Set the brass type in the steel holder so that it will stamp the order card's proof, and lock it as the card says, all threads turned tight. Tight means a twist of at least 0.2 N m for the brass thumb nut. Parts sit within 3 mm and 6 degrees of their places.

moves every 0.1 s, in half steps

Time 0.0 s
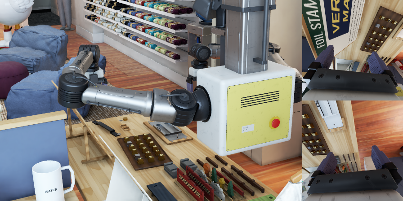C520 R553665723500600500592500539094e632628740 L435653682500600500592500539094e431620602

hold
R500496500 L500496500
R500488500e500488500 L500488500e500488500
R500476500e500476500 L500476500e500474500
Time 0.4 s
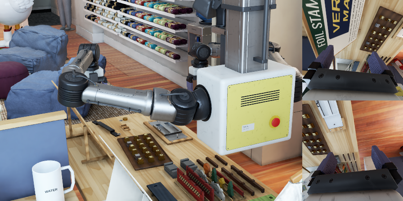C520 R553662723500600500592500539094e632627740 L435651682500600500592500539094e431619602

R500466500e500464500 L500464500e500464500
R500456500e500458500 L500456500e500460500
R500446500e500452500 L500448500e501456502
R500448500e500454500 L500450500e501456502
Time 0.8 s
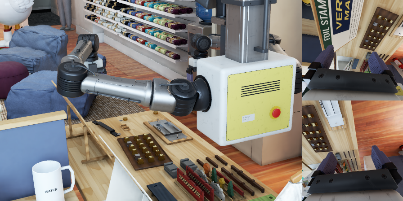C520 R553653723500600500592500539094e632618740 L435642682500600500592500539094e431610602

R500456500e500458500 L500456500e500458500
R500462500e500460500 L500460500e500458500
R500462500e500460500 L500460500e500458500
R500460500e500458500 L500458500e500458500
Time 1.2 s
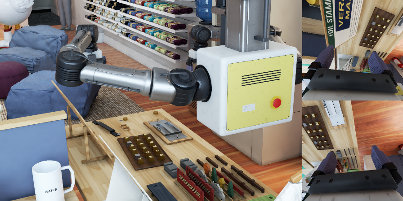C520 R553643723500600500592500539094e632608740 L435631682500600500592500539094e431600602

R500458500e500458500 L500458500e500458500
R500458500e500458500 L500460500e500458500
R500460500e500460500 L500460500e500458500
R500460500e500460500 L500460500e500460500
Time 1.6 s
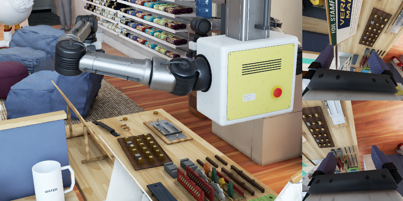C520 R553634723500600500592500539094e632599740 L435622682500600500592500539094e431591602

R500460500e500460500 L500460500e500462500
R500460500e500460500 L500462500e500462500
R500462500e500462500 L500464500e500460500
R500462500e500462500 L500462500e500460500
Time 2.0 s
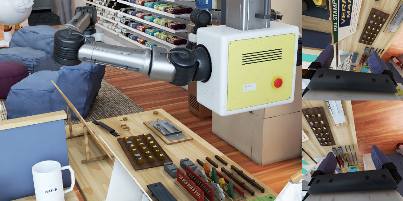C520 R553625723500600500592500539094e632590740 L435613682500600500592500539094e431582602

R500466500e500462500 L500464500e500462500
R500474500e500468500 L500472500e500466500
R500484500e500480500 L500486500e500478500
L500496500
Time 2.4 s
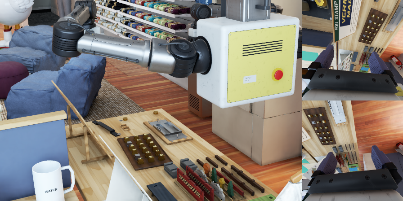C520 R553620723500600500592500539094e632584740 L435608682500600500592500539094e431575602

hold
hold
hold
hold
R513522500500510500460
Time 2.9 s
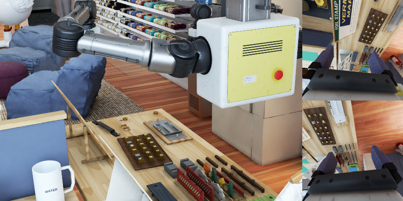C520 R553620723500600500592500538094e632584740 L435608682500600500592500539094e431575602

R523546501500522500460
R532560503500530500460
R537566503500532500500
R539570503500532500460
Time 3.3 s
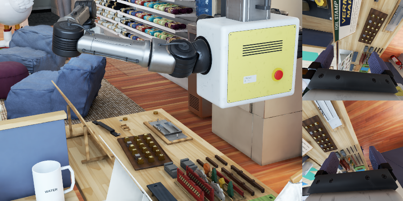C520 R560634724500600500599500517078e639590740 L435608682500600500592500539094e431575602

R539570503500534500460
R537570503500534500460
R539570503500534500467
R539570503500534500500e537530491
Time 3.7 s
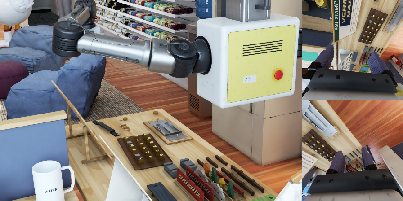C520 R569650724500600500600500490042e648600739 L435608682500600500592500539094e431575602

R539568503500532500500
R537568503500532500500
R539570503500534500500
R539570503500534500500
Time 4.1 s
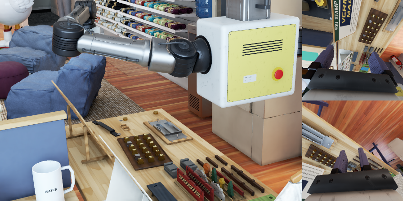C520 R577666725500600500594500465032e656607736 L435608682500600500592500539094e431575601

R539570503500534500500
R537570503500534500500
R537568503500532500500
R532560503500528500500
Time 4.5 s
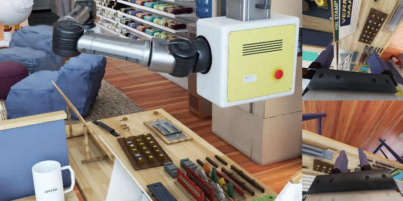C520 R585681726500600500582500443032e664615732 L435608682500600500592500539094e431575601

R526548502500524500500e519516488
R515526502
hold
R500500500500500500500
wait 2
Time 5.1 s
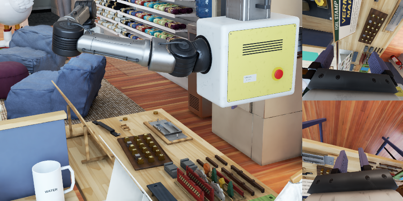C520 R588686726500600500577500436032e667618730 L435608682500600500592500539094e431575601

B500500505
B501500514
B501500523
B501500533
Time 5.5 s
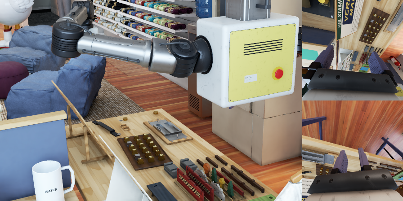C520 R584686726500600500580500439032e662618734 L433608677500600500590500543094e432575596

B502500542
B502500549
B502500556
B503499563
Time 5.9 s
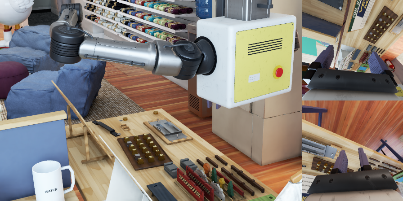C520 R567686726500600500588500452032e643618745 L425608655500600500583500556094e436575575

B503499569
B503500573
B503499576
B503498578
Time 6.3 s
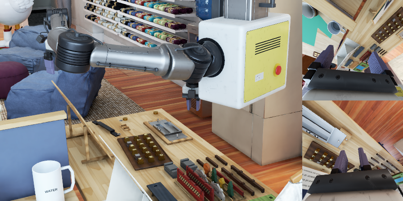C520 R542686722500600500596500472032e612618757 L419608620500600500569500573094e448575545

B504499579
B504499579
B503498577
B502498574
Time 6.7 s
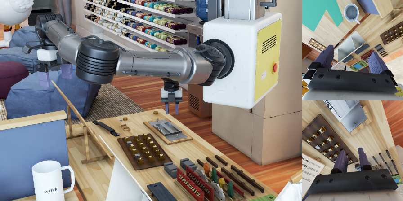C520 R517686711500600500600500496032e577618762 L422608583500600500549500587094e468575517

B502498571
B502498566
B502498559
B502499553
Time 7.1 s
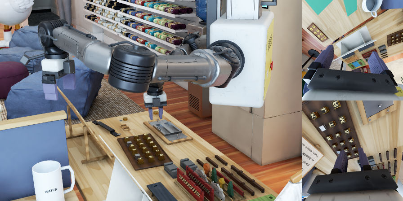C520 R499686697500600500599500517032e547618760 L433608553500600500530500595094e491575497

B502499545
B501498537
B500499528
B500500518
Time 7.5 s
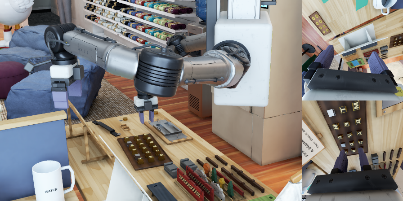C520 R490686688500600500596500528032e530618756 L441608537500600500519500598094e506575489

B500500508
hold
hold
hold
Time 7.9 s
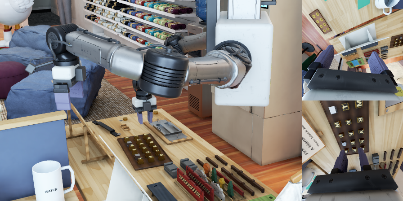C520 R489686687500600500595500530032e528618755 L442608535500600500517500598094e507575488

hold
R500522500
R498548501
R497570499
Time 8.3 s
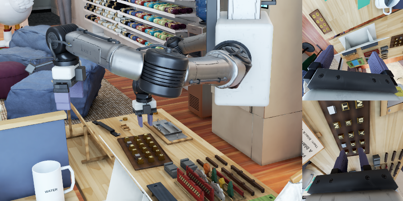C520 R489691687500600500596500530032e528620754 L442608535500600500517500598094e507575488

R499582496
R499584498e494538479
R497576499
R498554501
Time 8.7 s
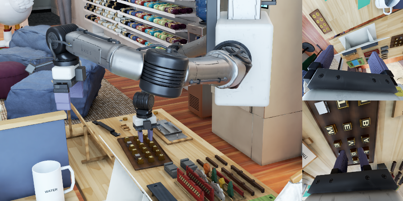C520 R488709687500600500595500530032e527629750 L442608535500600500517500598094e507575488

R500534500
R500520500
R500510500
R500504500
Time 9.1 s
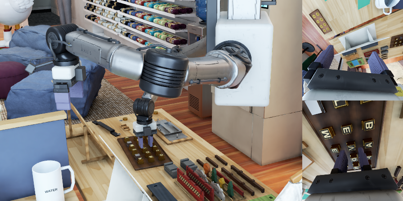C520 R488714686500600500595500530032e528632748 L442608535500600500517500598094e507575488

hold
hold
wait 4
R499516498500498500500
R499530498
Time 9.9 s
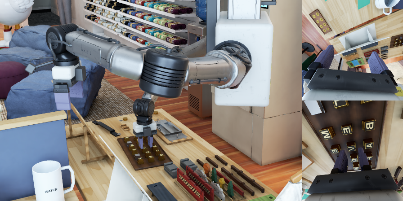C520 R488716686500600500595500530032e527633748 L442608535500600500517500598094e507575488

R499530498
R499520498
R498508501
hold
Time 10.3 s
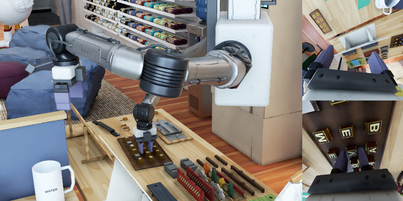C520 R488720686500600500595500531032e527635746 L442608535500600500517500598094e507575488

hold
hold
R500500500500500500481
hold
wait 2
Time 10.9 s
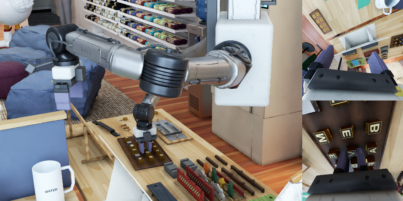C520 R488720686500600500595500531023e527635746 L442608535500600500517500598094e507575488

hold
hold
R502496499
R501472502
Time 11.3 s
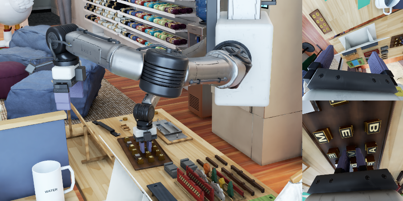C520 R488719686500600500595500531020e527635746 L442608535500600500517500598094e507575488

R500448508500500500504e501468518
R509448541501498497500e518456536
R519462574e540456548
R525482595501496496500
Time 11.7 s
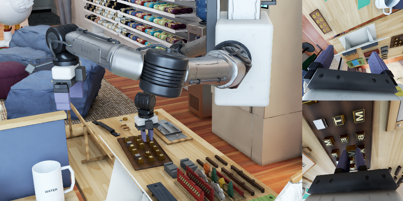C520 R491710697501600500595498532020e532627754 L442608535500600500517500598094e508575488

R526494603503494495500
R526500603503494495500
R526500603503496495500
R526500605502496493500e551468530
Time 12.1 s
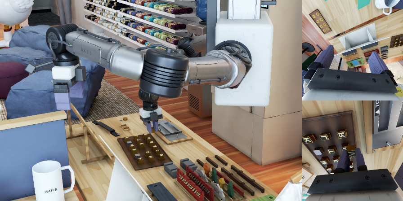C520 R497710720506600502593494536020e545620763 L442608535500600500517500598094e508575488

R526498605503494495500e548466527
R526498605503494495500
R526500603503496495500
R525504601503496495500
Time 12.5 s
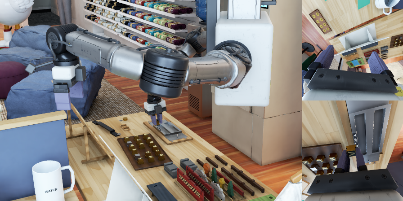C520 R503710743509599504591490539020e556614768 L442608535500600500517500598094e507575488

R523508593
R512518567
R503528537
R498524513
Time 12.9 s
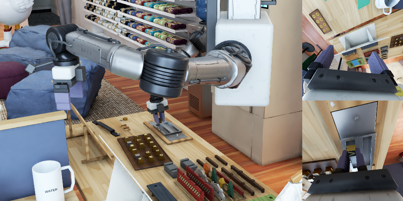C520 R505714756510599504591489540020e560614769 L442608535500600500517500598094e507575488

R499514504
hold
hold
R498500501
hold
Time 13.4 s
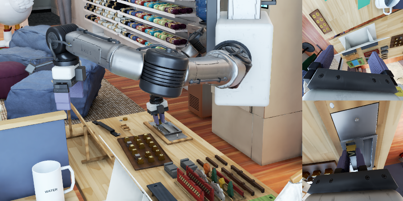C520 R505715757510599505591489540020e560615769 L442608535500600500517500598094e507575488

hold
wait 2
R500502500
R499506503
R497508503
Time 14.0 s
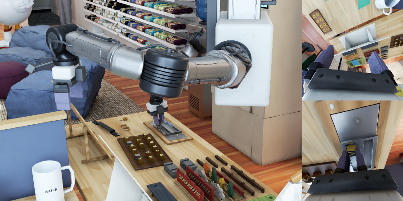C520 R505716757510599504591489540020e559615769 L442608535500600500517500598094e507575488

R496504501
R496504499499500503500
R498506501498500507500
R498506501495500512500
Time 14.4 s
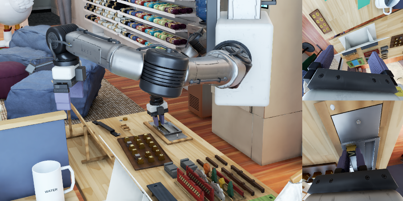C520 R504718757507600503591493540020e559616769 L442608535500600500517500598094e507575488

R499506503495500512500
R499506503497500509500
R501506502498500507500
R499504503
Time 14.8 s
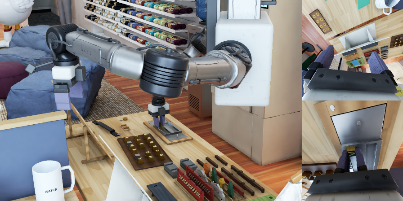C520 R504719757500600501592500540020e562616769 L442608535500600500517500598094e507575488

R499502503498500501500
hold
hold
R500500500
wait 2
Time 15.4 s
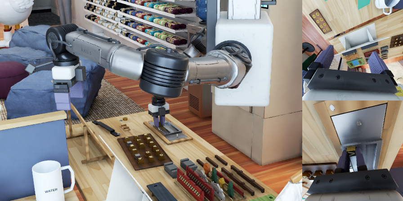C520 R504719757500600500592500540020e562616769 L442608535500600500517500598094e507575488

hold
R500500500500500500512
hold
hold
hold
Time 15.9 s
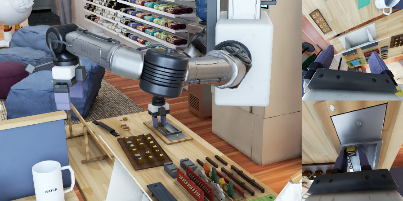C520 R504719757500600500592500540032e562616769 L442608535500600500517500598094e507575488

R500498500
R499480498
R496456493
R487454464
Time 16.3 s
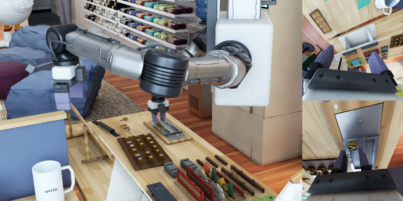C520 R504713756500600500592500540032e564614770 L442608535500600500517500598094e507575488

R478472427500504500500
R467488401500506500500
R466496395500506500500
R467498399500506500500e444522480
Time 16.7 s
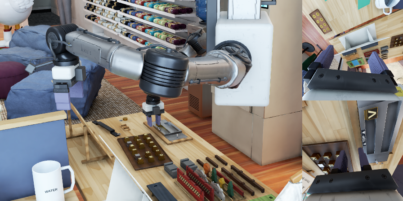C520 R497710735500600500593500536032e557616768 L442608535500600500517500598094e507575488

R469498399500506500500e438522475
R466498397500504500500e437526471
R468500397500504500500e435528466
R467500399500506500500
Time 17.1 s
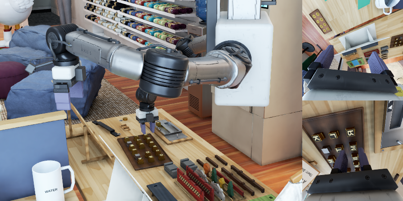C520 R490710712500600501595500532032e543622762 L442608535500600500517500598094e507575488

R467504401498506501500
R476512422
R487520450
R493520477
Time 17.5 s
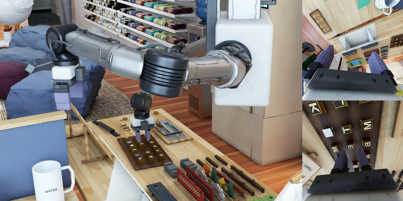C520 R485713697500600500595500530032e533629753 L442608535500600500517500598094e507575488

R496514493500500500500
R500508500
R500504500
hold
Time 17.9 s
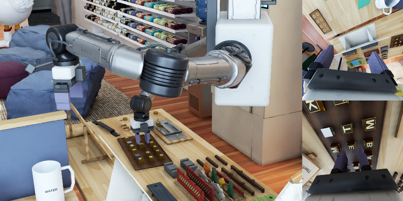C520 R485715697500600500595500530032e532630752 L442608535500600500517500598094e507575488

hold
R500516500
R500530500
R502528499e493508492
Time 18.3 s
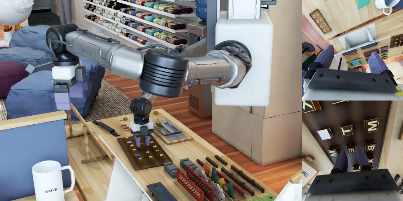C520 R485719697500600500595500530032e531632751 L442608535500600500517500598094e507575488

R500518500
hold
R500502500
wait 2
R500500500500500500481
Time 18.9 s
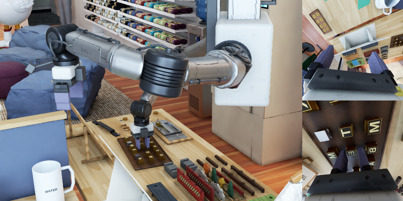C520 R485720697500600500595500530032e531632750 L442608535500600500517500598094e507575488

hold
hold
hold
hold
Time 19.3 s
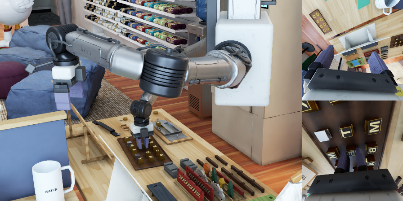C520 R485720697500600500595500530020e531632750 L442608535500600500517500598094e507575488

hold
R500486500
R501460502500500500504
R509446522
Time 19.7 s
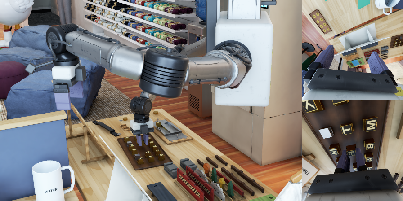C520 R485715697500600500595500530020e531631752 L442608535500600500517500598094e507575488

R523454556501496496500
R534472584502494493500
R539488593502494493500e555464542
R542498596502494493500e555466537
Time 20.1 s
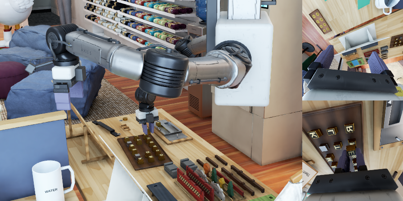C520 R493709716504600501594496534020e542623761 L442608535500600500517500598094e507575488

R541500598502494493500e558472532
R541500598503494495500e557472528
R541500598505494494500
R540502596503496495500
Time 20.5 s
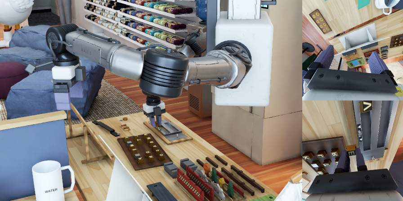C520 R501710735508600503592491538020e554616767 L442608535500600500517500598094e508575488

R538506595503496495500
R529514579
R513524548
R503526522
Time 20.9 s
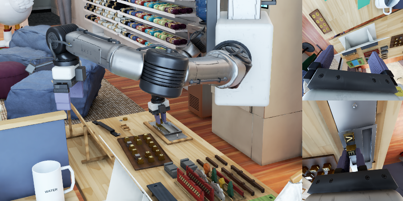C520 R507714752510599504591489539020e561614769 L442608535500600500517500598094e507575488

R498518507
R499508503
hold
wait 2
R500502500
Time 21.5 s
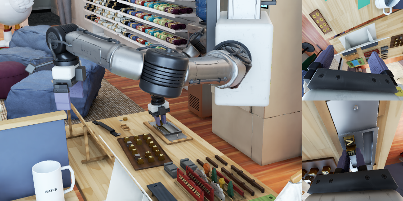C520 R507715752510599505591489540020e561616769 L442608535500600500517500598094e507575488

R499506503
R499508503
R496506499
R496504499499500503500
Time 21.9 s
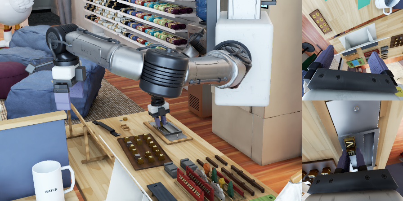C520 R506717753510599505591489539020e560616769 L442608535500600500517500598094e507575488

R498504501496500508500
R499506503495500512500
R499508503495500512500
R501508502497500509500
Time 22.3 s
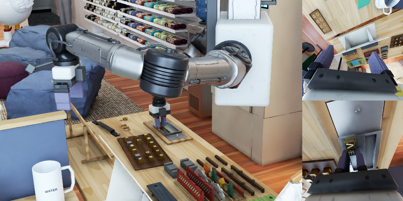C520 R506718753503600501592497540020e562616769 L442608535500600500517500598094e507575488

R501506502497500505500
R501502502499500503500
hold
hold
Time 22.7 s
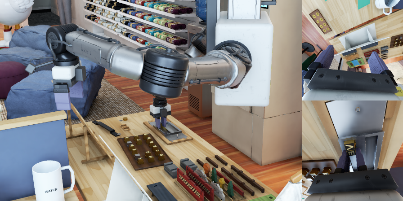C520 R506719753500600500592500540020e563616769 L442608535500600500517500598094e508575488

hold
R499500503500500500512
hold
hold
R500500500
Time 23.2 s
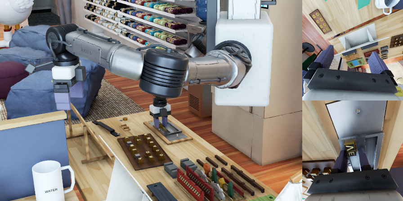C520 R506719754500600500592500540032e563616769 L442608535500600500517500598094e507575488

R501496497
R499476496
R493456492
R478458463500504500500e488484502
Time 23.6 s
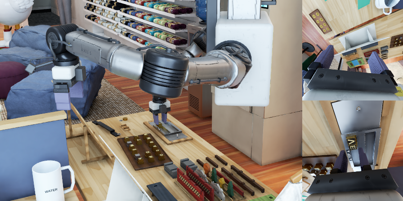C520 R505713752500600500592500539032e565614770 L442608535500600500517500598094e507575488

R462472432500508500500
R451486415500508500500
R451496415500508500500
R452502419500508500500
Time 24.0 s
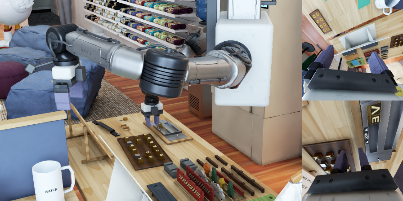C520 R496710736500600500594500534032e555617767 L442608535500600500517500598094e507575488

R456508424500508500500
R468514445
R484520469
R495518489
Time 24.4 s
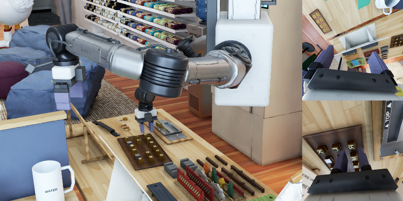C520 R489714723500600500595500531032e545622762 L442608535500600500517500598094e507575488

R499512496
hold
hold
hold
R500516500e492502496
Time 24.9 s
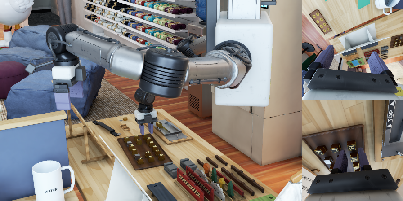C520 R489714723500600500595500531032e545623762 L442608535500600500517500598094e507575488

R500530500
R498528501
R500520500
R500510500
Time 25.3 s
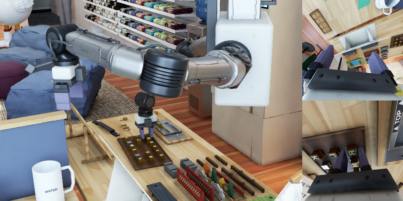C520 R489720723500600500595500531032e543625760 L442608535500600500517500598094e507575488

hold
hold
R500500500500500500481
hold
hold
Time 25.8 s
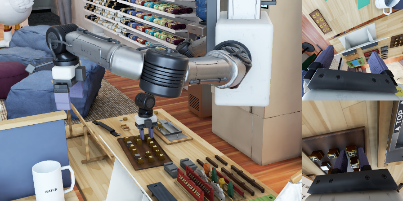C520 R489721723500600500595500531028e543626760 L442608535500600500517500598094e507575488

hold
hold
hold
R500496500
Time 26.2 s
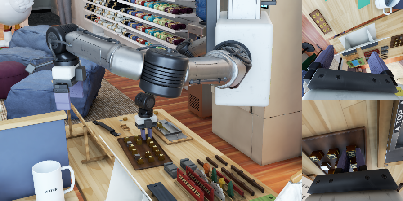C520 R489720723500600500595500531020e543626760 L442608535500600500517500598094e507575488

R500474500
R504452505499500498504
R523448528501496496500
R544458553502492493500
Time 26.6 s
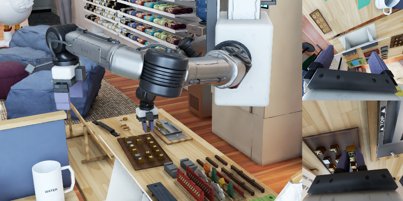C520 R492711727502600501594498533020e547621763 L442608535500600500517500598094e508575488

R559478570503492491500
R565494574503492489500e553470523
R562506573503490491500e545476517
R553512569504492492500
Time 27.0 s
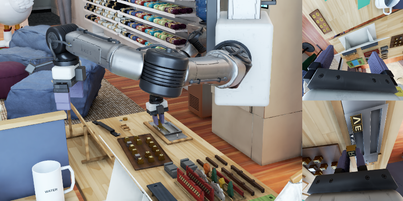C520 R506710743509600504592490539020e559614769 L442608535500600500517500598094e508575488

R531522547
R511526524
R500522508
R499512504
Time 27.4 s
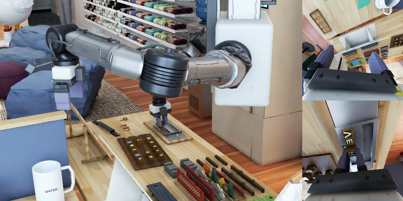C520 R508715748510599504591489540020e561615769 L442608535500600500517500598094e508575488

R499504503
hold
hold
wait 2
R499504503
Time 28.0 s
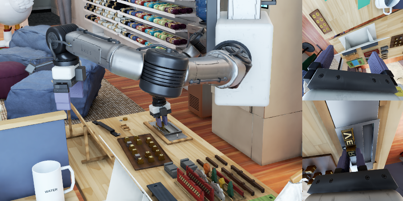C520 R508716749510599504591489540020e561615769 L442608535500600500517500598094e507575488

R499508504
R497506503
R496504499
R497504499497500505500
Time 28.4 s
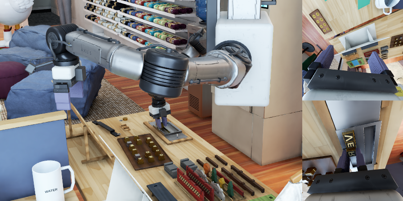C520 R508717749510599504591489539020e560616769 L442608535500600500517500598094e507575488

R500506500497500509500
R501508502495500512500
R499508503495500512500
R499506504496500508500
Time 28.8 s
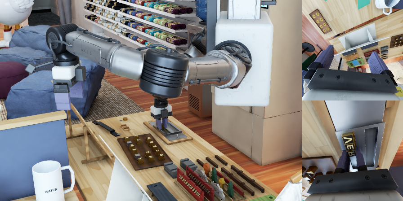C520 R508719750502600501592498540020e562616769 L442608535500600500517500598094e507575488

R499504503497500505500
R499502503
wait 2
R500500500
hold
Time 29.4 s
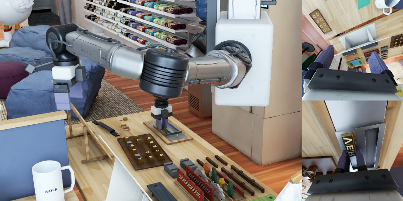C520 R508719750500600500592500540020e563616769 L442608535500600500517500598094e507575488

hold
hold
R498500501500500500512
hold
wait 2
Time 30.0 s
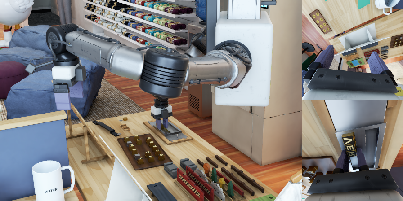C520 R508719750500600500592500540029e563616769 L442608535500600500517500598094e507575488

R500500500
hold
R502492499
R499466496
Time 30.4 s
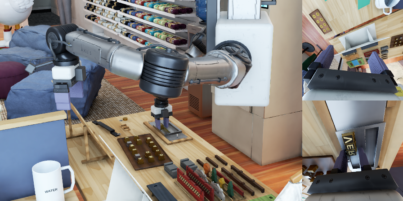C520 R508718749500600500592500540032e564616769 L442608535500600500517500598094e507575488

R491450484500502500500
R478460448500504500500
R465480414500506500500
R456492398500508500500
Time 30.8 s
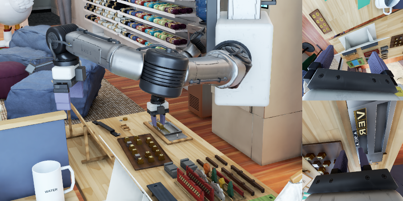C520 R502710736500600500593500536032e561615769 L442608535500600500517500598094e507575488

R458496398500508500500e434526476
R459500402500508500500e430528471
R462506411500508500500e436530469
R474516435
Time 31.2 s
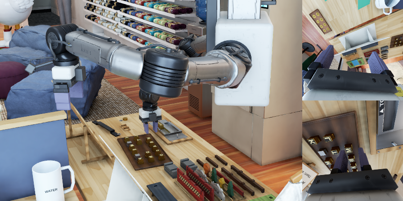C520 R493711716500600500595500531032e547622763 L442608535500600500517500598094e507575488

R484522463
R493518485
R499512496
hold
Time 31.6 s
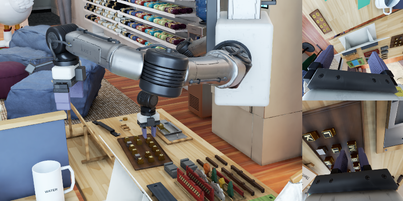C520 R492714713500600500595500531032e543625760 L442608535500600500517500598094e507575488

hold
R500500500
hold
R500504500
R500520500
R500530500
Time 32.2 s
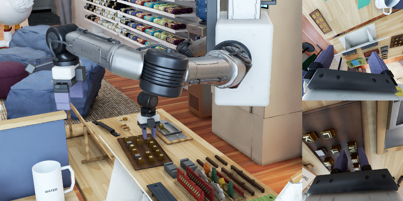C520 R492716713500600500595500531032e543626760 L442608535500600500517500598094e507575488

R499526498
R500518500
hold
hold
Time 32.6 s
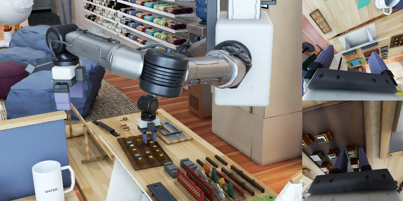C520 R492721713500600500595500531032e542629758 L442608535500600500517500598094e507575488

hold
R500500500500502500481
hold
hold
hold
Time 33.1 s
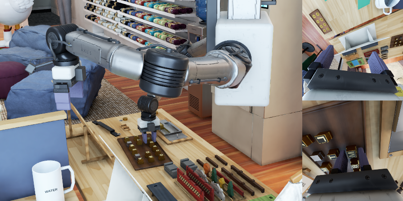C520 R492721712500600500595500530030e542629758 L442608535500600500517500598094e507575488

hold
hold
hold
hold
R500492500
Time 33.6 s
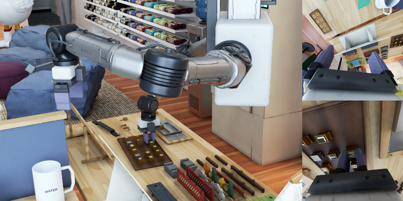C520 R492721713500600500595500530020e542629758 L442608535500600500517500598094e507575488

R501466502499498498504
R506446513
R524448543503496495500e532456530
R545466570503492491500e548456533
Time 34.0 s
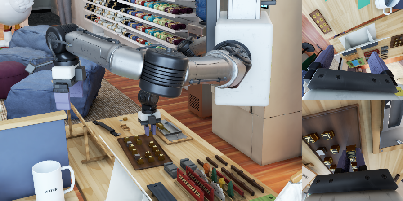C520 R493713715501600500595499531020e546622763 L442608535500600500517500598094e508575488

R554484586503490491500e558462532
R556496592503492491500
R553504590503492491500
R546512582502492493500
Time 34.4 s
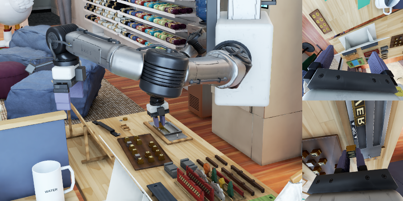C520 R506710736509600503592491538020e559615769 L442608535500600500517500598094e507575488

R527522554
R509528529502500499500
R499522511
R499512504
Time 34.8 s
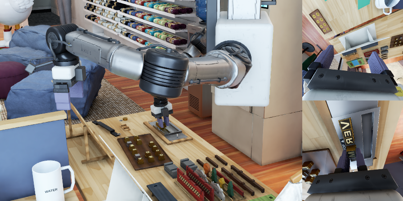C520 R510715744510599504591489539020e562616769 L442608535500600500517500598094e508575488

hold
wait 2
R500500500
hold
R499504503
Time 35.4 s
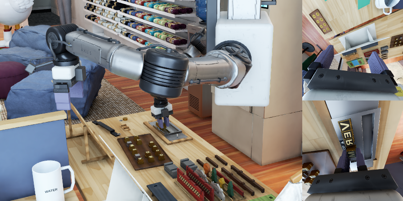C520 R510716745510599504591489539020e561616769 L442608535500600500517500598094e507575488

R497508503
R496508501
R496504501
R498504501497500505500
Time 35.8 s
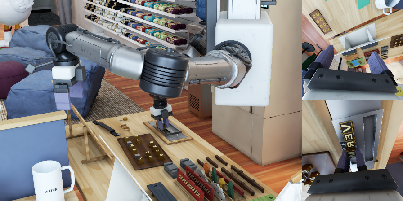C520 R509717745510599504591489539020e561617769 L442608535500600500517500598094e507575488

R498506501495500510500
R499508503495500512500
R499508503497500511500
R499506503496500508500
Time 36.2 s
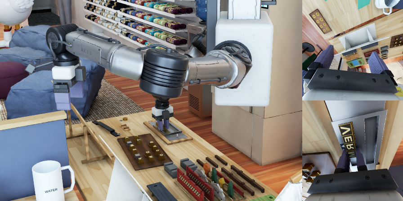C520 R510719745502600501592498540020e563617769 L442608535500600500517500598094e507575488

R499504503497500505500
hold
hold
R498498501
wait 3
R498500501500500500512
hold
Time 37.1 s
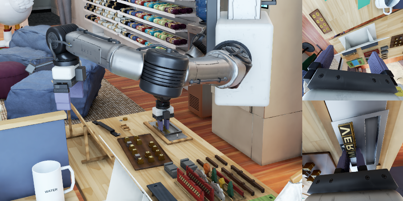C520 R510719745500600500592500540020e564617769 L442608535500600500517500598094e507575488

hold
hold
hold
hold
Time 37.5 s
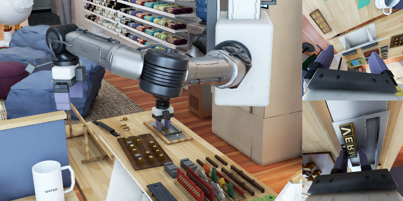C520 R509719746500600500592500540032e564617769 L442608535500600500517500598094e507575488

R502498499
R501478497
R500452492
R500454458
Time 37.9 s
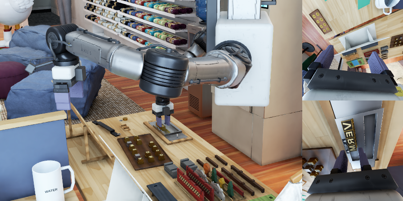C520 R509712744500600500592500539032e566614770 L442608535500600500517500598094e507575488

R497474415500502500500
R495490390500504500500
R495496389500504500500e453528483
R495498390500504500500e445532479
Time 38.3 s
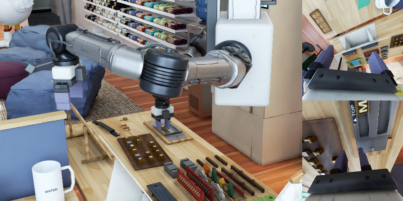C520 R508710721500600500593500537032e560618768 L442608535500600500517500598094e507575488

R495498390500506500500e444538473
R497500388e442544468
R497500388499504498500e438546461
R495500389499506498500e438550454
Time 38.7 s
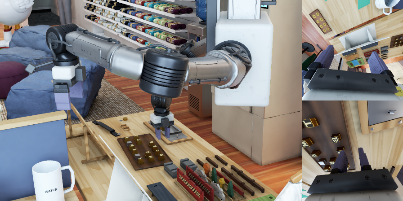C520 R508710696500600500594499533032e547628761 L442608535500600500517500598094e507575488

R495498390498506501500e438548448
R495500390e438548442
R497504394500502500500e440548435
R497512415e455542443
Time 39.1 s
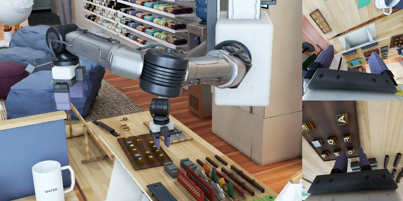C520 R507710672500600500595500531032e533638748 L442608535500600500517500598094e507575488

R498520446500502500500e472532458
R501522475
R500516492
hold
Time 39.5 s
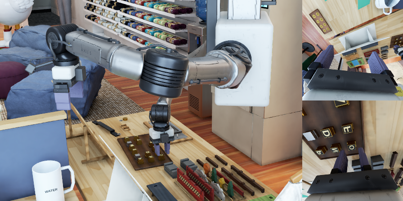C520 R506714667500600500595500530032e529644742 L442608535500600500517500598094e507575488

hold
R501500502
hold
hold
R500512500
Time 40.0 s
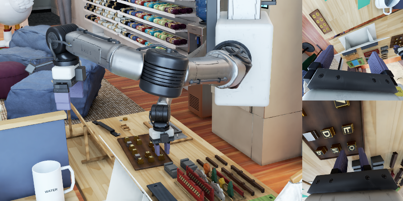C520 R506715667500600500595500530032e529644742 L442608535500600500517500598094e507575488

R502528499
R502530499
R502522499
R500512500
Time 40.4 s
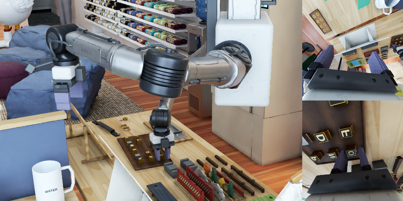C520 R507720667500600500595500530032e530646740 L442608535500600500517500598094e507575488

hold
hold
R500498500500500500481
hold
hold
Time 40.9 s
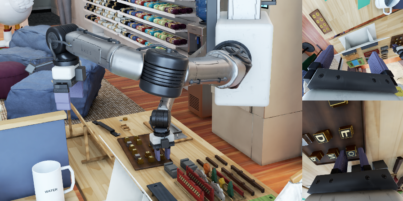C520 R507720667500600500595500530028e530646740 L442608535500600500517500598094e507575488

hold
hold
hold
hold
R500478500500500500504
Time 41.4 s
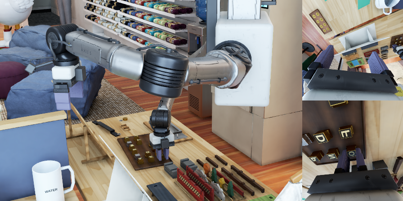C520 R507720667500600500595500530020e530646740 L442608535500600500517500598094e507575488

R499450504e492474515
R502446535500498500500e505458536
R505458572501496497500
R511478597503496495500
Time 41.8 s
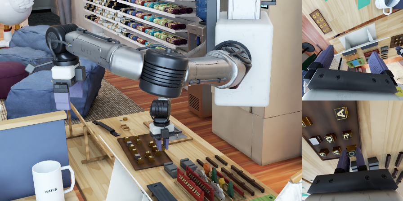C520 R507710675501600500595499532020e533638748 L442608535500600500517500598094e508575488

R509492604502496493500
R510500606502494493500
R508500608503494495500e557452547
R510500608503496495500e553450542
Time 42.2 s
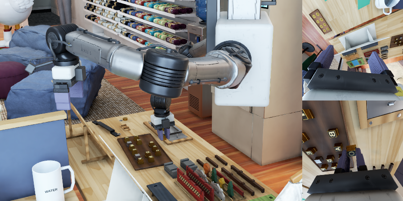C520 R509709698505600502593494535020e546628760 L442608535500600500517500598094e508575488

R508500606503496495500e553454536
R510500606503494495500e553460530
R510500606503494495500e550462526
R508502606e546468521
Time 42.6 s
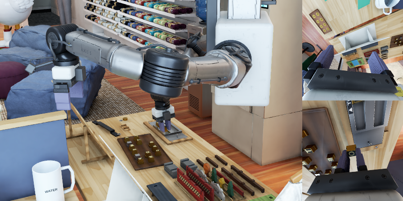C520 R511710719509600503592491538020e557619767 L442608535500600500517500598094e508575488

R507506603501498497500e540476515
R504518574e523488507
R500528542e502504499
R496526516
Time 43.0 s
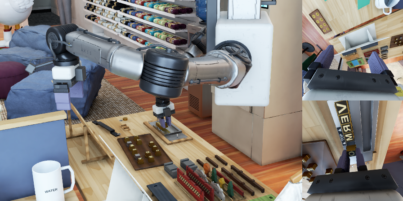C520 R512713739510599504591489540020e562616769 L442608535500600500517500598094e507575488

R497516505
R501508502
hold
R500500500
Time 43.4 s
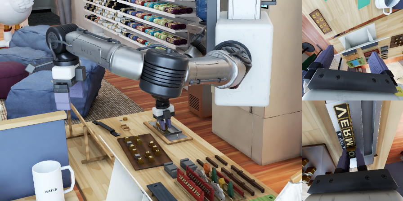C520 R512716740510599504591489540020e562617769 L442608535500600500517500598094e507575488

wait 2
R499502503
R497506505
R497506503
R496504499
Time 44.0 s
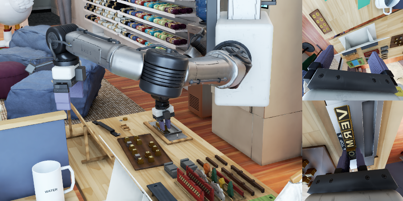C520 R512717740510599504591489540020e561618769 L442608535500600500517500598094e507575488

R496504499499500504500
R498506501497500509500
R498508501495500512500
R499508503495500512500
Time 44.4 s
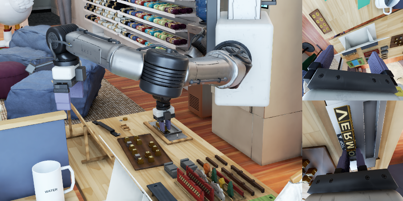C520 R512718740505600502592495540020e563618769 L442608535500600500517500598094e507575488

R499506503497500509500
R497504503497500505500
R497502503
hold
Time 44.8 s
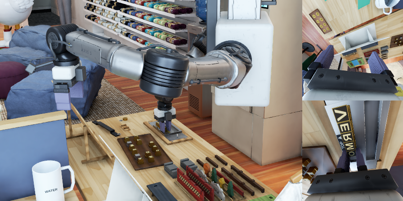C520 R512719740501600500592500540020e564618769 L442608535500600500517500598094e507575488

hold
R498498501
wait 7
R500500500500500500512
hold
hold
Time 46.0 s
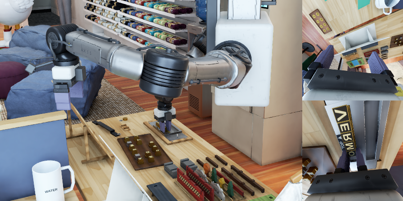C520 R512719740501600500592499540020e564618769 L442608535500600500517500598094e507575488

hold
R500498500
R499478498
R496454493501500502500
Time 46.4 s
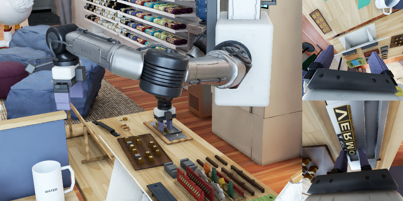C520 R512717740501600500592499540032e565617770 L442608535500600500517500598094e507575488

R490456459
R483474417500502500500
R477490392499504498500
R477496390500504500500e439534477
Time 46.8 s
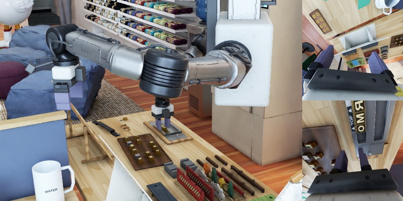C520 R508710725500600500592500538032e560619768 L442608535500600500517500598094e507575488

R477498392500504500500e435536472
R477498392500506500500e433540466
R477500390e431542461
R477500392498504501500e431542454
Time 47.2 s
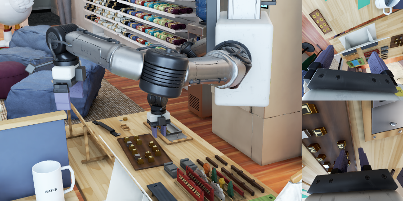C520 R503710701500600500594500535032e545627761 L442608535500600500517500598094e507575488

R477498392498506501500e431542446
R479498391500504500500e431542440
R479502391500504500500e433544433
R478504396500504500500e438542427
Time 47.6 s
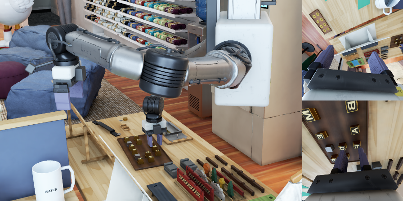C520 R498710677500600500595500531032e530637747 L442608535500600500517500598094e507575488

R481510418e454534439
R488520447e472526456
R496522474
R500516492
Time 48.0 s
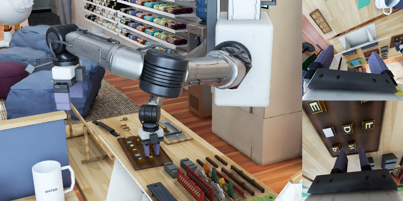C520 R495713664500600500595500531032e523643737 L442608535500600500517500598094e507575488

hold
R500502500
hold
hold
R500516500
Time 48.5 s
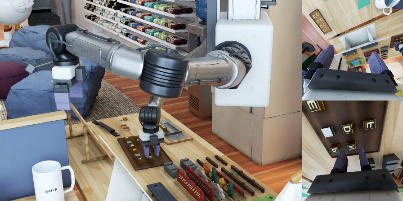C520 R495714664500600500595500531032e523644736 L442608535500600500517500598094e507575488

R498530501
R500528500
R500520500
hold
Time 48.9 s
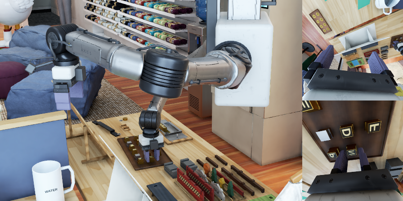C520 R495720664500600500595500531032e524646735 L442608535500600500517500598094e507575488

R501502502
hold
hold
R500500500500500500481
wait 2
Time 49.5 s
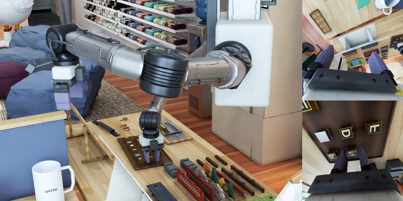C520 R495720664500600500595500531032e524646735 L442608535500600500517500598094e507575488

hold
hold
hold
hold
hold
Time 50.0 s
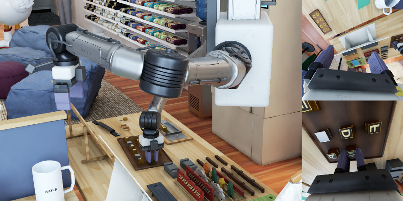C520 R495720664500600500595500531020e524646735 L442608535500600500517500598094e507575488

R500496500
R500472500500500500504
R500446508e496470520
R509446543501500497500e511458543
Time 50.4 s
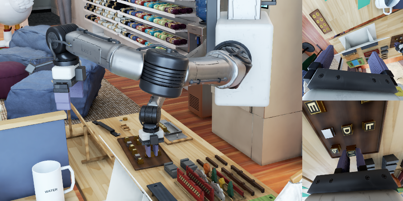C520 R495713665500600500595500531020e524643737 L442608535500600500517500598094e507575488

R522464577501498496500e536458562
R530484597501496496500e553460569
R530494604503494495500e559458568
R528498604502494493500e563458560
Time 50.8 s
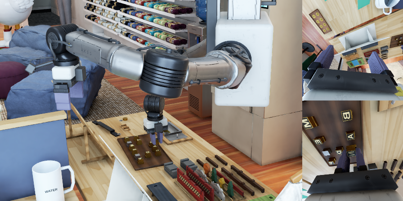C520 R501709687503600501594497534020e534634752 L442608535500600500517500598094e507575488

R528500604502496493500e565458555
R531502606503496495500e565460549
R531500606503494495500e564458545
R528498604503494495500e562458537
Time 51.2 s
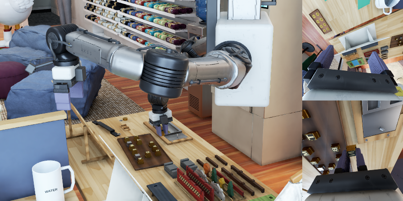C520 R508709710507600503592492538020e548625763 L442608535500600500517500598094e508575488

R528500604503496495500
R528504604503496495500
R526508597
R515518569
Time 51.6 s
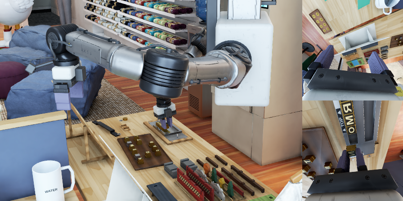C520 R514711732510599504591489539020e562617769 L442608535500600500517500598094e508575488

R504528539
R498524515
R499514504
R499506503
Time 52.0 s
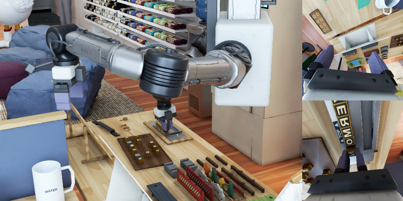C520 R514715735510599504591489539020e562618769 L442608535500600500517500598094e508575488

hold
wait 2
R500500500
R501504502
R499508503
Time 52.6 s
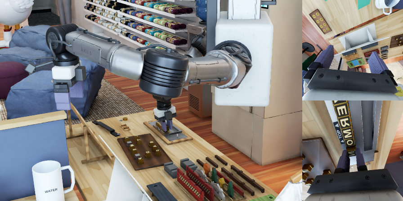C520 R514716736510599504591489539020e562618769 L442608535500600500517500598094e507575488

R496506501
R496504501
R498504501497500505500
R500506500495500510500
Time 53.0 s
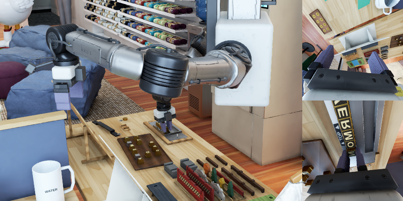C520 R513717736509600504591491539020e562619768 L442608535500600500517500598094e507575488

R501508502495498512500
R501508502495500512500
R499506503496500508500
R499504503499500504500
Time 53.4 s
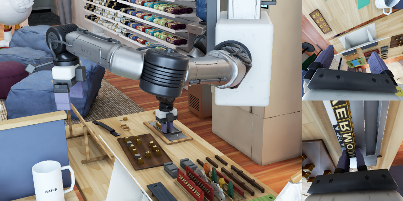C520 R514719736501600500592499540020e565619769 L442608535500600500517500598094e507575488

hold
hold
R499500503500500500512
hold
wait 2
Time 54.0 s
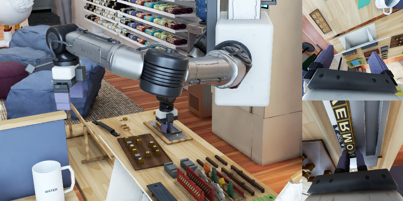C520 R514719736500600500592500540020e565619769 L442608535500600500517500598094e507575488

hold
hold
R501496497
R499476498
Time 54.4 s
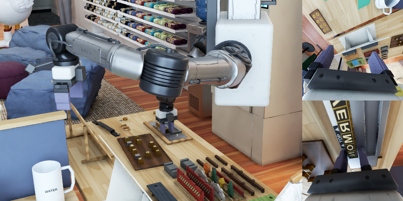C520 R513719737500600500592500540032e565618769 L442608535500600500517500598094e507575488

R492458494
R470460476500504500500e481490500
R445470452500506500500
R431484438500506500500
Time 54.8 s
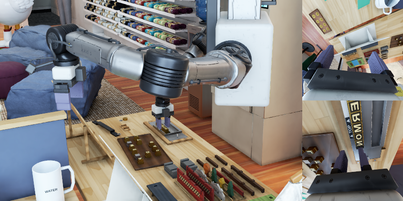C520 R507711731500600500593500538032e562617769 L442608535500600500517500598094e507575488

R428494436500506500500
R429498438500508500500
R429498438500508500500
R431504440500506500500e428522464
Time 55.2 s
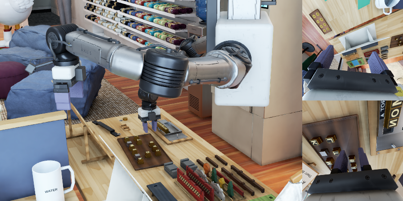C520 R491710717500600500595500532032e546624762 L442608535500600500517500598094e507575488

R439510446500504500500
R457514463
R479518479
R494518494
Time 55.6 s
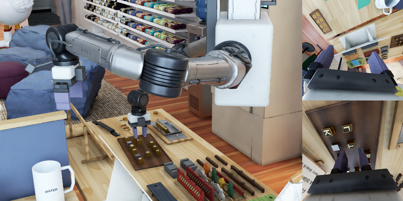C520 R481713708500600500595500531032e536628756 L442608535500600500517500598094e507575488

R497512499
hold
R500502500
hold
hold
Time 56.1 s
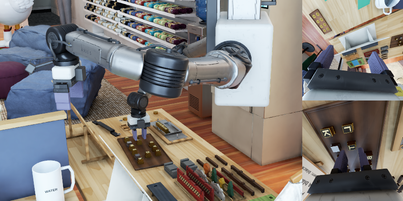C520 R481715708500600500595500531032e535629755 L442608535500600500517500598094e507575488

R500516500
R500530500
R500528500
R500518500
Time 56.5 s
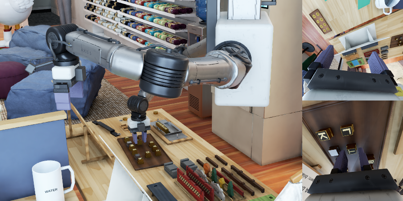C520 R481719708500600500595500531032e535631754 L442608535500600500517500598094e507575488

R500510500
hold
hold
hold
R500498500500502500481
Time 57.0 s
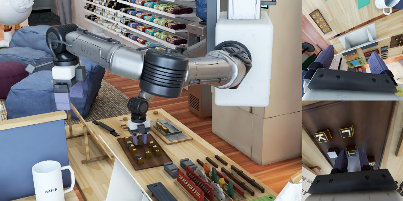C520 R481721708500600500595500531032e535632753 L442608535500600500517500598094e507575488

hold
hold
hold
hold
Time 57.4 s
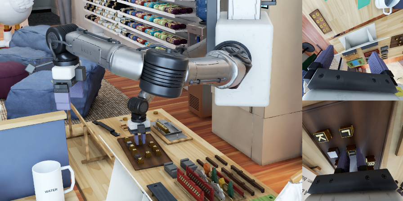C520 R481720708500600500595500530020e535632753 L442608535500600500517500598094e507575488

hold
R501488502
R501464502
R516448510499498498504
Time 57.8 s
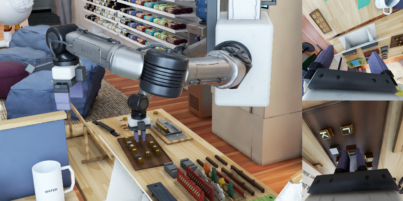C520 R481715709500600500595500530020e535630754 L442608535500600500517500598094e507575488

R542452527501494496500e534460536
R567468540502492493500
R580486549503494491500
R585498551503494491500
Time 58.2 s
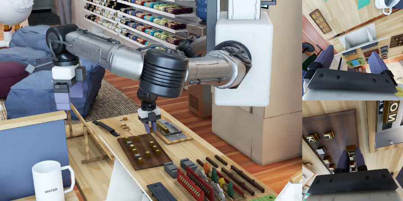C520 R496709718505600502594494535020e546623762 L442608535500600500517500598094e507575488

R587500551502492493500
R582504550502492493500
R576510550502494493500
R556518539
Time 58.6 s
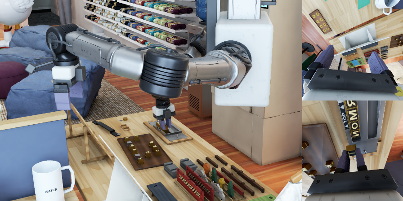C520 R514711729510599504591490539020e560618768 L442608535500600500517500598094e508575488

R529524525
R508524512
R497516505
R499508503
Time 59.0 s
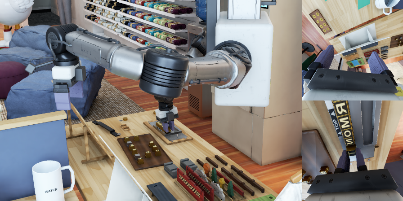C520 R516715731510599504591489539020e562619769 L442608535500600500517500598094e508575488

hold
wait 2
R499500503
R496502508
R496502508
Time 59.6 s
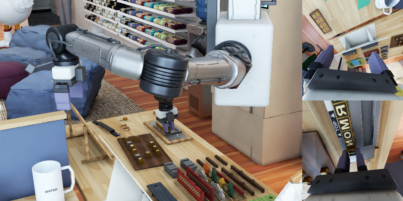C520 R516716732510599504591489539020e562619768 L442608535500600500517500598094e507575488

R497502505
R497504505
R497504505
R497504503
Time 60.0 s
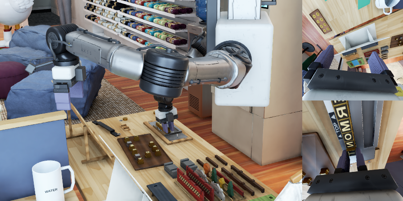C520 R515716732510599503591489540020e562619768 L442608535500600500517500598094e507575488

Re491498499
R496502501501500502500
R497504503498500507500
R499508503497500511500
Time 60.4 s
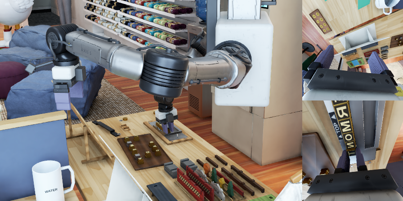C520 R515717732508600503591491540020e562619768 L442608535500600500517500598094e507575488

R499508503496500514500
R499506503495500510500
R499504503498500507500
R499504503
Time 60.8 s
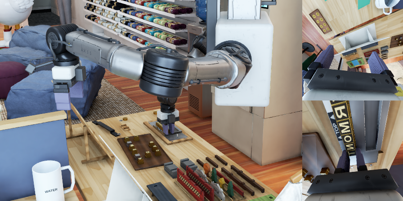C520 R515719732501600500592500540020e564619769 L442608535500600500517500598094e507575488

hold
hold
R498500501
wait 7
R500500500500500500512
hold
hold
hold
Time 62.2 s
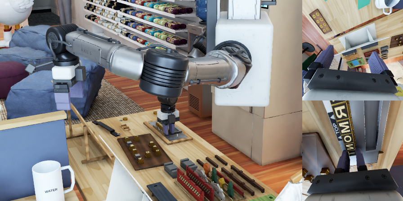C520 R515719732500600500592500540022e564619769 L442608535500600500517500598094e507575488

hold
hold
R500494500
R496470499
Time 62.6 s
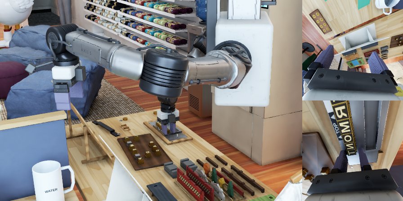C520 R515718732500600500592500540032e565619769 L442608535500600500517500598094e507575488

R483450493
R451460475500502500500
R421478453498506501500
R407490443500508500500
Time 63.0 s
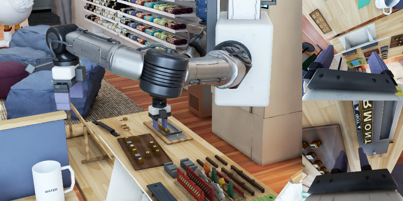C520 R505710727500600500593500538032e559619768 L442608535500600500517500598094e507575488

R407496443500506500500e414528466
R407498443500506500500e413524462
R405498443500506500500e416522457
R407500443500506500500
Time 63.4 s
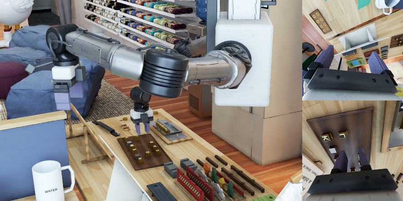C520 R482710713500600500595500532032e540625759 L442608535500600500517500598094e507575488

R415504449501506502500
R438516463
R464522478
R484520490
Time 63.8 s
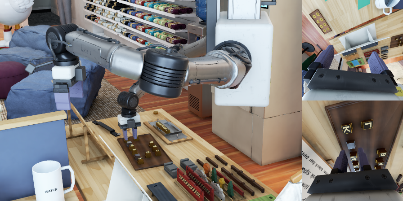C520 R470713705500600500595500530032e528630750 L442608535500600500517500598094e507575488

R495512497
R500506500
R501502502
hold
hold
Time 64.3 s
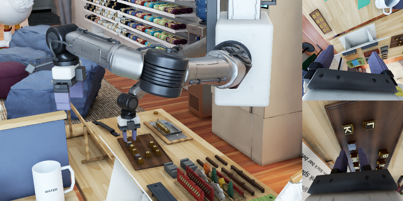C520 R470714705500600500595500531032e528631749 L442608535500600500517500598094e507575488

R500516500
R500530500
R502530499
R502520499
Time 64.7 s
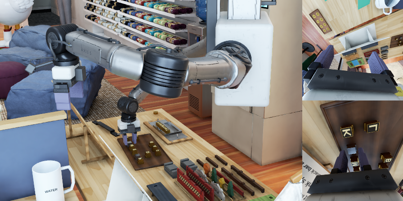C520 R470719705500600500595500531032e527633748 L442608535500600500517500598094e507575488

R500508500
hold
hold
R500500500500500500481
hold
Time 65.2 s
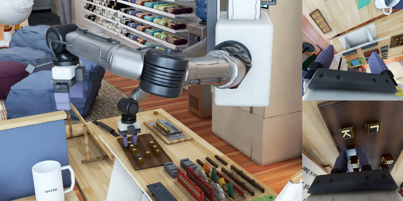C520 R470720705500600500595500531032e527634747 L442608535500600500517500598094e507575488

hold
hold
hold
hold
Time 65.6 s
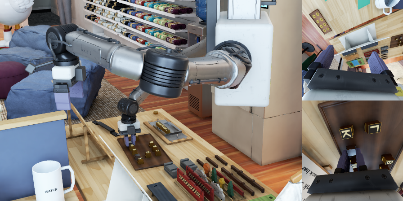C520 R470720705500600500595500531020e527634747 L442608535500600500517500598094e507575488

R500486500
R501458502
R514444519500500500504e518462532
R540454548499498503500e544460549
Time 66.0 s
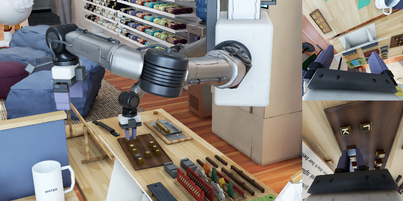C520 R472712708499600500595501531020e529629751 L442608535500600500517500598094e508575488

R559474570499496503500e568464558
R568490579497496503500e580470555
R568498579497496505500e584470549
R569500581499494504500
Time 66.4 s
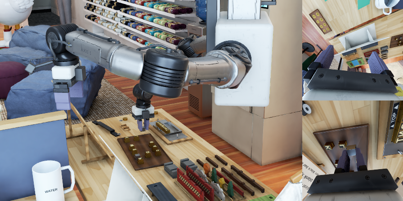C520 R487709725496600498594505534020e546622763 L442608535500600500517500598094e507575488

R569500581499494504500
R569500581497496505500
R569500581497496505500
R569500581497494505500
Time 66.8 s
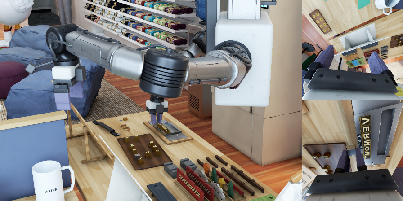C520 R502709743492600496592509538020e564615770 L442608535500600500517500598094e508575488

R569500581
R567504582499498503500
R552514568501498502500
R530526543
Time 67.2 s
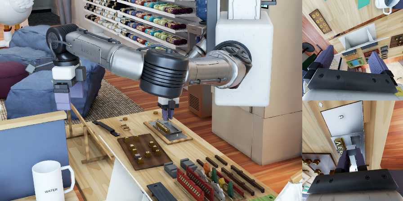C520 R515712759490599496591511540020e577609772 L442608535500600500517500598094e507575488

R509526522
R499518509
R499510504
hold
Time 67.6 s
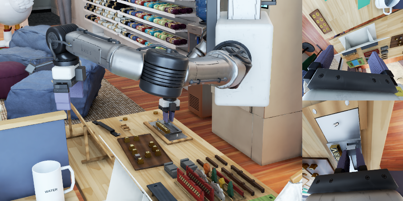C520 R516715762490599496591510540020e576611772 L442608535500600500517500598094e508575488

hold
hold
R498502501
R496506501
R499506503
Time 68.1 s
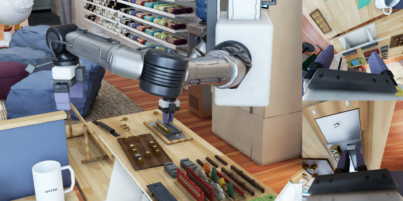C520 R515716762490599496591511540020e576611772 L442608535500600500517500598094e507575488

R503504503
R503504503501500497500
R501506502502500493500
R498508501505500490500
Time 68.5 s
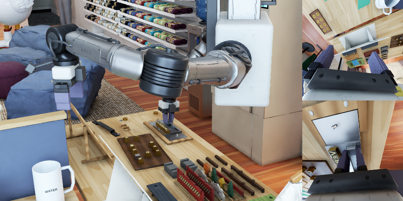C520 R516718762494600497592507540020e575612772 L442608535500600500517500598094e507575488

R496508501505500490500
R496508501503500491500e480504498
R496506501502500493500
hold
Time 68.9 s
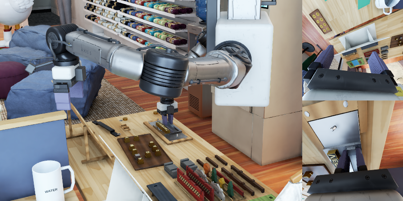C520 R515719762500600500592500540020e571614771 L442608535500600500517500598094e507575488

hold
R499500503500500500512
hold
hold
hold
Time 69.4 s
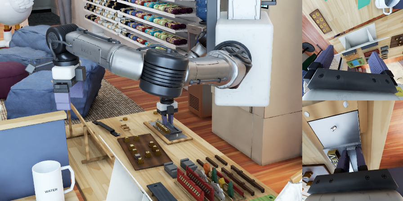C520 R515719762500600500592500540026e571614771 L442608535500600500517500598094e507575488

hold
hold
R499496498
R499476496
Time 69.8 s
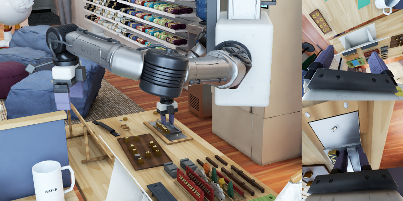C520 R515719762500600500592500540032e571614771 L442608535500600500517500598094e507575488

R493454490
R477458465
R459474435500502500500
R449490415500504500500
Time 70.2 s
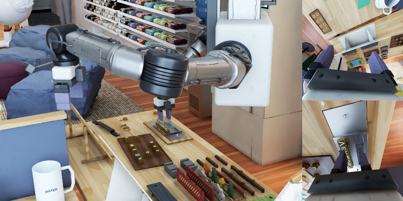C520 R510711754500600500592500539032e570612771 L442608535500600500517500598094e507575488

R448496413500504500500
R447498416500504500500e438526483
R447498416500504500500e435524480
R446498414500504500500e434526476
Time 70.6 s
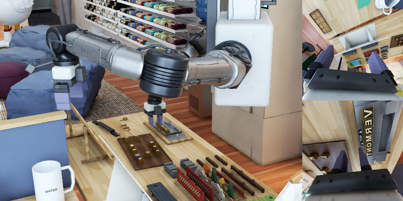C520 R498710735500600500593500536032e557618768 L442608535500600500517500598094e507575488

R448500413500504500500e435530472
R449500415500504500500e434528468
R449498415500504500500
R446498414500504500500
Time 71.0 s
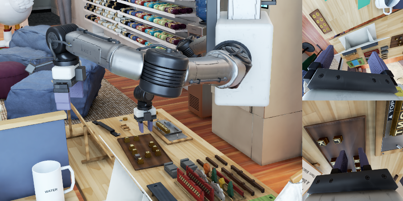C520 R487710717500600500594500533032e543624761 L442608535500600500517500598094e507575488

R448500413500504500500
R449504417500504500500
R454508426e441522451
R469516447e457516461
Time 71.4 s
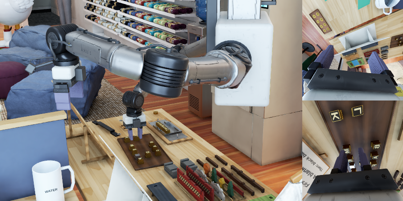C520 R476711698501600500595499531032e529630750 L442608535500600500517500598094e507575488

R482520470
R492518488
R497510497
R500504500
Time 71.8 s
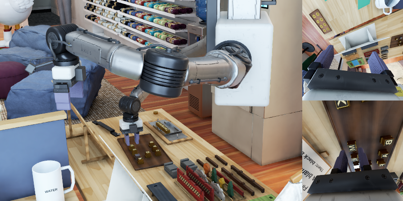C520 R473714694501600500595499531032e525632746 L442608535500600500517500598094e507575488

hold
hold
hold
R500516500
R500532500
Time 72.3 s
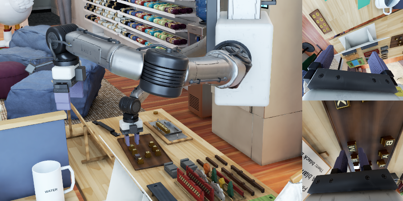C520 R473716694500600500595500531032e525633746 L442608535500600500517500598094e507575488

R502530499
R500520500
hold
hold
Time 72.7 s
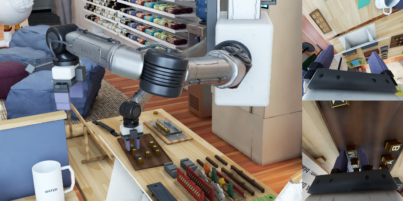C520 R473720694501600500595499531032e525636744 L442608535500600500517500598094e507575488

R500500500
hold
R500500500500502500481
hold
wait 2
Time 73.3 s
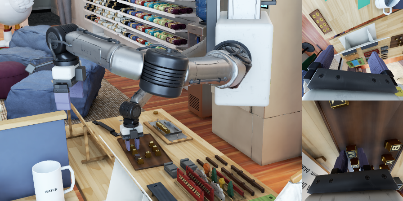C520 R473720694500600500595500530027e525636744 L442608535500600500517500598094e507575488

hold
hold
R500496500
R501474502
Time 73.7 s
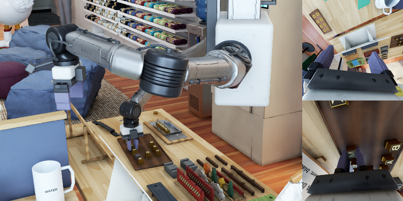C520 R473720694500600500595500530020e525636744 L442608535500600500517500598094e507575488

R502450506501500502504
R520448530499498503500e523464539
R540460555499496503500
R556478573499496503500
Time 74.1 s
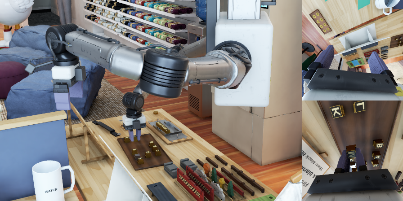C520 R476711698499600500595501531020e531629752 L442608535500600500517500598094e508575488

R560492578499496503500
R558500580499496504500
R558500580499496504500
R561500582497496503500e575462540
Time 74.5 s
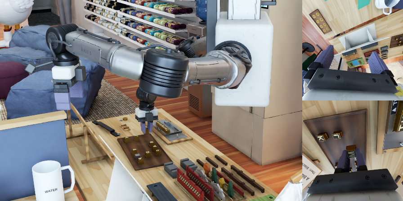C520 R491709718495600499594505534020e548623763 L442608535500600500517500598094e508575488

R560500580497496503500
R558500580499496504500
R560500580499494504500
R560500580499494504500
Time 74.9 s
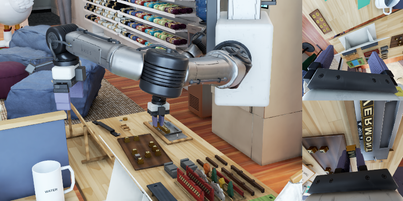C520 R504709736492600497592508538020e565615770 L442608535500600500517500598094e508575488

R558500580499496504500
R556504579499498503500
R548512573
R530522549
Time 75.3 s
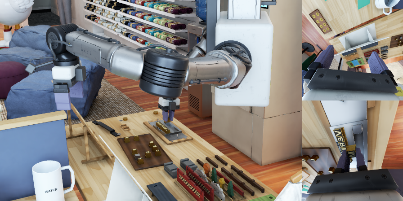C520 R516711753490599496591511539020e578609772 L442608535500600500517500598094e507575488

R510526526
R501520510
R499512504
hold
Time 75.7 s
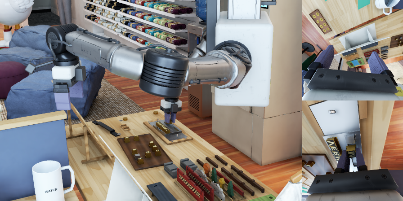C520 R518715757490599496591511539020e577610772 L442608535500600500517500598094e508575488

hold
hold
R498502501
R499506503
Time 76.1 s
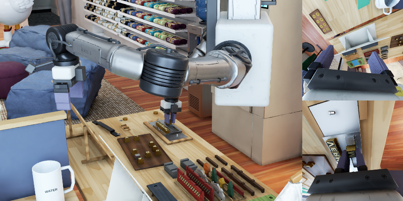C520 R517716757490599496591511539020e577610772 L442608535500600500517500598094e507575488

R499508504
R501506504
R503504501
R501504502503500495500
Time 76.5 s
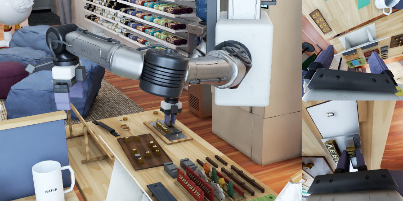C520 R518717757491599496591510539020e576611772 L442608535500600500517500598094e507575488

R498506501505500490500
R498508501505500488500
R498508501505500490500
R497506503504500492500
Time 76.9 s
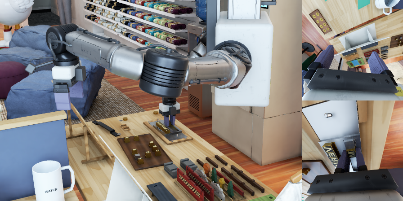C520 R517719758499600500592501540020e573613771 L442608535500600500517500598094e507575488

hold
hold
R499500503
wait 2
R500498500
hold
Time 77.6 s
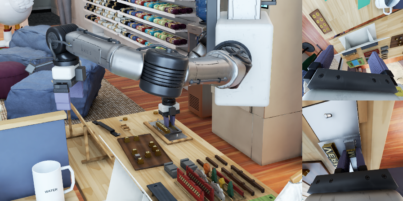C520 R517719758500600500592500540020e572614771 L442608535500600500517500598094e507575488

hold
hold
R499500503500500500512
hold
hold
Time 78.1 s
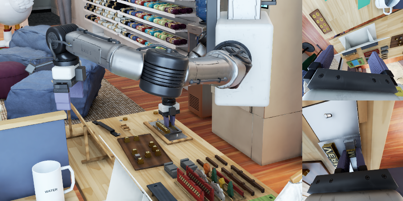C520 R517719758500600500592500540020e572614771 L442608535500600500517500598094e507575488

hold
hold
hold
R501494497
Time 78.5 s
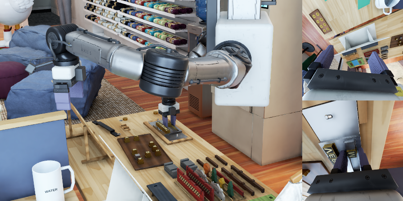C520 R517719758500600500592500540032e572614771 L442608535500600500517500598094e507575488

R499470496
R495454485
R487460450
R478478417499502498500
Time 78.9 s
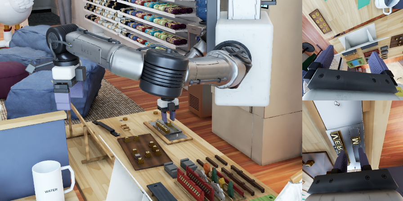C520 R515711750500600500592500539032e574611772 L442608535500600500517500598094e507575488

R474490401500504500500
R474498401500506500500
R474500401500506500500
R474498401500504500500e445530484
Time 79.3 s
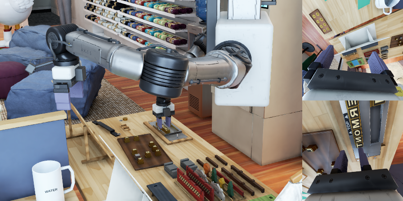C520 R509710728500600500593500536032e565617769 L442608535500600500517500598094e507575488

R476498401498504501500e441532478
R474498401498506501500e439538473
R476500401499506498500e436542468
R476500401e436542463
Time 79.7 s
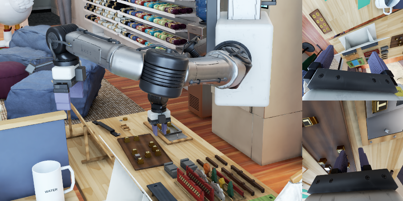C520 R504710706500600500595500532032e552625764 L442608535500600500517500598094e507575488

R475504405500504500500e437542459
R478510415e443538457
R484518442
R491520469
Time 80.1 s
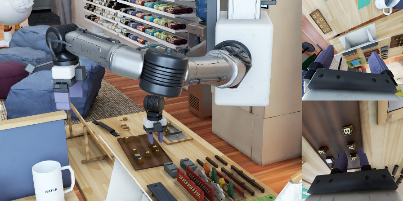C520 R499713691500600500595500530032e540634755 L442608535500600500517500598094e507575488

R498516488
R499510496
R500506500
hold
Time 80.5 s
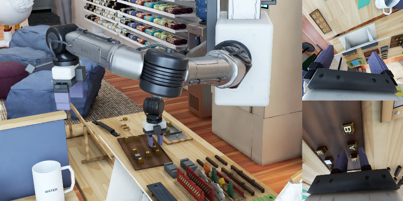C520 R499715690500600500595500530032e539636753 L442608535500600500517500598094e507575488

hold
hold
R500514500
R500528500
R502528499
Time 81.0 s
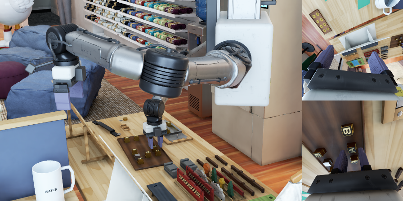C520 R499717690500600500595500530032e539637752 L442608535500600500517500598094e507575488

R500520500
hold
R500502500
hold
hold
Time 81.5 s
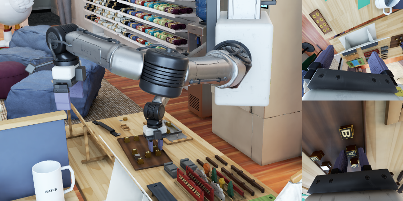C520 R499720690500600500595500530032e539639752 L442608535500600500517500598094e507575488

R500500500500500500481
hold
hold
hold
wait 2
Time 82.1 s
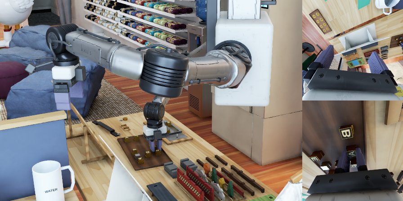C520 R499720690500600500595500530020e539639752 L442608535500600500517500598094e507575488

hold
hold
R500486500500500500504
R501462502
R506448519501500502500
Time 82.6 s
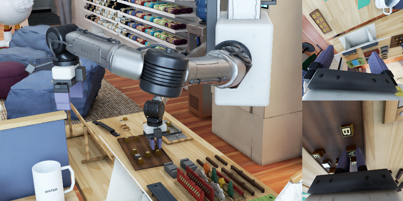C520 R499717690500600500595500530020e539637753 L442608535500600500517500598094e507575488

R517452549499498503500e534454542
R527468575499496503500
R532486591499494504500
R533498592497494505500
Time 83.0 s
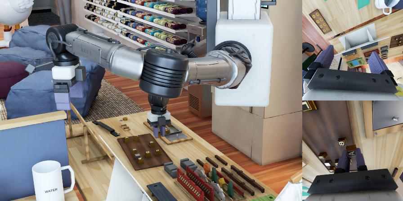C520 R505709705497600499594503533020e551627763 L442608535500600500517500598094e507575488

R531502593497496505500
R531500595497496505500
R533500594499494504500
R533500594500494506500
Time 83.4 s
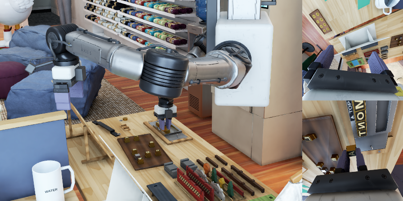C520 R511709723494600497593507536020e567617770 L442608535500600500517500598094e507575488

R533500594498496507500
R531502593497496505500
R528508590
R519516569
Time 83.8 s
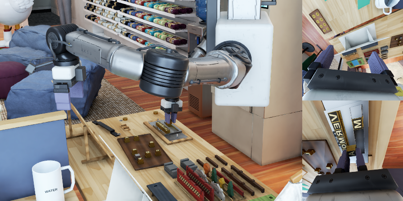C520 R518710746490599495591511539020e579610772 L442608535500600500517500598094e507575488

R510524541
R503524518
R498516507e489504499
R499508503e489502499
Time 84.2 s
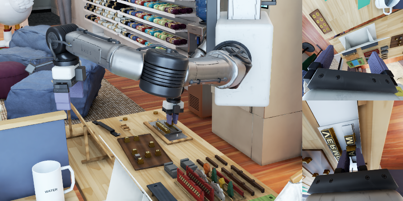C520 R520715752490599496591511539020e578610772 L442608535500600500517500598094e507575488

hold
hold
hold
R499502503
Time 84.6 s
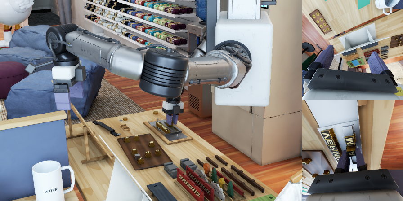C520 R520715752490599496591511539020e578610772 L442608535500600500517500598094e507575488

R499506503
R501506502
R503504503
R501504504501498497500
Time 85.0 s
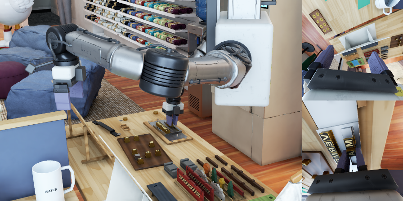C520 R520717752490599496591511539020e577611772 L442608535500600500517500598094e507575488

R499506503504500492500
R498508501505500490500
R498508501505500490500
R498506501503500491500
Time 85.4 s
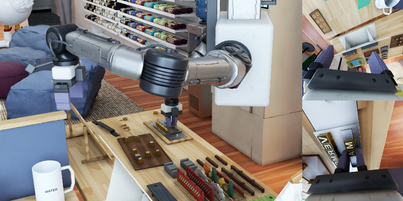C520 R519718753498600499592503540020e574613771 L442608535500600500517500598094e507575488

R498506501502500493500
R499504503
hold
hold
R499500503500500500512
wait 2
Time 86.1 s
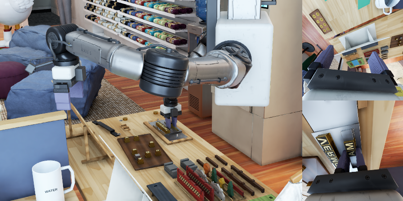C520 R519719753500600499592500540020e573614771 L442608535500600500517500598094e507575488

hold
hold
hold
hold
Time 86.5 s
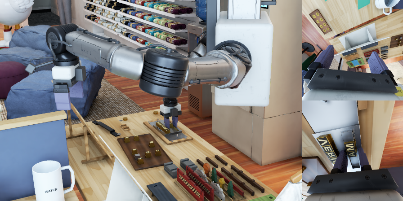C520 R519719753500600500592500540032e573614771 L442608535500600500517500598094e507575488

hold
R499486498
R498460494
R489452472
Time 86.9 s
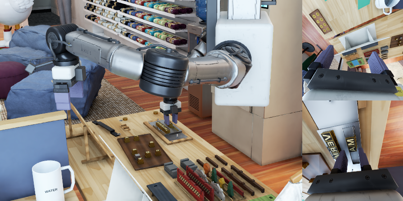C520 R519714752500600500592500540032e574612772 L442608535500600500517500598094e507575488

R476466434
R463484407500502500500
R462496399500504500500e444530488
R462498399500504500500e436532484
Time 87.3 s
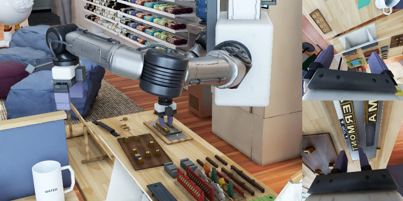C520 R511710732500600500592500538032e567615770 L442608535500600500517500598094e507575488

R461498401500504500500
R462500399500504500500
R462500399500504500500
R463500400
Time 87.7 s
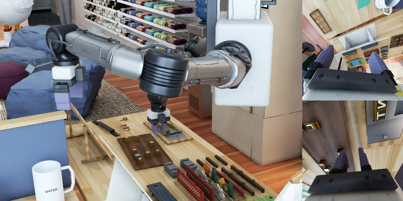C520 R503710710500600500594500535032e553624764 L442608535500600500517500598094e507575488

R463498400500504500500e424538457
R462498399500504500500e422534451
R461498401500504500500
R461500401
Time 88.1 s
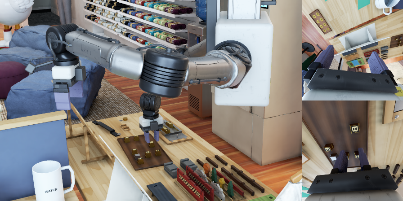C520 R494710687500600500595500532032e537633754 L442608535500600500517500598094e507575488

R462500399500504500500
R463500400e433530431
R464502402498502501500e436524428
R469510420
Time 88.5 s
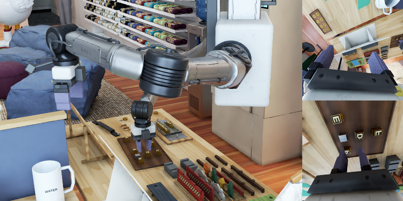C520 R486710666500600500595500531032e522640738 L442608535500600500517500598094e507575488

R479520446
R491522471
R497514490
R499508498
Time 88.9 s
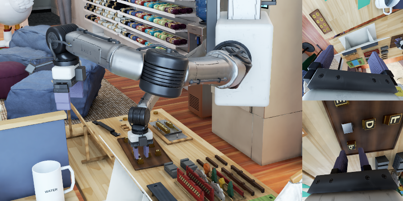C520 R484714660500600500595500531032e518644731 L442608535500600500517500598094e507575488

R500504500
hold
hold
R501516502
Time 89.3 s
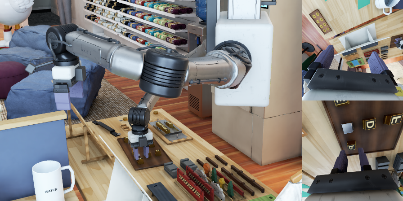C520 R484715660500600500595500531032e518644730 L442608535500600500517500598094e507575488

R501530502
R500530500
R500520500
R500510500
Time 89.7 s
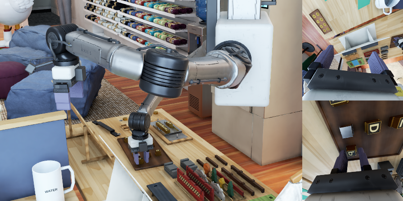C520 R484720660500600500595500531032e519647729 L442608535500600500517500598094e507575488

hold
hold
R500500500500500500481
hold
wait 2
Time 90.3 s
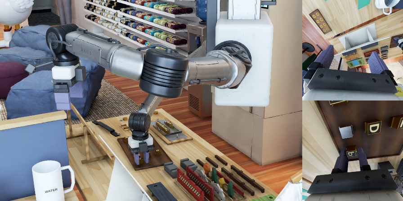C520 R484721660500600500595500531025e519647729 L442608535500600500517500598094e507575488

hold
hold
R500494500
R500472500
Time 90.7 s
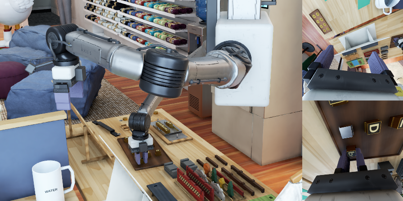C520 R484720660500600500595500531020e519647729 L442608535500600500517500598094e507575488

R502448508500500500504e493472519
R514448540e510464545
R529462573501498502500e536464568
R540482590499498503500e558468578
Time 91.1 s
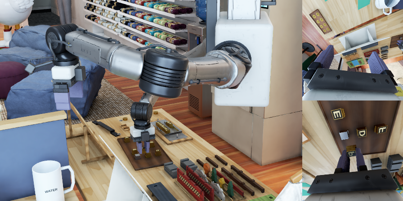C520 R488710668499600500595501531020e522640739 L442608535500600500517500598094e508575488

R544494595499496503500e568468577
R544500595499496503500e572468572
R543500598499496504500e577464566
R543500598499496504500e580460561
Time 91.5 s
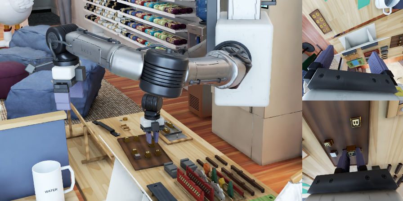C520 R497709690496600499594504534020e539633755 L442608535500600500517500598094e508575488

R543500598499496504500e580458555
R543500598499496503500e580456549
R543500598499496503500e580454542
R543500598499496504500e580452536
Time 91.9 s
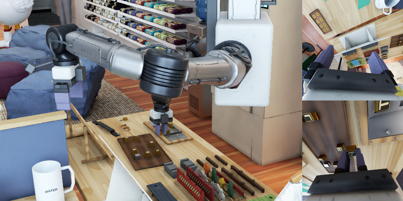C520 R507709711493600497593507537020e556623766 L442608535500600500517500598094e508575488

R543500598499496504500e578452530
R543500598499498504500e574454523
R542500596499498503500e569452519
R542502594499498503500
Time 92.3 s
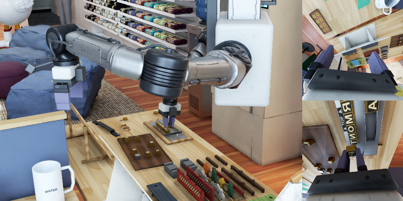C520 R516709733491599496591510539020e573612771 L442608535500600500517500598094e508575488

R536508589
R524520564
R509528535
R500524513
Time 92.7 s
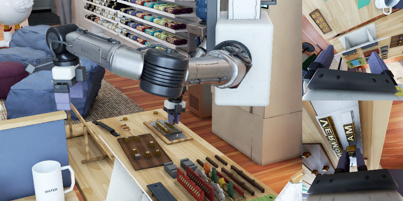C520 R522713747490599496591511539020e579609772 L442608535500600500517500598094e507575488

R499514504
R499506503
hold
hold
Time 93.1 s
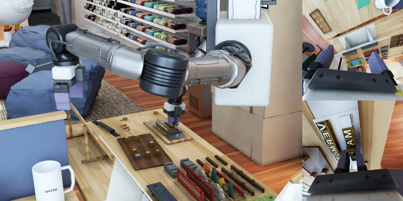C520 R521715748490599496591511539020e578610772 L442608535500600500517500598094e507575488

hold
R501502502
R499506503
R501508502
R503506503
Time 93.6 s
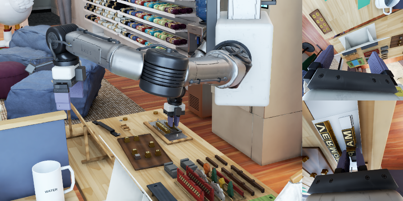C520 R521717748490599496591511539020e577611772 L442608535500600500517500598094e507575488

R503504503501498497500
R501504502502498493500
R499506503505500488500
R499508503505502488500
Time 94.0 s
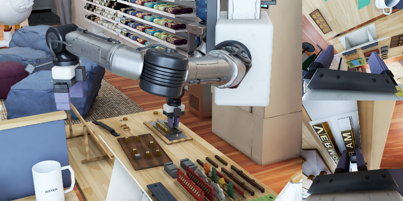C520 R521718749495600497591506540020e575612772 L442608535500600500517500598094e507575488

R499508503505500490500
R499506503
R499504503501500497500
hold
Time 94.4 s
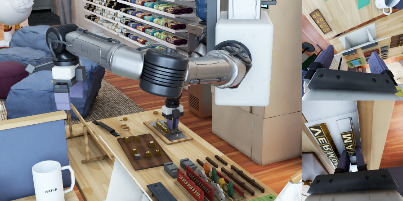C520 R521719749500600500592500540020e573614771 L442608535500600500517500598094e507575488

hold
R499500503500500500512
hold
hold
hold
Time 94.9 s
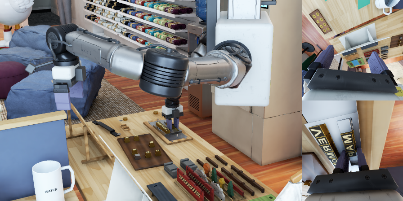C520 R521719749500600500592500540029e573614771 L442608535500600500517500598094e507575488

hold
hold
R500498500
R497474497
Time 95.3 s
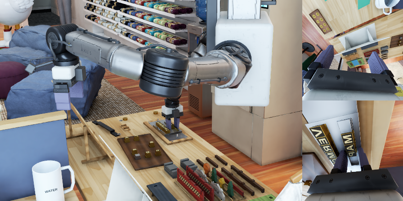C520 R521719749500600500592500540032e573614771 L442608535500600500517500598094e507575488

R489450493
R461454474500504500500
R429474453500506500500
R412490437500506500500
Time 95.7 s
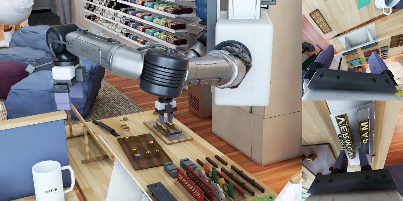C520 R510710741500600500593500537032e570613771 L442608535500600500517500598094e507575488

R410496438500506500500e421532481
R410498440500506500500e415528476
R410496440500506500500
R412500439500506500500
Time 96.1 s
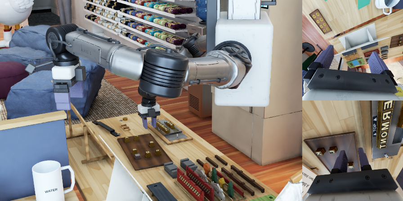C520 R490710728500600500594500533032e552620766 L442608535500600500517500598094e507575488

R415506442500506500500
R436514455500504500500
R460520473
R484520488
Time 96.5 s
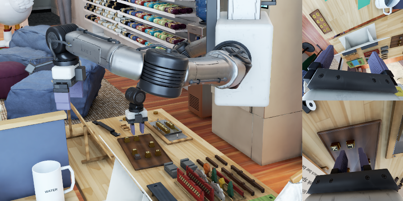C520 R478713719501600500595499530032e539626758 L442608535500600500517500598094e507575488

R495514497501500502500
R498508501
R500502500
hold
hold
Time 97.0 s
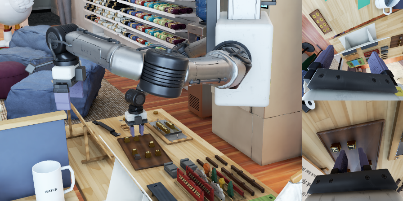C520 R478714719500600500595500530032e538628757 L442608535500600500517500598094e507575488

R500516500
R500530500
R500530500
R500520500
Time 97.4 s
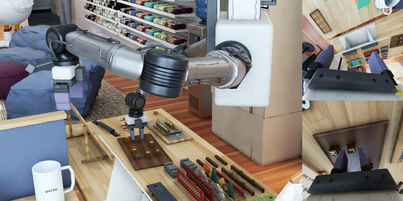C520 R478719719500600500595500530032e537630755 L442608535500600500517500598094e507575488

R500510500
R500502500
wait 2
R500500500500500500481
hold
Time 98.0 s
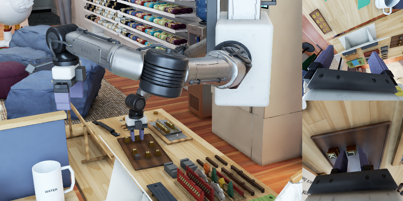C520 R478720719500600500595500530032e537631755 L442608535500600500517500598094e507575488

hold
hold
hold
hold
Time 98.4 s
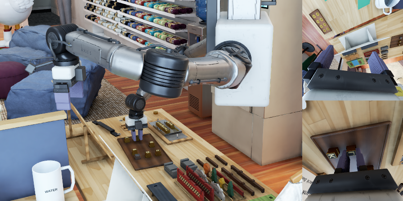C520 R478720719500600500595500530020e537631755 L442608535500600500517500598094e507575488

R500486500e497490503
R500462500500500500504e502474512
R516448510
R545452524499498503500
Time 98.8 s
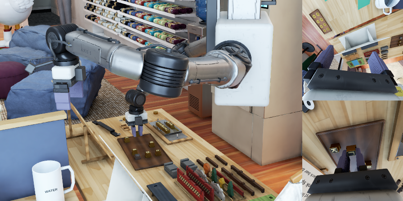C520 R479714720500600500595500530020e539626758 L442608535500600500517500598094e508575488

R569468533497494505500
R583486539497494505500
R586498542497494505500
R587500544498494507500
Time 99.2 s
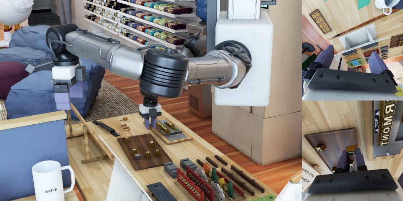C520 R496709728495600498594505535020e556620767 L442608535500600500517500598094e507575488

R589500544498494507500
R589500544497494505500
R584504543497494505500
R578510541
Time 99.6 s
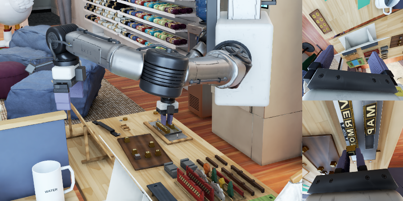C520 R515710738491599496592510539020e574612772 L442608535500600500517500598094e508575488

R559518534499498503500
R530524522
R508524512
R499518504
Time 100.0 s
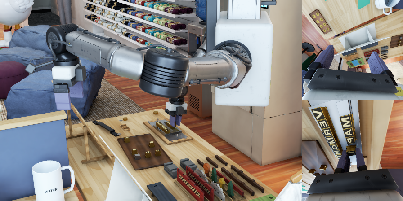C520 R523714743490599495591511539020e579610772 L442608535500600500517500598094e508575488

R499508503
hold
hold
R500500500
hold
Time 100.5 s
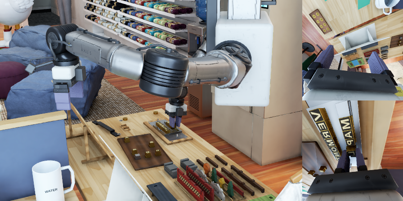C520 R523715744490599495591511539020e579611772 L442608535500600500517500598094e507575488

R500502500
R499506503
R499508504
R501506504
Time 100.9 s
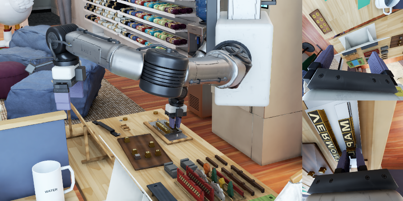C520 R523717744490599495591511539020e578611772 L442608535500600500517500598094e507575488

R503504503501500497500
R501504502504500492500
R498508501505500490500
R498510501505500488500
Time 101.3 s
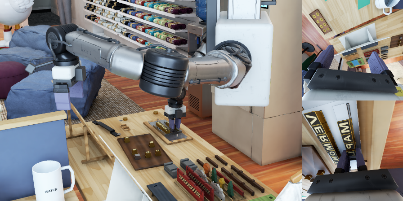C520 R523718745495600498592505540020e576613771 L442608535500600500517500598094e507575488

R498508501503500491500e479506498
R499504503502500493500
R499502503
R499502503502500499500
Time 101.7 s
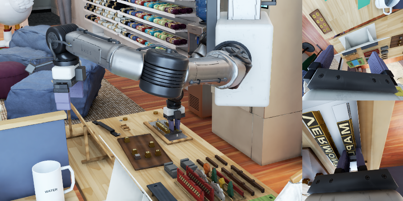C520 R523719745500600500592500540020e573614771 L442608535500600500517500598094e507575488

R499502503502500499500
hold
hold
R500500500
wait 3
R500500500500500500512
hold
hold
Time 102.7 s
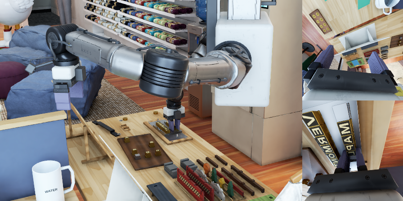C520 R523719745500600500592500540020e573614771 L442608535500600500517500598094e507575488

hold
hold
hold
R498494501
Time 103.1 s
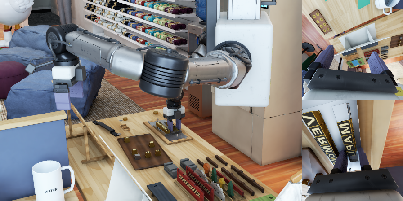C520 R523719745500600500592500540032e573614771 L442608535500600500517500598094e507575488

R495470497
R488450487
R467458456
R446478427500502500500
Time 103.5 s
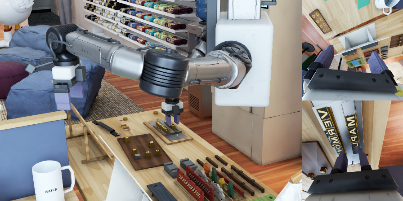C520 R519711741500600500592500540032e573612772 L442608535500600500517500598094e507575488

R435492411500504500500
R435498411500506500500
R437500411500506500500e418538473
R435498411500504500500e415534468
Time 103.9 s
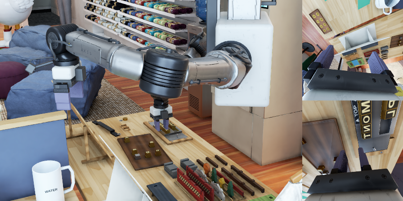C520 R505710721500600500593500536032e557621767 L442608535500600500517500598094e507575488

R433498412500504500500e417536461
R437500411500506500500e419536456
R437498411
R436498413500504500500
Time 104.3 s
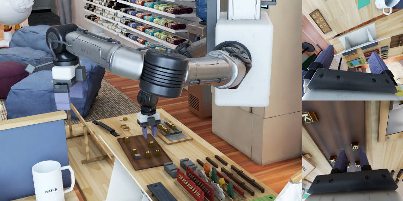C520 R491710701500600500594500533032e539629757 L442608535500600500517500598094e507575488

R436502413498504501500
R441506418498504501500e431526438
R458516440
R475520466
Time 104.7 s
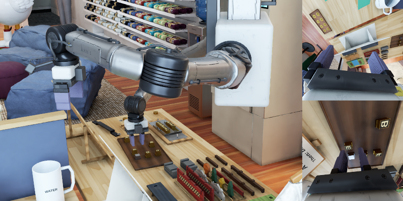C520 R478711684500600500595500530032e524635744 L442608535500600500517500598094e507575488

R490520486
R497512497
R500506500
hold
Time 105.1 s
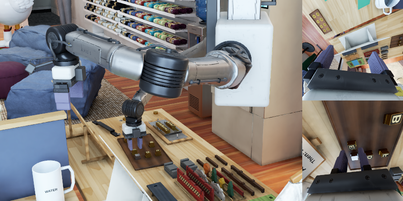C520 R477714682500600500595500530032e523637742 L442608535500600500517500598094e507575488

hold
R500502500
R500516500
R500530500
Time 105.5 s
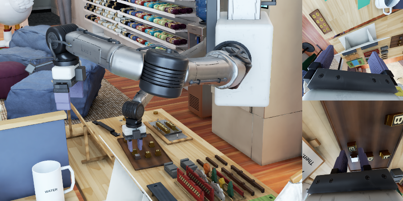C520 R477717682500600500595500530032e523637742 L442608535500600500517500598094e507575488

R502528499
R500518500
R500510500
hold
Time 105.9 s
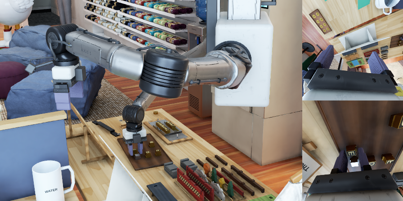C520 R477721682500600500595500530032e523640740 L442608535500600500517500598094e507575488

hold
hold
R499498503500500500481
hold
R500500500
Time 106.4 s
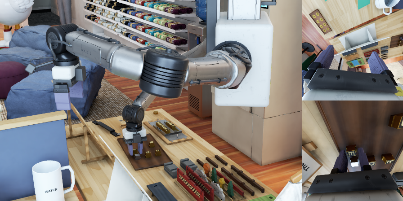C520 R477720682500600500595500530032e523640740 L442608535500600500517500598094e507575488

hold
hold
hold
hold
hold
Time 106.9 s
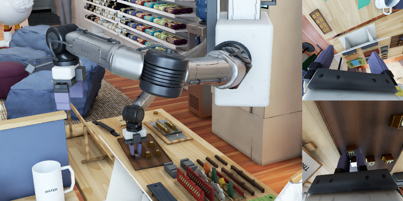C520 R477720682500600500595500530020e523640740 L442608535500600500517500598094e507575488

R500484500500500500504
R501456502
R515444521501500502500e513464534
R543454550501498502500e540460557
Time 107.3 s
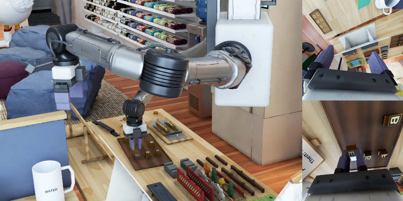C520 R478713684499600500595501530020e525635744 L442608535500600500517500598094e508575488

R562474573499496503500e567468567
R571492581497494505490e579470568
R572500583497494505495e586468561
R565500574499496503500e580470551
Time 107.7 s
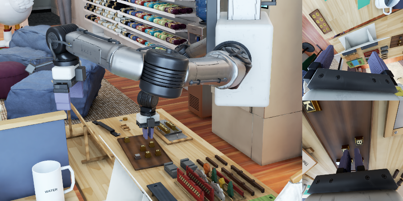C520 R493709701496600498594505534011e542628759 L442608535500600500517500598094e507575488

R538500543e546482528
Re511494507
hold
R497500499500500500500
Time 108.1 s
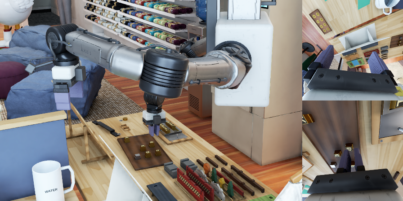C520 R498709706496600498594505535013e547626762 L442608535500600500517500598094e508575488

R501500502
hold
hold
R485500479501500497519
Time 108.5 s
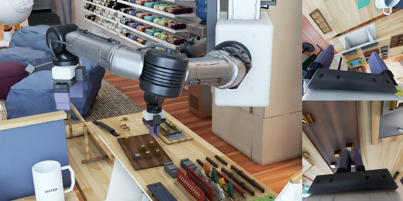C520 R498709706495600498594505535013e547626762 L442608535500600500517500598094e507575488

R468502458
R452504439501502496500
R451510436502502493500
R464516452
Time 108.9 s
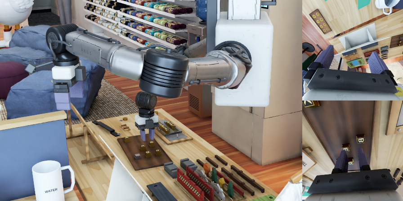C520 R489711695499600499594501534033e535631754 L442608535500600500517500598094e507575488

R479520473
R493518490
R496512495500500500500
hold
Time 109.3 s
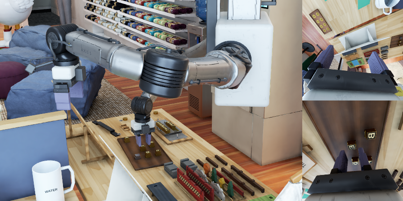C520 R486714691500600500594500534032e532635750 L442608535500600500517500598094e507575488

hold
R503500501
hold
R500502500e496496499
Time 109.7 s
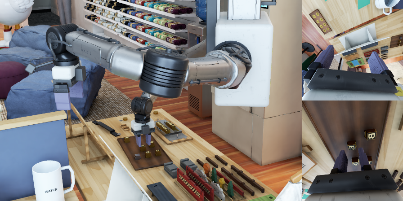C520 R486714691500600500594500534032e532635750 L442608535500600500517500598094e507575488

R500516500e494502495
R500528500
R504528499
R502520499
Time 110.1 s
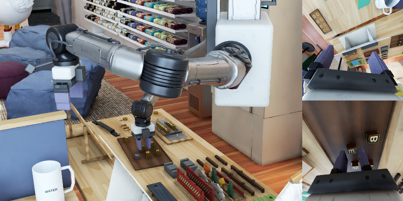C520 R486719691500600500594500534032e531636749 L442608535500600500517500598094e507575488

R501510502
hold
hold
R500500500
R500500500500500500481
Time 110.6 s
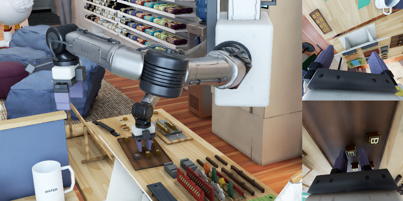C520 R486720691500600500594500534032e531637748 L442608535500600500517500598094e507575488

hold
hold
hold
hold
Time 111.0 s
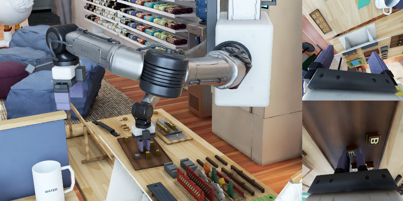C520 R486720691500600500594500534020e531637748 L442608535500600500517500598094e507575488

hold
R500496500
R500470500
R504446507
R525448534501498502500
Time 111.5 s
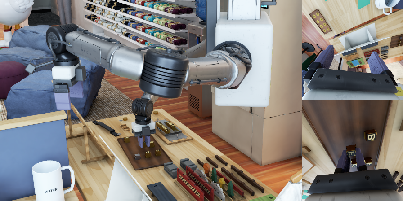C520 R487714692500600500594500534020e532634751 L442608535500600500517500598094e507575488

R551464564499498504500e561456556
R567482580497498505500
R570494583497496505500
R570500583497496505500
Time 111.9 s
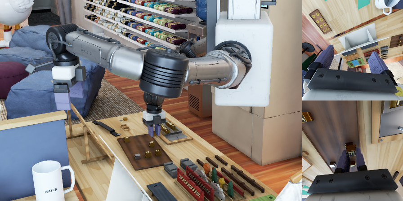C520 R500709708496600499593504536020e549625763 L442608535500600500517500598094e507575488

R570500585497496505500
R570500585497496505500
R570500583497496505500
R568502584499498504500
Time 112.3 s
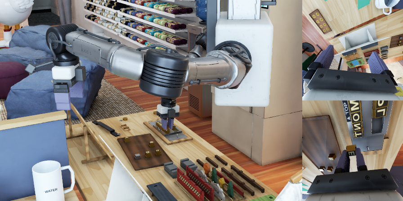C520 R515709726492600496592509539020e570615771 L442608535500600500517500598094e508575488

R562508579499498504500
R541520558
R519530534
R503526516
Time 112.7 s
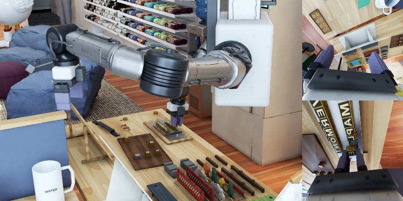C520 R525713739490599496591511540020e579610772 L442608535500600500517500598094e507575488

R500514506
R499506503
hold
hold
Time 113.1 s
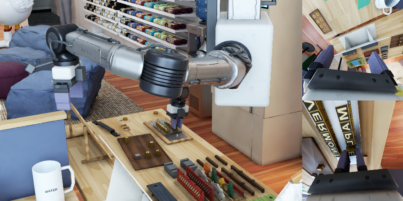C520 R525716740490599496591511540020e578611772 L442608535500600500517500598094e507575488

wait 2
R501502502
R499506504
R501506504
R503504503
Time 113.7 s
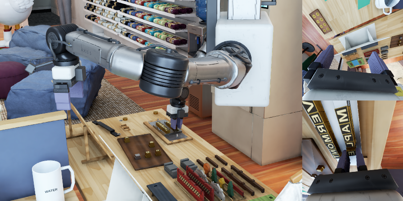C520 R525717741490599496591511540020e578612772 L442608535500600500517500598094e507575488

R503504501503500495500
R501506502505500490500
R499510503507500487500e477506499
R499510503505500488500
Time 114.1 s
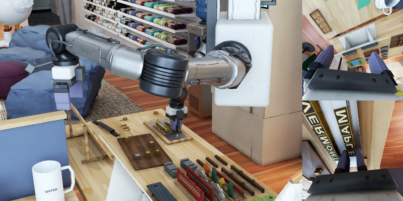C520 R525718741496600499592505540020e575613771 L442608535500600500517500598094e507575488

R499506503503500491500
R499504503
hold
hold
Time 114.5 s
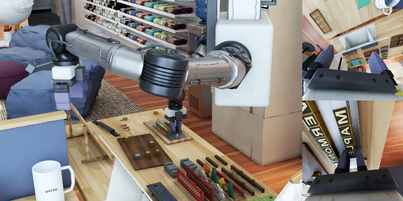C520 R524719741500600500592500540020e573614771 L442608535500600500517500598094e507575488

hold
R499500503500500500512
hold
hold
hold
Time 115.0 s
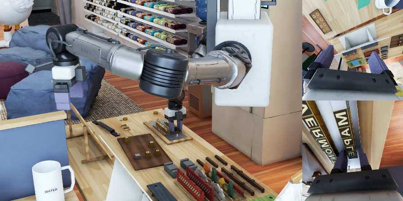C520 R524719741500600500592500540032e573614771 L442608535500600500517500598094e507575488

hold
hold
R499486498
R499460496
R485452478
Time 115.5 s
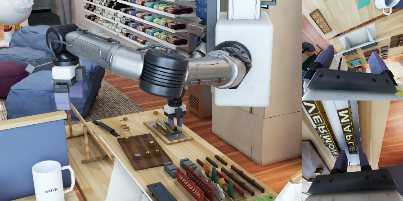C520 R524714741500600500592500540032e575612772 L442608535500600500517500598094e507575488

R466466445500502500500
R450484419500504500500
R443494411
R446498412500504500500
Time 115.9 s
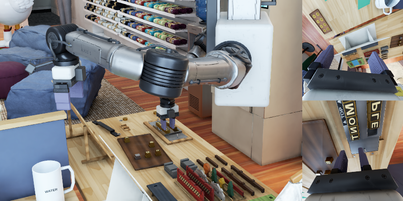C520 R513710723500600500593500538032e565617770 L442608535500600500517500598094e507575488

R446498414500504500500e422538472
R446500412500504500500e419536467
R444500413500504500500e421538462
R446500414500504500500e424538457
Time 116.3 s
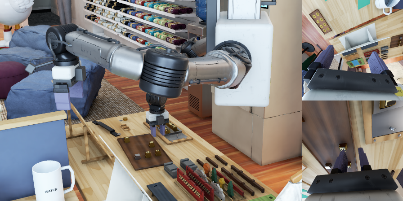C520 R502710707500600500594500535032e548626762 L442608535500600500517500598094e507575488

R446498414500504500500e425536452
R446498412500504500500e425532448
R446498412500504500500
R446500414500504500500
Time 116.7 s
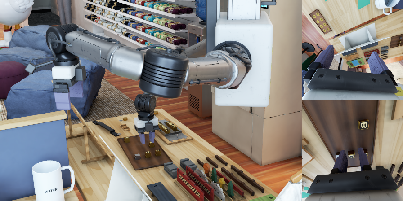C520 R489710685500600501595499532032e532633751 L442608535500600500517500598094e507575488

R447506418500504500500
R458512431
R474520456e469516459
R487520479e483508478
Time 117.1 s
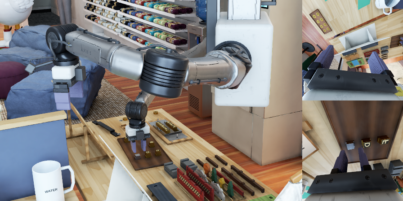C520 R481713672501600501595499530032e521639738 L442608535500600500517500598094e507575488

R494514494
R497508499
hold
hold
hold
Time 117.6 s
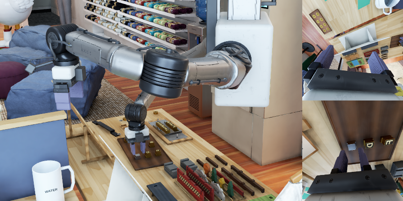C520 R480715671500600501595499530032e520640737 L442608535500600500517500598094e507575488

R500516500
R502530499
R502530499
R501520502
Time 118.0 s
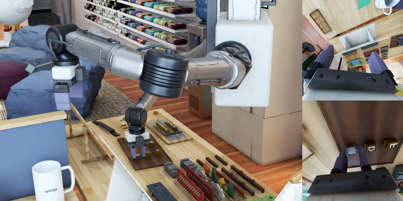C520 R481719671500600500595499530032e520642735 L442608535500600500517500598094e507575488

hold
R500502500
hold
hold
R500500500498500501481
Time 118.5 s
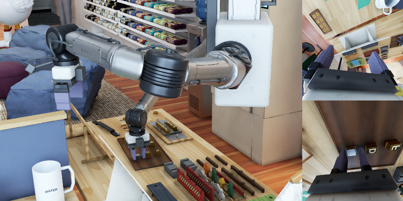C520 R481721671500600501595500530032e521643735 L442608535500600500517500598094e507575488

hold
R501500502500500500500
R500500500
hold
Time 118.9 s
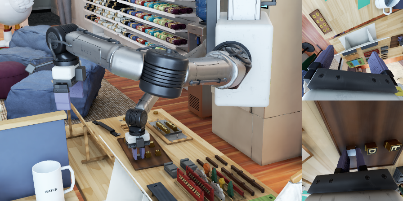C520 R481721672500600500595500530020e521643735 L442608535500600500517500598094e507575488

hold
R500496500
R500472500500500500504
R504450507
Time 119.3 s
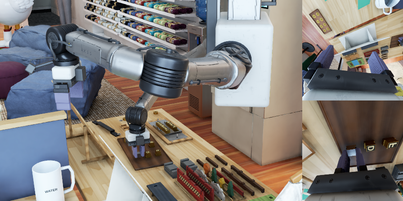C520 R481716672500600500595500530020e521642736 L442608535500600500517500598094e507575488

R521448533501498502500e517466543
R543460558e540462561
R557480575499498503500e561468569
R560494580497496503500e573472567
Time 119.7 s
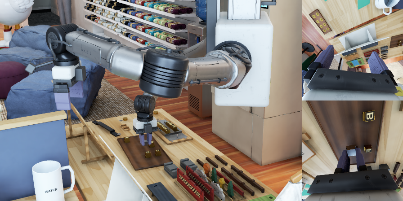C520 R490709685498600499595502532020e529634748 L442608535500600500517500598094e507575488

R561500582499494504500e578470564
R559500584499496504500e581466559
R561502584497496505500e584464554
R561500584497496505500
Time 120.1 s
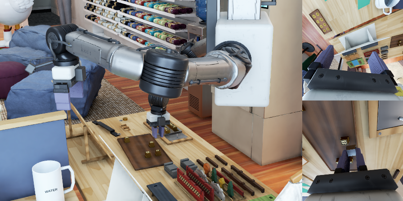C520 R504709703494600498593507536020e547627762 L442608535500600500517500598094e508575488

R561500584499496503500
R561500582499494503500
R559500582499494504500
R559500584499496504500
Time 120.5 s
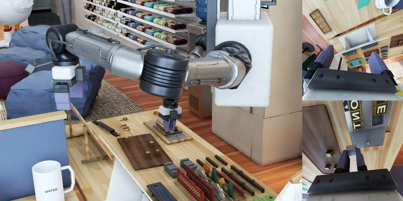C520 R517709722491600496592510539020e567618770 L442608535500600500517500598094e507575488

R559504582499498503500
R552510574
R533520553
R511528530
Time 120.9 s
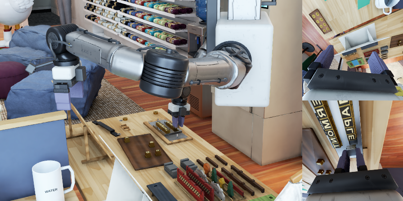C520 R527713736490599496591511539020e579610772 L442608535500600500517500598094e507575488

R499524511
R499514503
hold
R501500502
hold
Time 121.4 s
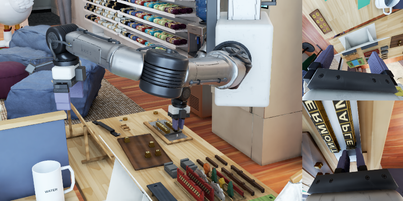C520 R526715737490599496591510540020e578612772 L442608535500600500517500598094e507575488

hold
R499500503
R497502505
R495502506
R497502503
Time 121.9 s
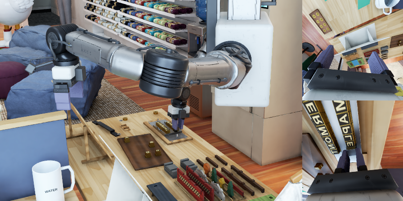C520 R526716737491599496591510539020e578612772 L442608535500600500517500598094e507575488

R499504503501500502500
R499504503
R501504502
R501502504
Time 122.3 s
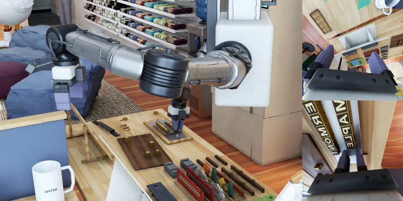C520 R526717737490599496591511540020e578612772 L442608535500600500517500598094e507575488

R503504503501500497500
R501506502504500492500
R499508503505500488500
R498508501505500488500
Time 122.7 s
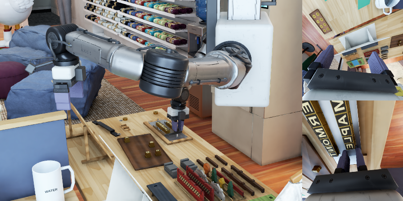C520 R526718737495600497592506540020e576614771 L442608535500600500517500598094e507575488

R498506501505500490500e479504498
R498506501
R498504501501500497500
hold
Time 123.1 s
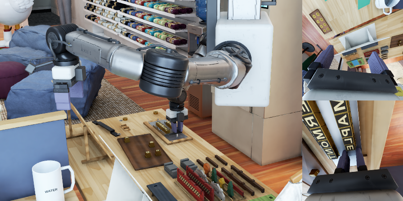C520 R526719737500600500592500540020e573615771 L442608535500600500517500598094e507575488

R501500502
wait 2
R501500502500500500510
R501500502500500500505
hold
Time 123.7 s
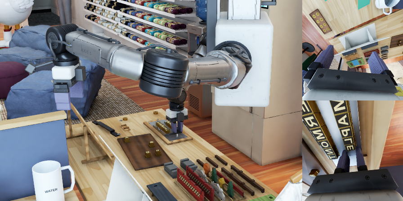C520 R526719738500600500592500540025e573615771 L442608535500600500517500598094e507575488

hold
R499486498
R494462495
R474452489500498500500
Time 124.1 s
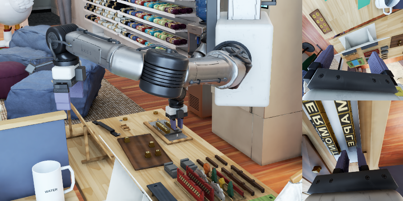C520 R525714737500600500592500540025e574613771 L442608535500600500517500598094e507575488

R441466472500496500500
R416484457500492500500
R406494452500490500500
R407498456500490500500
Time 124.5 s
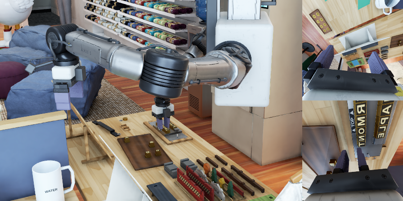C520 R507710728500600500589500546025e563617769 L442608535500600500517500598094e507575488

R409500455500490500500e416528472
R408500453500490500500e415522468
R406500454500490500500e417522463
R407500456500490500500e421520460
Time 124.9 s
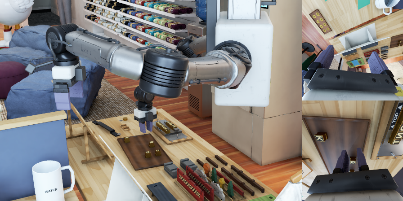C520 R486711718500600500585500552025e544623762 L442608535500600500517500598094e507575488

R407500456501490502500
R418500458501490502500
R433500466500492500500
R458500479
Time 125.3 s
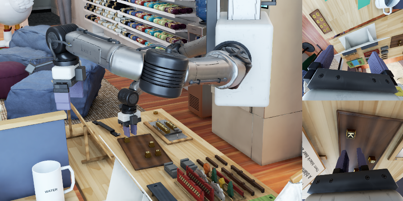C520 R469711710500600500582500558025e530626753 L442608535500600500517500598094e507575488

R483500493
hold
hold
hold
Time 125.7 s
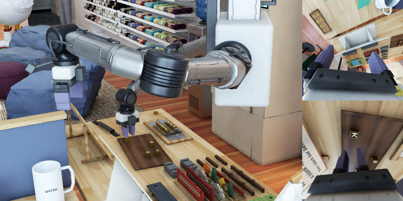C520 R468710709500600500582500558025e528627751 L442608535500600500517500598094e507575488

R500500500 B502497500
B509487500
B517474500
B524463500
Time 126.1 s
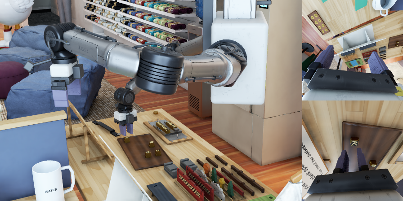C520 R465711717500600500582500558025e525627757 L439608543500600500517500598094e505575494

B528457500
B529456500
B527460500
B521469500
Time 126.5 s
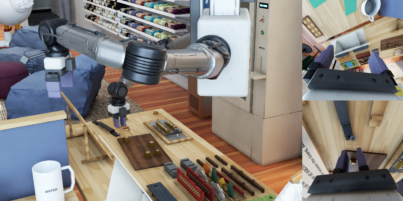C520 R456710737500600500582500558025e516627778 L431608562500600500517500598094e496575514

B512481500
hold
hold
hold
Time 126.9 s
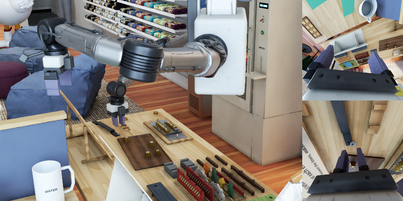C520 R455711741500600500582500558025e514627783 L429608567500600500517500598094e494575520

hold
hold
hold
hold
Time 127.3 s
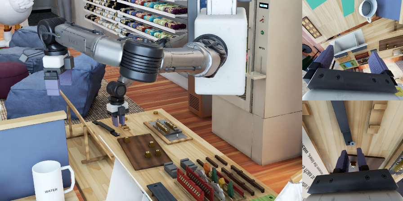C520 R455711741500600500582500558025e514627783 L429608567500600500517500598094e494575519

R500516500
R499530503
R501530502
R498522501
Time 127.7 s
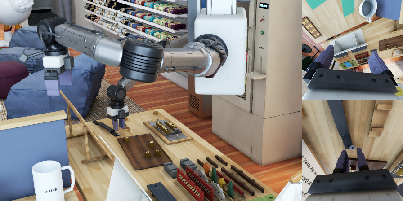C520 R454716742500600500582500558025e514629782 L429608567500600500517500598094e494575519

R498516501
R500510500
hold
hold
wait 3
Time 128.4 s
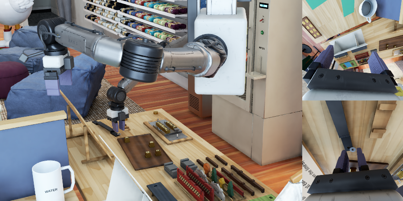C520 R454718742500600500582500558025e514631781 L429608567500600500517500598094e494575520

R501516502
R501530502
R500528500
R499516498
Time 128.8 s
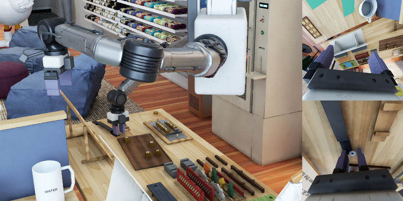C520 R454722742500600500582500558025e513633779 L429608567500600500517500598094e494575519

R500506500
R500502500
hold
hold
R500500500500500500486
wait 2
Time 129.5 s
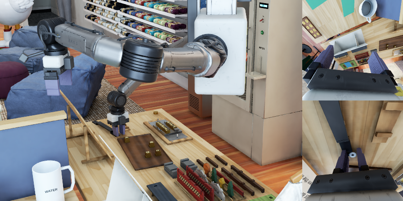C520 R454723742500600500582500558025e513634779 L429608567500600500517500598094e494575519

hold
hold
hold
R502498499
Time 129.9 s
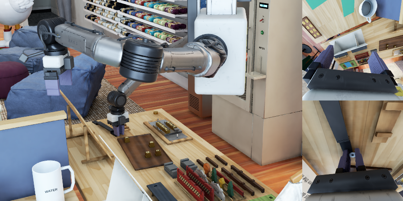C520 R454723742500600500582500558016e513634779 L429608567500600500517500598094e494575519

R507484502
R519474507
R544482514
R566500517e540484536
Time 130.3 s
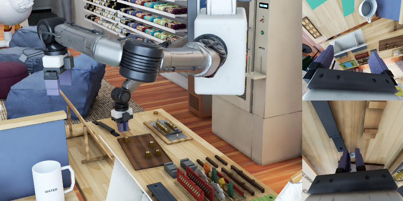C520 R461719744500600500582500558016e517631783 L428608567500600500517500598094e494575519

R554518511
R523526506
R504524501
R500514500
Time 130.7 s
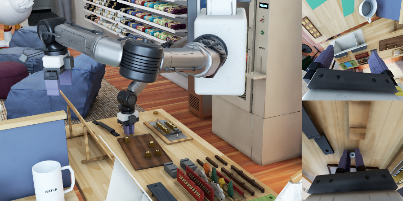C520 R466724745500600500582500558016e521632785 L428608567500600500517500598094e494575519

R500506500
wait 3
R500500500500500500518
hold
hold
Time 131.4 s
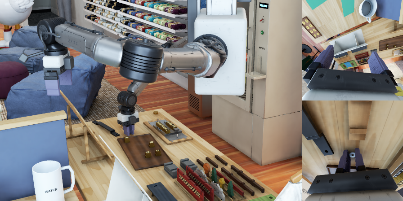C520 R466725745500600500582500558016e521632785 L429608567500600500517500598094e494575520

hold
hold
hold
hold
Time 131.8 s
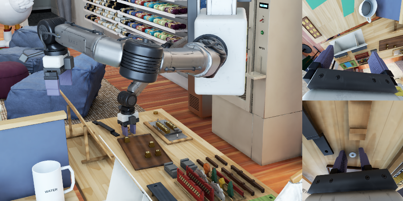C520 R466725745500600500582500558034e521632785 L429608567500600500517500598094e494575520

hold
R500496500
R496474501
R484452501
R451462503
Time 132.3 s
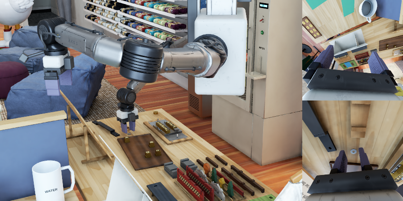C520 R465719745500600500582500558034e521630786 L429608567500600500517500598094e494575520

R420484504
R425496500
R448500501
R472502504e478498484
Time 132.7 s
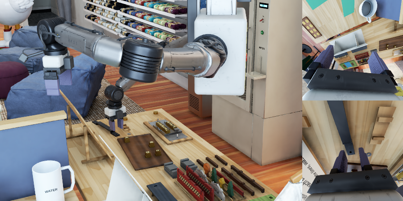C520 R450717746500600500582500558034e513631780 L428608567500600500517500598094e494575520

R484500503
hold
hold
hold
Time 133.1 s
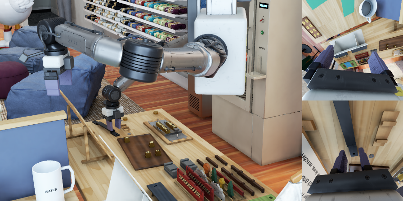C520 R448717746500600500582500558034e511630779 L429608567500600500517500598094e494575520

hold
hold
R500520500500498500500
R502538499
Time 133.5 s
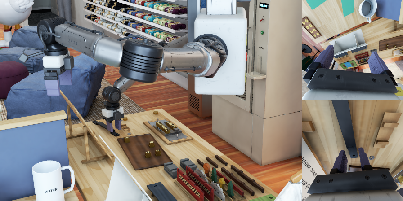C520 R448720746500600500581500558034e511631778 L429608567500600500517500598094e494575519

R503536497
R500522500
R499510503
hold
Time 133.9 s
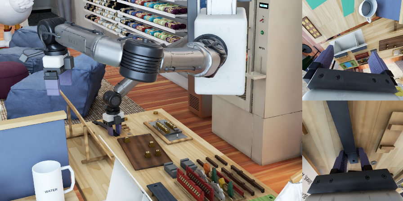C520 R448724746500600500581500558034e510634776 L429608567500600500517500598094e494575519

hold
hold
hold
R500500500500500500466
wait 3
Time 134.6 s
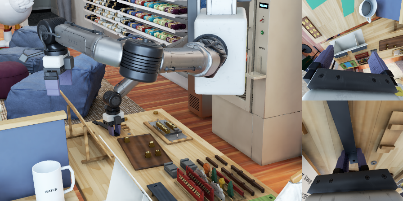C520 R448724746500600500581500558025e510634776 L429608567500600500517500598094e494575519

hold
hold
R500486500
R500460500
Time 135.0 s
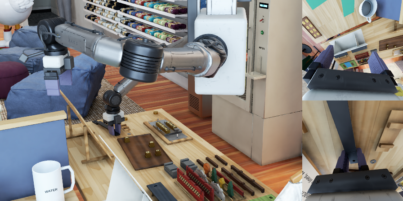C520 R449722745501600499581500558025e511634777 L429608567500600500517500598094e494575520

R508436500501502502500
R530426495503504501500
R557442489500506500500e536464543
R583474483499508498500e543478539
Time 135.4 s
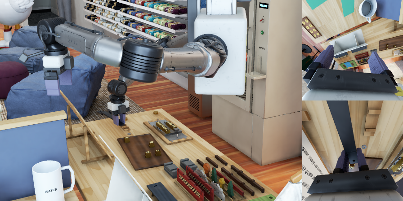C520 R458709744500600499583500555024e516626785 L429608567500600500517500598094e494575519

R598496478499508498500e550492535
R604502476500508500500e554496532
R602500477500510500500e553496528
R600500478497510499500e551498524
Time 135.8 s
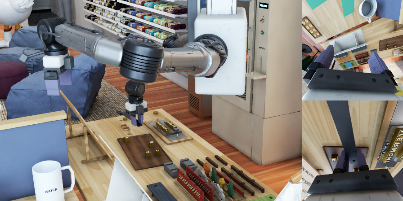C520 R480709739501600498587500549024e528625792 L429608567500600500517500598094e494575519

R600500478497508499500
R602500479500508500500
R600498479500510500500
R600498478499510498500
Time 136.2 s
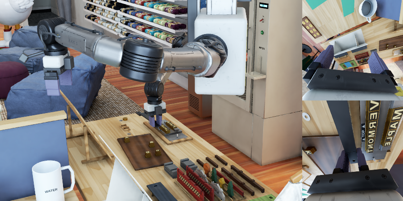C520 R503709734501600497591500542024e540625796 L429608567500600500517500598094e494575519

R598500478499506498500e541502510
R596502479500504500500e536502508
R578508482
R549516489
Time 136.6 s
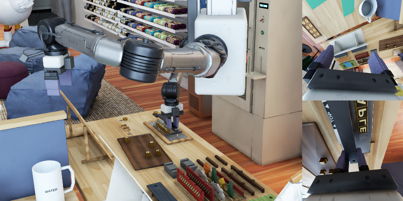C520 R522711729501600496592500540024e548626798 L429608567500600500517500598094e494575520

R522520495
R506516500
R503508501
hold
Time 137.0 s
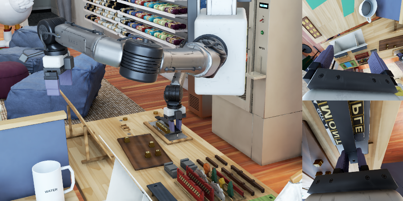C520 R523714729502600496592500540024e549628797 L429608567500600500517500598094e494575520

hold
R498498501503500501500
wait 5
R500502500
R502504499
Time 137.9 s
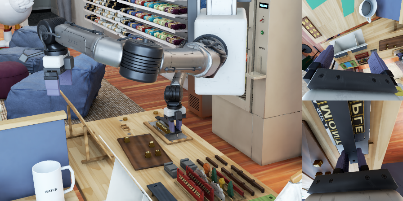C520 R523715729501600496592500540024e549629797 L429608567500600500517500598094e494575520

R503506501
R501506502
R498506501
R498504501
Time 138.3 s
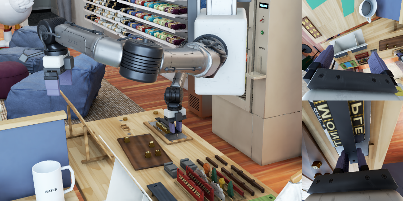C520 R524716729501600496592500540024e549630797 L429608567500600500517500598094e494575520

hold
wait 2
R500500500
R498504501
R498506501
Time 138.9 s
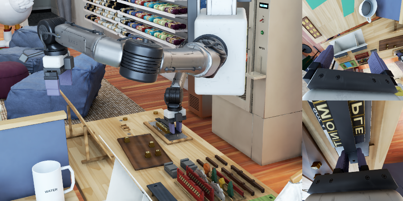C520 R523717729501600496592500540024e549630797 L429608567500600500517500598094e494575520

R500506500
R500506500
R501508502
R499508503504500501500
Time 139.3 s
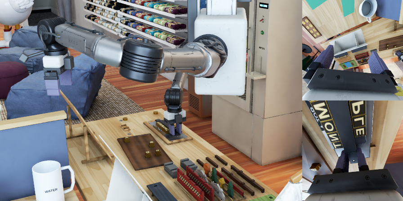C520 R523719729501600496592500540025e548631796 L429608567500600500517500598094e494575520

R500508500
R500508500
R498508501503500501500
R498508501505500503500
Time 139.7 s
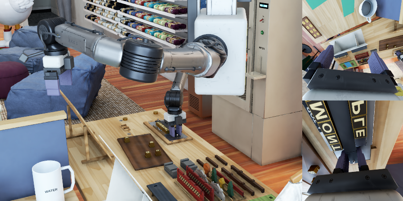C520 R524721729501600497592500540025e548633795 L429608567500600500517500598094e494575520

R498510501
R500498500502500499500
hold
R498500501503500501500
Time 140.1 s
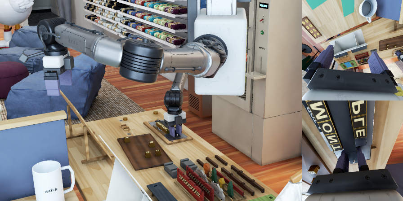C520 R524721729502600498592499540025e548633795 L429608567500600500517500598094e494575520

hold
hold
R500496500
R501498502
R498500501503500503500
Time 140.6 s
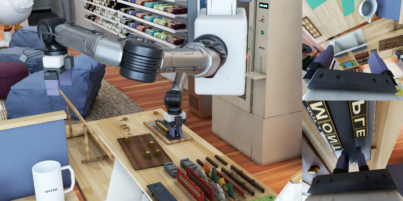C520 R523721729501600498592500540024e548633795 L429608567500600500517500598094e494575520

R498502501505500503500
R499502503
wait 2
R501498502
hold
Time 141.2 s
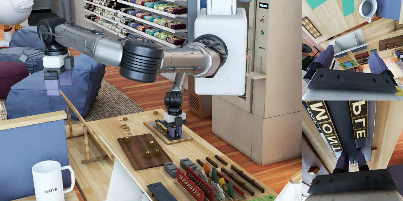C520 R523721729500600499592500540024e548633795 L429608567500600500517500598094e494575520

R503498501
R502498499
hold
R499498498
hold
R498502501
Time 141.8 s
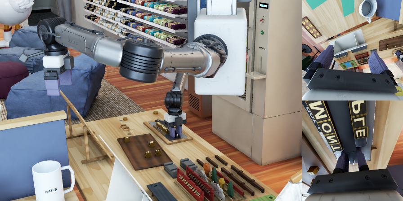C520 R523721729500600500592500540024e548634795 L429608567500600500517500598094e494575520

R499504503
hold
hold
R500500500501500502510
R500502500500500500504
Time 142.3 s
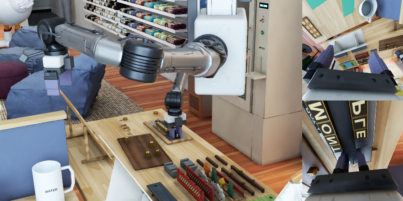C520 R523722729500600500592500540025e548634795 L429608567500600500517500598094e494575520

R500500500500500500500
R500482500
R498454501
R475444508
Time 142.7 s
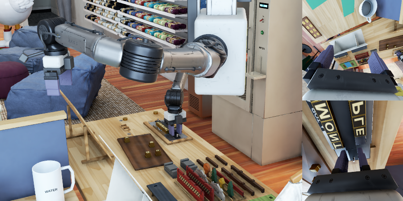C520 R523719729500600500592500540029e549632796 L429608567500600500517500598094e494575520

R443452518
R413468525e467474502
R401486526e457482497
R396496528e455492491
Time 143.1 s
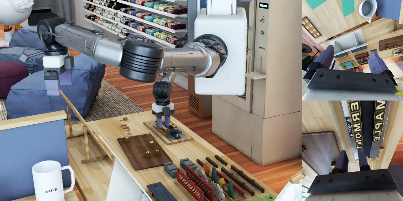C520 R506710734500600500592500540029e543626797 L429608567500600500517500598094e494575520

R396498530e455494489
R396498530
R394498531
R398504529
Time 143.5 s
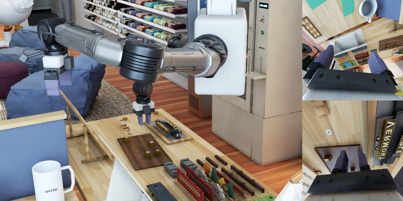C520 R483710740500600500592500540029e533626794 L429608567500600500517500598094e494575520

R402514528
R425526521e456512474
R459536510e470516478
R487532504e485514486
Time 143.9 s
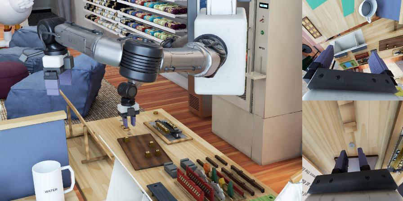C520 R467715745500600499592500540029e524628788 L428608567500600500517500598094e494575520

R498522501
R499510503
R500504500
hold
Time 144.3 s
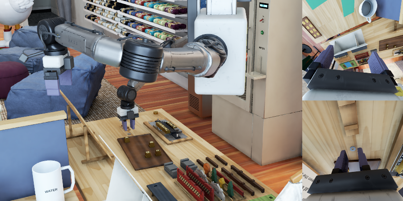C520 R466718745500600500592500540029e523630787 L429608567500600500517500598094e494575520

hold
R500502500
R500514500
R500526500
R502528499
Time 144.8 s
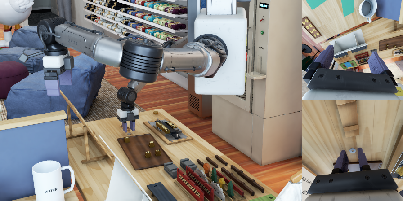C520 R466721745500600500592500540029e523632786 L429608567500600500517500598094e494575520

R500524500
R500516500
R499508498
R500504500
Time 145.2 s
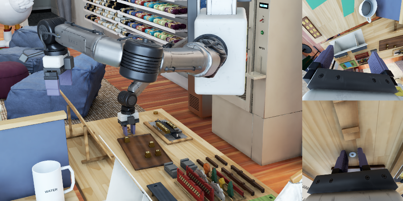C520 R467725745500600500592500540029e522634785 L429608567500600500517500598094e494575519

hold
hold
R500500500502500499482
hold
hold
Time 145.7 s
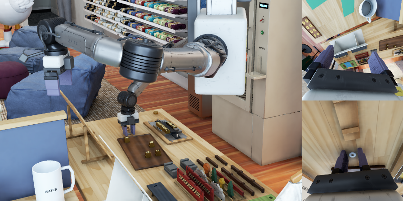C520 R467725745500600501592500540028e522634785 L429608567500600500517500598094e494575520

hold
hold
hold
R500486500
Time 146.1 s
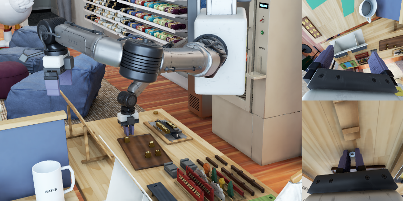C520 R466725745500600500592500540016e522634785 L429608567500600500517500598094e494575520

R500460500
R510438497
R529430491e522460531
R555444481
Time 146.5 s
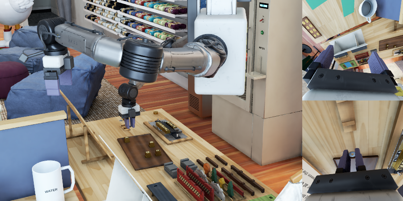C520 R469713744500600501592500540016e525628789 L428608567500600500517500598094e494575520

R580474473
R596496466
R600502465
R598502465e538502513
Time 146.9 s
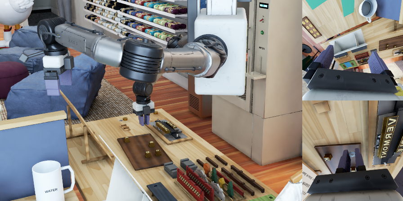C520 R486709738500600501592500540016e534627794 L429608567500600500517500598094e494575519

R596502466e535504510
R596502466e536508510
R598502465e535512506
R596504466e532516503
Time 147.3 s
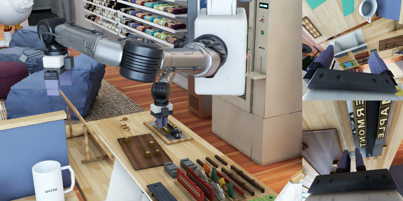C520 R508710730500600501592500540016e542628796 L429608567500600500517500598094e494575520

R591510468e529520499
R570520474e520522496
R538528486
R511528495
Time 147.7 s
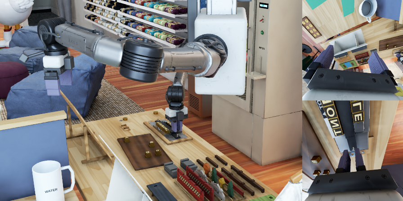C520 R525714724500600501592500540016e547633795 L429608567500600500517500598094e494575519

R502520499
R501510502
R500504500
hold
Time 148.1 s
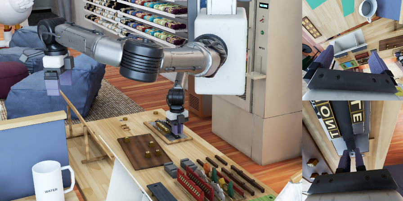C520 R526717724500600501592500540016e547634794 L429608567500600500517500598094e494575519

hold
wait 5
R501502497
R501506496
R501508497
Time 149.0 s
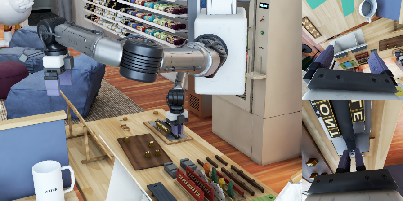C520 R526717724500600500592500540016e546635794 L429608567500600500517500598094e494575519

R500508500
R501510502
R500512500498500501500
R500510500
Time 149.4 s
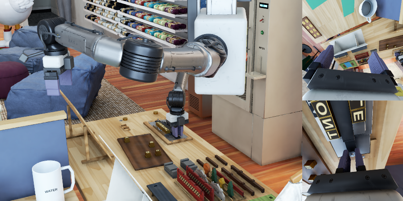C520 R526719723500600500592500540016e546636793 L429608567500600500517500598094e494575519

R500508500
R500508500
hold
hold
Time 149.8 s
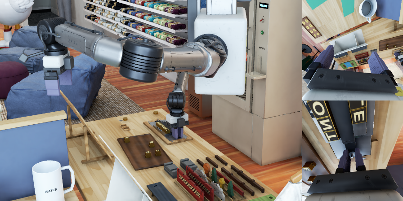C520 R526721724500600500592500540016e546636793 L429608567500600500517500598094e494575519

R500502500500500500510
hold
hold
hold
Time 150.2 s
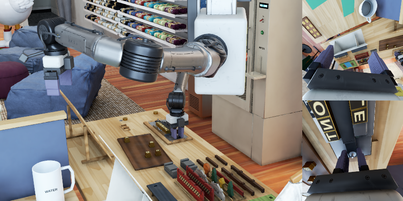C520 R525721724500600500592500540026e546637793 L428608567500600500517500598094e494575519

hold
hold
R500496500
R501474502
R495452506500498500500
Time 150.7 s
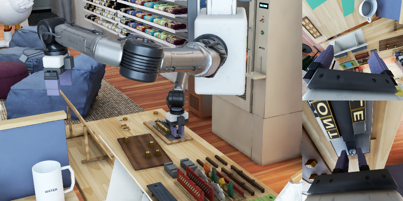C520 R526717724500600500592500540026e547635794 L429608567500600500517500598094e494575519

R472452525500492500500
R445464546500484500500e494450521
R429480562500472500500e489448518
R424492567500462500500
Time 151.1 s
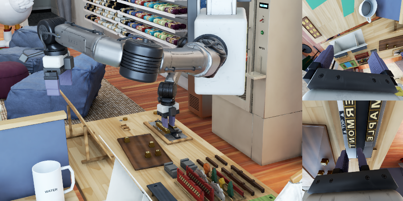C520 R513710735500600500584500555026e546626798 L428608567500600500517500598094e494575519

R424498567500458500500
R423500570500456500500
R423498570500456500500
R423498568500456500500
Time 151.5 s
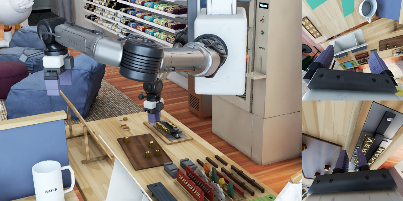C520 R496710750500600499561500579026e544619799 L429608567500600500517500598094e494575519

R424498565503456501500
R423498568503456501500e470482497
R423498568500456500500
R423498568500456500500
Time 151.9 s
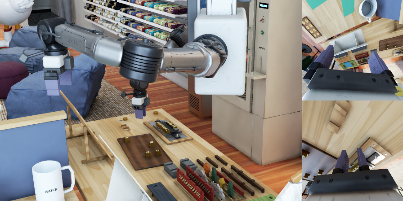C520 R479710765500600500532500595026e538616798 L429608567500600500517500598094e494575519

R426500567500454500500
R424500567501454502500
R423498568501456502500
R424500567500458500500
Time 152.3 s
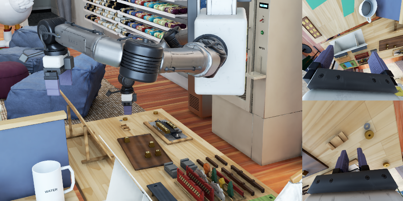C520 R462710780500600499498501600026e529617795 L429608567500600500517500598094e494575520

R428512564502466499500
R436526556503478501500
R460534533
R484534515500496500500e474520477
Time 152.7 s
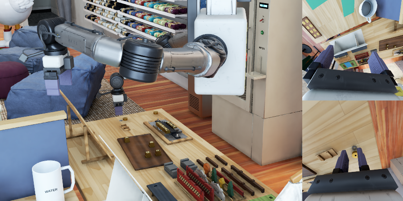C520 R451715790500600499485501599026e519623788 L428608567500600500517500598094e494575520

R497526505
R499516503
hold
hold
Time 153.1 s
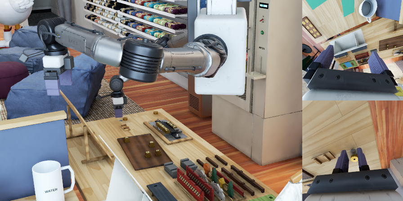C520 R451718790500600499484501599026e517625786 L429608567500600500517500598094e494575520

hold
hold
hold
R500514500
R500528500
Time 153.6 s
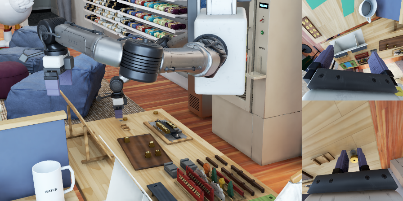C520 R451720791500600500484500599026e517625786 L429608567500600500517500598094e494575519

R501530497
R502522499
R501514502
R500510500
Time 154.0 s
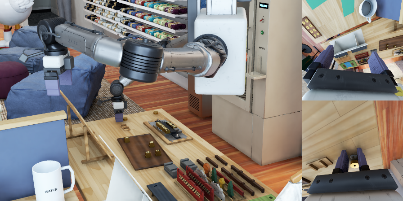C520 R451724790500600499484500599026e516629783 L429608567500600500517500598094e494575519

hold
hold
R500500500500500500485
hold
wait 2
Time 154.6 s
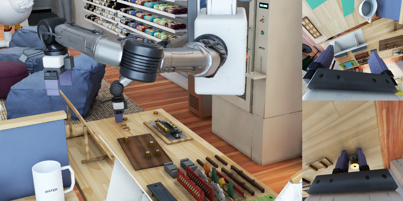C520 R451725790500600500484500599023e516629783 L429608567500600500517500598094e494575519

hold
hold
R500496500
R500474500
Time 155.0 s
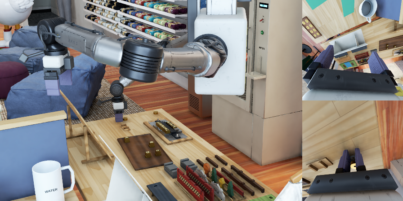C520 R451724790500600500484500599016e516629783 L429608567500600500517500598094e494575519

R504446501500504500500
R522430497500530500500
R545432490500556500500e549444550
R572460482499570498500
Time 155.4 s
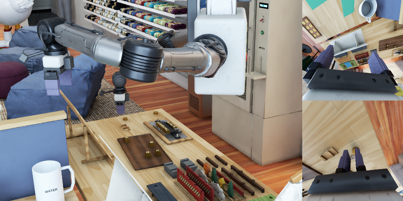C520 R454713790499600500500500600016e524619792 L428608567500600500517500598094e494575520

R593488475499576498500
R605502474499578498500
R605502474498578501500
R601500475498578501500
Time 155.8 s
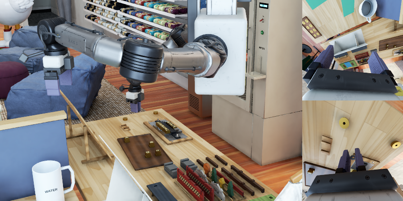C520 R477709784500600500560500580016e541614800 L429608567500600500517500598094e494575519

R601502475499576498500
R599508476499562498500
R592514478500546500500
R560524486500526500500e526494504
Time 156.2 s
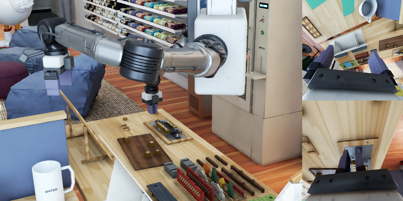C520 R499711779500600500590500543016e556611803 L429608567500600500517500598094e494575519

R525530494
R503524497
R502516499
R501508502
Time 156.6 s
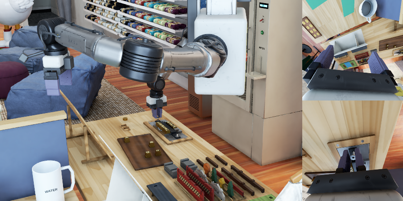C520 R502716778500600500592500540016e555613803 L429608567500600500517500598094e494575519

hold
hold
hold
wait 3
R502502499
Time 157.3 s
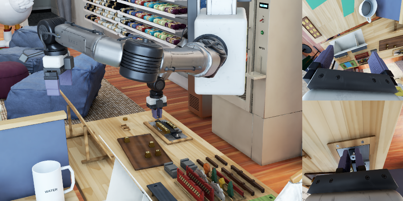C520 R502716778500600500592500540016e555613803 L429608567500600500517500598094e494575520

R502504499
R500506500
R500508500
R500508500
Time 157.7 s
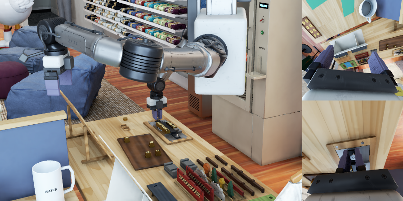C520 R502718778500600500592500540016e554614803 L429608567500600500517500598094e494575520

R500510500
R500510500
R500510500
R500510500
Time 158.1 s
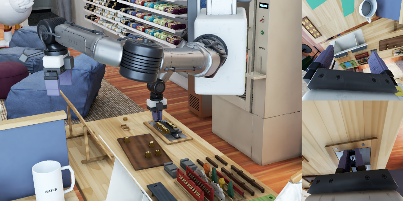C520 R502720778500600500592500540016e553615802 L429608567500600500517500598094e494575520

R500508500
R500504500
hold
hold
R500502500500500500518
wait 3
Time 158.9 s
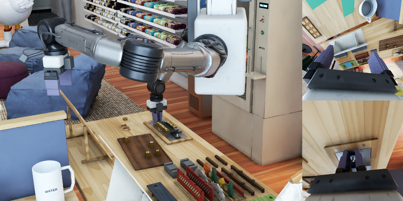C520 R502721778500600500592500540018e553615802 L429608567500600500517500598094e494575520

hold
hold
hold
hold
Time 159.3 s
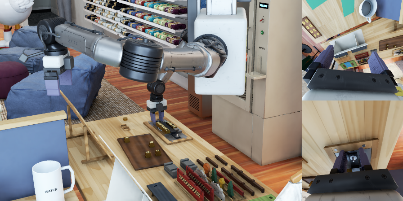C520 R502721778500600500592500540034e553615802 L429608567500600500517500598094e494575519

R501486502500498500500
R501462502500494500500
R499450511500472500500
R498456528500434500500
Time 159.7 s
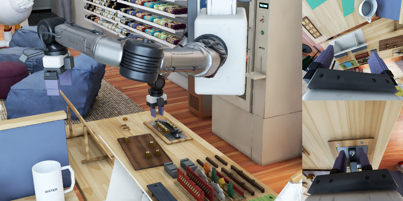C520 R502713780500600500583500555034e556612803 L429608567500600500517500598094e494575519

R497470545500408500500
R497486557500400500500
R496496562500400500500
R497498564500400500500e501488502
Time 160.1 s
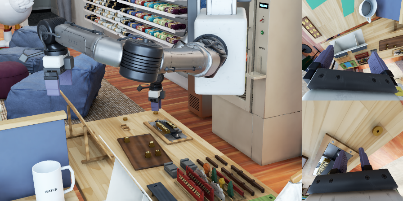C520 R501710792500600500523500597034e560608804 L429608567500600500517500598094e494575519

R497498564500400500500
R494498562500402500500
R495508558500402500500
R496520554500402500500
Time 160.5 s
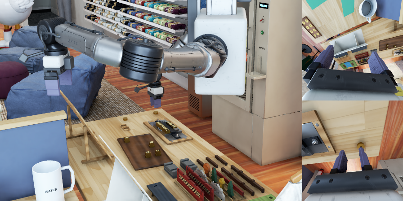C520 R500711806500600499451500587034e559607804 L429608567500600500517500598094e494575520

R497528545500418500500
R500532527502456499500
R500528513
R499518504501498502500
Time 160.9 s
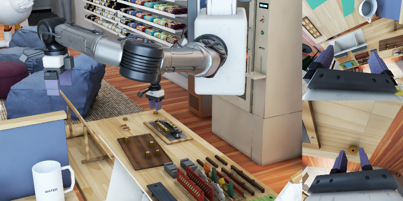C520 R500717811500600500428500569034e555611803 L429608567500600500517500598094e494575520

R498510501
R500504500
hold
hold
R503514501
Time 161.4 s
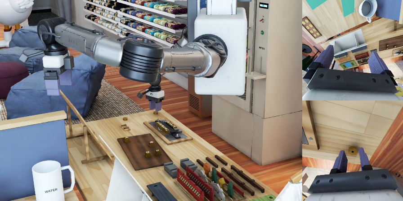C520 R500718811499600500428500569034e555612803 L429608567500600500517500598094e494575520

R503526501
R500526500e480510496
R499516498
R498506501
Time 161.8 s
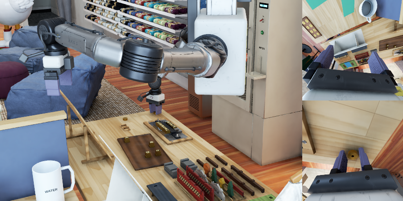C520 R500723811499600500428500569034e552614802 L429608567500600500517500598094e494575519

hold
hold
hold
R500500500499500498480
hold
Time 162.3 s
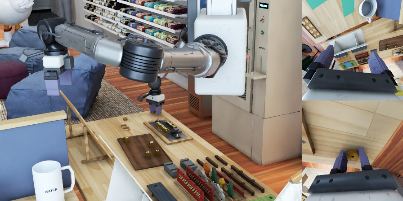C520 R500723811500600500428500569034e551614802 L429608567500600500517500598094e494575520

hold
hold
hold
hold
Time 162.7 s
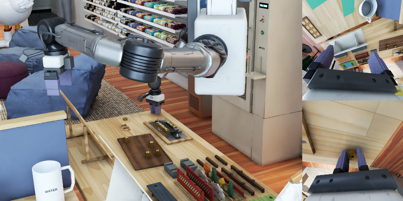C520 R500723811500600500428500569024e551614802 L429608567500600500517500598094e494575520

hold
hold
R500486500500498500500
R500462500500494500500
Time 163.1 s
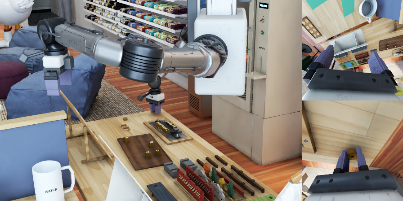C520 R500721811500600500427500568023e552613802 L429608567500600500517500598094e494575520

R501444496501470502500
R502440485500430500500
R502454466500404500500
R502476447500396500500
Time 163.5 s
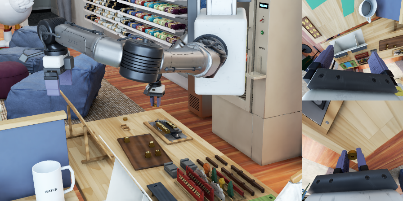C520 R500710806500600500402500519023e559607804 L429608567500600500517500598094e494575520

R505492436500396500500
R506498431499396498500
R506500431500396500500e494498500
R504500432498396501500e489500499
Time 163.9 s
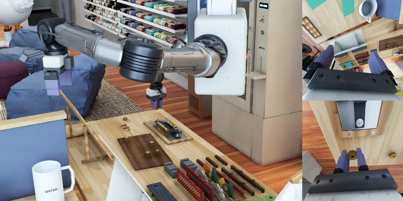C520 R502709791500600500418500442023e560607804 L429608567500600500517500598094e494575520

R503502430498400501500e485502498
R505504429500410500500
R505512442500436500500
R505524463499472498500
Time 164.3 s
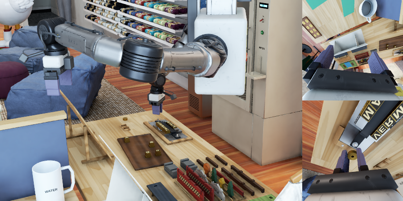C520 R503711778500600500461500408023e556608804 L429608567500600500517500598094e494575520

R502526480
R500518494
R500510500
hold
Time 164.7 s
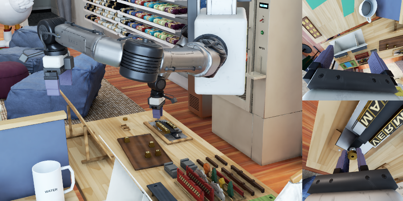C520 R503715776500600500463500407023e553610803 L429608567500600500517500598094e494575520

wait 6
R500500500
R500502500
R502506499
R502508499
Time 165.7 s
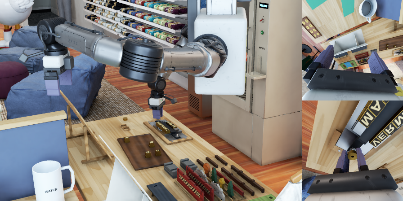C520 R503716776500600500463500407023e553611803 L429608567500600500517500598094e494575519

R500508500
R500506500
R500506500
R500508500
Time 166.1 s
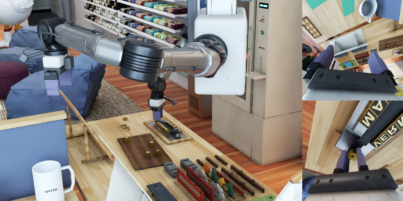C520 R503718776500600500463500407023e552612803 L429608567500600500517500598094e494575519

hold
R500502500
hold
hold
R500500500500546500500
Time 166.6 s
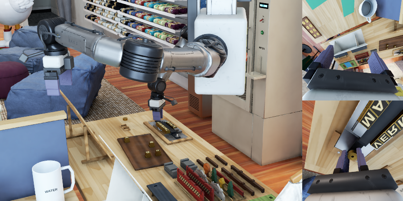C520 R503718776500600500459500409023e552612803 L429608567500600500517500598094e494575519

R500500500500594500500
R500500500500610500500
R500500500500612500500e502504499
R500500500500612500500
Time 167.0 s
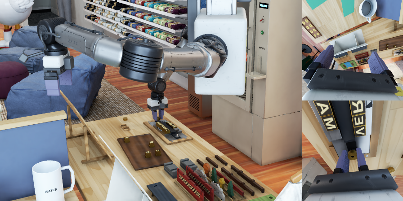C520 R503718776500600500405500470023e553613803 L429608567500600500517500598094e494575519

R500500500500612500500
R498500501500612500500
R497500499500612500500
R498500501500612500500
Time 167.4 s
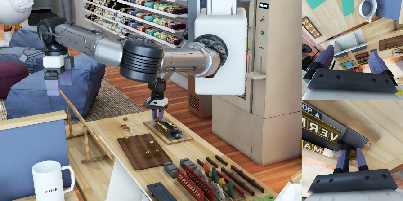C520 R503718776500600500415500552023e555614803 L429608567500600500517500598094e494575520

R498500501500612500500e500502500
R498500501500612500500
R498500501500612500500
R498500501500612500500
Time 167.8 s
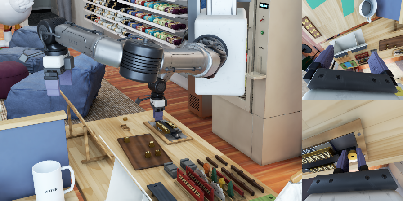C520 R503718776500600500484500599023e556615802 L429608567500600500517500598094e494575520

R498500501500612500500
R498500501500612500500
R498500501500612500500e502502499
R498500501500612500500
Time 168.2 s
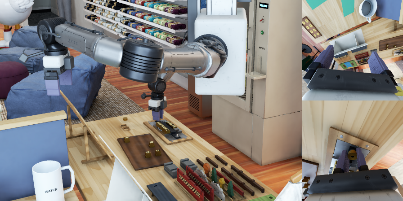C520 R503718776500600500564500577023e557616802 L429608567500600500517500598094e494575520

R498500501500612500500
R498500501500612500500
R498500501500612500500
R498500501500612500500e500500500
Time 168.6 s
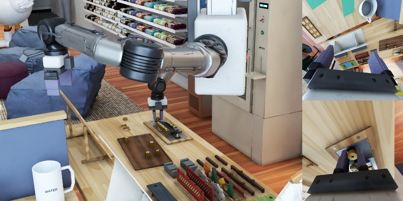C520 R503718776500600500600500502023e558618802 L429608567500600500517500598094e494575520

R498500501500604500500
R498500501500564500500
R498500501500522500500
hold
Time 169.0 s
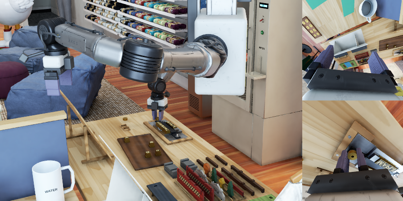C520 R503718776500600500593500463023e558618802 L429608567500600500517500598094e494575520

hold
R498502501500500500510
R498502501500500500509
hold
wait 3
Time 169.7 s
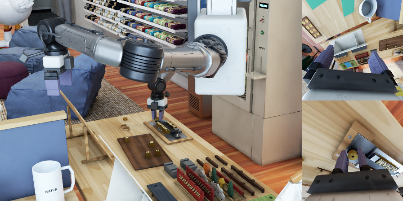C520 R503718776500600500593500463027e558618802 L429608567500600500517500598094e494575520

R502500499500490500500
R502500499500452500500
R500500500500410500500
R500500500500392500500
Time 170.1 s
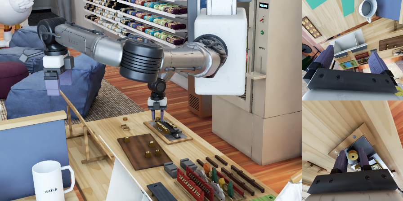C520 R503718776500600500600500498032e558618802 L429608567500600500517500598094e494575520

R500500500500388500500
R500500500500388500500e490492501
R500500500500388500500
R500498500500388500500
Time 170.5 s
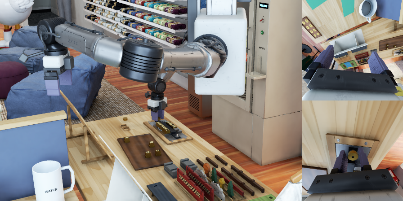C520 R503718776500600500567500574032e557616802 L429608567500600500517500598094e494575520

R502500499500388500500
R500500500500388500500
R500500500499388498500
R498500501500390500500
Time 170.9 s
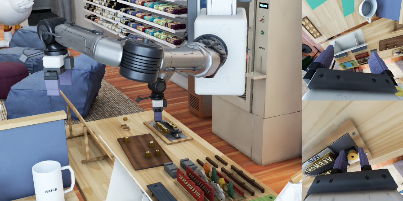C520 R503718776500600500498500600032e556616802 L429608567500600500517500598094e494575520

R498500501500390500500e490492501
R500500500500388500500
R500500500500388500500
R502500499500388500500
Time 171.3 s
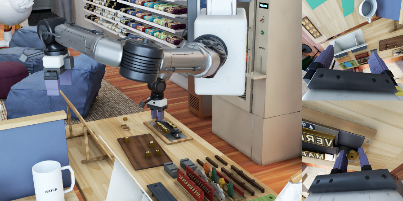C520 R503718776500600500417500556032e555615803 L429608567500600500517500598094e494575520

R500500500500388500500
R500500500500388500500e492492500
R500500500500388500500
R498500501500388500500
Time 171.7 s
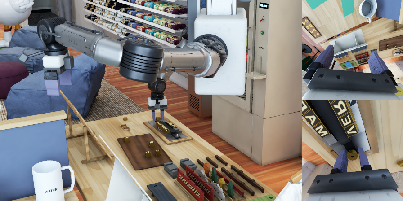C520 R503718776500600500404500474032e553613803 L429608567500600500517500598094e494575520

R500500500500388500500
R500500500500388500500e492492500
R500500500500396500500
R500500500500436500500
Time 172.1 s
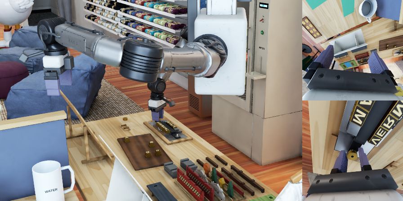C520 R503718776500600500455500411032e551612803 L429608567500600500517500598094e494575520

hold
R500500500
hold
R500500500500500500482
hold
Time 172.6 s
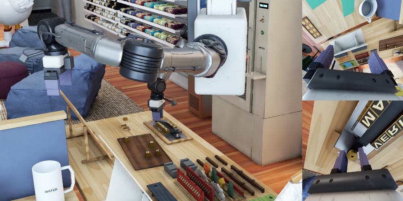C520 R503718776500600500463500407032e551612803 L429608567500600500517500598094e494575520

hold
hold
hold
hold
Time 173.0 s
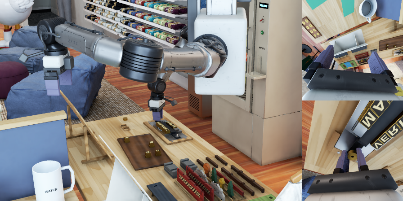C520 R503718776500600500463500407023e551612803 L429608567500600500517500598094e494575520

R500500500500508500500
R500500500500548500500
R500500500500590500500
R500500500500608500500
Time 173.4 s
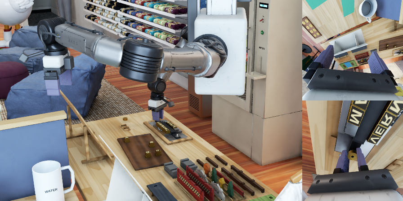C520 R503718776500600500433500426023e552613803 L429608567500600500517500598094e494575520

R498500501500612500500e504502501
R498500501500612500500
R498500501500612500500
R498500501500612500500
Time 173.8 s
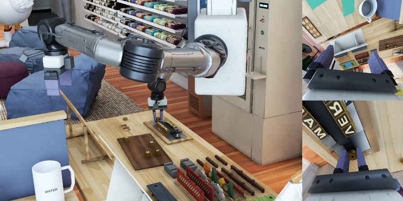C520 R503718776500600500400500502023e554614803 L429608567500600500517500598094e494575520

R498500501500612500500
R498500501500612500500e502502499
R498500501500612500500
R498500501500610500500
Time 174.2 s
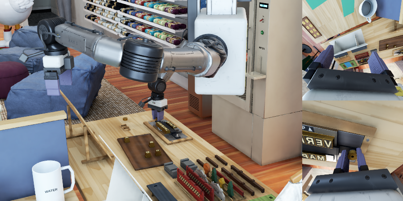C520 R503718776500600500436500577023e555615802 L429608567500600500517500598094e494575520

R498500501500612500500
R498500501500612500500
R498500501500612500500
R498500501500612500500e500502500
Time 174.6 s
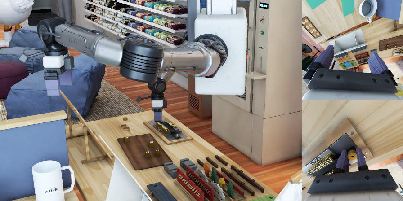C520 R503718776500600500516500599023e557616802 L429608567500600500517500598094e494575519

R498500501500612500500
R498500501500612500500
R498500501500612500500
R498500501500612500500
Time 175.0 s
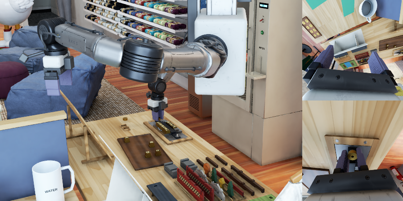C520 R503718776500600500585500553023e558617802 L429608567500600500517500598094e494575520

R498500501500612500500
R498500501500612500500e500500500
R498500501500604500500
R498500501500564500500
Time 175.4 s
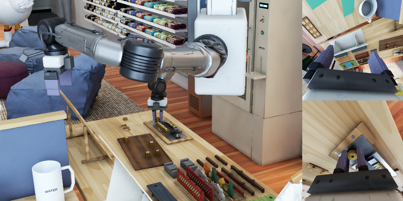C520 R503718776500600500598500481023e558618802 L429608567500600500517500598094e494575520

R499500503500522500500
hold
hold
R498500501500500500510
R498500501500500500509
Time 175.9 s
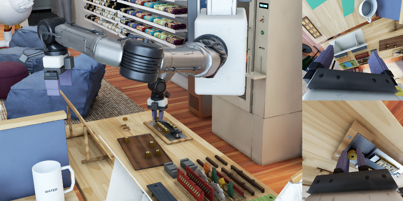C520 R503718776500600500593500463023e558618802 L429608567500600500517500598094e494575520

hold
hold
hold
hold
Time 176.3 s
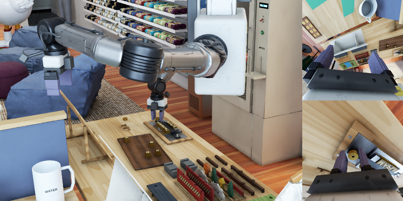C520 R503718776500600500593500463032e558618802 L429608567500600500517500598094e494575520

R502500499500474500500
R500500500500428500500
R500500500500398500500
R500500500500388500500
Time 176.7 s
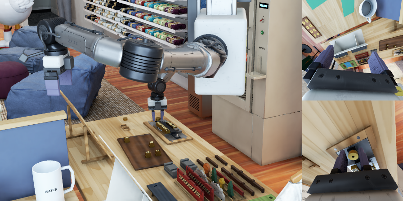C520 R503718776500600500598500519032e558618802 L429608567500600500517500598094e494575520

R500500500500388500500
R501500502500388500500e490492501
R501500502500388500500
R500500500500388500500
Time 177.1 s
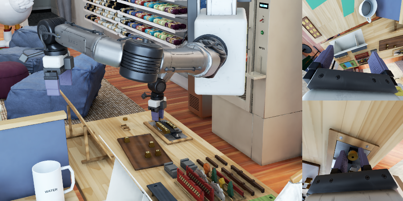C520 R503718776499600500550500587032e557616802 L429608567500600500517500598094e494575520

R502500499499388498500
R500500500500388500500
R498500501500388500500
R500500500500388500500e490492501
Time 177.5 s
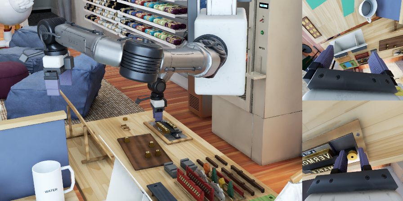C520 R503718776500600500467500594032e556616802 L429608567500600500517500598094e494575520

R500500500500388500500
R500500500500390500500
R502500499500388500500
R499500498501388502500
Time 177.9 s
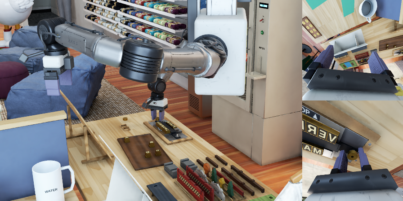C520 R503718776500600500407500537032e554615802 L429608567500600500517500598094e494575520

R500500500501388502500e489494499
R500500500500388500500
R498500501500388500500
R500500500500388500500
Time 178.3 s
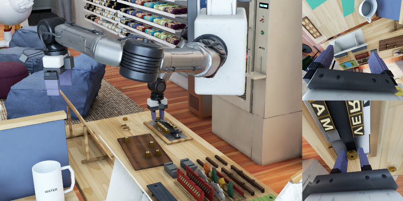C520 R503718776500600500411500454032e553613802 L429608567500600500517500598094e494575520

R500500500500388500500
R500500500500390500500
R500500500500414500500e492492500
R500500500500458500500
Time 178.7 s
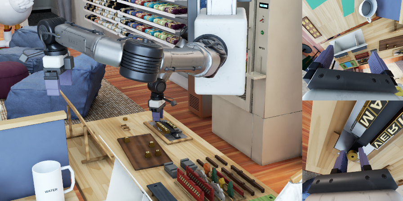C520 R503718776500600500463500407032e551612802 L429608567500600500517500598094e494575520

hold
hold
R502500499500502500482
hold
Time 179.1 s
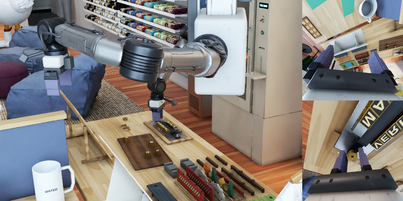C520 R503718776500600500463500407032e551612803 L429608567500600500517500598094e494575520

hold
hold
hold
hold
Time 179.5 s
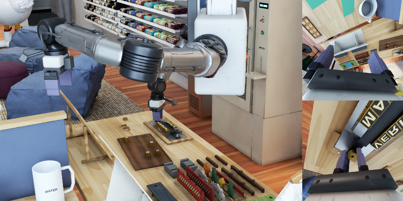C520 R503718776500600500463500407023e551612803 L429608567500600500517500598094e494575520

R500500500500508500500
R500500500500548500500
R500500500500590500500
R500500500500608500500
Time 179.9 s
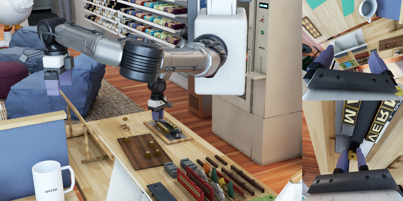C520 R503718776500600500426500433023e552613803 L429608567500600500517500598094e494575520

R500500500500610500500
R500500500500612500500e502504499
R500500500500612500500
R500500500500612500500
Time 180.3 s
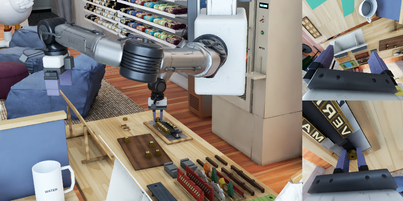C520 R503718776500600500401500512023e554614803 L429608567500600500517500598094e494575520

R500500500500612500500
R500500500500612500500
R500500500500612500500
R498500501500612500500e500500500
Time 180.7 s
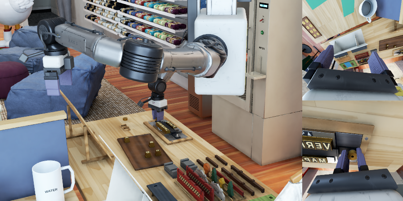C520 R503718776500600500444500583023e556615802 L429608567500600500517500598094e494575520

R498500501500612500500
R498500501500612500500
R498500501500612500500
R498500501500612500500
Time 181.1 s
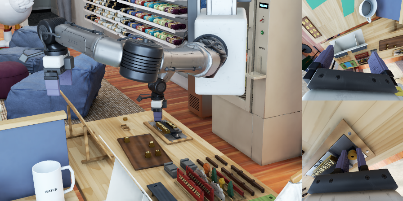C520 R503719776500600500526500597023e556616802 L429608567500600500517500598094e494575520

R498500501500612500500
R498500501500612500500
R498500501500612500500e500500500
R499500503500612500500
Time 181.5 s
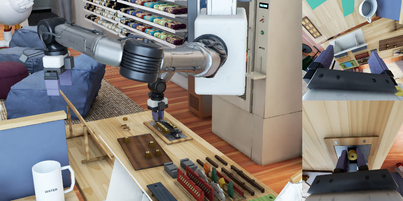C520 R503719776500600500590500543023e557617802 L429608567500600500517500598094e494575520

R499500503500612500500
R499500503500612500500
R499500503500604500500
R499500503500564500500
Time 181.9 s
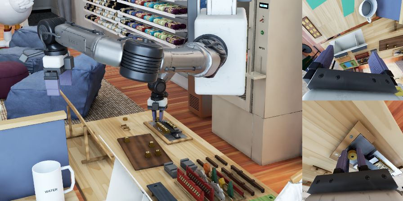C520 R503719776500600500594500467023e558618802 L429608567500600500517500598094e494575519

R501500502500522500500
hold
hold
R501500502500500500510
R501500502500500500509
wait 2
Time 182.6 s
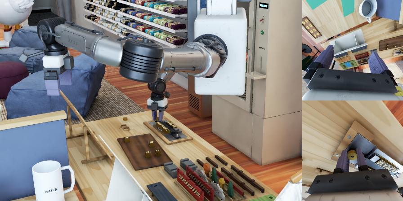C520 R503719776500600500593500463023e559619802 L429608567500600500517500598094e494575519

hold
hold
R499500498500492500500
R500500500500452500500
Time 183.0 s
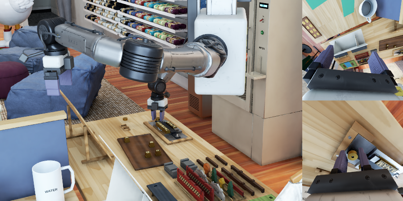C520 R503719776500600500594500465032e559618802 L429608567500600500517500598094e494575520

R500500500500410500500e492490502
R500500500500392500500
R498500501500390500500
R500500500500388500500
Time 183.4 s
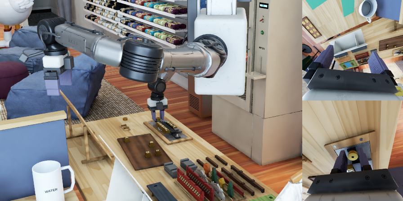C520 R503719776500600500592500539032e557617802 L429608567500600500517500598094e494575520

R500500500500388500500
R500500500500388500500
R500500500500388500500
R500500500500388500500e490492501
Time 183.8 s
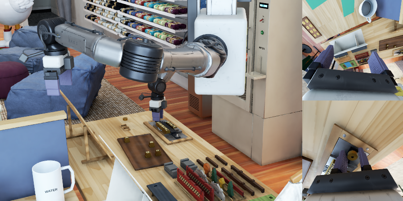C520 R503719776500600500530500595032e557617802 L429608567500600500517500598094e494575520

R500500500500388500500
R497500499500388500500
R502500499500388500500
R502500499500388500500
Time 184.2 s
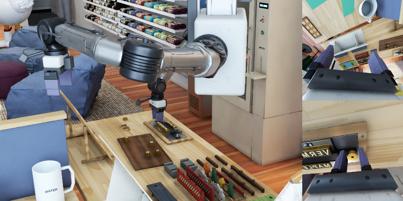C520 R503719776500600500447500585032e555615802 L429608567500600500517500598094e494575520

R500500500500390500500
R498500501500388500500e487492500
R500500500500388500500
R498500501500388500500
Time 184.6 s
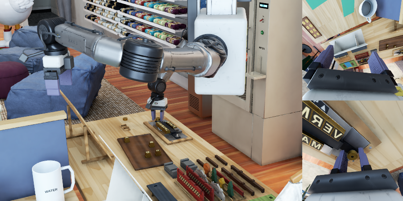C520 R503719776500600500404500527032e554614802 L429608567500600500517500598094e494575520

R500500500500388500500
R500500500500388500500
R502500499500388500500
R500500500501388502500e490490501
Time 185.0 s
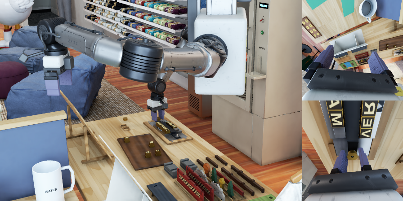C520 R503719776500600500423500436032e553613802 L429608567500600500517500598094e494575520

R500500500501396502500
R498498501500436500500
hold
R500500500500498500500
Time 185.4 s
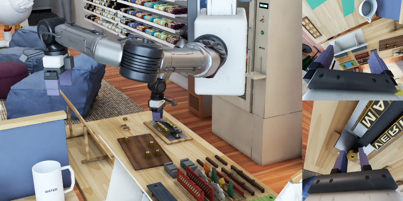C520 R503719776500600500463500407032e551612803 L429608567500600500517500598094e494575520

hold
R500500500500500500482
hold
hold
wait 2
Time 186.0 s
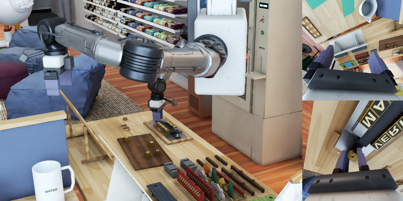C520 R503719776500600500463500407025e551612803 L429608567500600500517500598094e494575520

hold
R500500500500508500500
R500500500500548500500
R500500500500590500500
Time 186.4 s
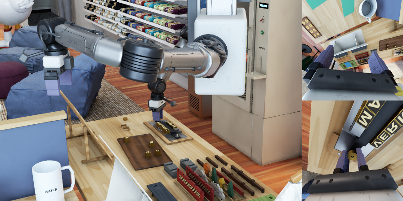C520 R503719776500600500449500414023e552612803 L429608567500600500517500598094e494575520

R500500500500608500500
R500500500500612500500
R500500500500612500500
R500500500500612500500e502502499
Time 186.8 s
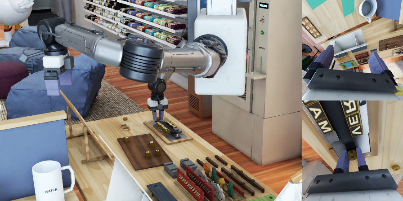C520 R503719776500600500402500481023e554614802 L429608567500600500517500598094e494575520

R500500500500612500500
R500500500500612500500
R498500501500612500500
R498500501500612500500
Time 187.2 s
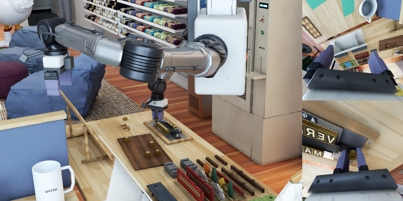C520 R503719776500600500421500561023e555615802 L429608567500600500517500598094e494575520

R498500501500612500500
R498500501500610500500e500502500
R498500501500612500500
R498500501500612500500
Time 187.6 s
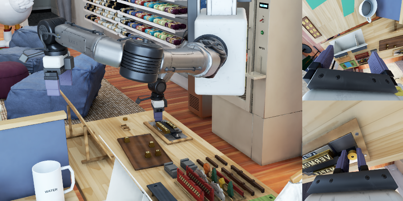C520 R503719776500600500495500600023e556616802 L429608567500600500517500598094e494575520

R498500501500612500500
R498500501500612500500
R498500501500612500500
R498500501500612500500e502502499
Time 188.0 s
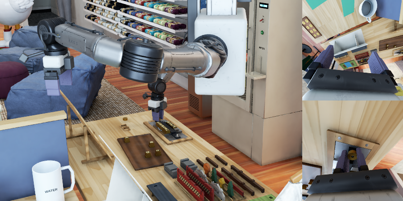C520 R503719776500600500572500570023e557617802 L429608567500600500517500598094e494575520

R498500501500612500500
R499500503500612500500
R499500503500612500500
R499500503500604500500
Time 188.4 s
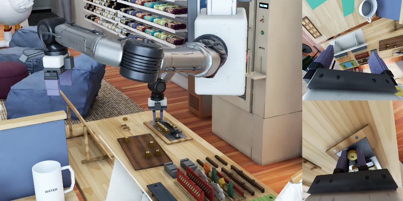C520 R503719776500600500600500491023e558618802 L429608567500600500517500598094e494575520

R499500503500564500500
R499500503500522500500
hold
hold
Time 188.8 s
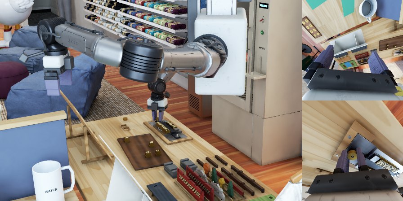C520 R503719776500600500593500463023e559619802 L429608567500600500517500598094e494575520

R499500503500500500510
R499500503500500500509
hold
hold
R500500500
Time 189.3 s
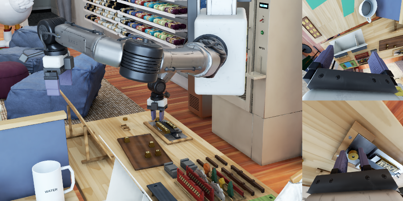C520 R503719776500600500593500463032e559619802 L429608567500600500517500598094e494575520

hold
R501502497500490500500
R500500500500452500500e494492502
R500500500500410500500
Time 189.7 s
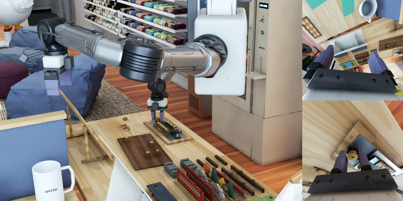C520 R503719776500600500596500470032e558618802 L429608567500600500517500598094e494575520

R500500500501392502500
R502500499500388500500
R500500500500388500500
R498500501500388500500e494492502
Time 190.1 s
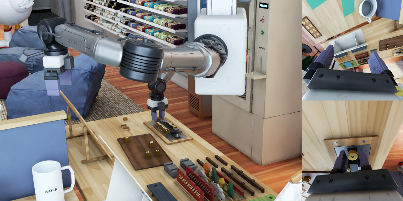C520 R503719776500600500581500558032e557618802 L429608567500600500517500598094e494575520

R500500500500388500500
R500500500500388500500
R500500500500388500500
R500500500500388500500e490492501
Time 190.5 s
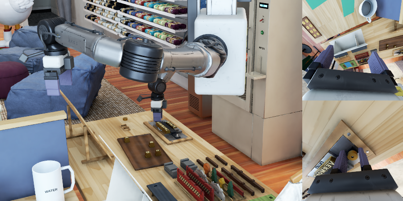C520 R503719776500600500519500598032e556616802 L429608567500600500517500598094e494575520

R500500500500390500500
R498500501500390500500
R500500500500388500500
R500500500500388500500
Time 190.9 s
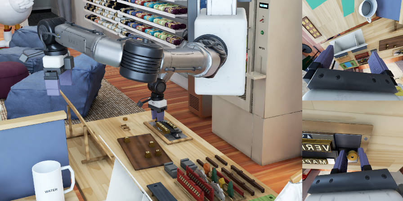C520 R503719776500600500431500572032e555615802 L429608567500600500517500598094e494575520

R500500500500388500500
R500500500500388500500e492492500
R500500500500388500500
R500500500501388502500
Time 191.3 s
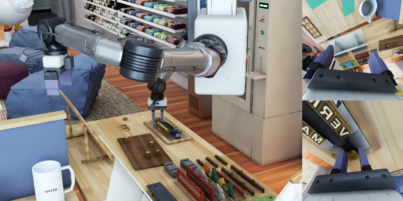C520 R503719776500600500400500495032e553614802 L429608567500600500517500598094e494575520

R500500500501388502500
R502500499500388500500e490490501
R500500500500388500500
R498498501500396500500
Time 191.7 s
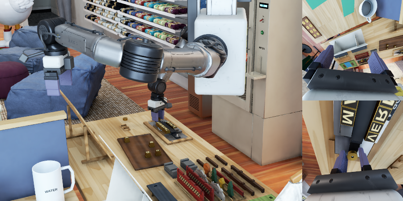C520 R503719776500600500439500421032e552612802 L429608567500600500517500598094e494575519

R500500500500436500500
R500500500500478500500
hold
hold
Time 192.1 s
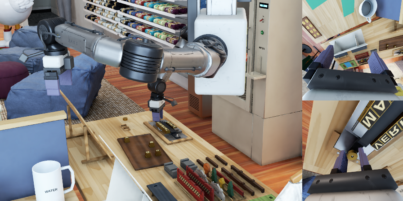C520 R503719776500600500464500407032e551612802 L429608567500600500517500598094e494575520

R501500502500502500482
hold
hold
hold
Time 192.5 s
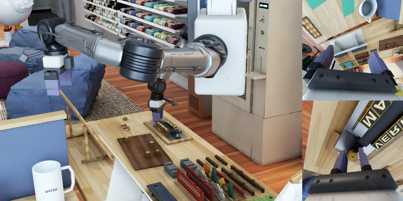C520 R503719776500600500463500407028e551612803 L429608567500600500517500598094e494575520

hold
hold
R502500499500508500500
R502500499500548500500
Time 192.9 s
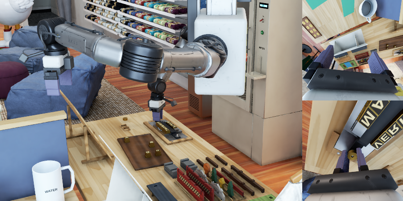C520 R503719776500600500456500410023e551612803 L428608567500600500517500598094e494575520

R502500499500590500500
R502500499500608500500
R502500499500610500500
R500500500500612500500e502502499
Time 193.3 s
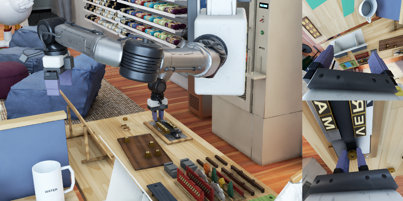C520 R503719776500600500408500460023e553614803 L428608567500600500517500598094e494575520

R500500500500612500500
R499500498499612498500
R499500498499612498500
R499500498500612500500
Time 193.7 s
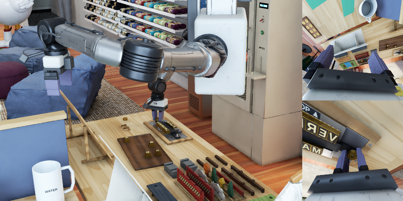C520 R503719776500600500415500553023e554615802 L429608567500600500517500598094e494575520

R497500499500612500500
R497500499500612500500e500502500
R498500501500610500500
R498500501500612500500
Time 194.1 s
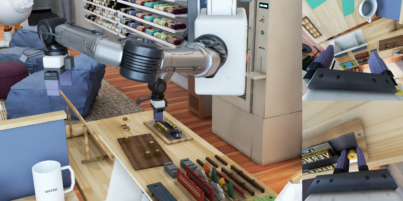C520 R503719776500600500484500599023e555616802 L429608567500600500517500598094e494575520

R498500501500612500500
R498500501500612500500
R496500501500612500500
R496500501500612500500e500500500
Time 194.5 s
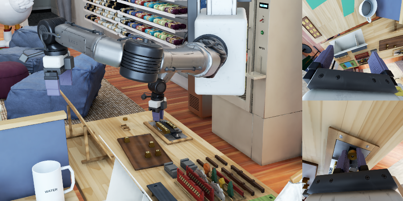C520 R503719776500600500564500577023e557617802 L429608567500600500517500598094e494575520

R497500503500612500500
R499500503500612500500
R499500503500612500500
R499500503500612500500
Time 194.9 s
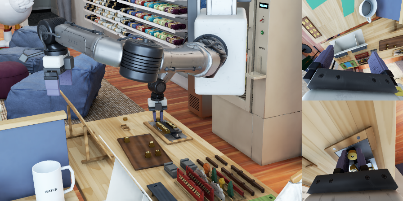C520 R503719775500600500600500502023e558618802 L429608567500600500517500598094e494575519

R499500503500604500500
R499500503500564500500
R499500504500522500500
hold
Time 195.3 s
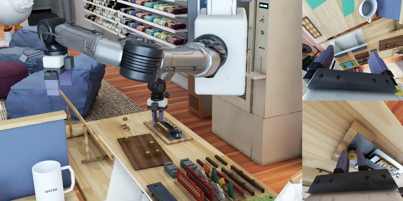C520 R503719775500600500593500463023e559619802 L429608567500600500517500598094e494575520

hold
R499500503500500500500
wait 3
R501500502500498500510
R501500502500498500509
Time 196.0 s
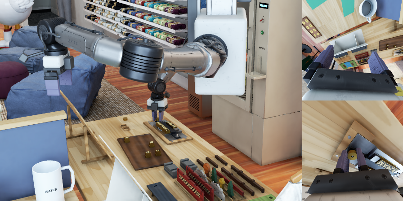C520 R503719775500600499593499463023e559619802 L429608567500600500517500598094e494575520

hold
hold
R500500500500482500500
R500500500501438502500
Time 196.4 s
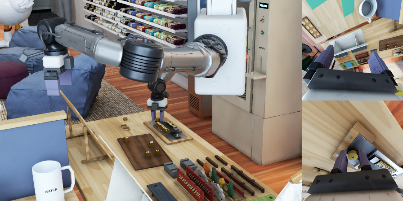C520 R503719776500600500597500475032e559619802 L429608567500600500517500598094e494575520

R500500500501400502500
R500500500500388500500
R500500500500386500500
R500500500500386500500
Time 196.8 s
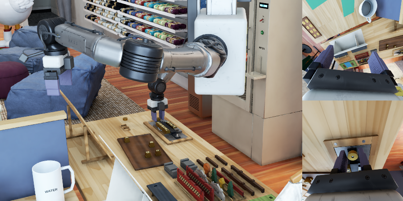C520 R503719776500600500583500556032e558618802 L429608567500600500517500598094e494575520

R500500500500386500500e490492501
R500500500500386500500
R498500501500386500500
R500500500500386500500
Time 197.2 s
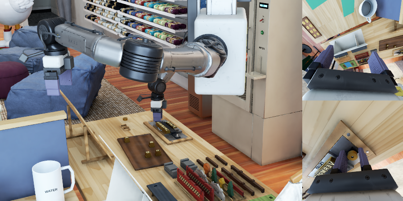C520 R503719776500600500510500599032e557617802 L429608567500600500517500598094e494575520

R500500500500386500500
R500500500500386500500
R500500500500386500500e490492501
R500500500500386500500
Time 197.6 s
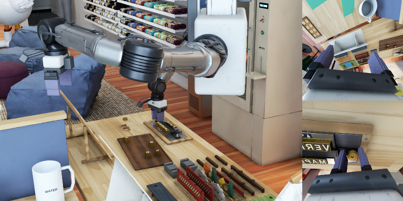C520 R503719776500600500430500572032e555616802 L429608567500600500517500598094e494575520

R500500500500386500500
R502500499500386500500
R500500500500386500500
R498500501500386500500e490492501
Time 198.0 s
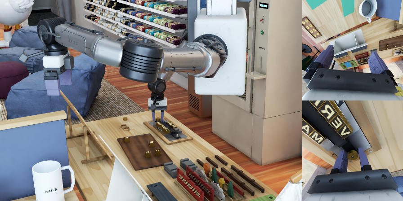C520 R503719776500600500400500492032e554615802 L429608567500600500517500598094e494575520

R498500501501404502500
R500500500501450502500
R502500499500486500500
hold
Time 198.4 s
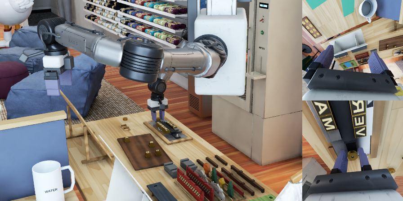C520 R503719776500600500408500460032e553614802 L429608567500600500517500598094e494575520

hold
R500500500500502500482
hold
hold
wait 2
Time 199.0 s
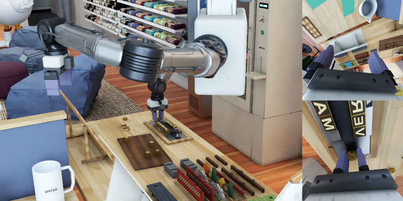C520 R503719776500600500408500461024e553614802 L429608567500600500517500598094e494575520

hold
hold
hold
R500500500500512500500
R500500500500540500500
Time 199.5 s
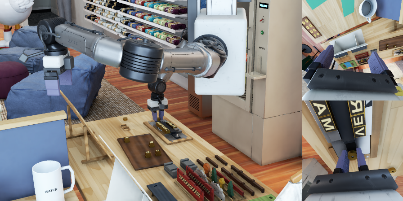C520 R503719776500600500407500464023e554614802 L429608567500600500517500598094e494575520

R498500501500564500500
R498500501500574500500
R498500501500574500500
R498500501500574500500
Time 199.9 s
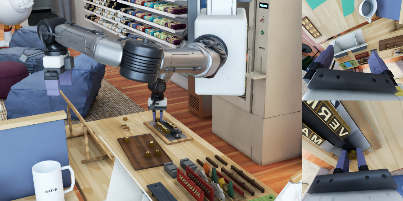C520 R503719776500600500401500516023e555615802 L429608567500600500517500598094e494575520

R498500501500574500500
R498500501500574500500e498496501
R498500501500574500500
R498500501500574500500
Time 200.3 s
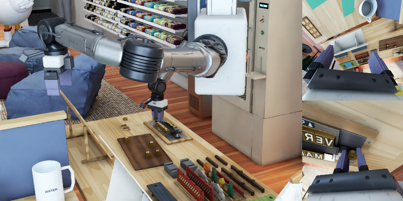C520 R503719776500600500425500566023e555615802 L429608567500600500517500598094e494575520

R498500501500574500500
R498500501500574500500
R498500501500574500500
R498500501500576500500
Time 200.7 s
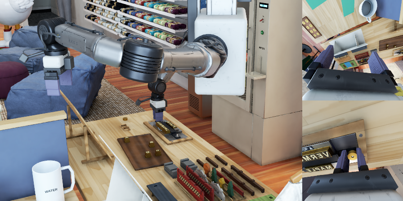C520 R503719776500600500472500596023e556616802 L429608567500600500517500598094e494575520

R498500501500568500500
R498500501500548500500
R498498501500532500500
R498498501500528500500
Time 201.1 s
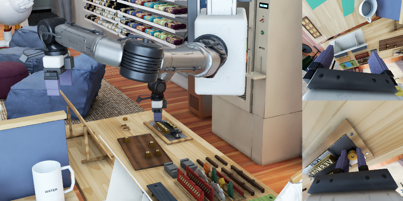C520 R503719776500600500510500600023e557617802 L429608567500600500517500598094e494575520

R498498501500528500500
R500500500500490500500
hold
R500500500
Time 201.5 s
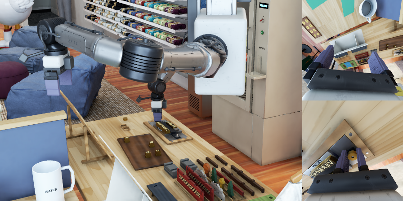C520 R503719776500600500511500599023e557617802 L429608567500600500517500598094e494575520

hold
hold
R500500500500510500500
R500498500500522500500
R500498500500530500500
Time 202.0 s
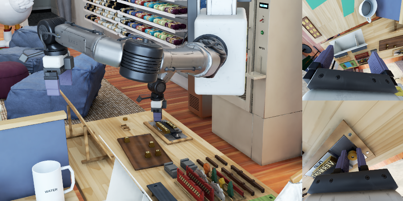C520 R503719776500600500518500598023e557617802 L429608567500600500517500598094e494575520

R500498500500530500500
R500498500500520500500
hold
hold
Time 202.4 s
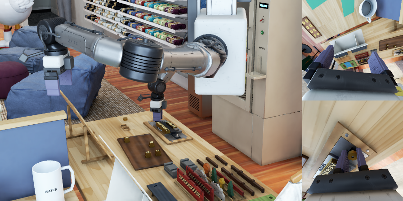C520 R503719776500600500530500595023e557618802 L429608567500600500517500598094e494575520

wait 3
R500496500
hold
hold
R500496500500534500500
R500496500500564500500
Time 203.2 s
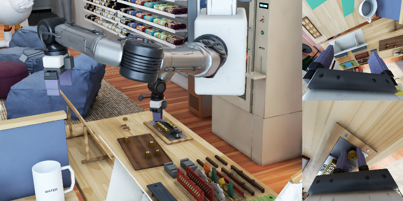C520 R503719776500600500539500592025e557618802 L429608567500600500517500598094e494575520

R500498500500576500500
R498498501500576500500
R498498501500576500500
R500498500500574500500e500500500
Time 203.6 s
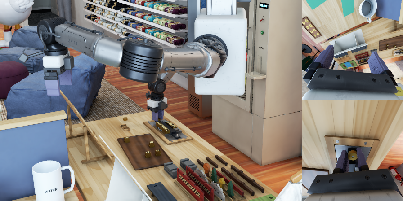C520 R503719776500600500582500557024e558619802 L429608567500600500517500598094e494575520

R500498500500572500500
R498498501500576500500
R500500500500578500500
R500500500501570502500
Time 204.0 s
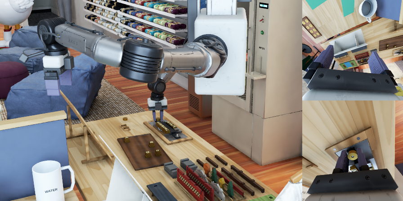C520 R503719776501600500600499505025e559619802 L429608567500600500517500598094e494575520

R499500498501544502500
R497500499500516500500
R498500501
hold
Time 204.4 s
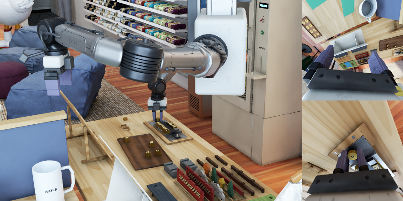C520 R503719776500600500599500486024e559619802 L429608567500600500517500598094e494575520

R498500501500502500500
R498500501500512500500
R498500501500522500500
R497500499500526500500
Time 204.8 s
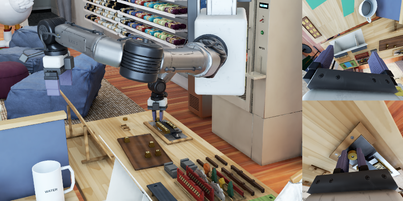C520 R503719776500600500597500474024e559620802 L429608567500600500517500598094e494575520

R497500499500526500500
R497500499500518500500
hold
R498500501
hold
R498500501501504502511
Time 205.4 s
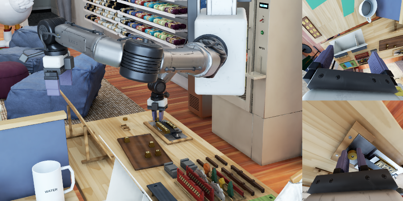C520 R503719776501600500594500466023e560620802 L429608567500600500517500598094e494575520

hold
hold
hold
hold
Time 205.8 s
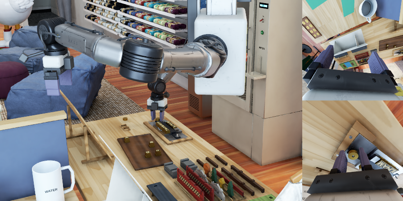C520 R503719776500600500594500465034e560620802 L429608567500600500517500598094e494575520

hold
R500496500
R496472501
R489452505500490500500
R468458512499452498500e487480504
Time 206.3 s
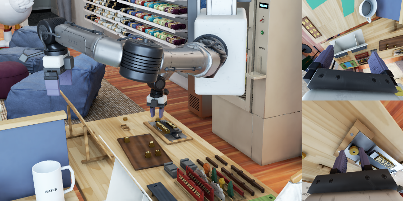C520 R502713776500600500595500468034e561617802 L429608567500600500517500598094e494575520

R448478516499414498500
R437490519500396500500
R438498521500392500500
R438498523500392500500
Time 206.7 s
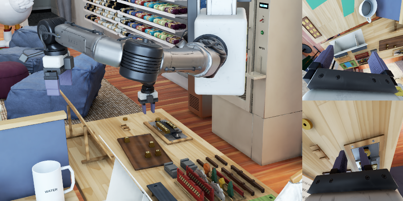C520 R489710781500600500592500539034e553618801 L429608567500600500517500598094e494575520

R436498522500392500500
R436498522500392500500
R436500522500392500500e450508486
R436498522500392500500e447506485
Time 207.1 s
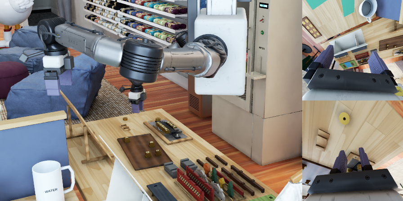C520 R475710785500600500534500594034e543621799 L429608567500600500517500598094e494575520

R436500522500392500500e449508482
R441512520500392500500
R445522519501400502500
R462530512501438502500
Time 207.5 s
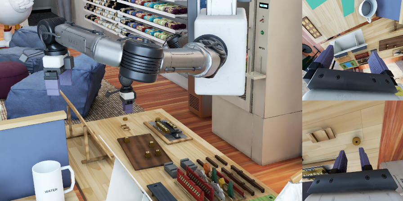C520 R462712790500600500456500590034e532624794 L429608567500600500517500598094e494575520

R479534506502478499500
R493528504502496499500
R498516501
R501506502
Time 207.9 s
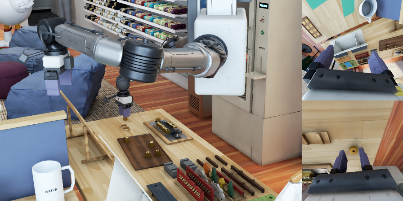C520 R459718791500600500447500585034e528628791 L429608567500600500517500598094e494575520

hold
R500500500
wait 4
R500502500
hold
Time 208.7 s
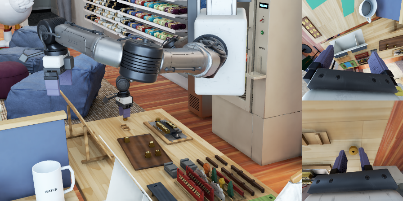C520 R459718791500600500447500585034e528628791 L429608567500600500517500598094e494575520

hold
hold
R501514502
R501526504
R503526501
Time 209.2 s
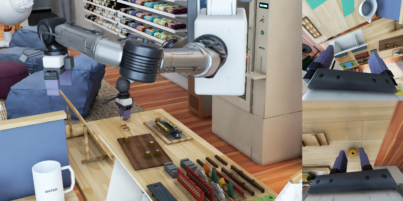C520 R459721792500600500447500585034e527630790 L429608567500600500517500598094e494575520

R500518500
hold
R500502500
hold
hold
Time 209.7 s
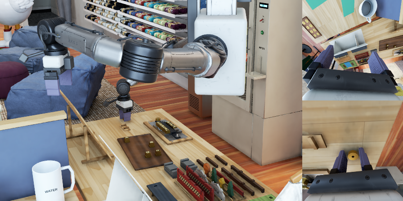C520 R459723792500600500447500585034e526631789 L429608567500600500517500598094e494575520

R500500500498500501480
hold
R501500502
hold
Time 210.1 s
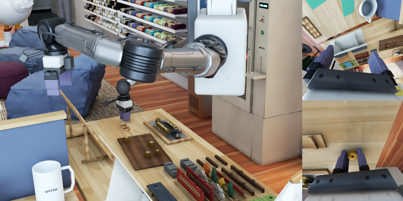C520 R459723792500600500447500585025e527631789 L429608567500600500517500598094e494575520

hold
hold
R500484500
R500458500
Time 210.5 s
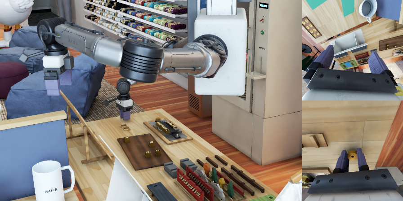C520 R459721792500600500447500585025e527631789 L429608567500600500517500598094e494575520

R512438490500490500500e523458528
R530436470500468500500e538452534
R553456448500442500500e547462531
R569482431499420498500e548474525
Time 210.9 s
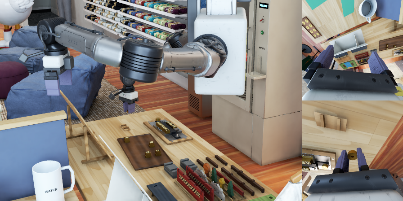C520 R467710784500600500423499564025e535622796 L429608567500600500517500598094e494575520

R574496423499408498500e541482519
R576500422500402500500e538486515
R576500422498402501500e533492511
R578502421497402499500e526492509
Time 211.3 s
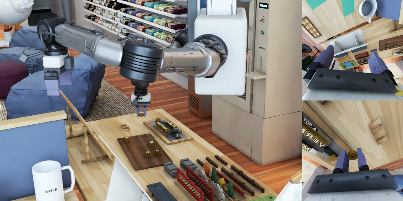C520 R484709766499600500400499495025e543619799 L429608567500600500517500598094e494575519

R579502423499402498500
R577500424500404500500
R576500422500404500500
R576500422499404498500
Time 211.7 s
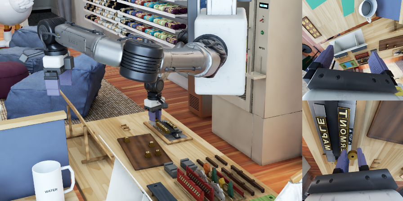C520 R501709749500600500430500429025e547618800 L429608567500600500517500598094e494575520

R574500423499404498500
R577500424500404500500
R577502424498424501500e482520489
R575502424499458498500e479530488
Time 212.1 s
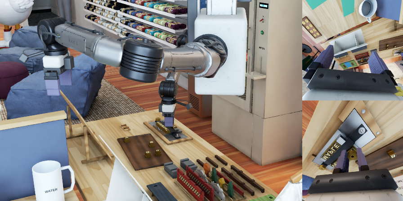C520 R517710734500600500482500402025e545622799 L429608567500600500517500598094e494575520

R558510438500484500500
R538524461500496500500
R518526484
R505520496
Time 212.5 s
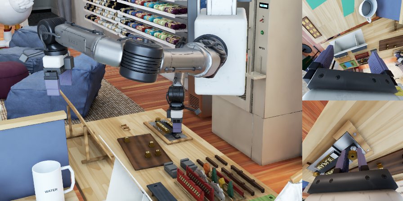C520 R526714725500600500489500401025e543630795 L429608567500600500517500598094e494575520

R502510499
hold
hold
R498500501
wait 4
R499502498
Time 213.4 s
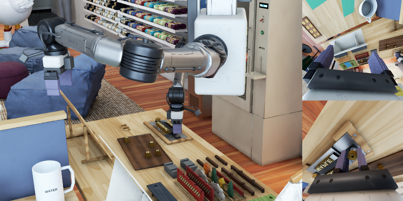C520 R526715725500600500489500401025e542630795 L429608567500600500517500598094e494575520

R497504497
R497506497
R500508500
R500508500
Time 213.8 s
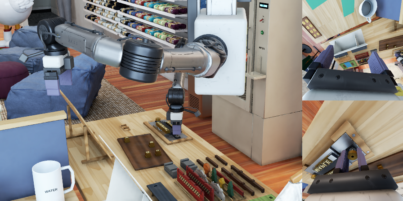C520 R525716724500600500489500401025e542631794 L429608567500600500517500598094e494575520

R500508500
R500506500
R500506500
R500506500
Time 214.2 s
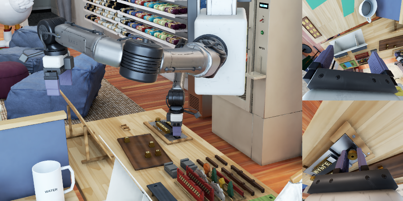C520 R525718724500600500489500401025e541632794 L429608567500600500517500598094e494575520

R500500500
hold
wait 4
R500500500500508500500
R500500500500546500500
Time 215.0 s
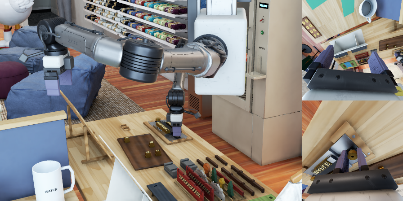C520 R525718724500600500487500401025e542632794 L429608567500600500517500598094e494575520

R500500500498590501500
R500500500498608501500
R500500500500610500500
R500500500500612500500
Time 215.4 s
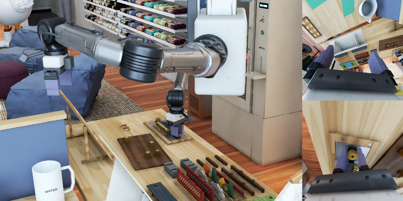C520 R525718724500600500422500437025e548636794 L429608567500600500517500598094e494575520

R500500500500612500500
R500500500500612500500e522512497
R500500500500612500500
R500500500500612500500
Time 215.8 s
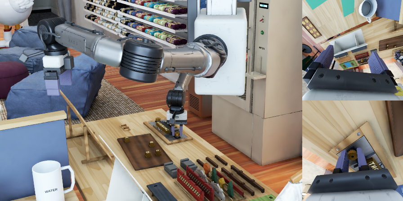C520 R525718724500600500402500518025e554639793 L429608567500600500517500598094e494575520

R500500500500612500500
R500500500500612500500
R498500501500610500500e522512495
R498500501500610500500
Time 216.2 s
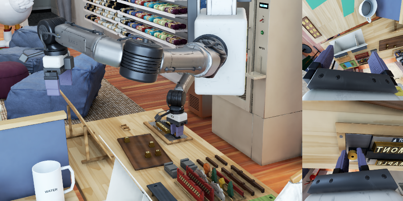C520 R525718724500600500440500580025e560642792 L429608567500600500517500598094e494575520

R498500501500612500500
R498500501500612500500
R498500501500612500500e523514493
R498500501500612500500
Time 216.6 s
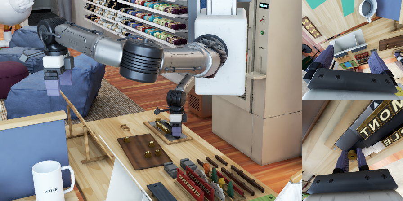C520 R525718724500600500531500595025e565645791 L429608567500600500517500598094e494575520

R498500501500612500500
R498500501500612500500
R498500501500612500500e527514487
R498502501500612500500
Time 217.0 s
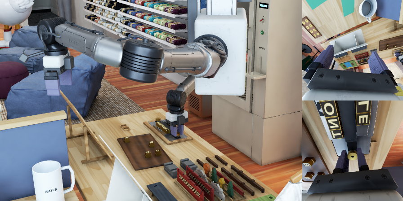C520 R525718724500600500592500538025e571649788 L429608567500600500517500598094e494575520

R498502501500602500500
R500500500500564500500
R500500500500522500500
hold
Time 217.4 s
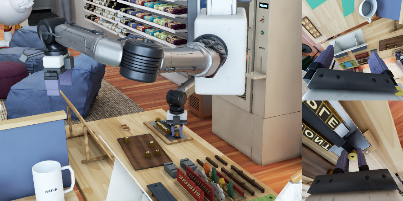C520 R525718724500600500599500489025e576652785 L429608567500600500517500598094e494575519

hold
R498502501500500500510
R500502500500500500507
hold
hold
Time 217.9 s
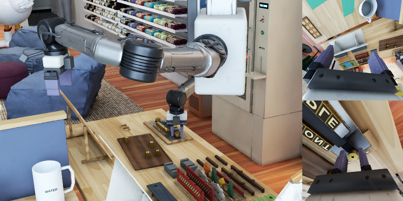C520 R525718724500600500599500489032e576652785 L429608567500600500517500598094e494575520

R500500500500474500500
R500498500500430500500
R498498501500398500500e465478521
R500500500500388500500
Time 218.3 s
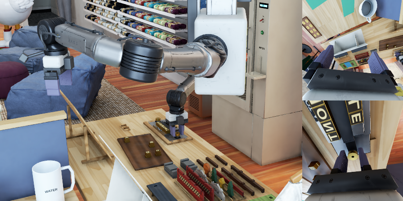C520 R525718724500600500594500535032e572649787 L429608567500600500517500598094e494575520

R500500500500388500500
R500500500500390500500
R500500500500390500500
R500500500500388500500
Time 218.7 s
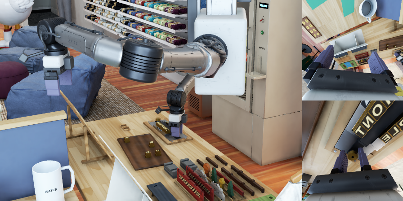C520 R525718724499600500525500597032e566645790 L429608567500600500517500598094e494575520

R500500500499388498500
R500500500499388498500e468482510
R500500500500388500500
R500500500500388500500
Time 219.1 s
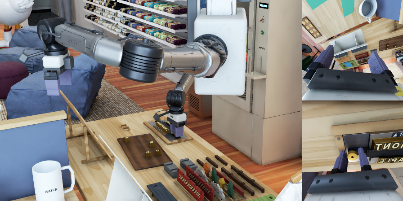C520 R525718724500600500443500582032e559642792 L428608567500600500517500598094e494575520

R500500500500388500500
R500500500500390500500
R500500500500390500500
R500500500500388500500e470484505
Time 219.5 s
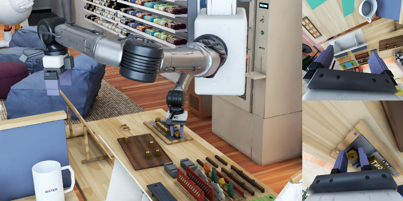C520 R525718724500600500401500511032e554639793 L429608567500600500517500598094e494575520

R500498500500388500500
R498498501500388500500
R500500500500388500500
R500500500500388500500
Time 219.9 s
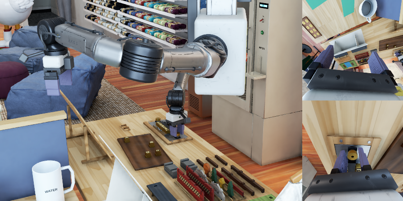C520 R525718724500600500427500432032e548636794 L429608567500600500517500598094e494575520

R500500500500390500500e467482502
R500500500500390500500
R500500500500414500500
R500500500500460500500
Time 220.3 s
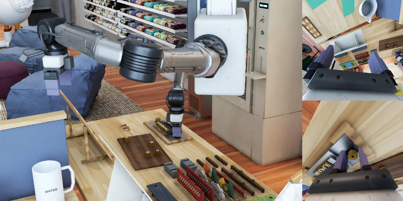C520 R525718724500600500485500401032e542632794 L428608567500600500517500598094e494575520

R500500500500490500500
hold
hold
R500500500500502500482
hold
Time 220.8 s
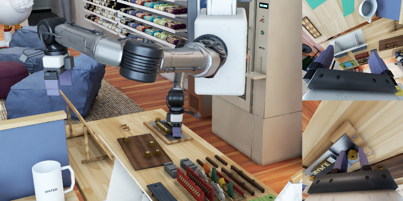C520 R525718724500600500489500401032e541632794 L429608567500600500517500598094e494575520

hold
hold
hold
hold
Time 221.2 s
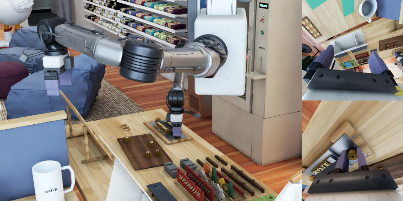C520 R525718724500600500489500401025e541632794 L429608567500600500517500598094e494575520

R500500500500526500500
R500500500499570498500
R500500500499602498500
R500500500500612500500
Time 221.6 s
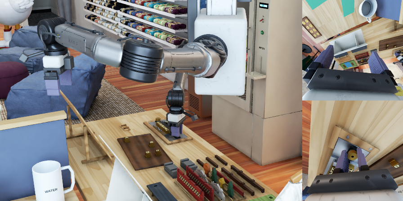C520 R525718724500600500446500416025e545634794 L429608567500600500517500598094e494575520

R500500500500612500500
R500500500500610500500
R499500498500612500500e520512498
R499500498500612500500
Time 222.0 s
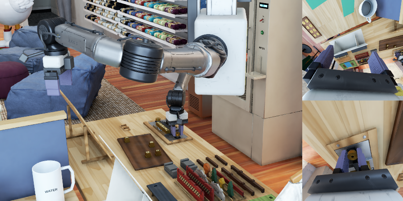C520 R525718724500600500401500486025e552638794 L429608567500600500517500598094e494575520

R499500498500612500500
R499500498500612500500
R499500498500612500500
R497500499500612500500
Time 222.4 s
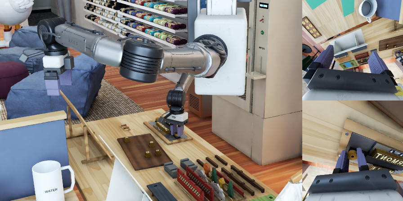C520 R525718724500600500425500566025e558641793 L429608567500600500517500598094e494575520

R497500499500612500500
R497500499500612500500e519512494
R497500499500610500500
R497500499500610500500
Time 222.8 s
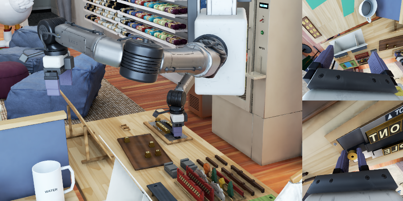C520 R525718724500600500500500600025e563644791 L429608567500600500517500598094e494575520

R498500501500612500500
R498500501500612500500
R498500501500612500500e524514490
R498500501500612500500
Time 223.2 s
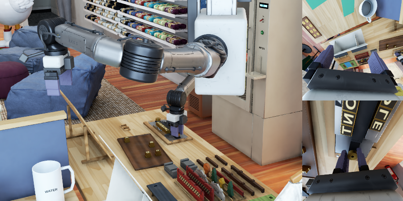C520 R525718724500600500576500565025e569647789 L429608567500600500517500598094e494575519

R498500501500612500500
R498500501500612500500
R498500501500586500500
R498500501500540500500
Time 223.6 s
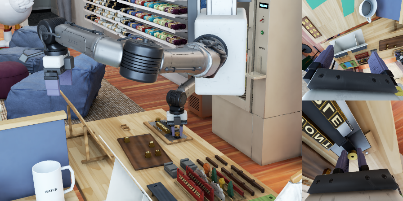C520 R525718724500600500600500493025e576652785 L429608567500600500517500598094e494575520

hold
hold
R498500501500500500510
R498500501500500500507
hold
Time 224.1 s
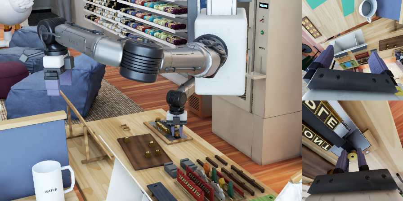C520 R525718724500600500599500488025e576652785 L429608567500600500517500598094e494575520

hold
hold
hold
R502500499500492500500
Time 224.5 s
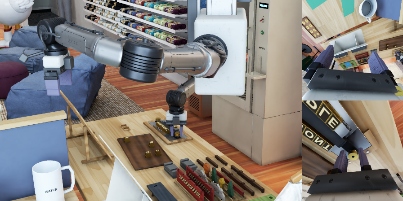C520 R525718724500600500599500489032e576652785 L429608567500600500517500598094e494575520

R502500499500452500500e481486512
R500500500500410500500
R499500503500392500500
R500500500500388500500
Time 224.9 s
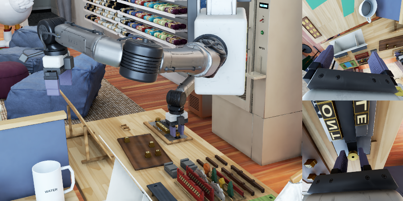C520 R525719724500600500585500553032e571649788 L429608567500600500517500598094e494575520

R502500499500388500500
R500500500499388498500
R500500500499388498500e466482513
R500500500500388500500
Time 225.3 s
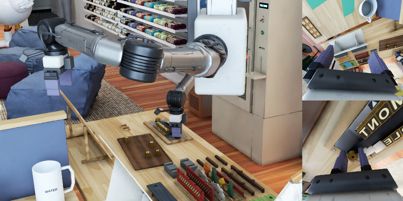C520 R525719724500600500515500599032e564645790 L429608567500600500517500598094e494575520

R500500500500388500500
R500500500500388500500
R500500500498390501500
R500498500500390500500
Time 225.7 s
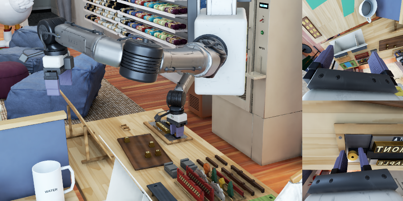C520 R525719724500600500435500576032e559642792 L429608567500600500517500598094e494575520

R500498500500388500500e468484506
R499500498500388500500
R498500501500388500500
R500500500500388500500
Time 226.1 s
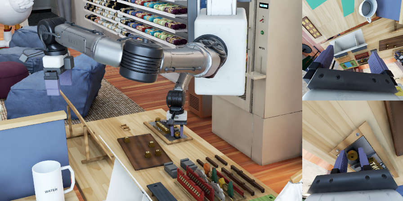C520 R525718724500600500400500500032e553639793 L429608567500600500517500598094e494575520

R500500500500388500500
R500500500500388500500
R500500500500390500500e469484501
R500500500500390500500
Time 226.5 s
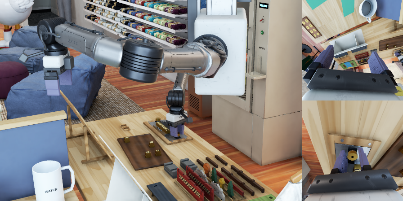C520 R525718724500600500434500425032e547635794 L429608567500600500517500598094e494575520

R498500501500388500500
R500500500500396500500
R500500500500436500500
R500500500500478500500
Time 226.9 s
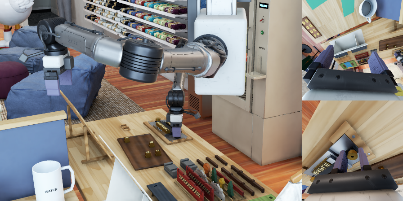C520 R525719724500600500489500401032e542633794 L429608567500600500517500598094e494575520

hold
hold
R500500500500502500482
hold
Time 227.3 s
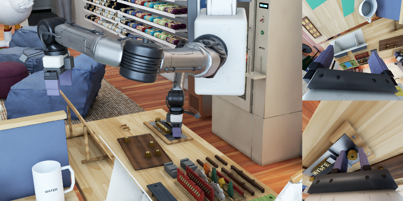C520 R525719724500600500489500401032e542633794 L429608567500600500517500598094e494575520

hold
hold
hold
hold
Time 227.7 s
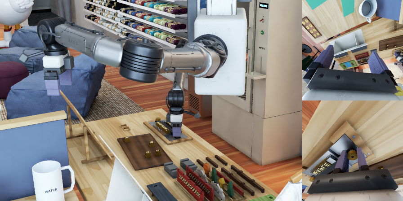C520 R525719724500600500489500401025e542633794 L429608567500600500517500598094e494575520

R500500500500508500500
R500498500500546500500
R500498500500590500500
R500498500500608500500e525512501
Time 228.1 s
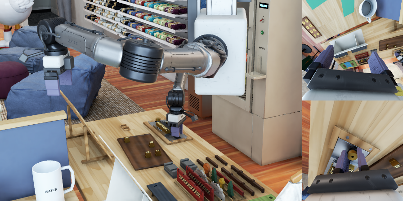C520 R525719724500600500445500416025e545634794 L429608567500600500517500598094e494575520

R500498500500610500500
R500498500500612500500
R500498500500612500500
R500498500500612500500
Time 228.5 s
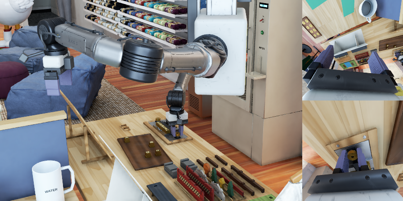C520 R525719724500600500401500486025e551637794 L429608567500600500517500598094e494575520

R500498500500612500500
R499498498500612500500e520512496
R499498498500612500500
R499498498500610500500
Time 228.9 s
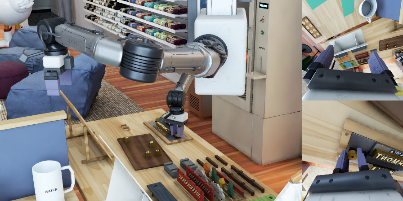C520 R525719724500600500425500566025e556640793 L429608567500600500517500598094e494575520

R498500501500610500500
R498500501500612500500
R498500501500612500500
R498500501500612500500e521512494
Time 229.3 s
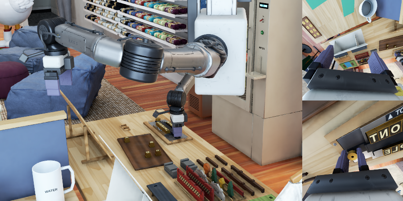C520 R525719724500600500501500600025e563644791 L429608567500600500517500598094e494575519

R498500501500612500500
R498500501500612500500
R498500501500612500500
R498500501500610500500
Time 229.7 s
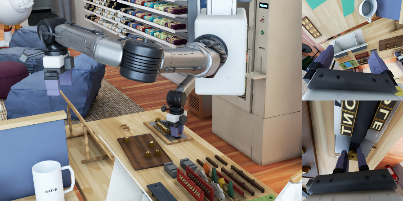C520 R525719724500600500576500565025e568647789 L429608567500600500517500598094e494575519

R498500501500610500500e526514488
R498500501500612500500
R498500501500604500500
R498500501500564500500
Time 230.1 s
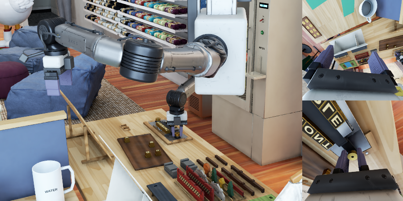C520 R525719724500600500600500493025e575651785 L429608567500600500517500598094e494575519

R499500503500522500500
hold
R499500503500500500500
R499500503500500500510
R499500503500500500507
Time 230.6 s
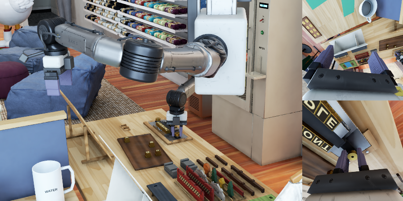C520 R525719724500600500599500488025e576652785 L429608567500600500517500598094e494575519

hold
hold
R501500497500490500500
R501500497500450500500
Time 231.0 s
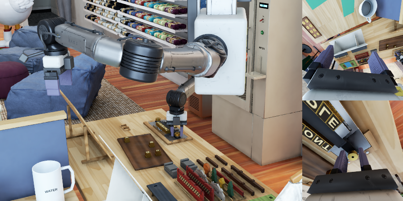C520 R525719724500600500600500496032e576652785 L429608567500600500517500598094e494575520

R500498500500410500500
R501498502500392500500e465478521
R500500500500388500500
R500500500500388500500
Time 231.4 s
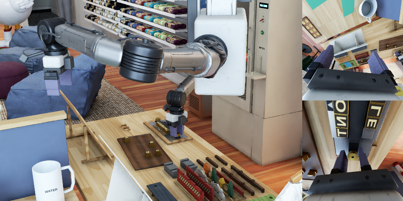C520 R525719724500600500571500570032e569648789 L429608567500600500517500598094e494575520

R500500500499390498500
R500500500499390498500
R500500500500388500500e470482511
R500500500500388500500
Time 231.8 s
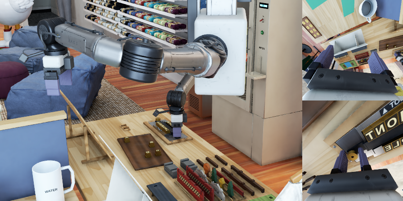C520 R525719724500600500493500600032e563644791 L429608567500600500517500598094e494575520

R500500500500388500500
R500500500498388501500
R500500500500388500500
R500500500500390500500
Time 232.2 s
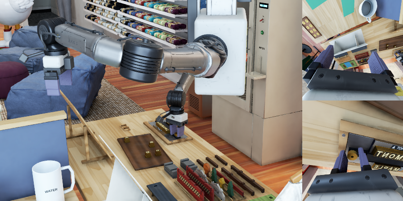C520 R525719724500600500420500560032e558641793 L429608567500600500517500598094e494575520

R499500498500390500500e470484505
R500500500500388500500
R498500501500388500500
R500500500500388500500
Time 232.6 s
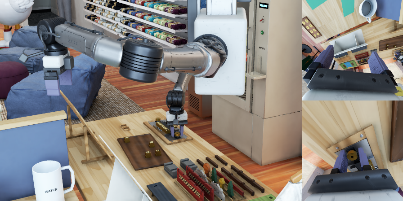C520 R525719724500600500401500490032e552638794 L429608567500600500517500598094e494575520

R502500499500388500500
R500500500500390500500
R500498500500390500500e465482502
R500498500500388500500
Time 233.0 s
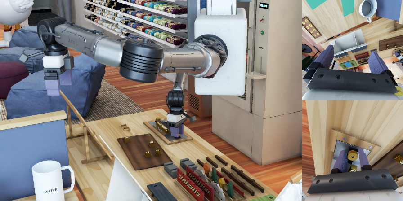C520 R525719724500600500451500413032e545635794 L429608567500600500517500598094e494575520

R498500501500396500500
R500500500500436500500
R500500500500478500500
hold
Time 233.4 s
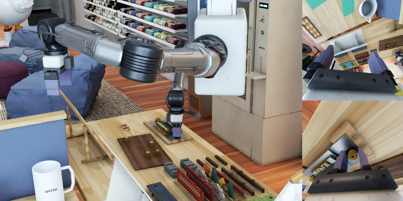C520 R525719724500600500489500401032e541632794 L429608567500600500517500598094e494575520

hold
R500500500500502500482
hold
hold
hold
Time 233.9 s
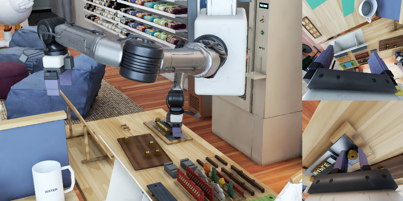C520 R525719724500600500488500401026e541632794 L429608567500600500517500598094e494575520

hold
hold
R500500500500508500500
R500500500500546500500
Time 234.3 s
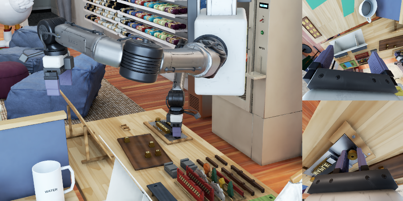C520 R525719724500600500486500401025e541633794 L429608567500600500517500598094e494575520

R500500500500590500500
R500500500500608500500
R500500500500610500500
R500500500500612500500
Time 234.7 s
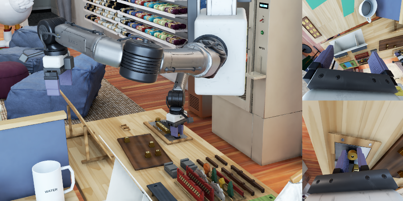C520 R525719724500600500422500437025e548636794 L429608567500600500517500598094e494575520

R500500500500612500500e522512497
R499500498499612498500
R499500498500612500500
R499500498500612500500
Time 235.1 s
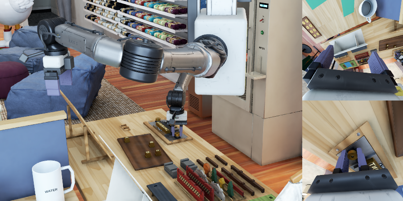C520 R525719724500600500402500518025e554639793 L429608567500600500517500598094e494575520

R499500498500612500500
R499500498500612500500
R497500499500612500500e520510496
R497500499500610500500
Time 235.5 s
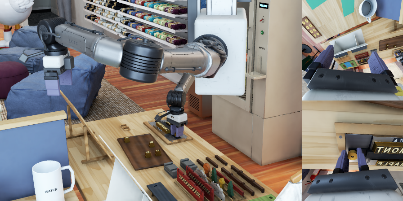C520 R525719724500600500450500586025e559642792 L429608567500600500517500598094e494575520

R497500499500610500500
R497500499500612500500
R498500501500612500500
R498500501500612500500
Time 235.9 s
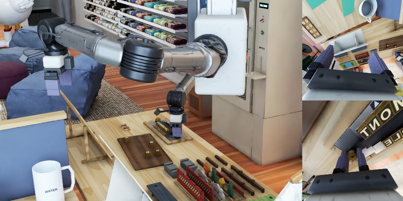C520 R525719724500600500532500595025e565645790 L429608567500600500517500598094e494575519

R498500501500612500500e524514490
R498500501500612500500
R498500501500612500500
R498500501500612500500
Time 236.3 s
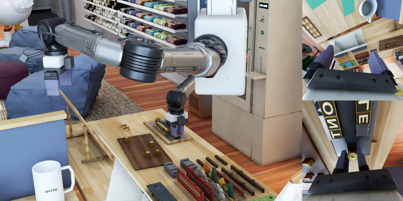C520 R525719724500600500593500538025e572649787 L429608567500600500517500598094e494575519

R498500501500604500500e527518485
R498500501500564500500
R501500502500522500500
hold
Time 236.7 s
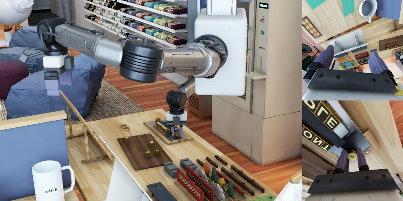C520 R525719724500600500599500489025e576652785 L429608567500600500517500598094e494575520

hold
R501500502500498500510
R501500502500498500507
hold
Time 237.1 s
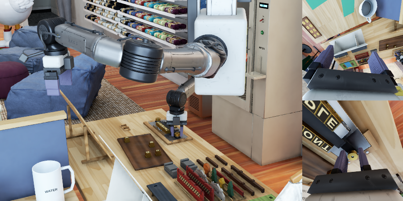C520 R525719724500600500599500489035e576652785 L429608567500600500517500598094e494575520

R500500500500500500500
R499500498500492500500
R499500498500452500500
R500500500500410500500
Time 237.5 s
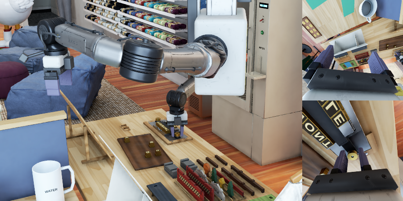C520 R525719724500600500599500514032e574651786 L429608567500600500517500598094e494575520

R498500501500392500500
R500500500500390500500
R500500500500388500500e467478516
R500500500500388500500
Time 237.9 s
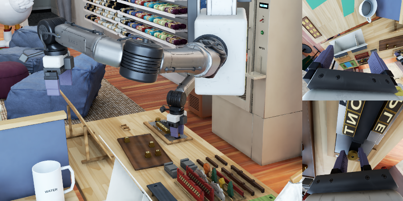C520 R525719724500600500554500584032e568647789 L429608567500600500517500598094e494575520

R500500500500388500500
R502500499499390498500
R500500500499390498500
R498500501500388500500
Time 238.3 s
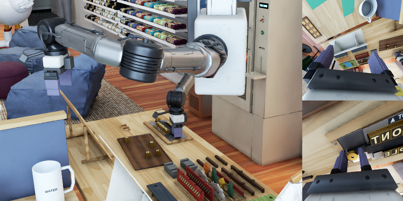C520 R525719724500600500473500596032e562644791 L429608567500600500517500598094e494575520

R500500500498388501500e471482509
R500500500498388501500
R498500501500388500500
R500500500500388500500
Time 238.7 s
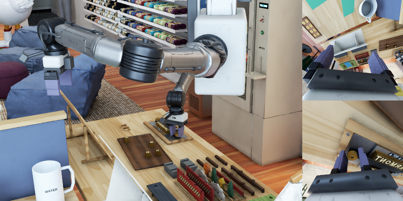C520 R525719724500600500409500542032e556640793 L429608567500600500517500598094e494575520

R500500500500388500500
R500498500500390500500e470484505
R500498500500390500500
R500500500500388500500
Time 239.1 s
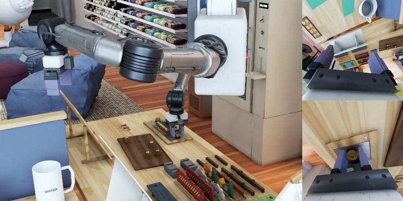C520 R525719724500600500409500459032e550637794 L428608567500600500517500598094e494575520

R502500499500388500500
R500500500498388501500
R498500501498388501500e466482500
R500500500500396500500
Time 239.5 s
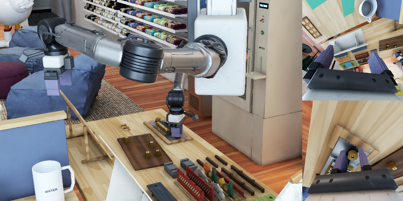C520 R525719724500600500471500404032e544634794 L429608567500600500517500598094e494575520

R500500500500436500500
hold
R500500500500498500500
hold
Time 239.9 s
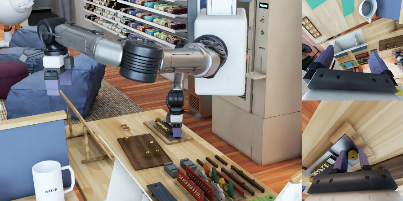C520 R525719724500600500489500401032e541632794 L429608567500600500517500598094e494575520

hold
hold
R500500500500500500482
hold
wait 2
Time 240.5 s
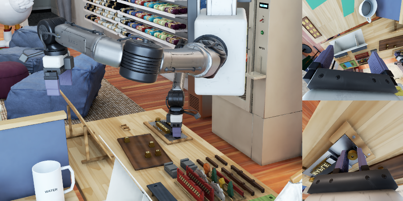C520 R525719724500600500489500401026e541633794 L429608567500600500517500598094e494575520

hold
hold
R500500500500526500500
R502500499500572500500
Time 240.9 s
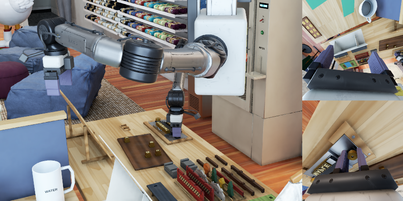C520 R525719724500600500481500402025e542633794 L429608567500600500517500598094e494575520

R502500499500602500500
R502500499500610500500
R502500499500612500500
R499500498500612500500e522512497
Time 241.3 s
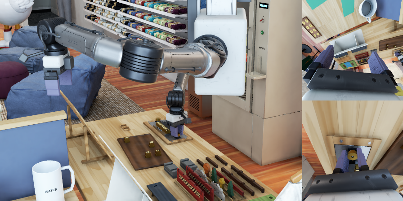C520 R525719724500600500416499446025e549636794 L429608567500600500517500598094e494575520

R499500498499612498500
R499500498499612498500
R499500498499612498500
R499500498499612498500
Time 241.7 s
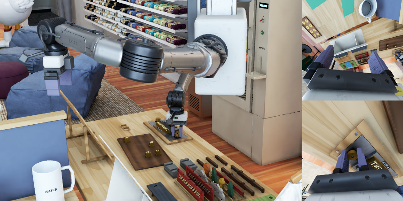C520 R525719724500600500402500518025e555639793 L429608567500600500517500598094e494575520

R499500498499610498500
R499500498499612498500
R499500498499612498500e519512494
R497500499500610500500
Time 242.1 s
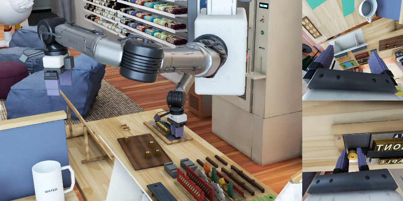C520 R525719724500600500459500591025e560643792 L429608567500600500517500598094e494575519

R497500499500612500500
R497500499500612500500
R497500499500612500500
R498500501500612500500e522514491
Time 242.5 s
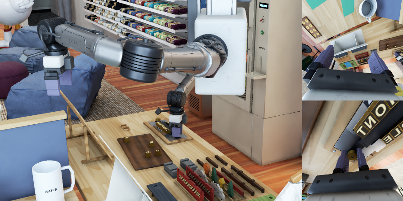C520 R525719724500600500532500595025e566646790 L429608567500600500517500598094e494575519

R498500501500612500500
R498500501500612500500
R498500501500612500500
R498500501500612500500
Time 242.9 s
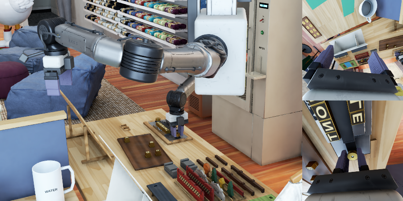C520 R525719724500600500596500527025e573650787 L429608567500600500517500598094e494575520

R498500501500586500500e523514487
R500500500500540500500
hold
hold
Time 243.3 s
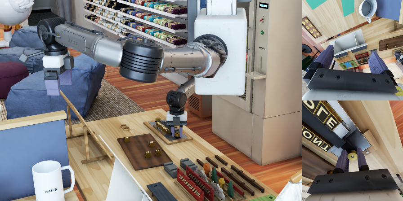C520 R525719724500600500599500488025e576652785 L429608567500600500517500598094e494575520

R500500500500500500510
R500500500500500500507
hold
hold
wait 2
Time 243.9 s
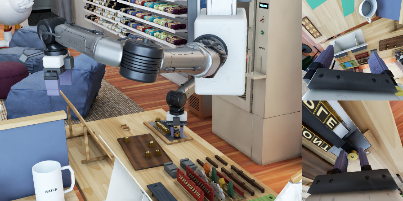C520 R525719724500600500599500488032e576652785 L429608567500600500517500598094e494575520

R500500500500492500500
R500500500500452500500
R500500500500408500500
R499500503500390500500
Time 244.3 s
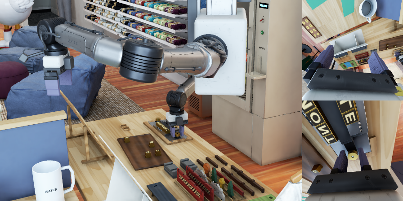C520 R525719724500600500594500535032e573650787 L429608567500600500517500598094e494575520

R501500502500386500500e464478519
R500500500500386500500
R500498500500386500500
R500500500499386498500
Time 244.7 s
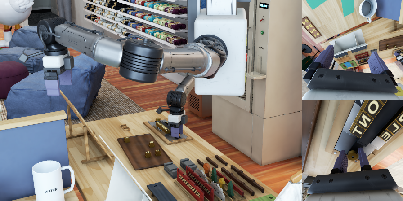C520 R525719724500600500533500594032e566646790 L429608567500600500517500598094e494575520

R500500500499388498500
R500500500500388500500
R500500500500386500500e469482509
R500500500500386500500
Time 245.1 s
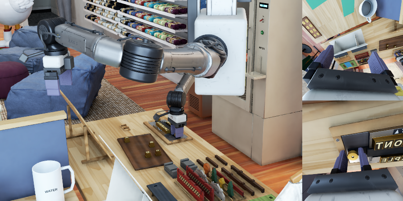C520 R525719724500600500449500586032e560643792 L429608567500600500517500598094e494575520

R498500501500386500500
R500500500500386500500
R500500500500388500500
R500498500500388500500
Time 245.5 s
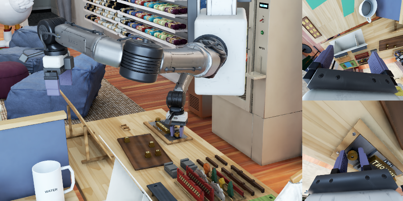C520 R525719724500600500401500517032e554640793 L429608567500600500517500598094e494575520

R499500498500386500500e466482504
R500500500500386500500
R498500501500394500500
R502500499499436498500
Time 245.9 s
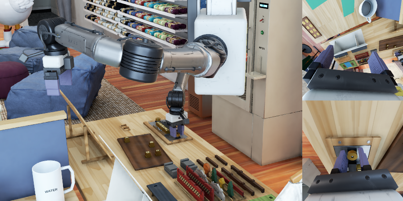C520 R525719724500600500419500441032e548636794 L429608567500600500517500598094e494575520

R502500499499478498500
hold
hold
R500500500500502500482
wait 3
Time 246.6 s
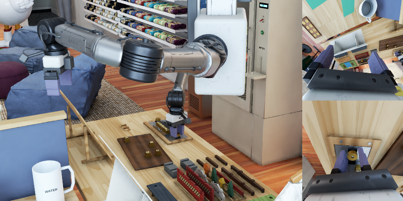C520 R525719724500600500422500438027e547636794 L429608567500600500517500598094e494575520

hold
hold
R500500500500504500500
R498500501500530500500
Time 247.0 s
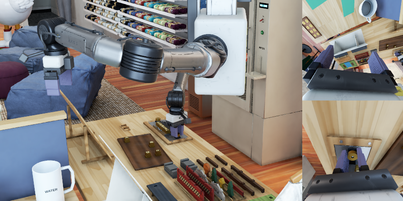C520 R525719724500600500421500439025e547636794 L429608567500600500517500598094e494575520

R498498501501560502500
R498498501500572500500
R498498501500574500500
R498498501500574500500
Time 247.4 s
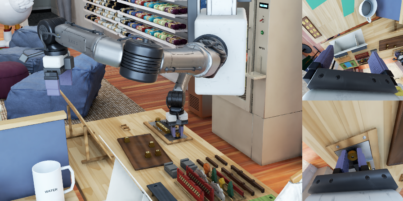C520 R525719724500600500401500485025e551638793 L429608567500600500517500598094e494575520

R498498501500574500500
R500498500500574500500
R500498500500574500500
R500498500500574500500
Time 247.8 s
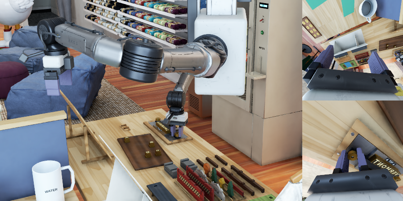C520 R525719724500600500409500541025e556640793 L429608567500600500517500598094e494575520

R500498500500574500500e510506497
R500498500500574500500
R500498500500574500500
R500498500500574500500
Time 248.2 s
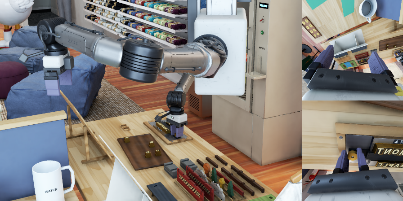C520 R525719724500600500445500584025e559642792 L429608567500600500517500598094e494575520

R500498500500572500500
R500498500500554500500
R500498500500536500500
R500498500500526500500
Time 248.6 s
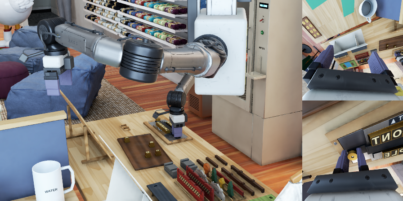C520 R525719724500600500484500599024e562644791 L429608567500600500517500598094e494575520

R500500500500524500500
R500500500500524500500
R500500500500526500500
R500500500500526500500
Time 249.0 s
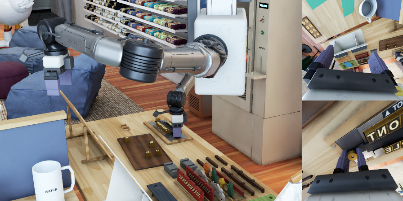C520 R525719724500600500502500600023e563644791 L429608567500600500517500598094e494575520

R500500500500526500500
R500500500500528500500
R500500500499528498500
R500500500500492500500
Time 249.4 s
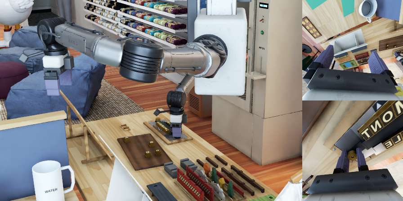C520 R525719724500600500518500598023e565645790 L429608567500600500517500598094e494575520

hold
hold
hold
hold
R500500500500510500500
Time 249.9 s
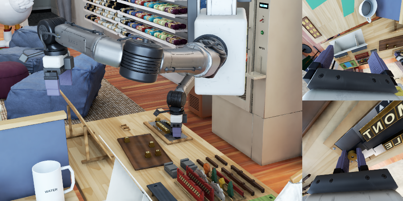C520 R525719724500600500513500599023e564645791 L429608567500600500517500598094e494575520

R498500501500522500500
R498500501500530500500
R500500500500532500500
R500500500500520500500
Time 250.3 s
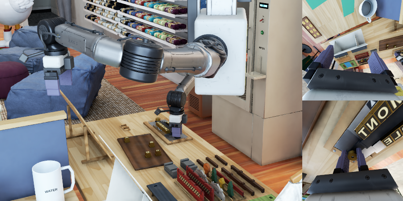C520 R525719724500600500530500595023e566646790 L429608567500600500517500598094e494575520

hold
hold
R500500500500504500511
hold
R500500500500504500500
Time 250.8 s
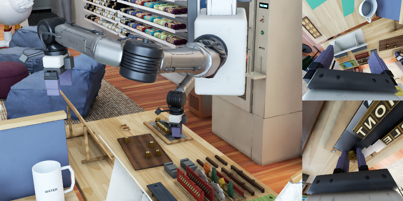C520 R525719724500600500532500595024e566646790 L429608567500600500517500598094e494575520

hold
hold
hold
R498484501
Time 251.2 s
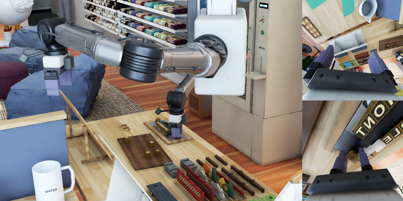C520 R525719724500600500534500594034e566646790 L429608567500600500517500598094e494575520

R498458501
R485434505
R462422512
R446426517
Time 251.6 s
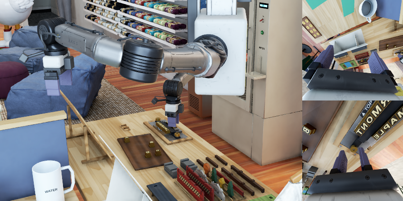C520 R520704726499600500534500594034e564641793 L429608567500600500517500598094e494575520

R445438517
R454458514
R470476511
R485488505
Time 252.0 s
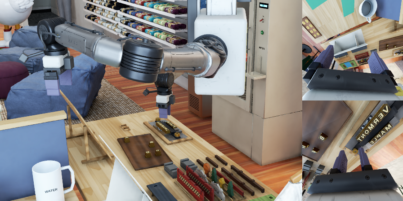C520 R511696729500600500534500594034e559638794 L429608567500600500517500598094e494575520

hold
hold
hold
hold
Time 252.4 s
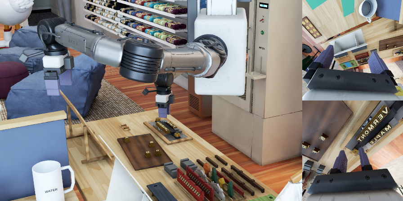C520 R511695729500600500534500594034e558638794 L429608567500600500517500598094e494575520

hold
hold
hold
hold
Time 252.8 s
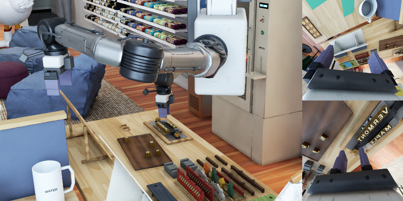C520 R511695729500600500534500594034e558638794 L429608567500600500517500598094e494575520

done
